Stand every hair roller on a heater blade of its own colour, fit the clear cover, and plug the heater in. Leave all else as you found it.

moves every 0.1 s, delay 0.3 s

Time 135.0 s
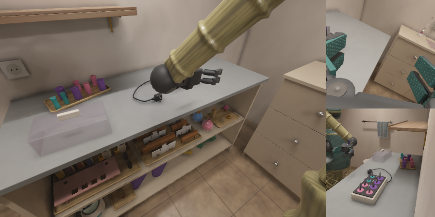C538 R543559383572520567569492428112e577463305

hold
R499497500
R499490500e500491499
R500481499e501482499
R500477499e501478500
R500479500e500479501
R500485500e498482503
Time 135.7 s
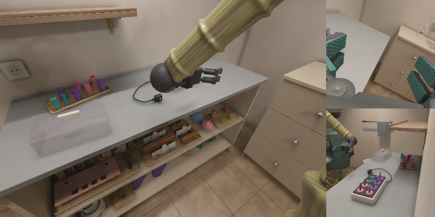C538 R543558383572520567569492428112e577464304

R499493500e498490503
hold
hold
hold
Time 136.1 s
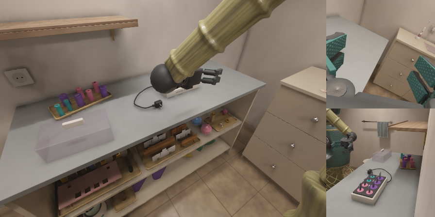C538 R543559383572520567569493428112e577464304

hold
hold
B509500506
B523500515
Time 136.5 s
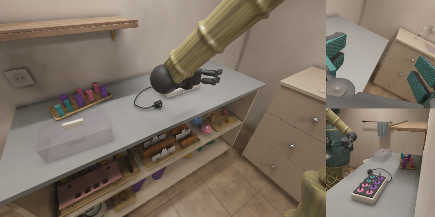C538 R543559383572520567569492428112e577463305

B533501522
B534501523
B525500515
hold
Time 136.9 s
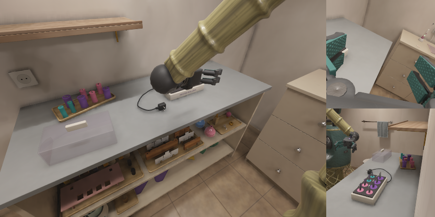C538 R543559383572520567569493428112e578463302

hold
hold
hold
hold
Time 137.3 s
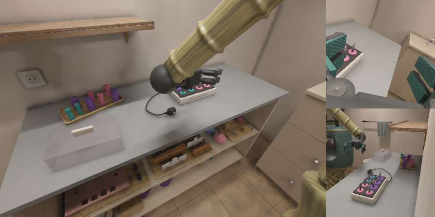C538 R543560383572520566569492428112e577463305

hold
R492500498499497500500
R481502497498494501500
R467504495497490501500
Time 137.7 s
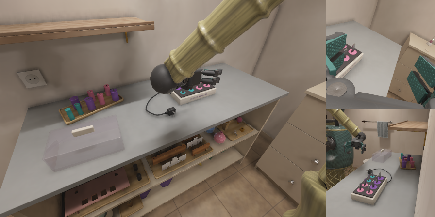C538 R543559383572520567569492428112e577463305

R456505493495486501500
R450506492494484501500
R447507491494484502500
R446508491494483502500
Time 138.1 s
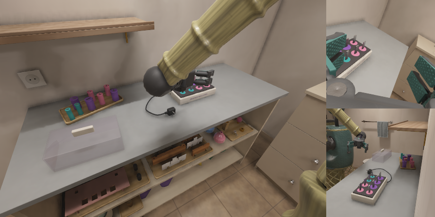C538 R532561382563523574577491437112e575463305

R446508491493482502500
R447507491493483502500
R447506491494483502500
R446507491494482502500
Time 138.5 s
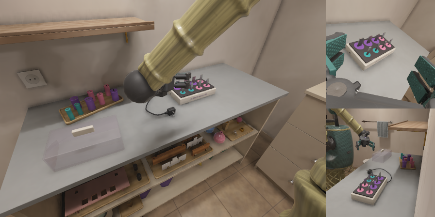C538 R509564378543532585590487459112e569462307

R447507491494482502500
R447507491493483502500
R446507491493483502500
R445507491494482503500
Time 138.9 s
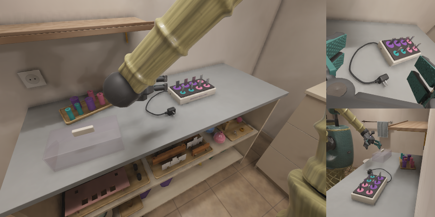C538 R486567374520541589598487484112e564464310

R447506491494482503500
R447506491494482502500
R446507491494482502500
R446508490493482502500
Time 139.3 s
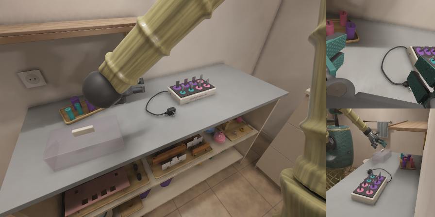C538 R462570370496549587599490510112e559466315

R447506491493483502500e488512516
R448506491494483503500e486513516
R451506491495484502500
R464505493496487502500
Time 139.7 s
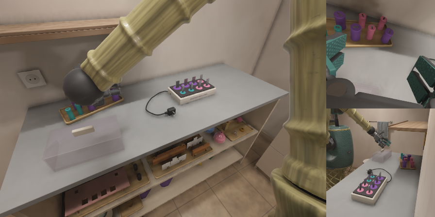C538 R438573366474557578593494536112e554471323

R477503496497491502500
R489501498
hold
hold
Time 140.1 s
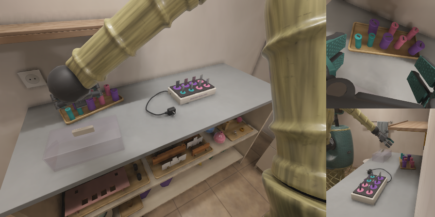C538 R420575363457561567584499554112e547476328

hold
hold
Re506510512
Re511521524
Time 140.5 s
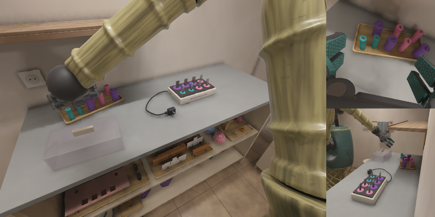C538 R418575363456561565583500556112e546477330

Re512526528
Re511527527
Re510528526
Re508529524
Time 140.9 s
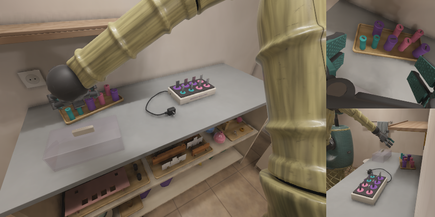C538 R418575363455561565583500556112e549482335

Re508530523
R499500500500499500500e506530522
R499500500e505530521
Re504532521
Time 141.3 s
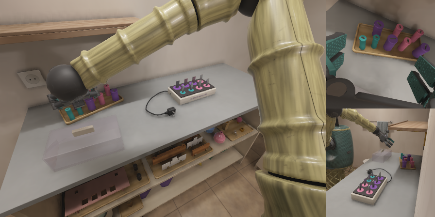C538 R418575363456561565583500556112e553494346

R499501499e503533520
Re502533518
Re501533517
Re500533516
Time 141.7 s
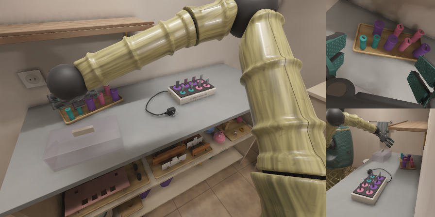C538 R418575363455562565582500557112e556508356

Re499534515
Re499534514
Re498534513
Re497535512
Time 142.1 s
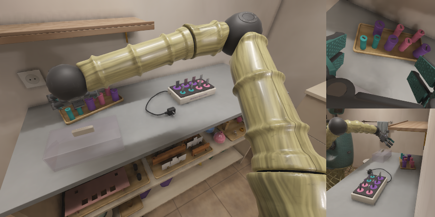C538 R418575363455562565582500557112e557522363

Re496533510
Re497522506
hold
hold
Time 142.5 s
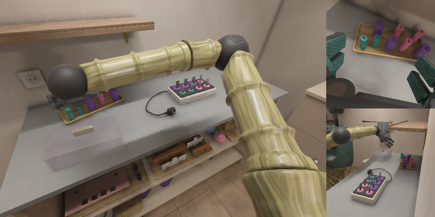C538 R418575363455562565582500557112e556537369

hold
hold
R495502502500502500460
R490505505500505500460
R481509510500509499460
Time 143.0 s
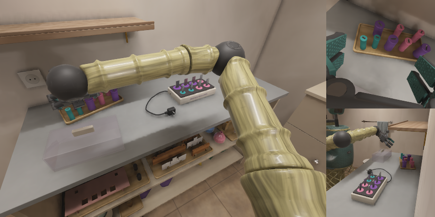C538 R418575363455561565582500557112e555543371

R473512514500512499460
R467515515499514500467
R466516516499515500500
R467515516500515500500
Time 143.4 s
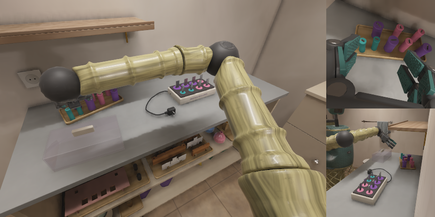C538 R414577366460562568586500550069e548543371

R471513515501513500500
R479509510500509500500
R487505506500506500500
R494502503
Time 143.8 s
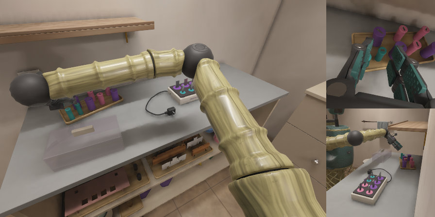C538 R399584373477563574595500530036e527544369

hold
hold
R501505500
R500511500
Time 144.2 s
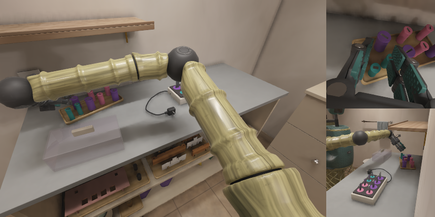C538 R393587376485563576598500520036e517546367

R500517501
R501521501e499514503
R501520500e499515503
R500516500
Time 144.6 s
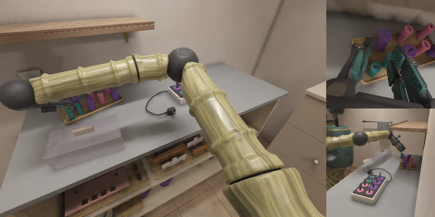C538 R393589377484563576598500520036e517547367

R500509499
R500504499
hold
hold
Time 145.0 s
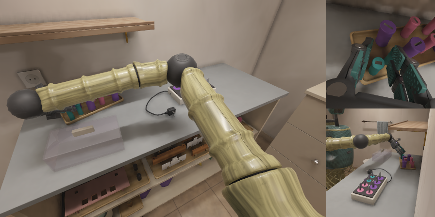C538 R393598377484563576598500520036e517552368

R500499500500501500479
hold
hold
hold
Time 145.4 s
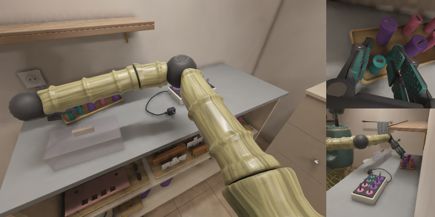C538 R393599377484563576598500520036e517553368

hold
hold
R500492500
R500481500
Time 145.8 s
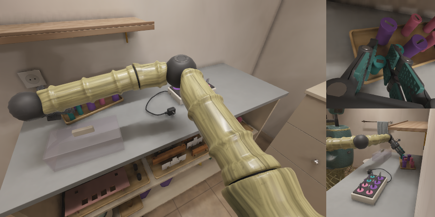C538 R393599377485563576598500520021e517553368

R500467499
R500455500
R503448501
R509448503
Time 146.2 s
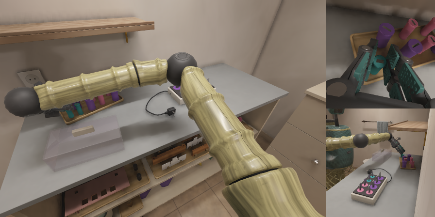C538 R393593377485563576598500520021e517551368

R521455507500499500500
R533465511
R543480514500498500500
R548492516500498500500e552503509
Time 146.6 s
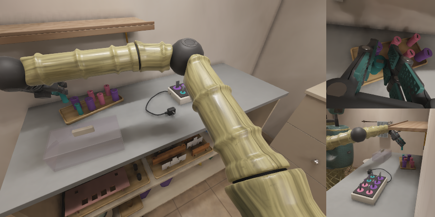C538 R396571378485563576598500520021e520539366

R550499517
R550501517500499500500
R550500516500498500500
R551500516e556509500
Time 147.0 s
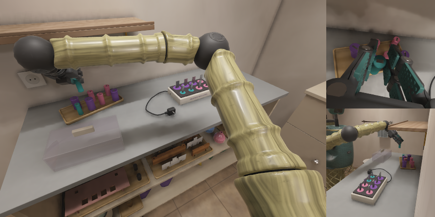C538 R416564384482563576597500523021e540536368

R551500516499499499500e555511498
R550501517499498499500
R550499516
R551499516500499500500
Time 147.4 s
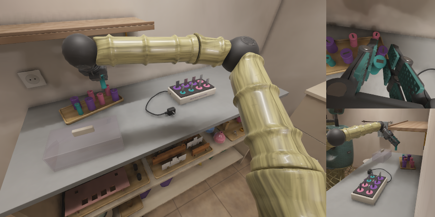C538 R438564391480562576597500525021e564539369

R550500516500498500500
R550500516e554513484
R551499516500499500500e552515482
R551500517500499500500e551514479
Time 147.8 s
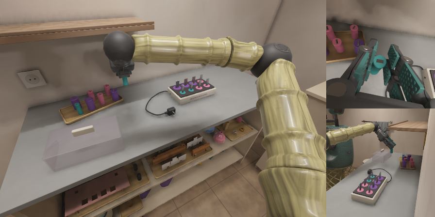C538 R461564398478563575596500528021e589543365

R550500516500498500500e548514477
R549500516500498499500
R550500517
R551500516500499500500
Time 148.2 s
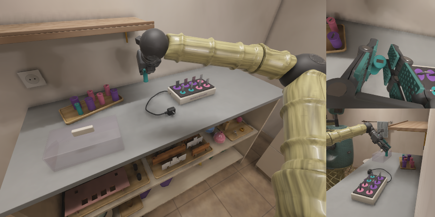C538 R484564405476563574595500530021e613548356

R550500516500498500500
R550499516500498500500e538515470
R550499516500498500500e534514470
R550500516e533513469
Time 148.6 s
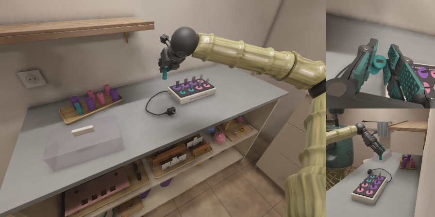C538 R506564412475563574595500533021e633554344

R549501515500499500500e529512470
R544504514500498500500
R531508511
R516510505
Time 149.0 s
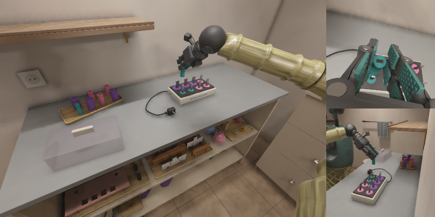C538 R529564419473563573594500535021e648560330

R505507502
hold
R500500499
hold
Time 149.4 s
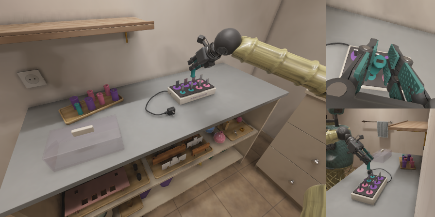C538 R541567423471563573593500537021e656563321

hold
hold
R498499500
hold
hold
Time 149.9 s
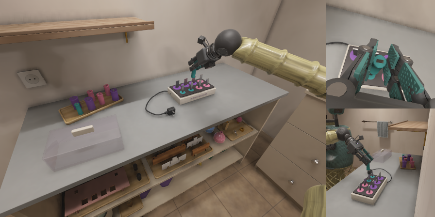C538 R541568423472563573593500537021e657564321

hold
R499505500
R499510501501500499500
R500513502501501499500
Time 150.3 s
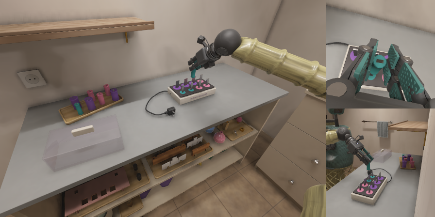C538 R541567423472563573593500537021e656564321

R500514501
R499513500501500500500
R499512500
R500512500
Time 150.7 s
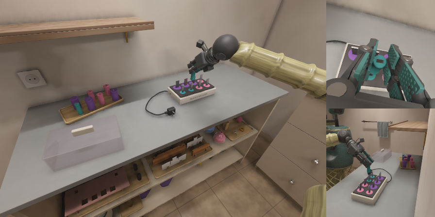C538 R541572423473562573593499536021e656564321

R500514500
R499521501
R499524500
R499519500
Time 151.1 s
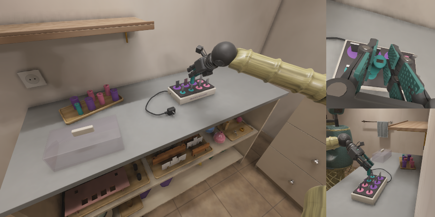C538 R541578424473562574593499536021e657566320

R499513500
R499506500
hold
hold
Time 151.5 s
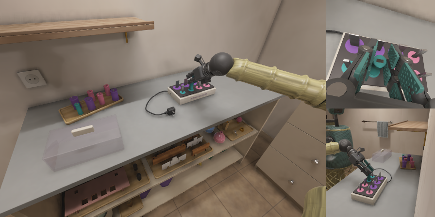C538 R541587424473562574593499536021e658568319

R500501500500501500510
hold
hold
R499499500
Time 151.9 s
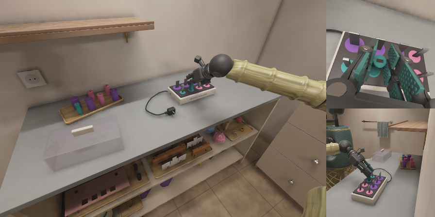C538 R541588424473561574593498536022e658568319

R499495500
R499488500e500500501
R498476499e498497503
R494463499500499499500e495492507
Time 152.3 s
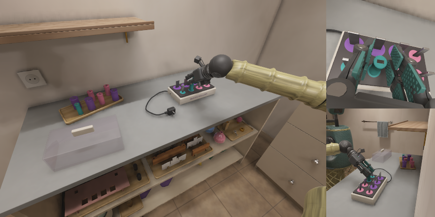C538 R541588424473562574594498535032e658569319

R481463498500496499520
R463478497500494500500
R452492497500493500500
R448499496500492500500
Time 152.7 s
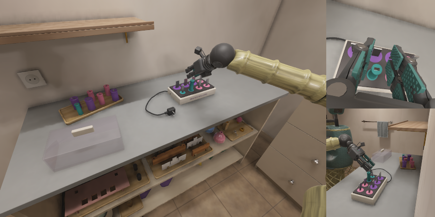C538 R539576424472561574593498537032e657567321

R447502495500491501500
R447503495500491501500e472497527
R448503495500491501500e470500527
R447503495500491501500e470499526
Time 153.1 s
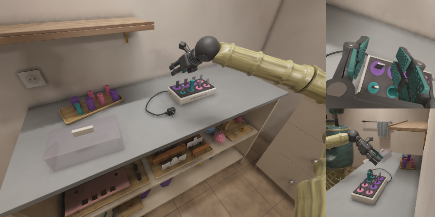C538 R518573422464562570588498547052e647562332

R448503495500491501500e470497524
R447503495500491500500e468496524
R447503496501491500500e465498524
R447503495501491501500e464501523
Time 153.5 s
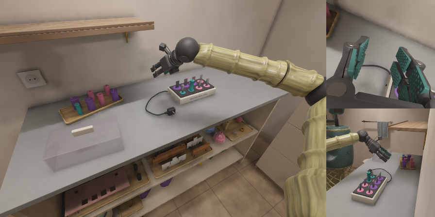C538 R494574420454562564581499559052e634561344

R449503495500492501500
R448504495500491501500
R448506495500491501500
R449509495500492501500e461504518
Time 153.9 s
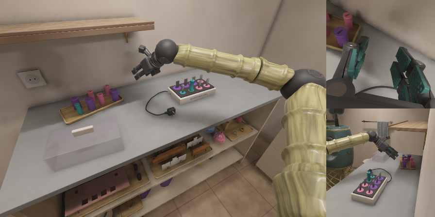C538 R471576419446561558573499569052e619560355

R451513495500493500500e461508517
R454518496500494500500
R464519497501496501500
R478517498501498501500
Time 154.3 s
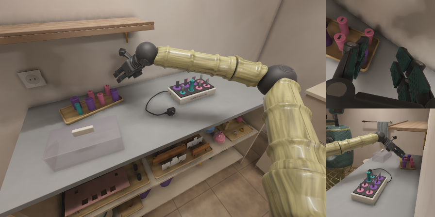C538 R448579417439561550563500577052e603560364

R490511499
hold
hold
R500500499
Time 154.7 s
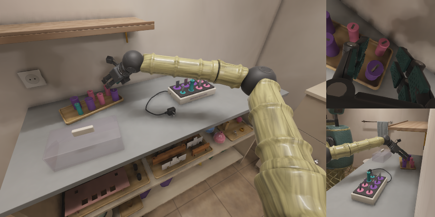C538 R435587416436561547559500581052e590563369

hold
hold
hold
R501500500
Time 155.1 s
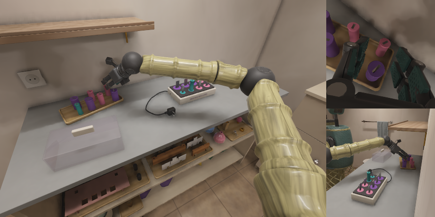C538 R434587416436561547559500581052e589564369

hold
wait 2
R500507500
R501516501
R501522501
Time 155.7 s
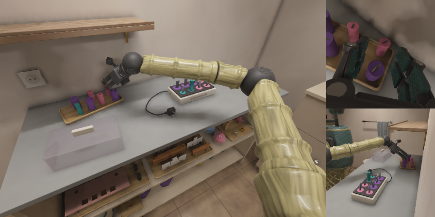C538 R435587416436561547559500581052e590564369

R500522501
R500516500e499512501
R500509500
hold
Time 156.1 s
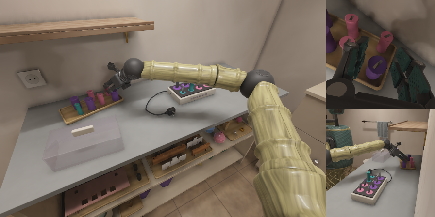C538 R435594416436561547559500581052e590567369

hold
R500499499500500500479
hold
hold
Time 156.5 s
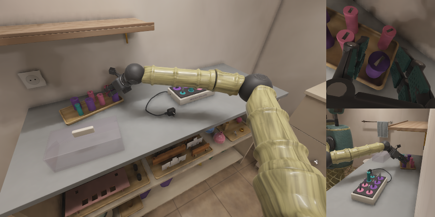C538 R435599417436561547559500581052e590571369

hold
R499500500
hold
hold
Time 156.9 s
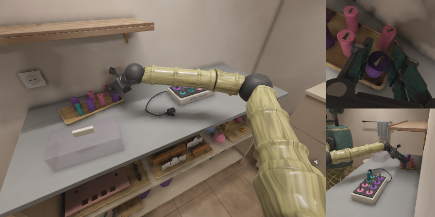C538 R435599417436561547559500581036e590571369

R500491500
R500480500
R500465500
R503455500500501499500
R518458504500507499500e508479495
R534469508500513500500
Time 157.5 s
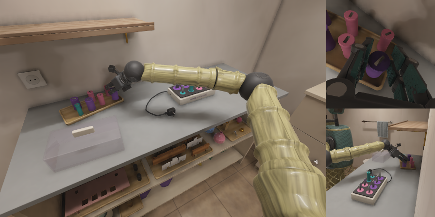C538 R435595417436561547559500581036e590569369

R545481512500517500500
R548487513500519500500
R549491512500519500500e526495489
R550491512500519499500e522496490
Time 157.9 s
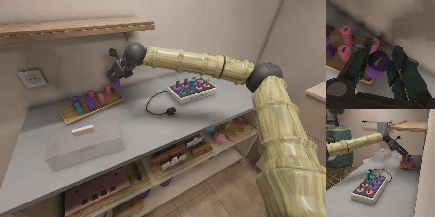C538 R443577418441561553567500574036e594559367

R550491513500519499500e521495490
R549491512500520500500e519494490
R549491512500520499500e518494490
R549492513500519499500
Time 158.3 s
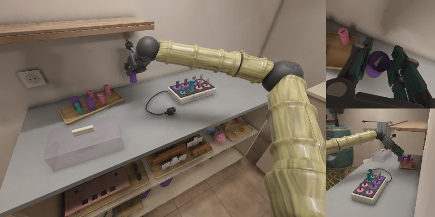C538 R465572424458561567585500552036e605556362

R549493512500519499500
R550493512500520499500
R549495512500520500500
R549498512500519500500e513500492
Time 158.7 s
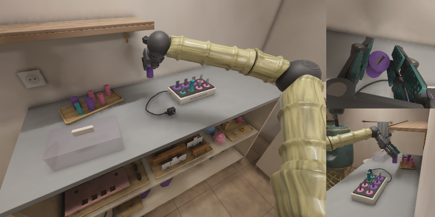C538 R487568429479561577597500526036e614553357

R550499512500519499500e512503493
R551500512500520499500e512502493
R549500511500520499500e509500494
R549500511500520499500e509500494
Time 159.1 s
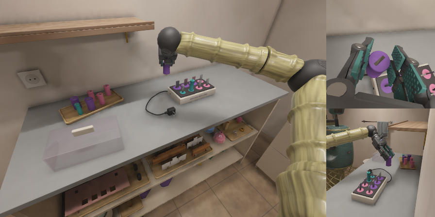C538 R509566434502561579600501497036e621552352

R548502511500519499500e510503494
R545505511500517500500
R532510508500513500500
R517511504500508499500
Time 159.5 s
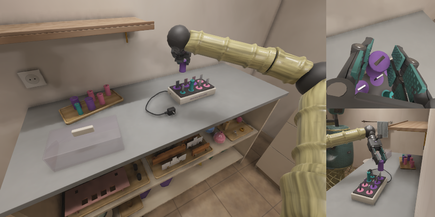C538 R532566439525561575595500468036e626552349

R506507501
R501502500
hold
hold
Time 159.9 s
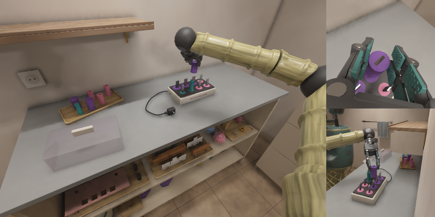C538 R546569442539561569587500450036e629554347

hold
hold
R500506499
R500512499
R499513500
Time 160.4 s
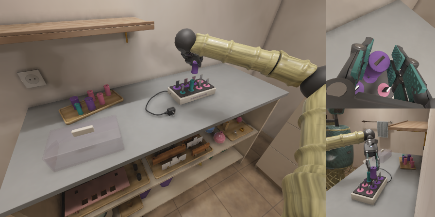C538 R547570442540561568586500450036e629554347

R499511500
R499512499
R499514499
R499520500
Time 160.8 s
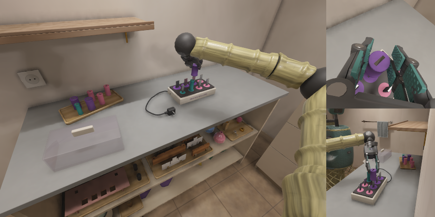C538 R547574442540561568586500450036e629556347

R500523500
R500519500
R500512500
R499505500
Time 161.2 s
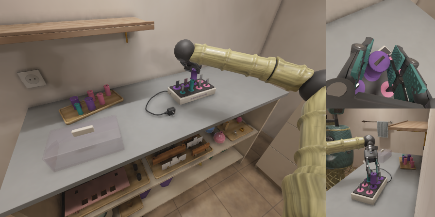C538 R547581442540561568587500450036e630558347

hold
hold
R499501500499500500510
hold
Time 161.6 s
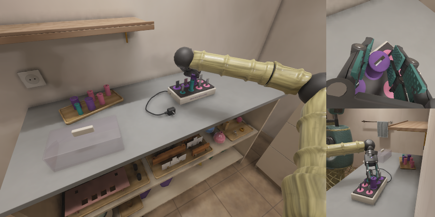C538 R547587442540561569586500450036e630560347

hold
hold
R500493499
R500485499
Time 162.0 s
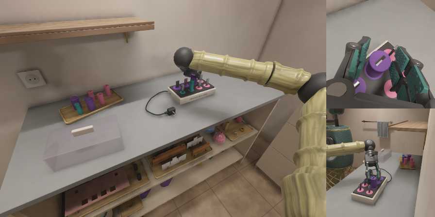C538 R547588442540561568586499450046e630560347

R497474499500500500505e498495501
R491462498500499500500
R478464494500497500500
R460478488501494500500
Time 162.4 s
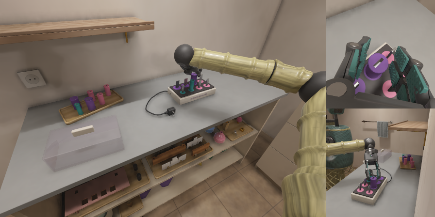C538 R547583442540561568586499450049e630559347

R449493485501493500500
R446500484501493500500
R447501484501492500500e472497516
R447501484501492500500e471499516
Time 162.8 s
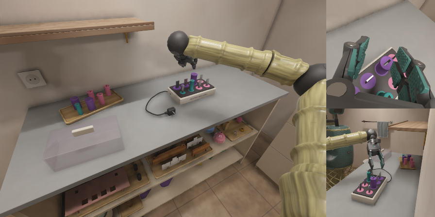C538 R534571439535561571590500455051e625554350

R446502484501492500500e470497515
R446503484501491500500e469497514
R447502484500492500500e467497514
R448502485500492500500e466496513
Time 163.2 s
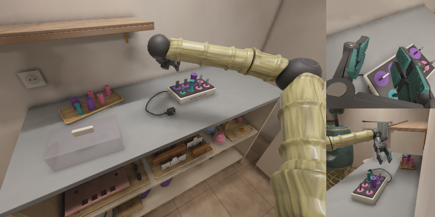C538 R511572432527560575594501466051e612552358

R446502485501492500500e466496512
R446502484501492500500e463499512
R446502484501491500500
R447502484501491500500
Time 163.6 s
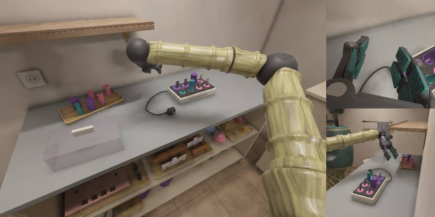C538 R487573426518559579598500478051e598550364

R448501484501492500500
R447501484501492500500
R446502484500492500500e461500506
R447502484500492501500e461502505
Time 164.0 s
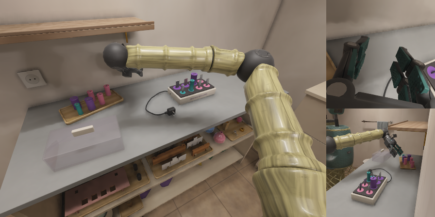C538 R463574419508558581600500490051e581549369

R447503483501491501500e461501503
R447502484501491500500e461499501
R447502484501491500500e459500500
R448503484501492500500e460501499
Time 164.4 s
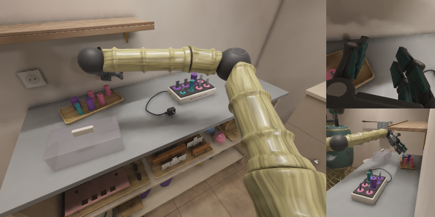C538 R439575412498558582600501502051e563548372

R448505484501492500500e460504498
R448508484501492501500
R450513485501493501500
R454519486501494500500
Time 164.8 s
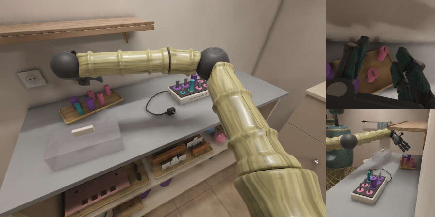C538 R416576405488557581599500515051e544548372

R463521489500496500500
R476520493500497501500
R489513497
R498505499
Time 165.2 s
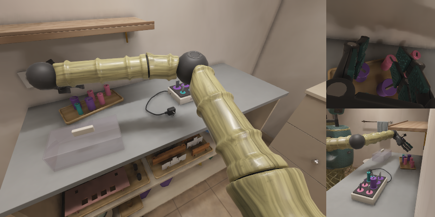C538 R394582399481556580597499524051e527550370

hold
hold
hold
R500509501
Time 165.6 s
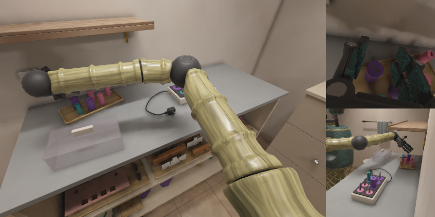C538 R390587398479556580597500526051e521554370

R501517502499500499500
R501523502
R500524500
R500517499
R500508500
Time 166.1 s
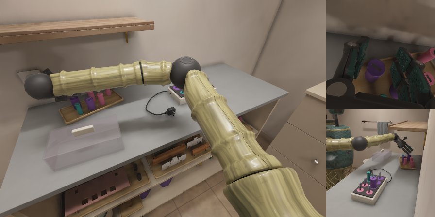C538 R390591398479556580597500526051e521555370

R500503500
hold
R500500500499500500480
hold
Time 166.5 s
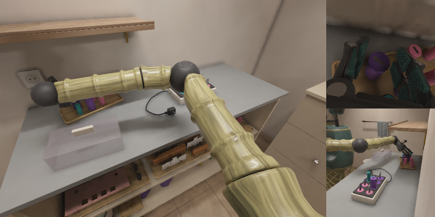C538 R390598398479557580597500526051e521559370

hold
hold
hold
hold
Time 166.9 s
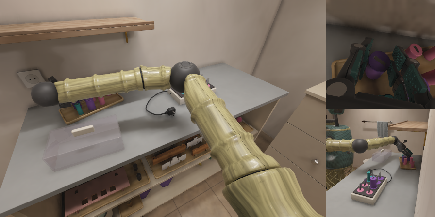C538 R390598399479557579597500526036e521559371

R500492499
R500482499
R500467500
R502457501e503482498
R516460504500498500500
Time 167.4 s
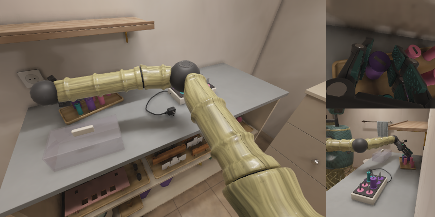C538 R390596398479557579597500526036e521559370

R531470508501496500500
R543482511501495500500
R548491512500494500500
R550494513499493500500
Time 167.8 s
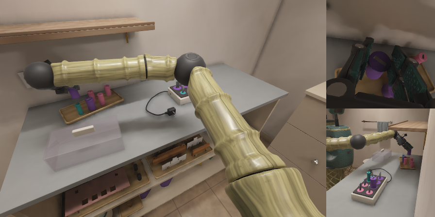C538 R395580400477557579596500528036e525552370

R550494513499493500500
R550494512500494500500e561505499
R550495512500494500500e560507496
R550495513500493500500e560508493
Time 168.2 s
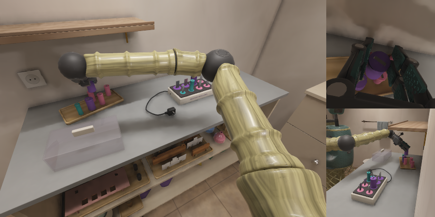C538 R416576405470557576593500537036e550550372

R549494513500493500500
R549494512500493500500
R549495512500494500500
R550494513500494500500
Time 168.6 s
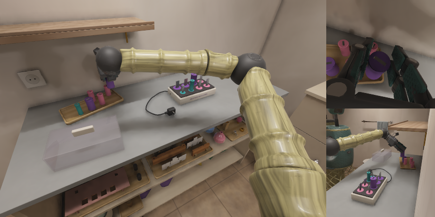C538 R438573410462557573589500546036e577552370

R551494513500493500500e553510479
R550494512500493500500
R550495513500493500500
R549494512500494500500
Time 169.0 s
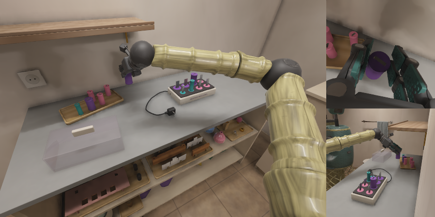C538 R461571415455556569584500555036e602554363

R549494512500494500500e544508472
R549494512500493500500e540510472
R549495512500493500500e536508472
R549496512500494500500e534509472
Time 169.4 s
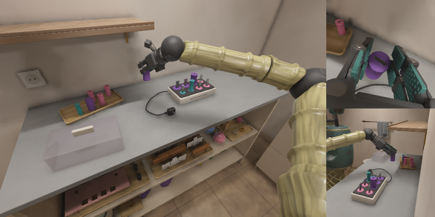C538 R483568421448556564578500563036e624558351

R549497512500494500500
R548500512500493500500
R544503511500494500500
R530508508500496500500
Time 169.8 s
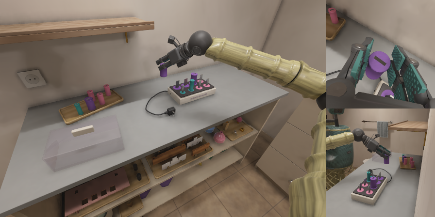C538 R505566426442556559571499571036e641562339

R515510504
R505507501
hold
hold
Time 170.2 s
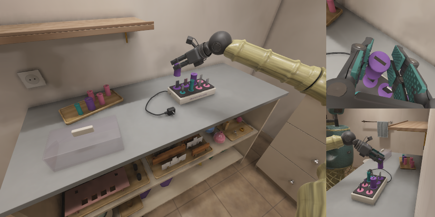C538 R522569430437556554565500576036e651565328

hold
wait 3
R498499500
hold
hold
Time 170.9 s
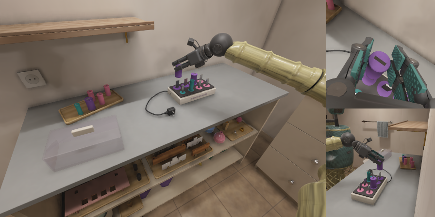C538 R523570430437556554565500576036e652566327

R500500499
hold
R499503499500499499500
R498509500499499498500
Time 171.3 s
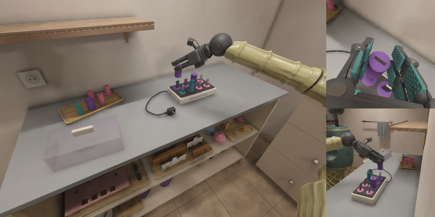C538 R522570430437556554565500576036e651566328

R498514500499500498500
R499514499
R499512499500500499500
R499512500
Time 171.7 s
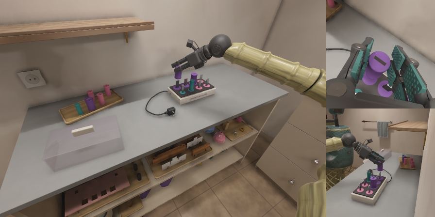C538 R522573430438557553564499576036e651566328

R499517500e502508499
R500522499e501509499
R500522499e502507498
R500515499
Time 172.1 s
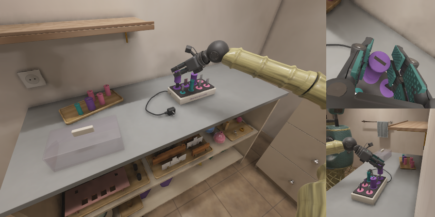C538 R522579430438558553564498576036e652567328

R499508499
hold
hold
hold
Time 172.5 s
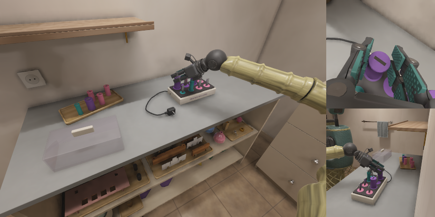C538 R522587430438558553565498576036e652571327

R500500499500500499510
hold
hold
R499499500
R499495500
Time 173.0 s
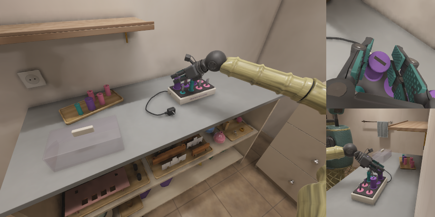C538 R522588430438558553565498576036e652571327

R499488500
R498476499
R494464499
R482464498500498501497
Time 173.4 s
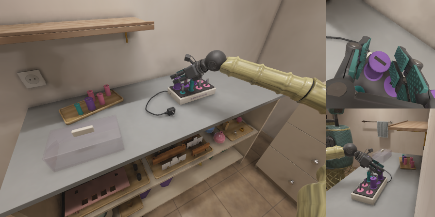C538 R522587430439558553565498576046e652570327

R465476495500495501500e481492520
R452490493500494501500e476497525
R449499493500494501500e475498525
R448501492501493502500e473499525
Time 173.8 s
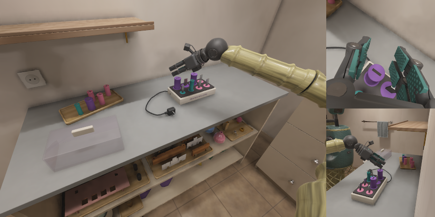C538 R518574429438558553564498577043e649566330

R448502492501493502500e471499525
R448503492501493501500e471500524
R449502492501493501500
R449503492500493502500
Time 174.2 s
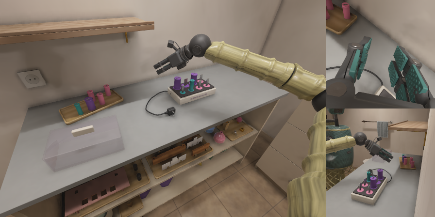C538 R497572426432557546556499583043e638565341

R449504492500493502500
R449505492501493501500
R450507492501493501500e465506520
R450509492501493502500
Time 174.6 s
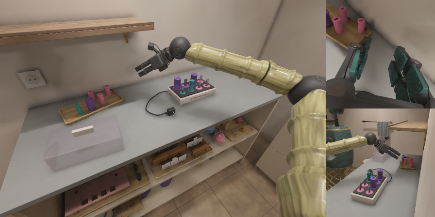C538 R474574423426555539546500589043e624564352

R450510493501493502500
R450509493500493502500
R450510492500493502500
R450511492501492502500e461513514
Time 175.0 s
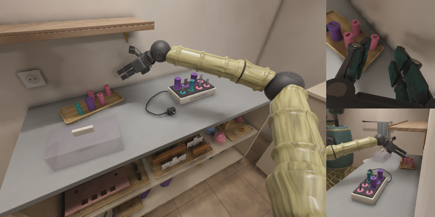C538 R451576420421553531536500593043e608565362

R451511492501493502500e459515513
R451512492501494501500
R453511493501494501500
R461509494500496501500
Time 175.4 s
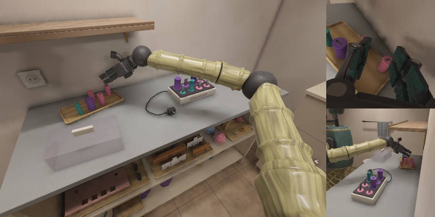C538 R429581417417551521525500597043e590569369

R473507496500498501500
R486504498
R495502499
hold
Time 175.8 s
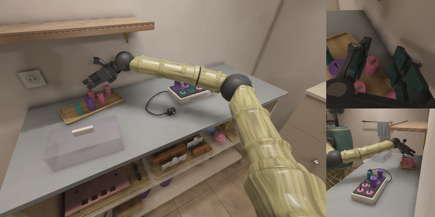C538 R409586415415550514517500599043e573573373

hold
hold
hold
hold
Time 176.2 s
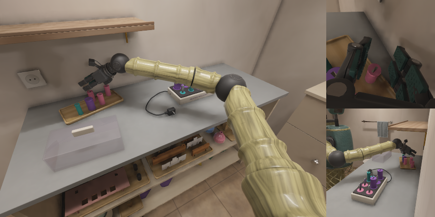C538 R405587414414550514516500599043e569574374

R501500500
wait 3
R499508500
R498517499
R499523499
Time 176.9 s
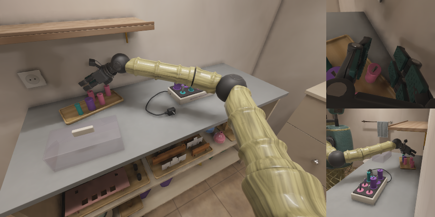C538 R405587414414549514516500599043e570574374

R500523500
R500516500
R499509500
hold
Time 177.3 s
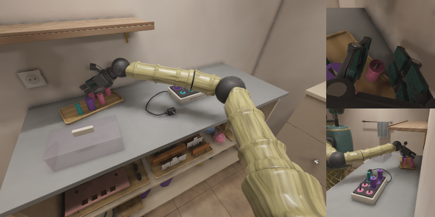C538 R405594414414550514516500599043e570577374

hold
R500500500500500500479
hold
hold
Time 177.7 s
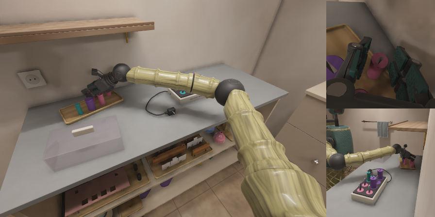C538 R404599414414549514516500599043e570579374

hold
hold
hold
R500491499
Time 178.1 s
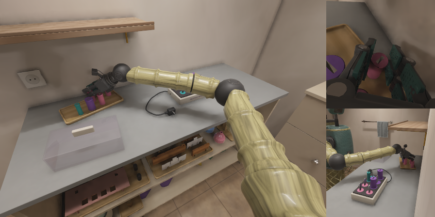C538 R404599414414549514516500599028e570579374

R500481499
R500466500
R503457501500501500500e499479500
R518460502500507500500e515474497
R534469504500513500500e530474494
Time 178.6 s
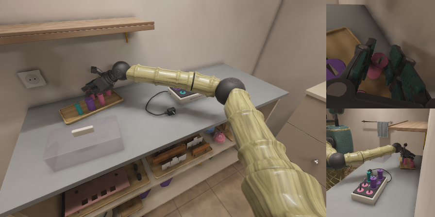C538 R405595414414549514516500599028e570577374

R545480507500516500500
R549491508500517500500
R550495508500518500500e541490488
R551493507500518499500e537495488
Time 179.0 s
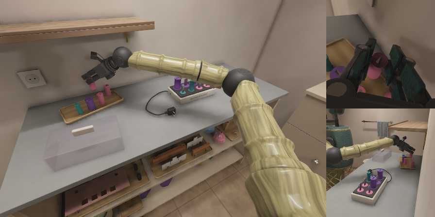C538 R412578415416549523526500596028e576566372

R551493507500518499500
R550494508500518500500
R551494508500519500500
R550494508500519499500e527499488
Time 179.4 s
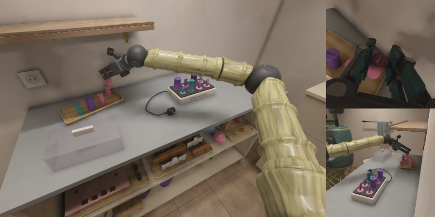C538 R435575418425549545551500586028e595561367

R550494508500519499500e525500488
R550494507499519499500e523498488
R550494507499519499500
R551494508500519499500
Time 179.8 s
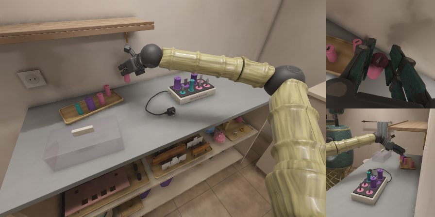C538 R458572422440549564573500568028e609560361

R551494507500518500500
R551494507500519500500
R551495507500519499500e516499489
R551495508499519499500e514501490
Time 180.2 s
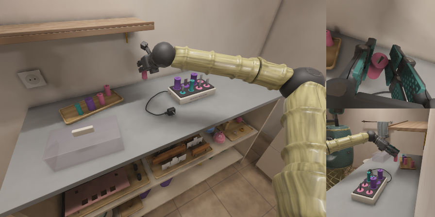C538 R480569425461549578589500545028e619559355

R551497508499519499500
R552498507500519499500
R551499506500519499500
R551500507499519499500
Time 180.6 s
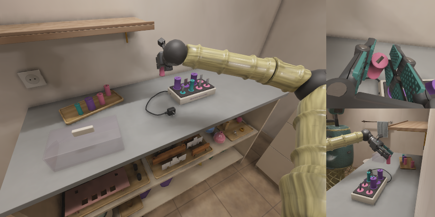C538 R503566427483549586598501519028e628558349

R551501507499519499500e510503492
R552501507500520499500
R551500507500519499500
R551500506499519499500
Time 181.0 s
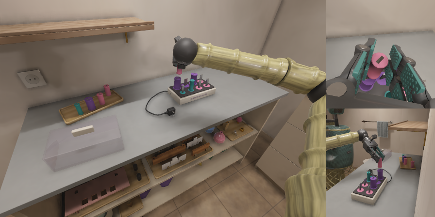C538 R526566430508549587600501491028e635558343

R550502506499519500500
R546505506500517500500
R532509504499512499500
R517511502499507499500e501507500
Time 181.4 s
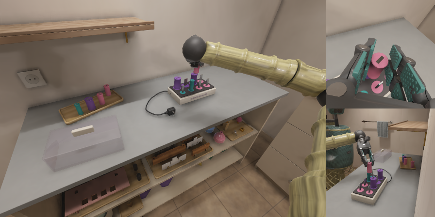C538 R550566433532549581593501463028e640558339

R506508501
hold
hold
hold
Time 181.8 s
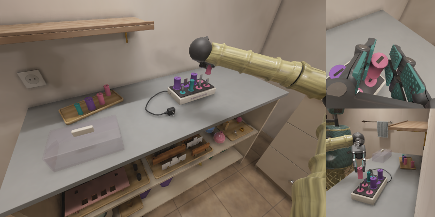C538 R564569434547549574584501446028e643560337

hold
hold
R500504500
R501508501
R501511501499501500500
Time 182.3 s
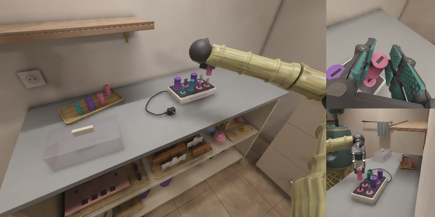C538 R565570435547549573584500446028e643561337

R501511501
R500510501
R500509500
R499511499
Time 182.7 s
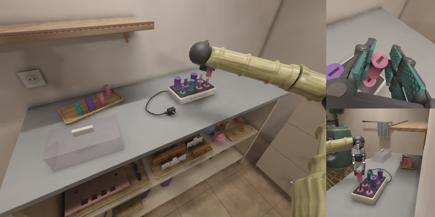C538 R565573435548549573584500445028e643562337

R499515499
R499519500
R500521500
R500516500
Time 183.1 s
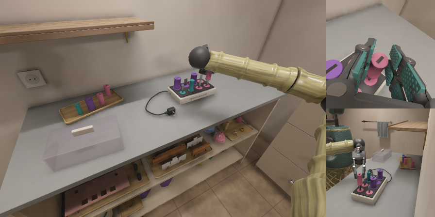C538 R566578435548550572583500445028e643563337

R499509500
R499504499
hold
hold
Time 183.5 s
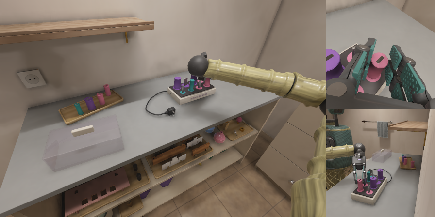C538 R566586435548549572583500445028e644566336

R499500500500500500510
hold
hold
hold
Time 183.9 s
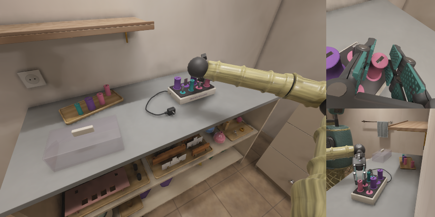C538 R566588435548549573583500445028e644566336

R500498500
R500491500
R499481499
R494467498500499500500
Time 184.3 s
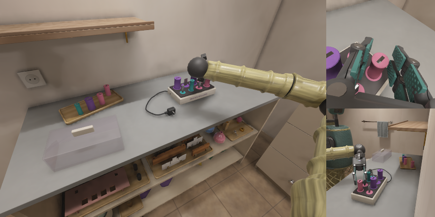C538 R566588435548549573583500445038e644566336

R486459496499498500500e493490506
R471470491499496500500e486492512
R456486486499494500500
R447496484499492500500
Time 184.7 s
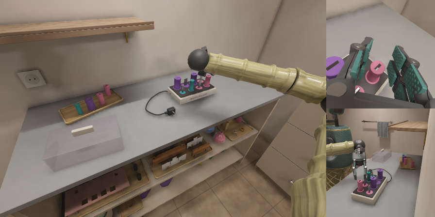C538 R564577435547550573584500446038e643563337

R446500484499492500500
R448502484498492500500
R448503484498492501500
R447502483499492501500e470499520
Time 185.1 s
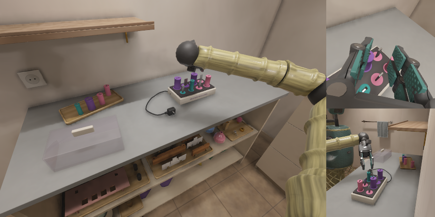C538 R545571429539551576589499455038e635559343

R447501483498492500500
R447502484498492500500
R447502484499492500500
R447502484499492501500e466482514
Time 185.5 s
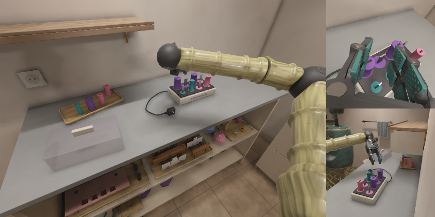C538 R521572422530553579594499466038e623557352

R447502484498492501500e465479512
R447501483498492500500e463487513
R448502484498492500500e462496514
R447502484498492501500
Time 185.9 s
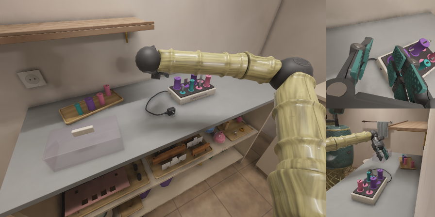C538 R498574416520555581597499477038e608553360

R447502483499492501500
R447502483499492500500
R448502484498492500500
R448502483498491501500e460500507
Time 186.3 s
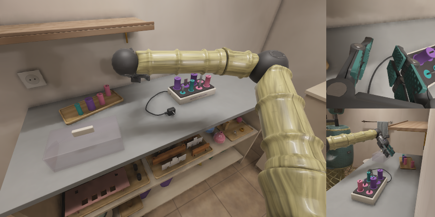C538 R474575408510557581599498489038e591549366

R447502483499491501500e460501506
R448501484499492501500e459502505
R448501484499492501500
R448502483499492500500
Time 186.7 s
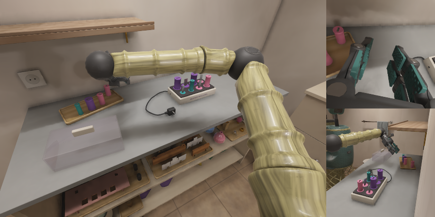C538 R451576401500559581600498501038e572547370

R448503483499492500500
R448506484499492501500
R449510484499492501500e460509499
R452515485499493500500
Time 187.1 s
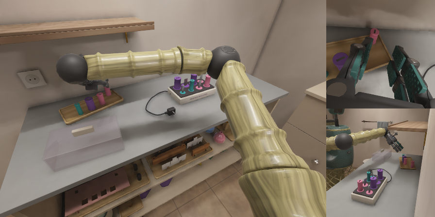C538 R428576394491561579599499512038e553547372

R457519486499495500500
R469519490500497501500
R483515494500498501500
R494508498
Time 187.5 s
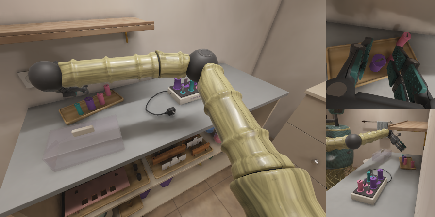C538 R406582388483562576597499523038e535549371

hold
R500500500
hold
R500502500
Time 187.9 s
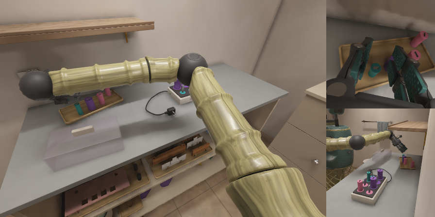C538 R399587386481562576597500525038e527552371

R501508500
R502516501
R501522501
R500523500
R500516500
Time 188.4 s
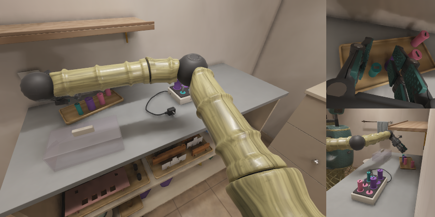C538 R399589386480562576597500525038e527553371

R501508500
hold
hold
R499500500500500500477
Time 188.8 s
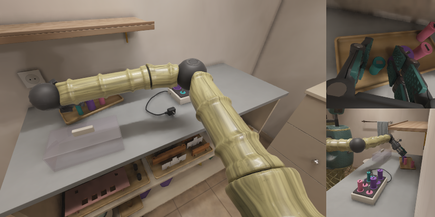C538 R399597386480562576597500525038e527558372

hold
hold
hold
hold
hold
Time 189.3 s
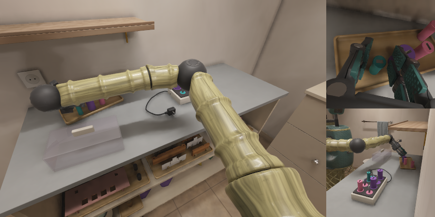C538 R399598386480562576597500525038e527558372

hold
hold
hold
hold
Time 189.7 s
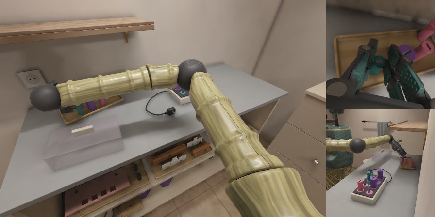C538 R399598386480562576597500525022e527558372

R500492499
R500481499
R500466500
R501455501
R505450501e507478497
R512451502
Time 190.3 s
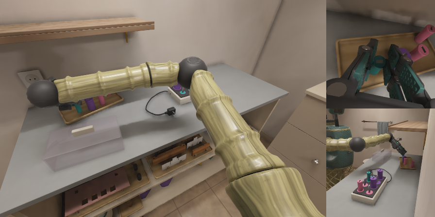C538 R399592386480562576597500525022e527556371

R526461507
R540473510
R548486513
R550496513
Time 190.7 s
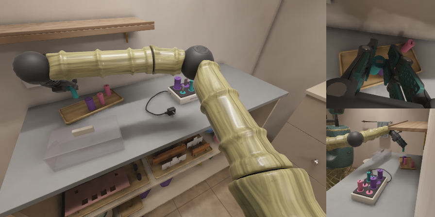C538 R403571387480562576597500525022e530546370

R551500513e553508503
R551500513
R552501514
R552501513
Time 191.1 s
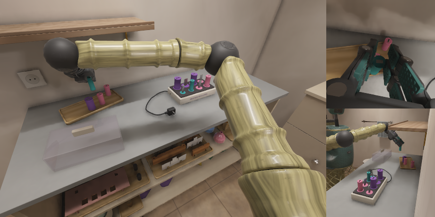C538 R424566392480562576597500525022e551543371

R551500513
R551500513e552508490
R551500513e551510488
R552500513e551512486
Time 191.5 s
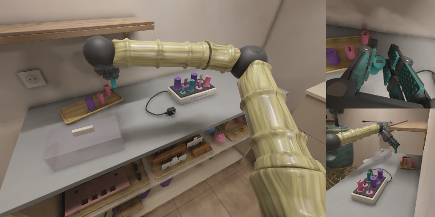C538 R447566398480562576597500525022e574546370

R552500513
R551500513
R550499513
R550499513
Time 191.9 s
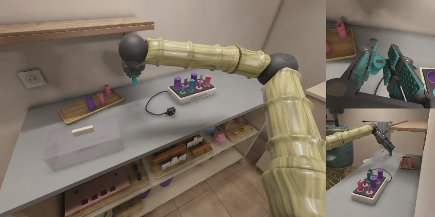C538 R471566403480562576597500525022e598550364

R551499513500501500500e544511475
R551500513e542513474
R550500513e541512472
R550500513e539510470
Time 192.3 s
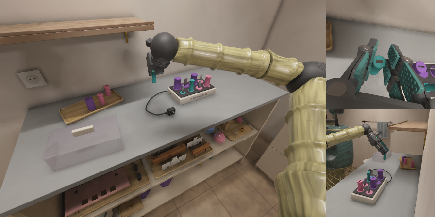C538 R494566409481562576597500525022e620553354

R549502512e536511470
R546504511e532511471
R532508508e522509479
R517510504
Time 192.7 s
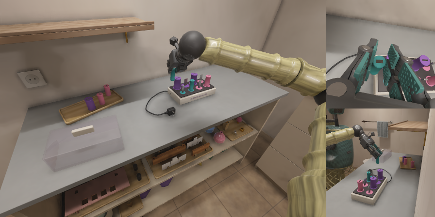C538 R516566415481562576597500524022e638559341

R505507501
hold
hold
hold
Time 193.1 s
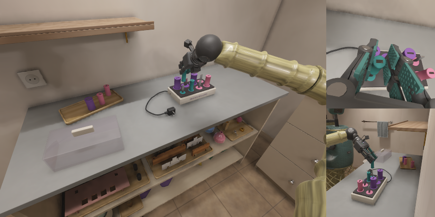C538 R529570417481562576597500524022e648563331

R500506499
R500512499500501500500
R499513499
R499511499
R499512499
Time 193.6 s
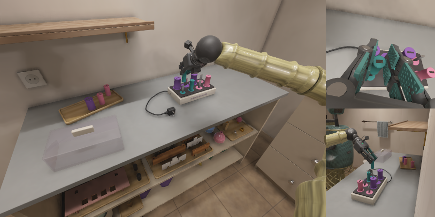C538 R529571417481562576597500524022e649563331

R499514500
R499519500
R500522499
R499518499
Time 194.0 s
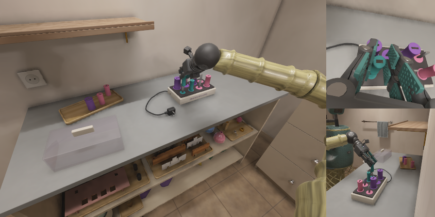C538 R529577417482562576597500523022e649565330

R499511500
R499506500
hold
hold
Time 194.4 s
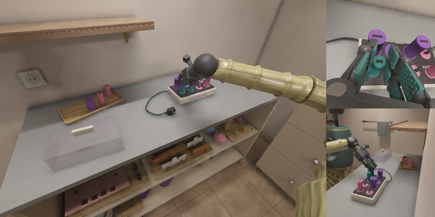C538 R528586417482562576597500523022e650567330

R500500500500500500510
R500500500500500500509
hold
hold
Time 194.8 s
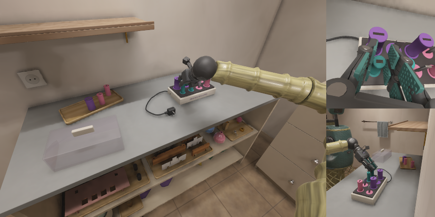C538 R528587417482562576597500523022e650568330

R499495499
R499487499
R497475499e496495504
R493462499500499500500e493491507
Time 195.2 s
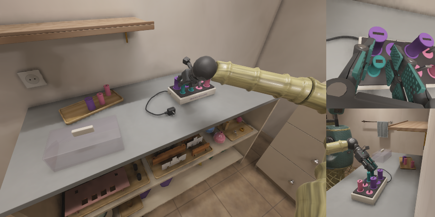C538 R528587417482562576597500524031e650568330

R480464497500497500521
R462478493500494500500
R450492491500492500500
R447500491500492500500e470496527
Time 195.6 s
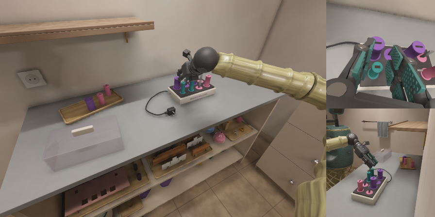C538 R527577417481562576597500524031e648565331

R446502490500491500500e468498527
R446503490500491500500e469497525
R447503489500491500500e467497524
R448503490500491500500
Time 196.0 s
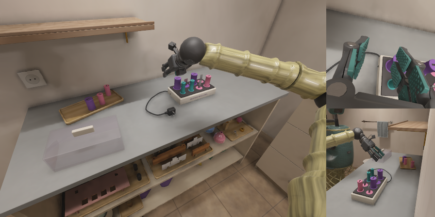C538 R508571414473562574594500534052e637561342

R447503491500491500500
R446502490500491500500
R446502489500491500500e463499520
R448502490501491501500e463502518
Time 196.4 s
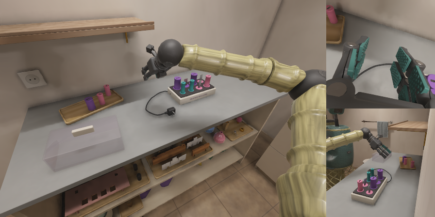C538 R484573410464563569589500547052e622559353

R448503490501491501500e462502517
R448503490500491500500e460501516
R447503489500491500500
R448504490500491501500
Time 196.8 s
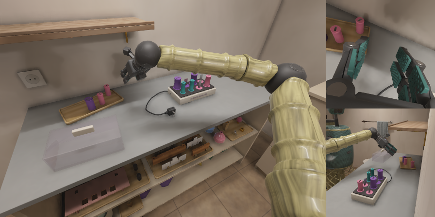C538 R460574406455562564581500558052e605558362

R448506491500492501500
R448509490500492500500e458504510
R450514490500493500500e459509509
R455519492501494500500e463511507
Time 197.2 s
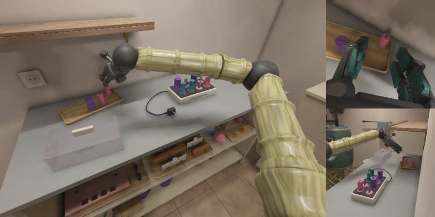C538 R437576402446562557573500569052e587558369

R465520494501496501500e471511505
R478519496500498501500e482510503
R490512498e492508502
hold
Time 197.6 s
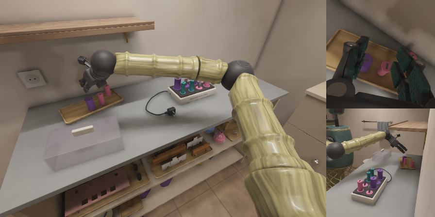C538 R415581398441563551565500576052e568560373

hold
hold
hold
R500508500
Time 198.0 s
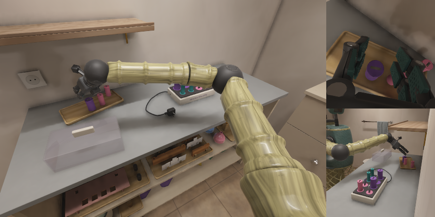C538 R408588397440562550564500577052e563564374

R500516500
R501521500
R501522500
R500517499
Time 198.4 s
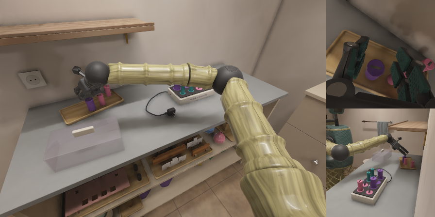C538 R409591397440562550564500577052e563565374

R499508499
R500501499
R500500500
R500500500500500500479
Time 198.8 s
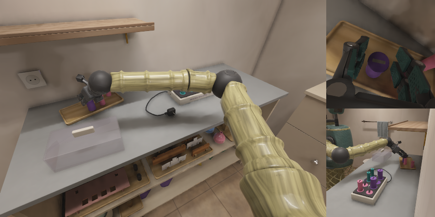C538 R409599397440562550564500577052e564569374

hold
hold
hold
hold
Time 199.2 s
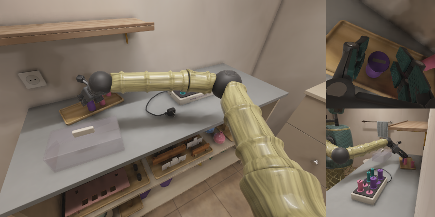C538 R409599397439562550564500577052e564570374

hold
hold
hold
hold
hold
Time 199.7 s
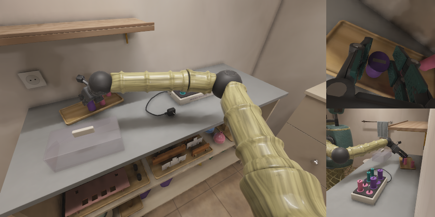C538 R409599397439562550564500577037e564570374

R500492500
R499482500
R499467500e499485499
R501456500e499479498
R505450502e502474497
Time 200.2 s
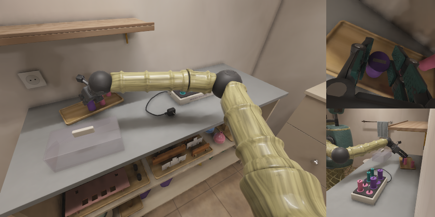C538 R409597397439562550564500577037e564569374

R512450504500501500500e507474496
R525461508500503500500
R538473512500504500500
R546486516500505500500
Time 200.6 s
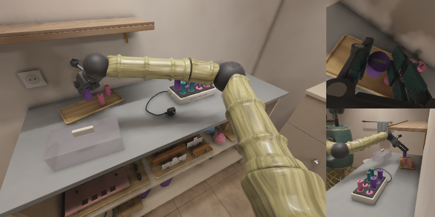C538 R410580397440562550564500577037e564560374

R549495517500505500500e542502492
R550500516500505499500e542506491
R550501516500505499500e543504489
R549499516500505500500e541504488
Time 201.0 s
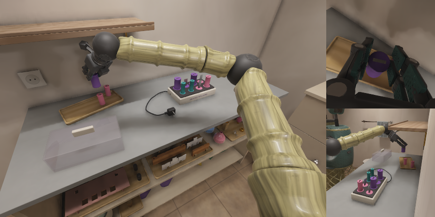C538 R425567402442562553568500573037e577553371

R549499516500506500500e540506487
R550500517500506500500
R549500516500505500500
R549499516500505500500
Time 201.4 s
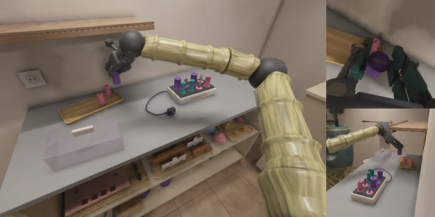C538 R447566409447562557573500568037e596555366

R549500516500506499500e536505482
R550500516500506499500e533508482
R549500516500505500500
R549500516500505500500
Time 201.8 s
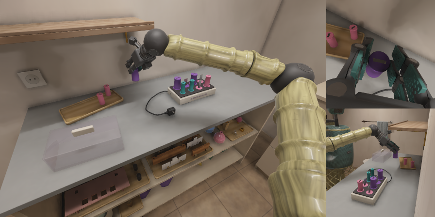C538 R470566416451562562579500562037e613557358

R550499516500506500500
R550499516500506500500
R550500516499505500500e527509479
R549500516500505499500
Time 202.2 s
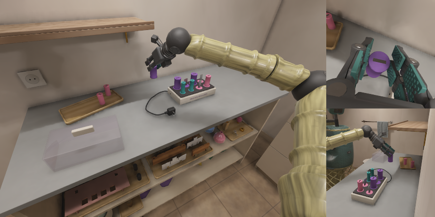C538 R492566423457562565583500555037e628560349

R550501516500506499500
R548501515500506500500
R544503514500505500500
R530508510500503500500
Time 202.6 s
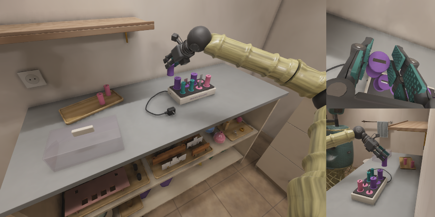C538 R514567430462562568588500548037e640563339

R516510505500502500500
R505507502
hold
R499499499
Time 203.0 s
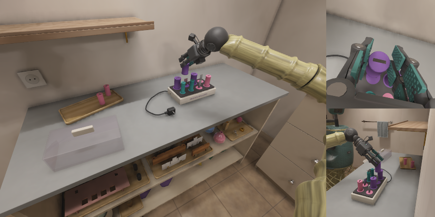C538 R533568436466562571591501542037e649564330

hold
hold
hold
hold
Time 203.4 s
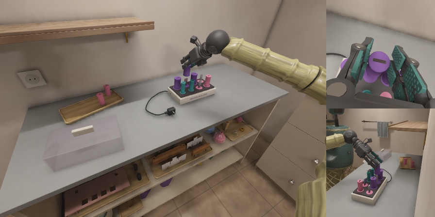C538 R535570436468562571591500541037e650565330

R498499499
hold
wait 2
R499506499501500500500
R499512499502500500500
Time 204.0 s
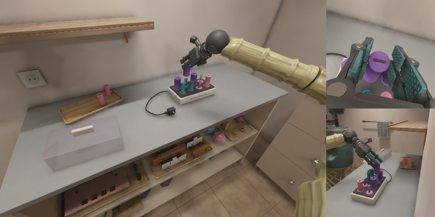C538 R535570436467562571591500541037e650565330

R500512499
R500510499e503507498
R500512500e502509499
R500515500e501505499
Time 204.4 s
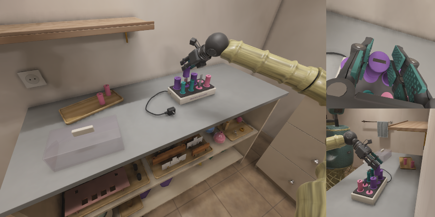C538 R534573436468561572591500541037e650566329

R499520500e502505498
R499521500e501507499
R499519500e501506499
R499512500
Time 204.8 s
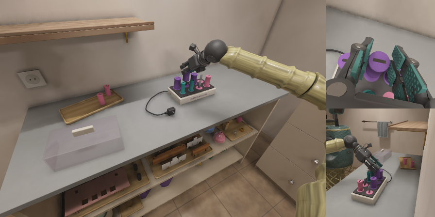C538 R535579436468561572591500541037e651569329

R499505500
hold
hold
R499501500500500500510
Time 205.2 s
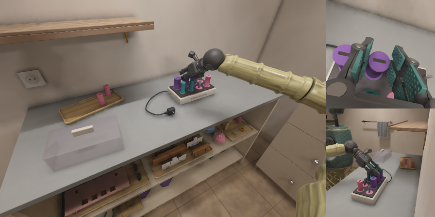C538 R534587436467561572591500541037e651571328

R499501500500500500509
hold
hold
R500494499
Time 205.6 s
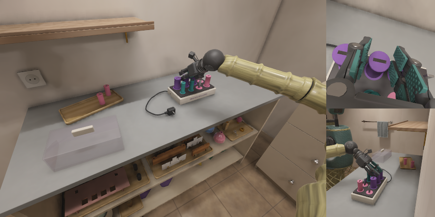C538 R534587436467561572591500541047e652571328

R500486499
R497475500
R491462500500499501500
R479464498501496501497
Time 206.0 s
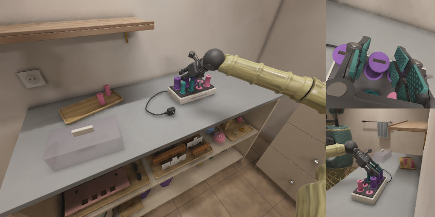C538 R535586436467561572591500541046e652571328

R462478496501492501497e483494518
R449493496501490501500e477500524
R444500497502489501500
R445502496502489502500
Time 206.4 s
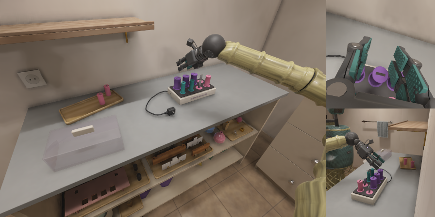C538 R528572436464560571589501545043e649566331

R446503495502489502500
R446503495502490502500
R446503495502490502500e472505522
R446505495502489502500
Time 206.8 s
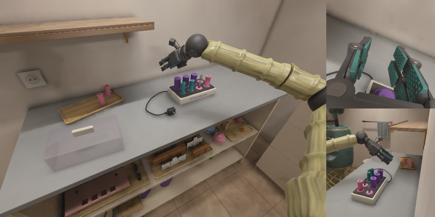C538 R504572434451558565581501559043e638565342

R447507496502488502500
R446508496502488502500
R447510495502489502500e468507519
R448512495502488502500e468511518
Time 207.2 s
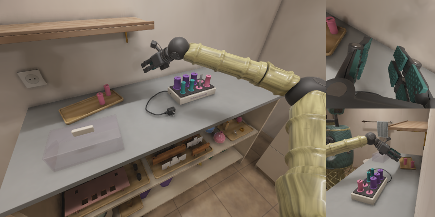C538 R480573433440555558570501572043e625566352

R448513496502488502500e467511517
R448513496502488502500e463510517
R447513495502488502500e462512516
R448512495501489502500
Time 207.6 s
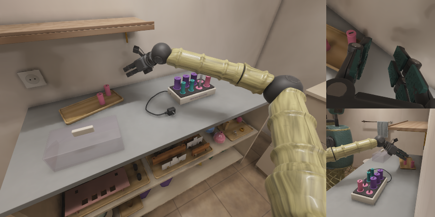C538 R457578431429552547556501583043e611569361

R450513495501491502500
R458512496501494502500
R471508498501497501500
R485504499501499500500
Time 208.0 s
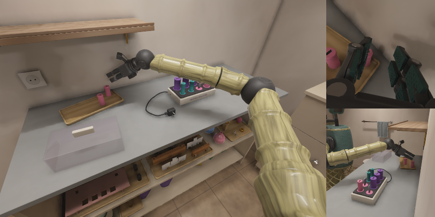C538 R434585430420549535541500591043e594574368

hold
R499500500
hold
hold
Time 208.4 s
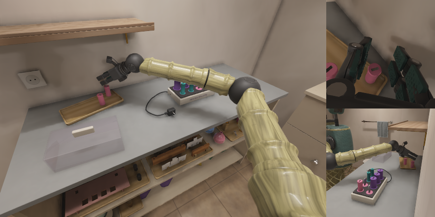C538 R422588429418548532536500593043e583576371

hold
R501499500
R502500500
hold
hold
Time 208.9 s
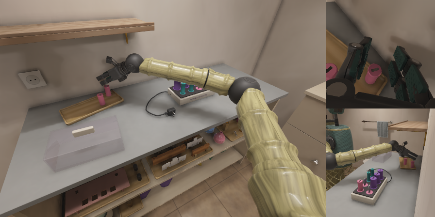C538 R422588429418548532537500593043e582576372

hold
R498508500
R498516499
R498522500e499516500
R499522500e502516499
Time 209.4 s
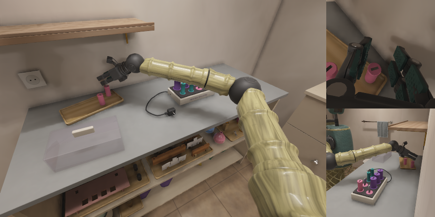C538 R423588429418548532537500593043e583576371

R500517500
R500507499
hold
hold
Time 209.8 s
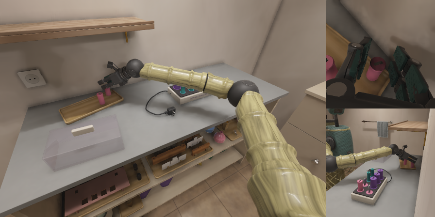C538 R422596429418548532537500593043e582580371

hold
R500500500500500500480
hold
hold
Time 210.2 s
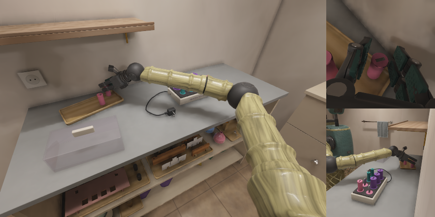C538 R422599429418548532537500593043e583581371

hold
hold
hold
R499491500
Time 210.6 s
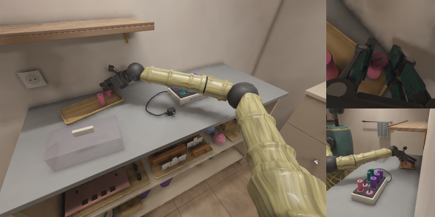C538 R422599429418548532537500593028e583581371

R499481500
R500466499
R503456499
R518460500500505500500e512480497
R534469501500510500500e528484492
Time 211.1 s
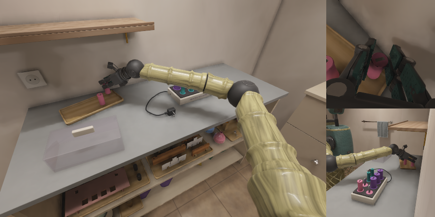C538 R422593429418548532537500593028e583579371

R546480500500513501500e536489489
R551488500500514500500e541493486
R552491500500515500500e540496485
R552492500500515500500e538497484
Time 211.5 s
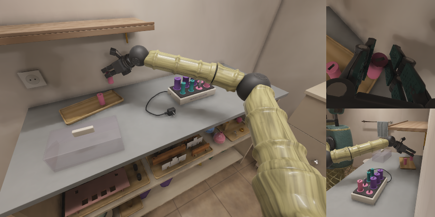C538 R433577429422548541546500589028e589570370

R552492500500515500500e535499484
R553493500500516499500
R553493501500516499500
R553493500500516500500
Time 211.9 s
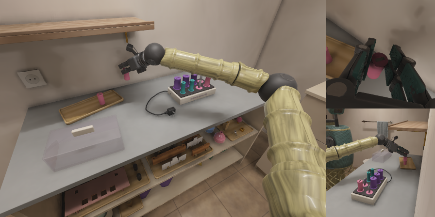C538 R456573429433547557565500576028e606568363

R553492500500516500500e529500482
R553492500500516499500
R553493501500516499500
R553494500500515500500
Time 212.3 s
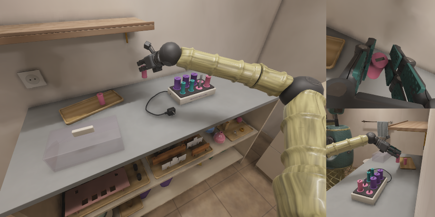C538 R480570428448546572581500558028e621567354

R553496500500516500500
R553497500500516499500e522503482
R553499500500516499500
R554500500500516500500
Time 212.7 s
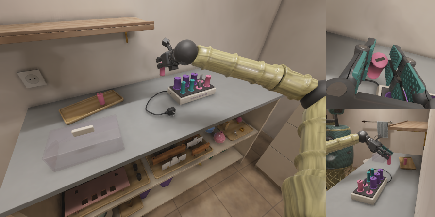C538 R504566428466546582593500538028e634566345

R554500500500516500500
R554501500500516499500
R552503500500516499500
R548505499499515500500e514504484
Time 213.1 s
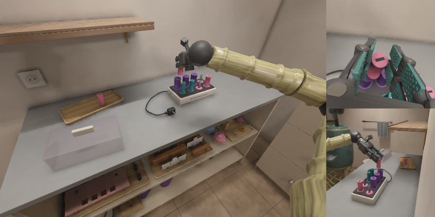C538 R528566428487546588599500514028e644567336

R534509499499511500500e510507489
R518511500500506499500
R506508501
hold
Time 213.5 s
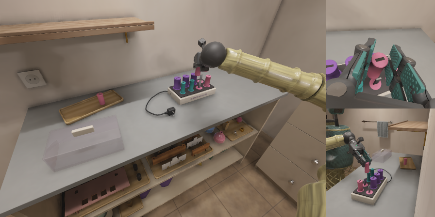C538 R550567427507546589600501492028e652567327

hold
hold
hold
hold
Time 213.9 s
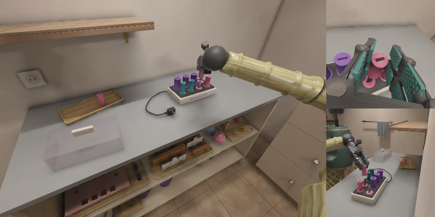C538 R553570428510546588599500489028e654569325

R499500499
R498500499
hold
R499499500
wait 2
R500504500499500500500
R501508501499499501500
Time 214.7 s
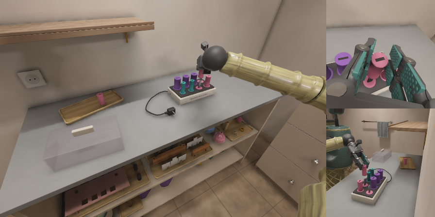C538 R553570428510546588599500489028e653569326

R501510502499499501500
R501510502499499501500
R500510501
R499509500
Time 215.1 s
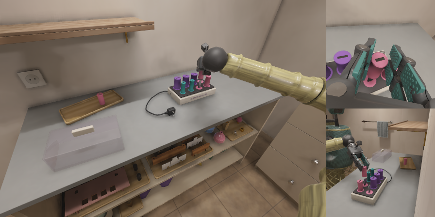C538 R553572428509547588599501490028e654569325

R499511499
R499515499499500500500
R499519500
R499521500
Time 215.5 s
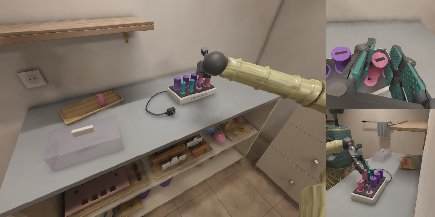C538 R554577429508548588600501490028e654570324

R499516499
R500510499
hold
hold
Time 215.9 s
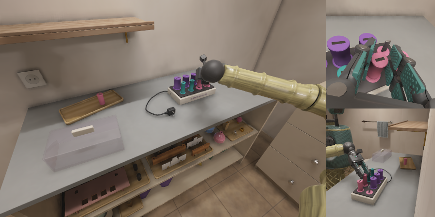C538 R553586429508548587600501490028e655572324

R499500500
hold
R499500500500500500510
hold
hold
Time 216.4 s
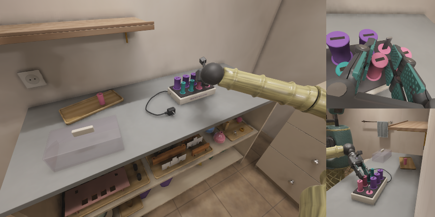C538 R553587429508548587600501490028e655573324

hold
R499498500
R499491500
R499481499500500500505
R494467498500499500500e496494505
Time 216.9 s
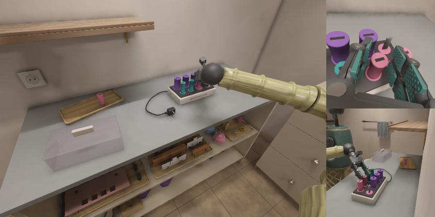C538 R553587429508548587600501490039e655573324

R486460498500497500500
R469471495499493499500
R454485492499489499500
R446497491498487499500
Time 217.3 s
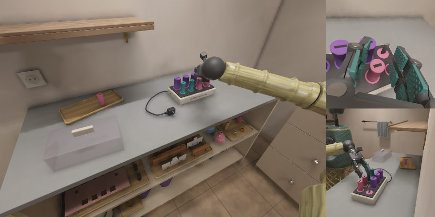C538 R552579428507548587600501491044e654571325

R444501491498486499500e478498523
R445503491498487499500e477499523
R445503490498487499500e476499523
R445502490499486499500e475499522
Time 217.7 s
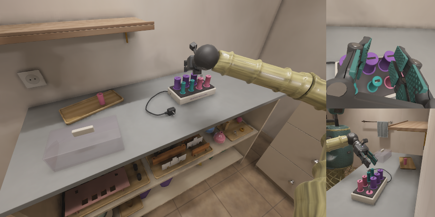C538 R535571426495550586600500506044e647567333

R445503490499486499500
R446503491498487500500
R446502491498487500500
R445502490498486499500e469499521
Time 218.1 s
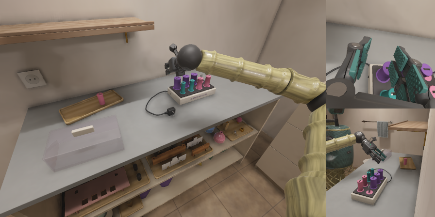C538 R510573422479553582597498526044e636567343

R446502490498486499500e468499520
R446502491498487499500e469498519
R446502490499487499500e465499519
R446503490498487499500e465500518
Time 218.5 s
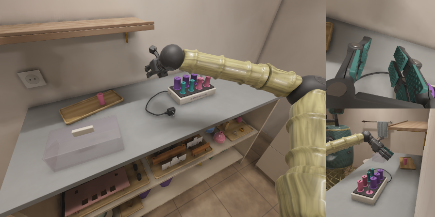C538 R486574418464556575589498545044e623565353

R446503490498486500500e465500516
R447503490498486500500e463501515
R447504490498487499500
R447507491499488499500
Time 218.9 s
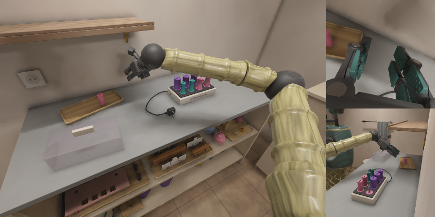C538 R462575414451559564579498562044e608564362

R448512491499488500500
R452518491499490500500e462512511
R458523493499492500500
R470522494
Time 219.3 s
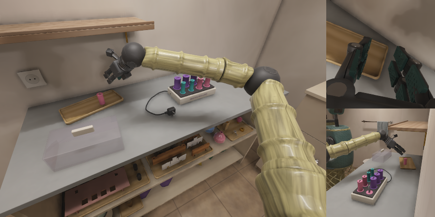C538 R438577410440561552565499576044e590563369

R484517497500498500500
R494508499
hold
R500500500
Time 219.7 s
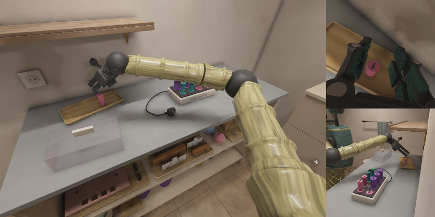C538 R420587407435562543555500583044e576569373

hold
R500501500
R502508501
R503515502
R502521502
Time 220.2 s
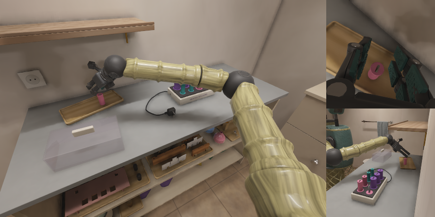C538 R418589407434562543555500584044e575570373

R500522501
R500516500
R500508499
R500503499
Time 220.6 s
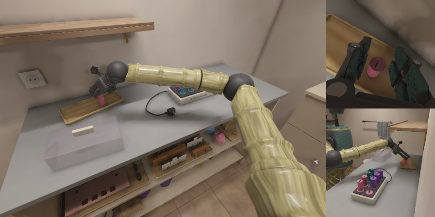C538 R419596408435562543555500584044e576572373

hold
R499500500500500500479
hold
hold
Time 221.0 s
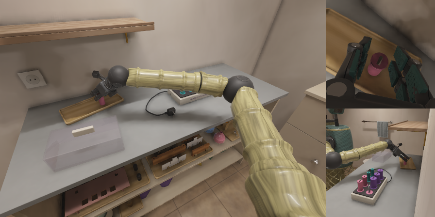C538 R419599408434562543555500584044e576575373

hold
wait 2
R500491500e500499500
R500481500
R500466499
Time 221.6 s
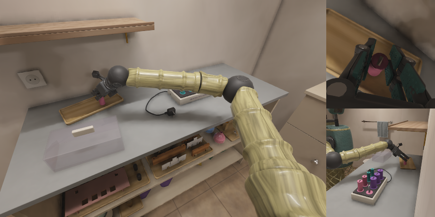C538 R419599408434562543555500584028e576575373

R503455500500502500500
R517458506500507500500e509478497
R534470511500513500500e519486495
R544482515500517500500
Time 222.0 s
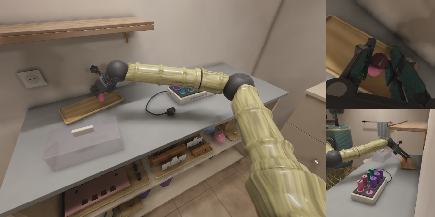C538 R419591408434562543555500584028e576571373

R547489515500518500500
R547493515500519500500
R548493516500519500500e525494492
R548493515500519499500e521497493
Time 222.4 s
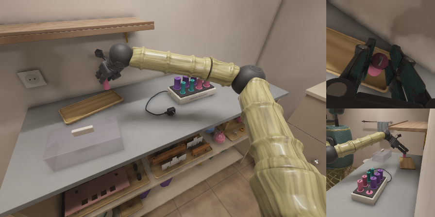C538 R432577412443562553568500573028e583563371

R548493515500519499500
R548493515500520499500
R549493515500520499500
R550493516500520500500
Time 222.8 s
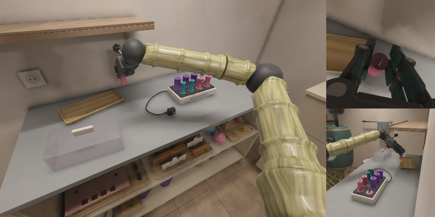C538 R453573418459562567586501551028e594560367

R549493515500519500500e518497492
R548492515500519499500e516498493
R548493515500519499500e514496493
R549494515500520499500e513495493
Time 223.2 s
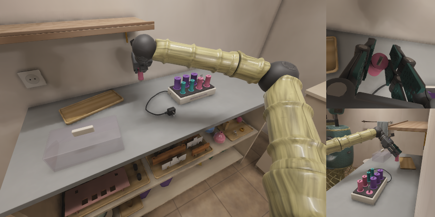C538 R475570425481562576597501524028e603557363

R549496515500520500500e511498494
R548498515500519500500e511499494
R548499515500519499500e511499494
R549499514500519499500e511500494
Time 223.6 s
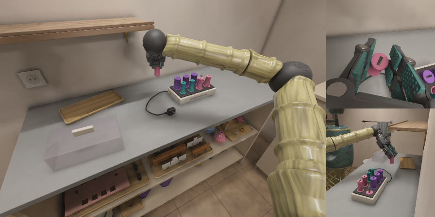C538 R497567431503562578600501496028e610555360

R548500514500519499500
R549500515500520500500
R548500514500519500500
R548500514500519499500e509487492
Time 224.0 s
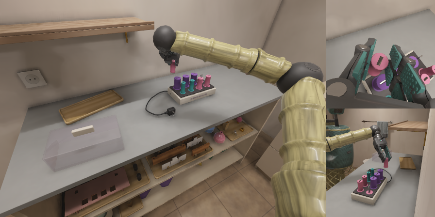C538 R518567437525562574595501468028e616555356

R548501514500519499500e506472490
R546501513500519500500e506468488
R543503511500517500500e504471489
R532507508500512500500e502478492
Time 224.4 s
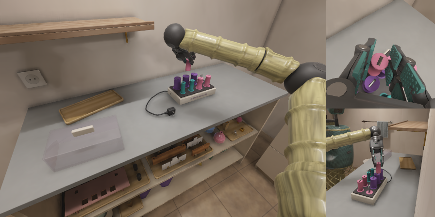C538 R540567443545563564581501442028e620553353

R517510505500507500500e500485495
R506507502e499492498
hold
R500499499
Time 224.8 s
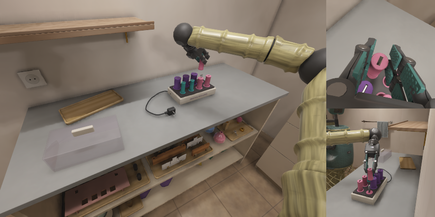C538 R558569448559563551565501424028e621541349

hold
R499500500
R499506500499501500500
R499512499499502500500
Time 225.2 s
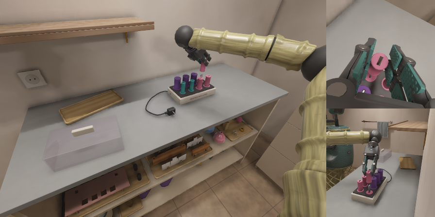C538 R560571449560562550563501422028e621539348

R499513500
R499512500500501500500
R499512499
R499514499
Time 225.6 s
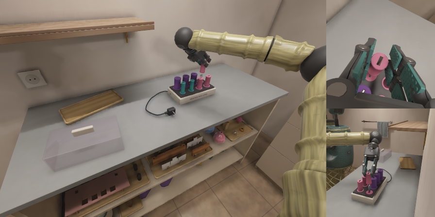C538 R560574449561563548562500421028e621540349

R500519500
R500523500
R499520499
R500513499
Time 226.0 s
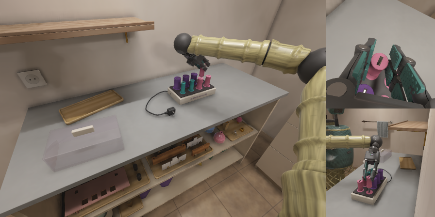C538 R560579449561563548561500421028e621542350

R500505499
hold
hold
R500501500499500500510
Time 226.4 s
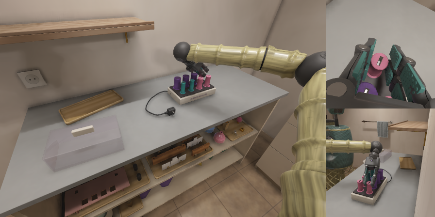C538 R560588449562563548561500421028e621545350

hold
hold
hold
R499497500
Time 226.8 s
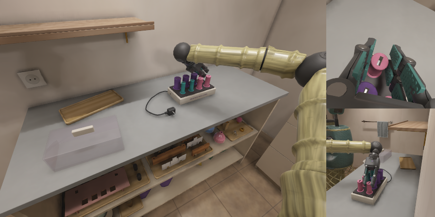C538 R560588449562563548561500421034e621545350

R499490500
R498482499500499500494
R492471497500497500500
R483466495500494500500
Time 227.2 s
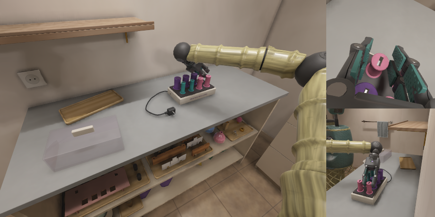C538 R560588449561563547561500421038e621545350

R469476493500489500500
R458490490499484500500e493496503
R453498490499482500500e493499504
R452501491500482500500e492498504
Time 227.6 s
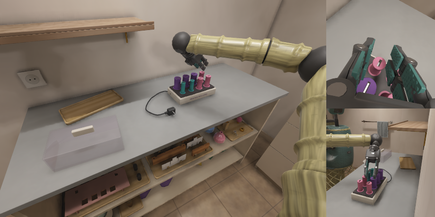C538 R555576448558563552567500425032e620540349

R452503490500482500500e491499505
R451504491499481500500
R452505492498481500500
R452507492499482500500
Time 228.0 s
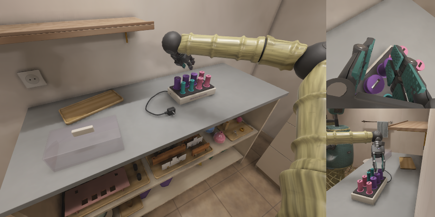C538 R534575444542563565584499446032e617538351

R452508491499482500500
R452509491498481500500
R453509491498481501500e488506508
R452510491499481501500e486507509
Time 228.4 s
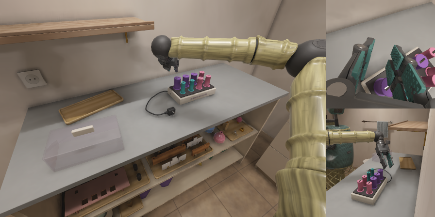C538 R512577440524564573596497471032e612537354

R452511491499481500500e487506508
R452511490498482500500
R453511489498482501500
R453512489499481501500
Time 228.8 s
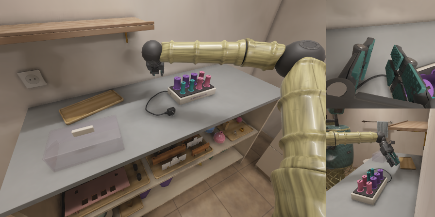C538 R491582436503566575600497499032e606539357

R454513489499481501500
R453512488498481500500e483509509
R452513488498481500500e481511510
R454515489498482501500
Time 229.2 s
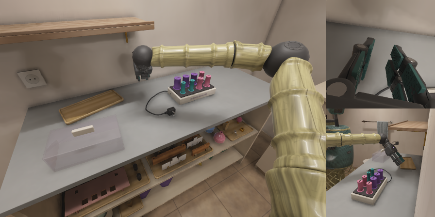C538 R471586432483568572596497526032e598540361

R456515490499482502500
R459514490499483502500
R469511493499487501500
R480508496499491501500
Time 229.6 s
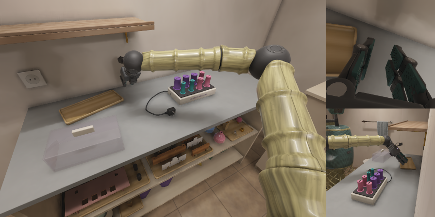C538 R450593427464570562586498552032e590544365

R491504499
R498501500
hold
hold
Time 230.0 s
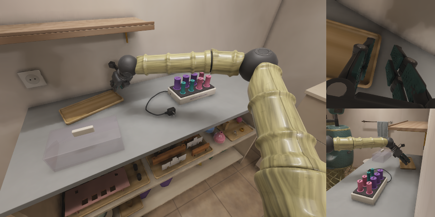C538 R438597425453570554575500566032e583547368

R500506500500500500493
R501513499501499500500
R501520499
R501522499e500515503
R500517499
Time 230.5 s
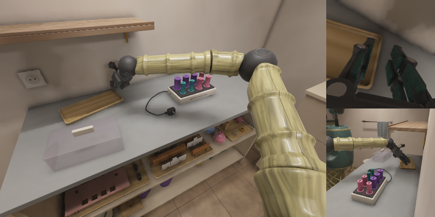C538 R438598425453570554575500566032e583548368

R500509500
R500503500
R500501499
R500500499499500500475
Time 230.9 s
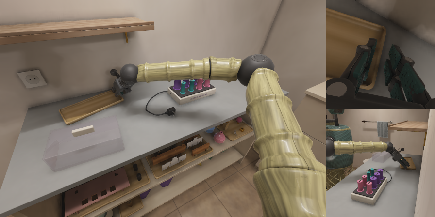C538 R438607424452569554575500566025e583553369

hold
hold
hold
R499500500
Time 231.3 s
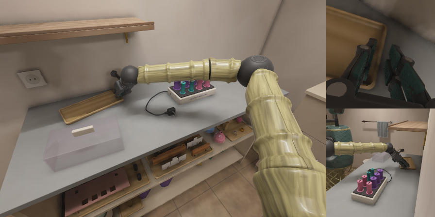C538 R439608424452569554575500566023e583554369

R495500496501501500500
R489500491501503500500
R480500483500505500500
R474500477499506500500
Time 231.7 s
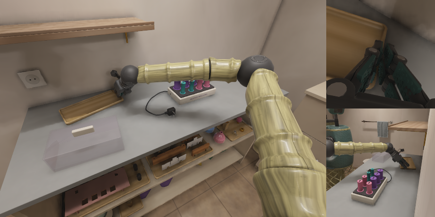C538 R438607424452570553575500566006e583554369

R472500475500507499500
R471500475500507500500
R471500475500507500500
R471499474500507500500e463498502
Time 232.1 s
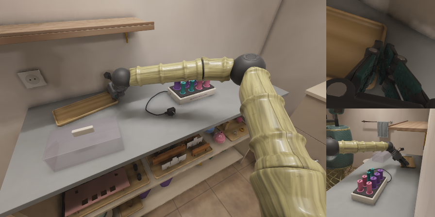C538 R431607418456569557579500561006e575552371

R471499474500507500500e461499501
R473500477500507500500e464497500
R479499482500505500500e472499500
R486500487500503500500e482501500
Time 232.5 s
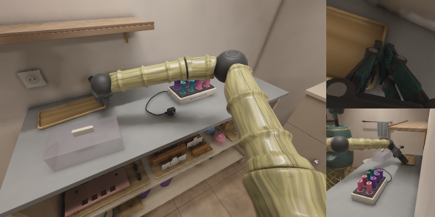C538 R419607407463569562585500552006e559550372

R494500494e491498499
Re497498499
hold
hold
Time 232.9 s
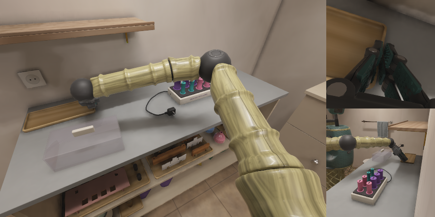C538 R409608399468570564589499545006e546550373

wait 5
R500498499500500500518
R500495499500500500540
R501487499500499500540
R501480497500498500528
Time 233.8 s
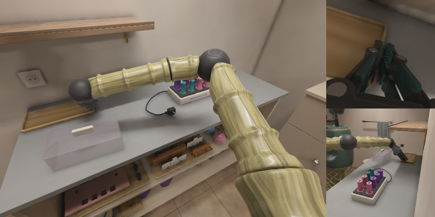C538 R409607399468570564589500545006e546549372

R503480491500492501500
R505485485499485501500
R508488482499481501500
R508490479500481500500
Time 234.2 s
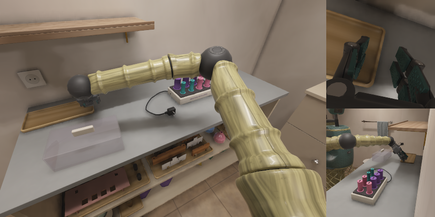C538 R409602398467570564589500546050e547546372

R507490477500481501500
R508489476500481501500
R510488475500481501500e530503498
R510488472500481501500
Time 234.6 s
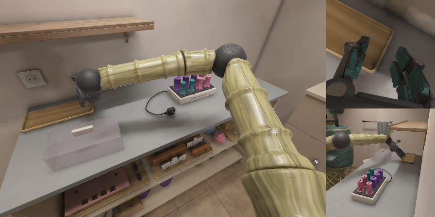C538 R412596390452569553574500567050e559544371

R510489471500481501500
R511487470500481501500
R512486470500481501500
R512486469500481501500
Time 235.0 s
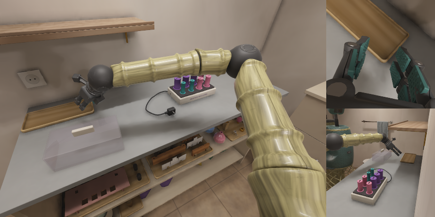C538 R416592379438568538553501585050e571545370

R511486469499481501500e521506497
R511485469499481501500
R512486470499480501500
R512487470499480502500
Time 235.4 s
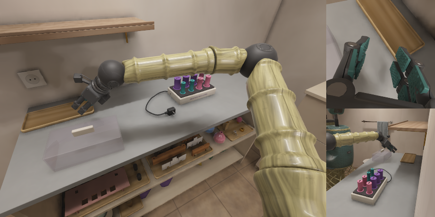C538 R421586366428567520527500596050e582544367

R512489471499481502500
R511490473500481501500
R509493475500481501500
R508496478500482501500
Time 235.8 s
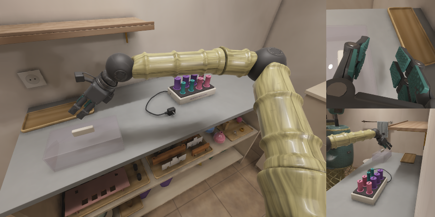C538 R426579352425566498498501600050e589547366

R506499485500486501500
R504500490499491500500
R501501495499495500500
hold
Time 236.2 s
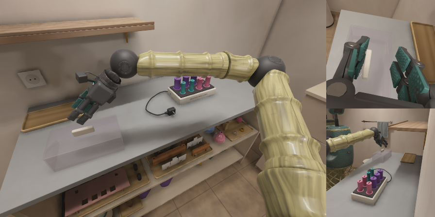C538 R430576341427564478471500596050e591554367

R500500500500500500500
hold
R499501499500500500483
R497506498
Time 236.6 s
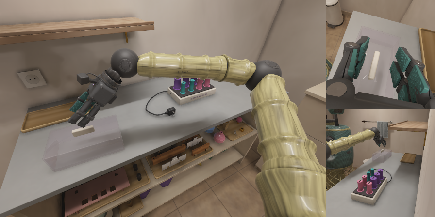C538 R431576339429564471463500593050e591558368

R495511497
R493518496
R493523495500501500500
R495522497e496509502
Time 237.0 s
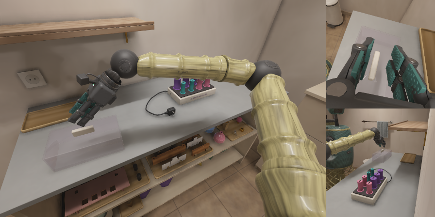C538 R431577338429564471463500593033e590558368

R499519498e499510501
R500512500e501508501
R500505500
hold
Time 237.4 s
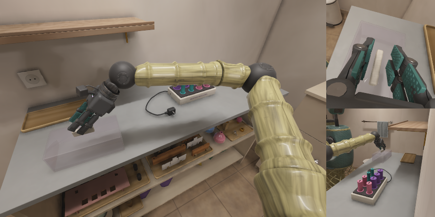C538 R428586337428564472464500593033e588561369

hold
R500500500500500500467
hold
hold
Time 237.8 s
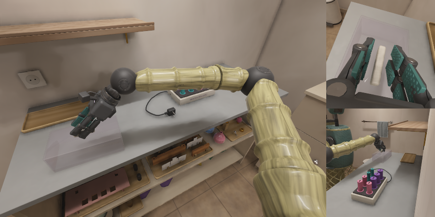C538 R428590337428564472464500593033e589564369

hold
hold
hold
hold
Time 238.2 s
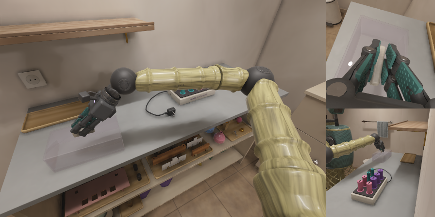C538 R428590337428564472464500593013e589564369

hold
R502493503
R507487507
R518483517
R529482527500499500500
R535482532
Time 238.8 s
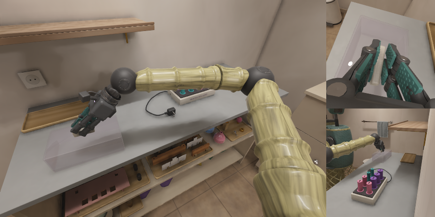C538 R429589337428564472464500593013e589564369

R536482533500499500500
R536482534
R536483534500499500500
R536483533
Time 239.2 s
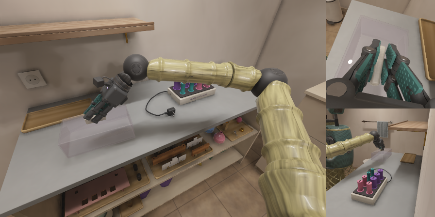C538 R440582348429564471463500593013e600564365

R536483534500499500500e524505488
R537482534e520504489
R537482534e519501489
R537482533501499500500e517501490
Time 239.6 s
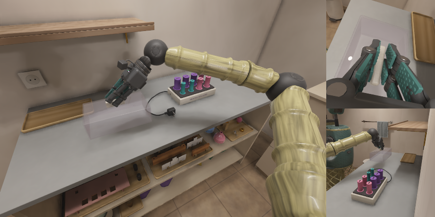C538 R456574362429564470462500592013e613566359

R536483532
R537483533
R537484533500499500500
R537484533
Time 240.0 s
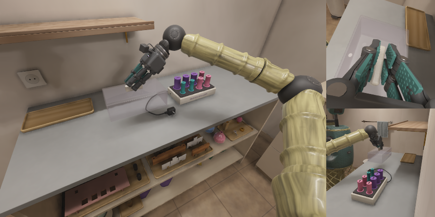C538 R473566377429564469460500592013e621567355

R538485534
R538486533
R539488533500499500500
R539491533
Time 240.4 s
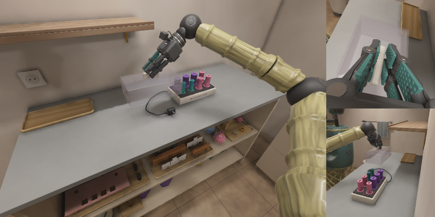C538 R490559391430564469459500591013e626566351

R539493533
R539495533501499499500e500501500
R540498533
R540503532
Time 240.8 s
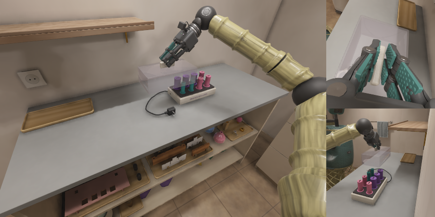C538 R508554406430563468458500591013e629565349

R541506531500500500500
R539509529
R536512527
R527511520
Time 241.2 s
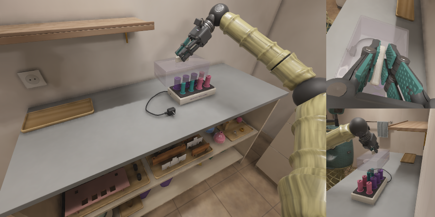C538 R526554420431564467457500590013e629565349

R516508512
R507504505501499499500
hold
R499499500500500500500
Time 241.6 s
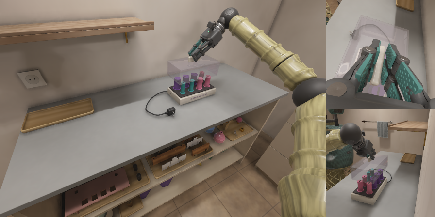C538 R542558431430563467457500590013e629566349

hold
R499500499
R498505498
R498511498
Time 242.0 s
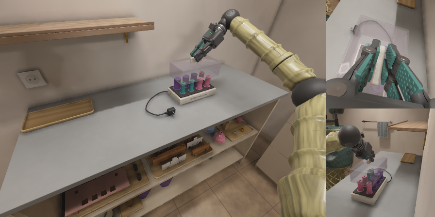C538 R544560433431564467456499590013e629566349

R498518498
R499522498
R499524498
R500523499e504512498
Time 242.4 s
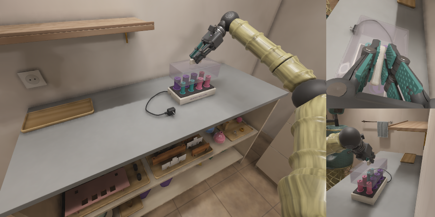C538 R543563433431564467456499590013e630567349

R499518499
R499512499
R499508499
R500506500
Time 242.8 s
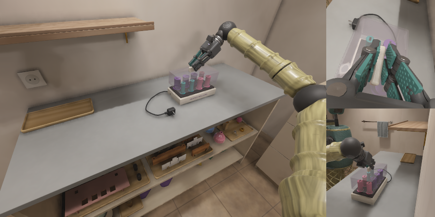C538 R543573432431564467456499590013e632572347

R500505500
R499503499
hold
R500499499
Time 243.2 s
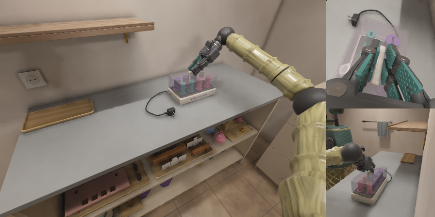C538 R543578432431564467456500590013e633574347

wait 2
R499500500
R499501500
R499503500
hold
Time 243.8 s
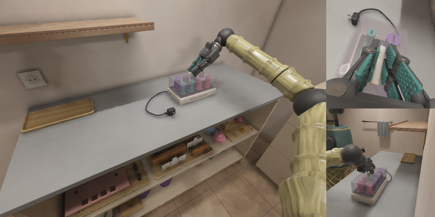C538 R543579432431564467456500590013e633574346

R500504499
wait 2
R494502497500501500500
R488501494499501501500
R478501489
R466501484499500501500
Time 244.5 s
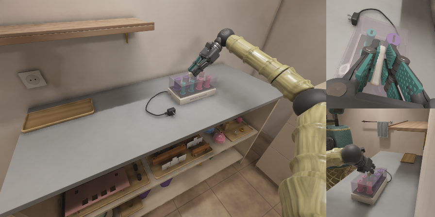C538 R543580432431564467456500590013e633575347

R455502481
R454500481
R455500480
R457500480e496506503
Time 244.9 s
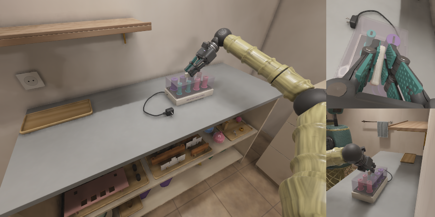C538 R535580429429563467458500591013e630575346

R461500481501499500500e497508503
R464501482e497506502
R467501483
R469502484
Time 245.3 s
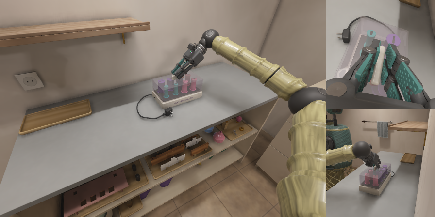C538 R517579421430563467457500590013e625574348

R471502485
R470502485
R464502482
R460502481
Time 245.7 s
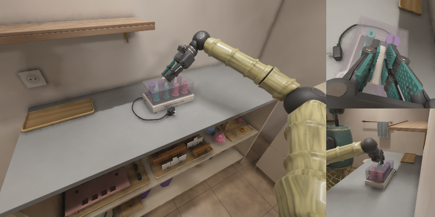C538 R506579415430563467457499590013e627575351

R460502482
R462502482
R464502482501500501500
R465502483
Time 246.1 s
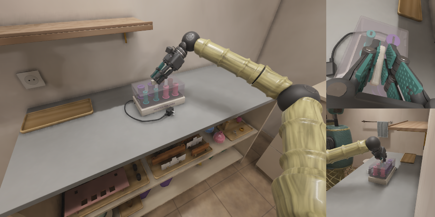C538 R492579409430563467457499590013e621574354

R463502482
R461502482e481502510
R462502484e479503511
R464502489
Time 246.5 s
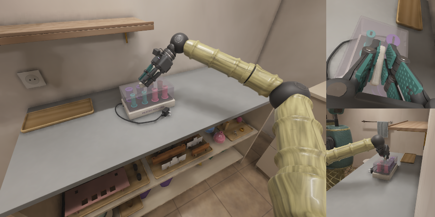C538 R478579403430563467457499590013e615573358

R468502498
R477502507501500501500
R486502515
R491502519
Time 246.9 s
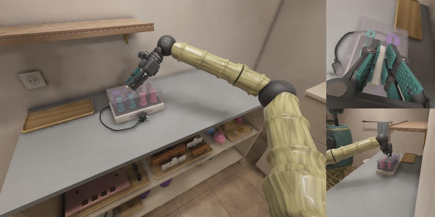C538 R464580397430564467457499590013e607574362

R494502521502501500500
R496501521
R497501522
R498501523
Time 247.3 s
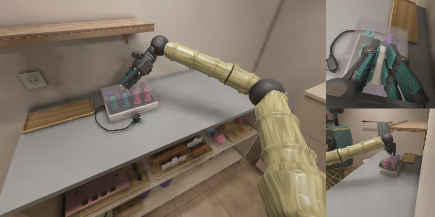C538 R458580402430562466456500590013e600575366

R498501523
R498501522
R498501522
R498501523
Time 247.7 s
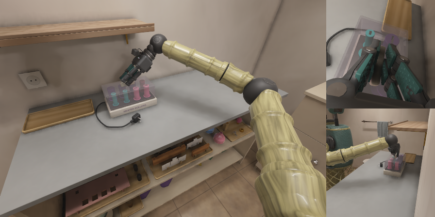C538 R456580411430563466456499590013e595574368

R498501522503501499500
R498501522
R498501522
R498501523
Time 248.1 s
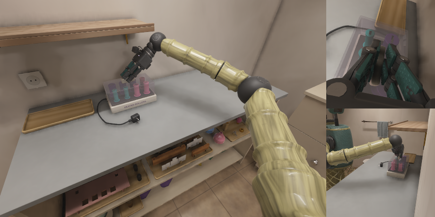C538 R456580419430563466455500590013e590574370

R498501523
R498501522
R498501522
R498501522
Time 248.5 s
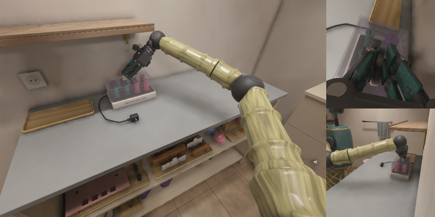C538 R455580427430563466455499589013e584573371

R498501522
R498501523
R498501522
R499501521
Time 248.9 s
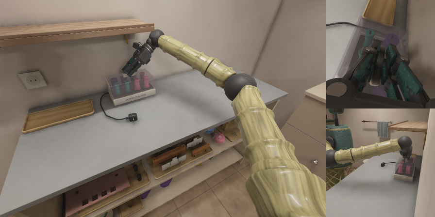C538 R454580436430563465455499589013e577572373

R499500514502502498500
R500499507501502498500
hold
R500500502501501499500
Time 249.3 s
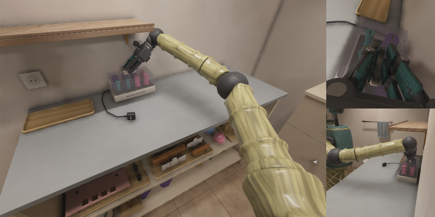C538 R453580444430563465455499589013e569571374

hold
hold
hold
hold
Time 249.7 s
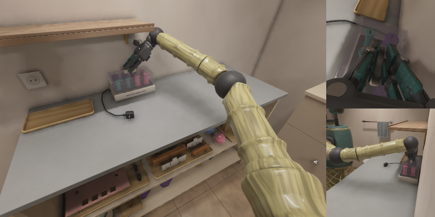C538 R453580445431563466456500590013e568570374

hold
hold
hold
hold
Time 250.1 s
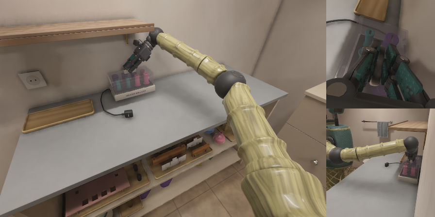C538 R453580445431563466456500590013e568570374

hold
hold
hold
hold
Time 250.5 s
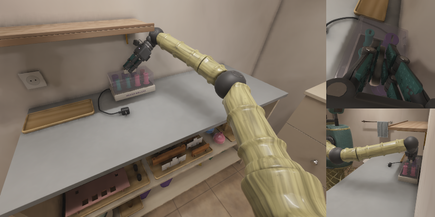C538 R453580445431563466456500590013e568570374

R499501501501501499523
hold
hold
hold
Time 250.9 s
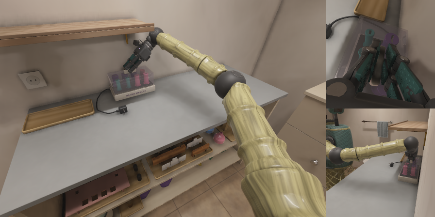C538 R453580445431563466456500590013e568570374

R502495501
R504489502
R512483497502498502524
R522481488504495505500
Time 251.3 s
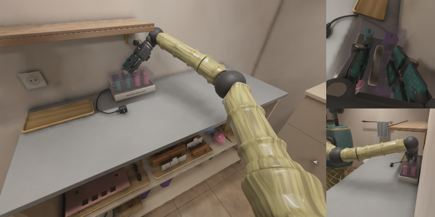C538 R453580446431564466457500590036e568570374

R531486478506492506500
R533497468508490507500
R530508462510488507500
R527515461512488506500
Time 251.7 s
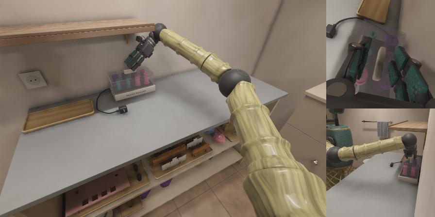C538 R459574444430563466454496589052e574568373

R521517462513488504500
R516519465514488501500
R511520468515488500500
R507519471514489499500
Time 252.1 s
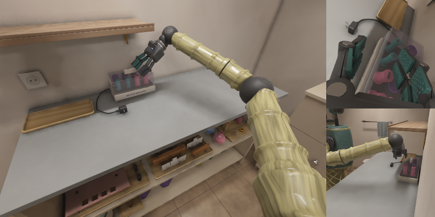C538 R472576428429562465442477578060e595575368

R504518474514489499500
R501516477515490498500
R498515479515491497500
R497514481515491496500
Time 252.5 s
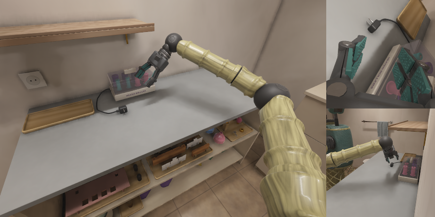C538 R477585414435569468430461560060e607578363

R494513483515491496500
R492512485515491496500
R491510487515491495500
R491509488515491495500e494497504
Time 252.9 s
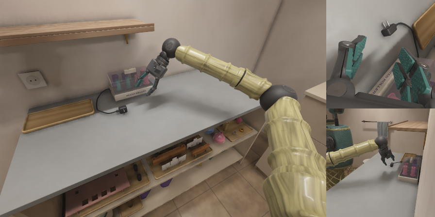C538 R477592405442578477421453539060e611578361

R489507489515491495500
R488507491515492494500
R487505492515492494500
R486504492514492494500
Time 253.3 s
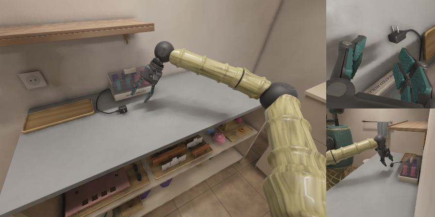C538 R473596399450586489414452517060e610576361

R486503494514492493500
R485502496514491493500
R483500496514491493500
R483499496514492492500e478490508
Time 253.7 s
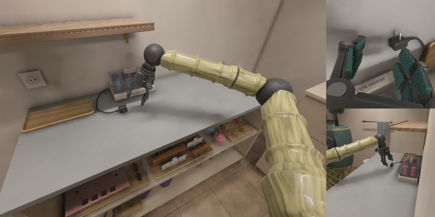C538 R468599396459591503409459495060e605572364

R483497496514491492500
R483497497513491492500
R483496498513492491500
R482492498513492491500
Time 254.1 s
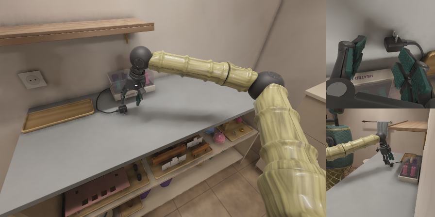C538 R461600394468593518407473475060e596568367

R485493498510493492500
R490494499507495494500
R495497500504497497500
hold
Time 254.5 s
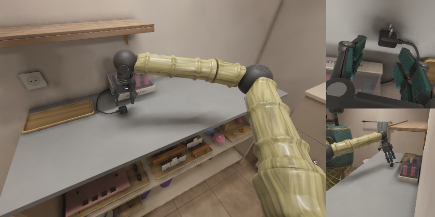C538 R453598393477592533409492460060e585561370

hold
R500500499
hold
hold
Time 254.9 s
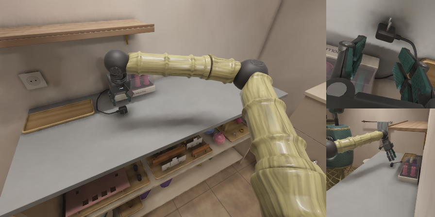C538 R450597393481591538411500455060e581558371

R499508500500500500495e499507500
R498517501500499500500e498513501
R498522501
R499521500
R499517499
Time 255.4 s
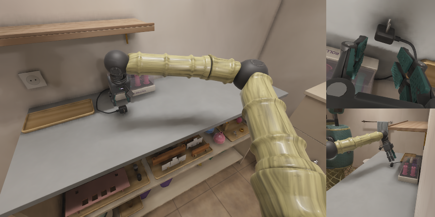C538 R450598393481591538411500454055e581557371

R500510500
R500504500
R500501500
hold
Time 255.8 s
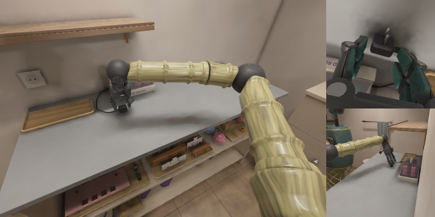C538 R449606393480591537411500454055e581562371

R500500500500500500460
R500500500500500500460
R500500500500500500460
R500501500500500500490
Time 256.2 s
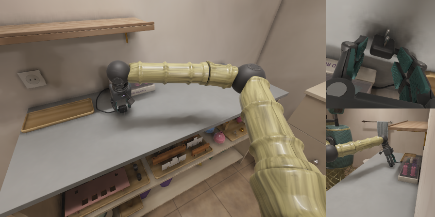C538 R450606393480591537411500454055e581562371

R500501500500500499490
R500501500500500499490
hold
hold
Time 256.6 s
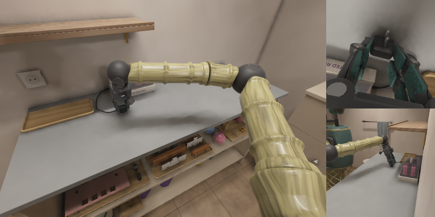C538 R450606393480591537411499454039e581562371

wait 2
R497497497500501500500
R494494491500503500500
R486494478500506500500e481495503
R480497468500509500500e471497505
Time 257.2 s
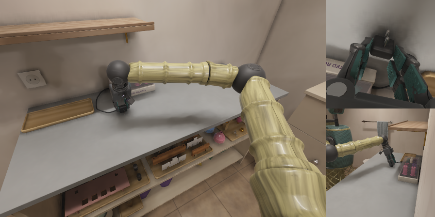C538 R450606393480591537411500454039e581562371

R479500468501509499500
R483501473500507499500
R490503483500504500500
R496505493500502501519
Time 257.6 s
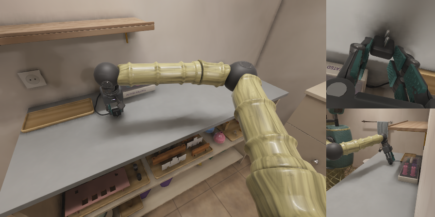C538 R443605383484591539407500464039e573561372

R499504498
hold
hold
hold
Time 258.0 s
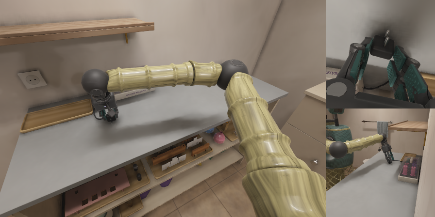C538 R439607377487590541405500469044e565559373

hold
R500492499
R500484499499500500500
R501480496493501500503e502496499
R504480493487502501500e504500499
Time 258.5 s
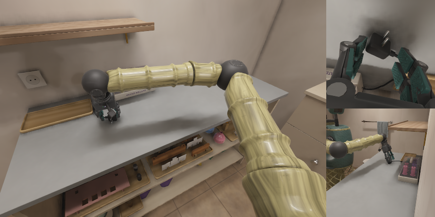C538 R439607377487590540405500469058e565559373

R506486493484501501500e507506500
R508492492483501501500
R509500491482501500500
R509504489482500499500
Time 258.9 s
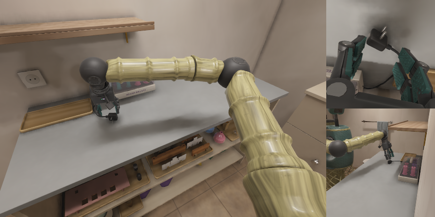C538 R440598375486594531404496471061e567557373

R508506488483499498500
R508506487483499497500
R507506486482499497500
R506505485482500496500e497519502
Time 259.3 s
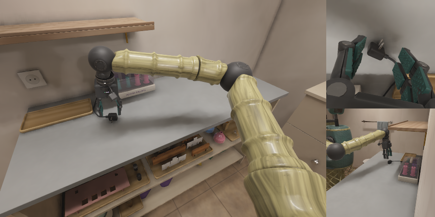C538 R444597371486599505404488474061e570562373

R504504486482500495500e493518502
R501503488483500495500
R498501493484501494500
R496497499484503493500
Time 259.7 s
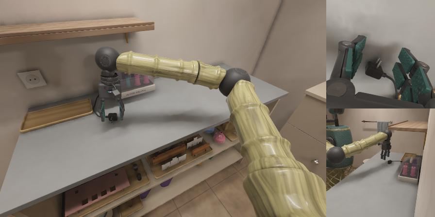C538 R447600365490597479404485476061e570569374

R491496514486505492500e478499502
R488494530488506491500e475483501
R487495539493506492500e476468499
R489496541497506494500e478469498
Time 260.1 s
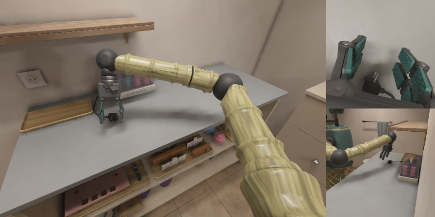C538 R447600362498589455402488482061e565573375

R492496534500504496500
R495499522501502498500
R498501510501501499500
hold
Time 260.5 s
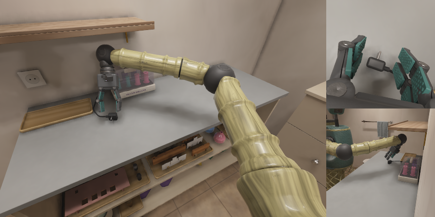C538 R442598377503582443400498492061e554563375

R500500500
hold
hold
hold
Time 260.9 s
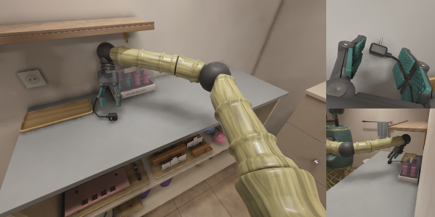C538 R440598383504582443400500493061e551561374

R501507498500502500495
R502515496500504500500
R503522496500503500500
R502523498500502500500
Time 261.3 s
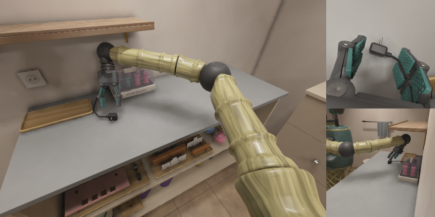C538 R440598383503583444400500494061e551561374

R501517498
R500509499
hold
R500501500
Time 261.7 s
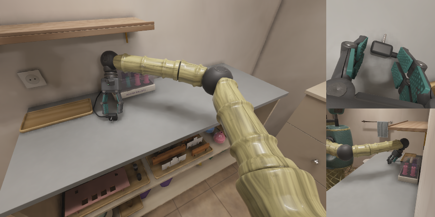C538 R441607382501583444400500498056e554566375

R500500500501500500460
R500500500501500500460
R500500500500500500460
R500501500500500500461
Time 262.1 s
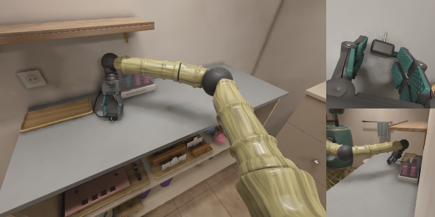C538 R441609382501583444400500498056e554567375

hold
hold
hold
hold
R501495500500502500500
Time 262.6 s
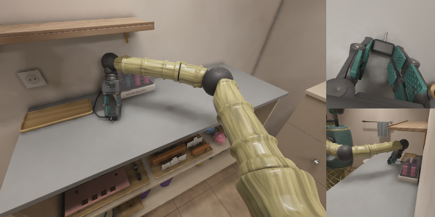C538 R441609382501583444400500498038e555567375

R504489499500504500500
R509487497500509501500
R513488495499514502500
R517490495499517502500
R517491495499518502500
R516490494499519502500
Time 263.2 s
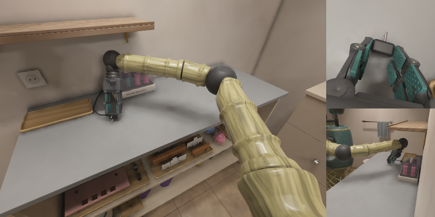C538 R443605381496583445400499505038e559565375

R516490494498519501500
R515490494498519501500
R513490494498518501500
R512489494497518501500
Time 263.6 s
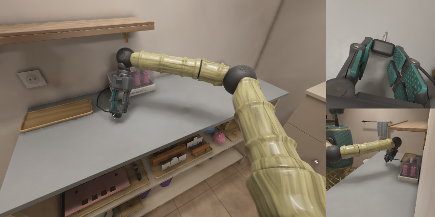C538 R450601379479582447405496532038e577564372

R511489493497519501500
R510489493497519501500
R508489493496518501500
R506488494495518500500
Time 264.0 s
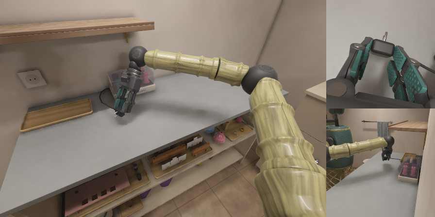C538 R456597376463580453418497558038e592562368

R504489494495518500500
R503488493495518500500
R502488493494518500500
R500488494493518500500
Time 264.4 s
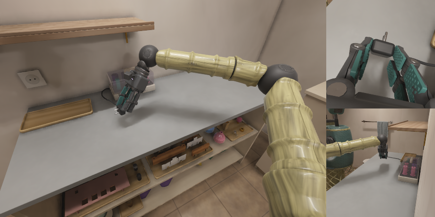C538 R460592373450578461438500579038e604559363

R498487494493518500500e511493493
R496487494493517500500
R494487494492517500500
R492487495491517500500
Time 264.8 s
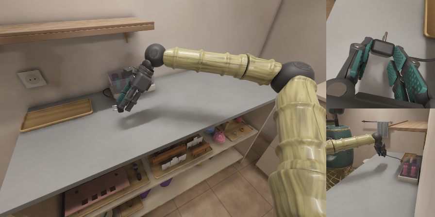C538 R461587370441574469462508592038e611555359

R491487495491516501500
R489486496491516501500
R487486497490516501500
R484486497489516502500
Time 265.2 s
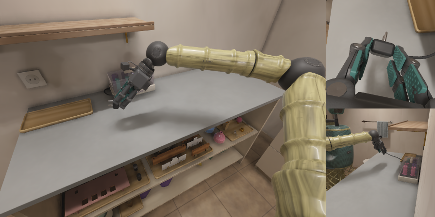C538 R458582368434571477488520597038e614551356

R483486497489515502500
R481486498489515503500
R478486499489515503500
R476485501488514504500
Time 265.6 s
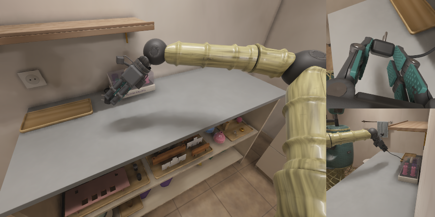C538 R453576367427567483511535593038e613545356

R474486501487514504500
R472487502487513505500
R470487503488513506500
R468487505488513507500
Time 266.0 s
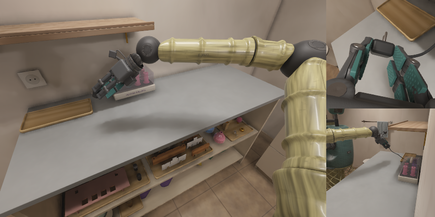C538 R443570366421560489528552581038e608538356

R466489506487512507500
R462490508487511508500
R460491510488511509500
R458492512487510511500
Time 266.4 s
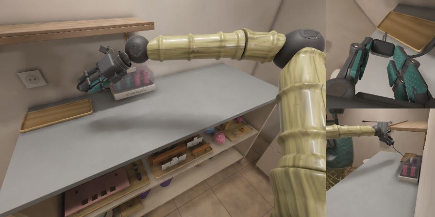C538 R430564368415552494537569563038e599531358

R457494513487510511500
R454498516488509512500
R452500518489508513500
R451505521489508513500
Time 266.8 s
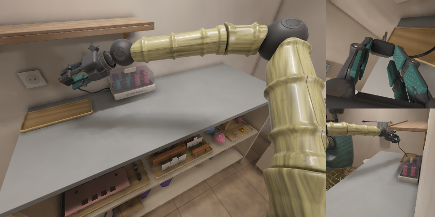C538 R413560372408539499535584541038e585525360

R450508522489507513500
R451512522490506512500
R453517523491505511500
R455522522493504510500e458552515
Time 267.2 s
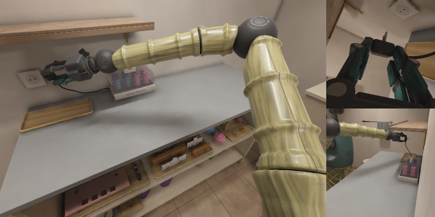C538 R392560380402521504522595521038e566525364

R456526521494504509500
R458528519495503507500
R463528514497502504500
R473523509498502503500
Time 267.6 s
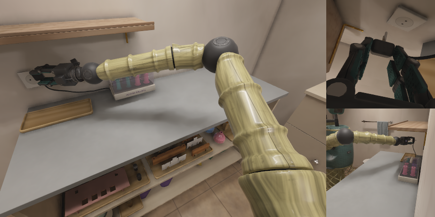C538 R371567390401507509507600507038e547542371

R482515505
R490507501
R496502500
hold
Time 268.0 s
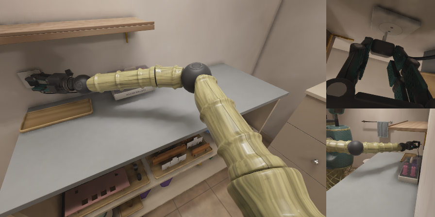C538 R356578397401501512501600500038e532562373

hold
R497499500499500500500
R495498501498499500500
R494498503
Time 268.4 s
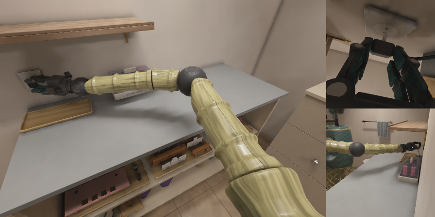C538 R354580398401500513500600500038e529565373

R495500505500500501500
R496500503
R497500502
hold
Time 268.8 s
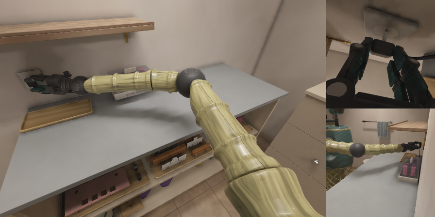C538 R353579399401501512501600499038e528567373

hold
hold
R497499503
R494499507
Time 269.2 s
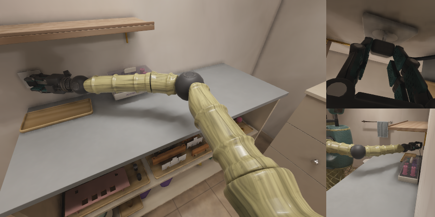C538 R352579401401501513501600499038e527570373

R493499510500501501500
R492500512
R492500512
R490500514501502501500
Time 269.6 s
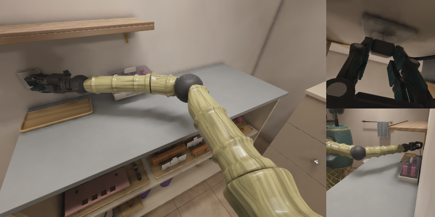C538 R351579402401501512501600498038e526573373

R491500513
hold
R495500508
R497500504500501501500
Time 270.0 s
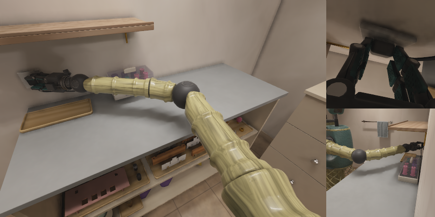C538 R350579404401501512501600498039e524580373

R499500500500500501500
R501500497
R501500496
hold
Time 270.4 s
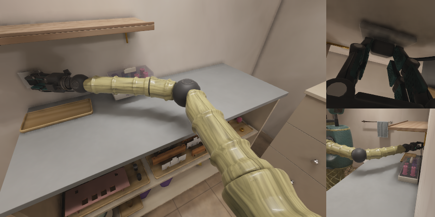C538 R350579404401501513501600498039e525578373

hold
R500500497
R499500499500499500519
hold
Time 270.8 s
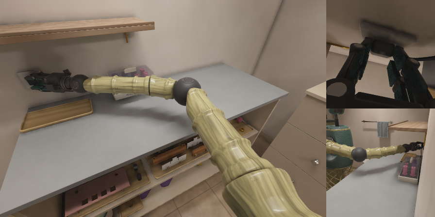C538 R350579404401500513500600499039e525576372

hold
hold
R502500500
R508500498501500499500
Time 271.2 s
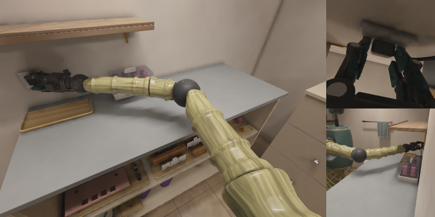C538 R350579404401501512500600498055e525578372

R515500496503500496500
R520498493504500493500
R521498491505500490500
R519499491506500488500
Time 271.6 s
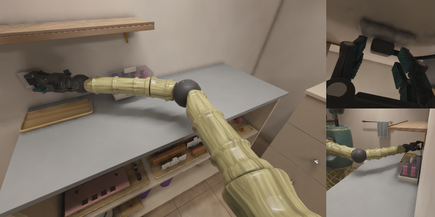C538 R351580403401501512501600499058e527577373

R517498489506500486500
R516498487507500485500
R516497485508500484474
R516498485508500483500
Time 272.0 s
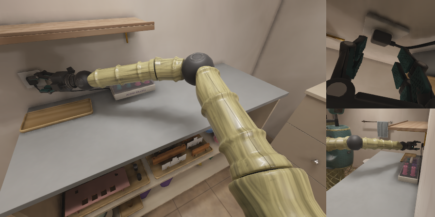C538 R360579400402513513514599507058e533548371

R516498485509499483500
R515501484510497485500
R514505484510494487500
R510510484511491491500
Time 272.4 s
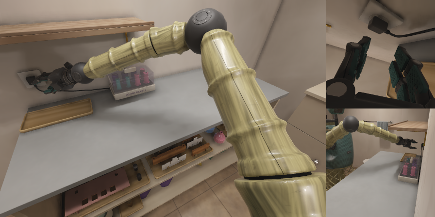C538 R367579394407533516536592517034e530516359

R506512486512488495500
R503513486512486497500e519536525
R503513489511485498500e522545528
R503512490511485499500e521550527
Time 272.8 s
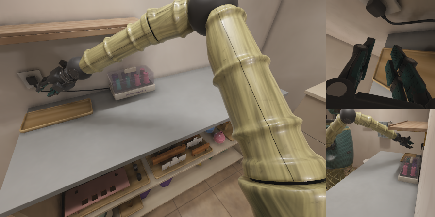C538 R373581387413547515549580535032e531506353

R503510491512486500500e519551525
R503509493512486499500e516552522
R502508493511486499500e511549518
R501507493511485499500e508545514
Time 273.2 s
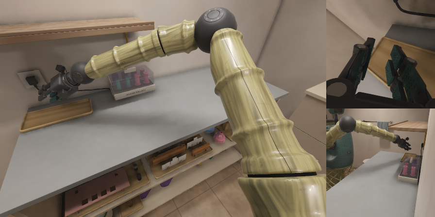C538 R375586381413549505542569559032e539522363

R501506494511485499500
R502506495511485499500
R501505495511485499500
R501504495511485499500
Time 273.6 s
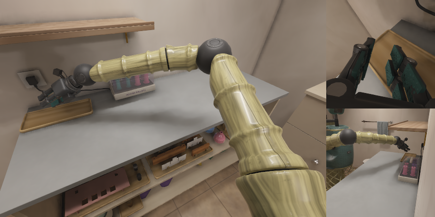C538 R376590378414551495528556578032e544542370

R501504495511485499500
R501504496511485499500
R501504497511486498500
R501504496511486498500
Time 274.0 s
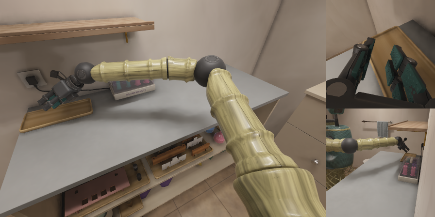C538 R377592376417554485510541591032e544556374

R501504496510485499500
R502504497510485499500
R501505497511485498500
R501503496511486498500
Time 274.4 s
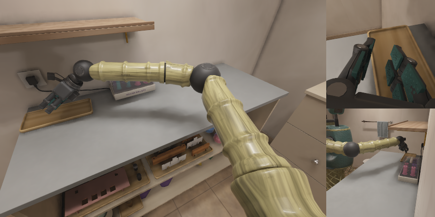C538 R377594375423560477490524596032e541563374

R501505496511486499500
R501504498509489500500
R500503498506493499500
R500501499503496499500
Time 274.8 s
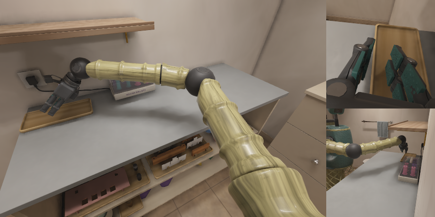C538 R378596373431566470468509594032e537566374

hold
hold
hold
R500506497500500500494
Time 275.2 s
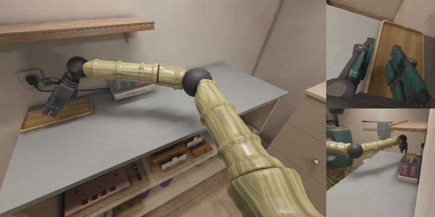C538 R378597373435569468456500590032e534567374

R501513495
R501519496
R501521497
R500517497
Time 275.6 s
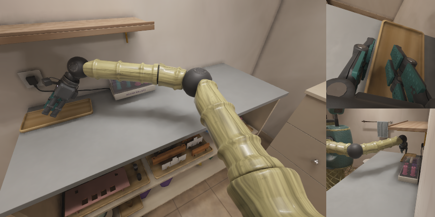C538 R378598372435569468456500590027e534567374

R500511499
hold
hold
R500500500500500500474
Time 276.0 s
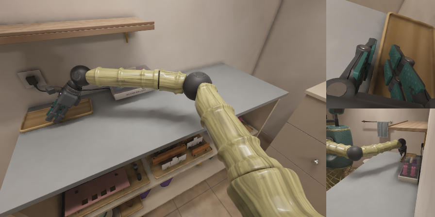C538 R379606371435569468456500590026e535571374

hold
hold
hold
R500499500
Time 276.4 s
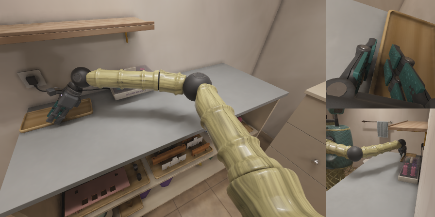C538 R379607371435569468456500590021e535572374

R505499502
R512499506
R521499511500499500500
R529499514500498500500
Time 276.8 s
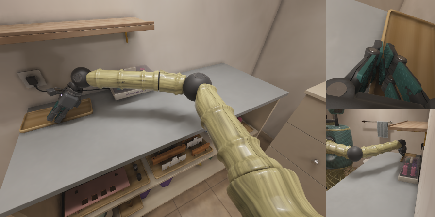C538 R379608371435569468456500590006e535572374

R532499515500498500500
R532499515500498500500
R531500515500497500500
R530500515
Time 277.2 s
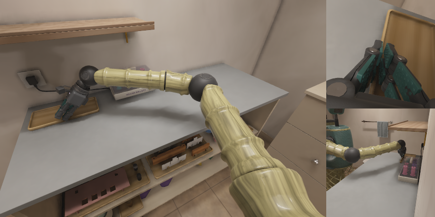C538 R387608375436569467455500589006e543573375

R523500512500499500500
R515499508
R507499503501499499500
hold
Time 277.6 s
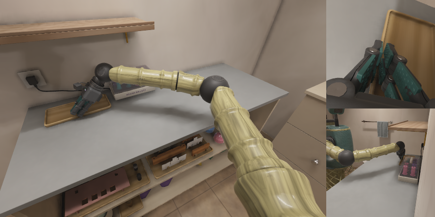C538 R401608382437569465452500588006e555576375

R500500500500500500500
hold
R500499500500500500518
R500498500
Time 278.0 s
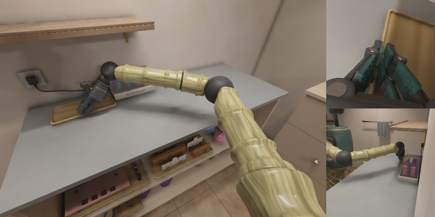C538 R406607384437569464451500587006e558576375

R499496500
R498489499
R496480498500500500540
R487472493500500500540
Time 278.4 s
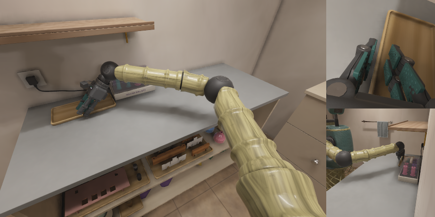C538 R406607384437569464451500587024e558576375

R477470488500500500540
R477475488500500500529
R486485493
R494493498
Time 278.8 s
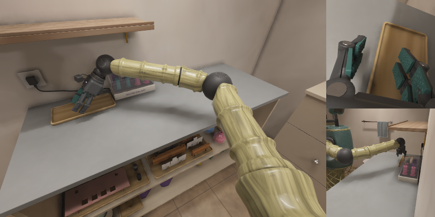C538 R401597382437569464451500587066e555572375

R498498499
hold
hold
hold
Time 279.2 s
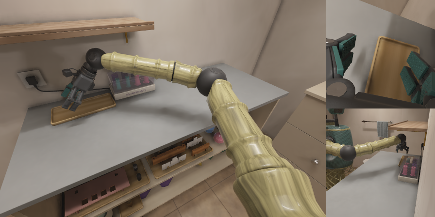C538 R396592380437569464451500587090e549567375

R500500500
hold
hold
hold
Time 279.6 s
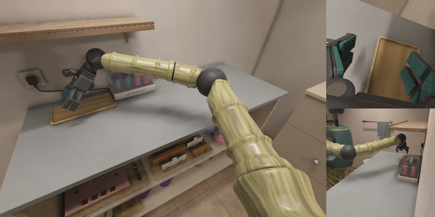C538 R396592379437569464451500587090e549567375

hold
hold
hold
hold
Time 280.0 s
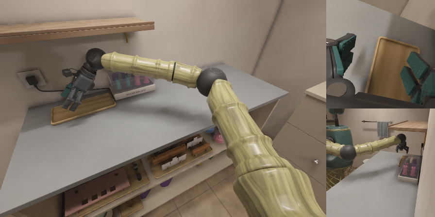C538 R396592379437569464451500587090e549567375

done
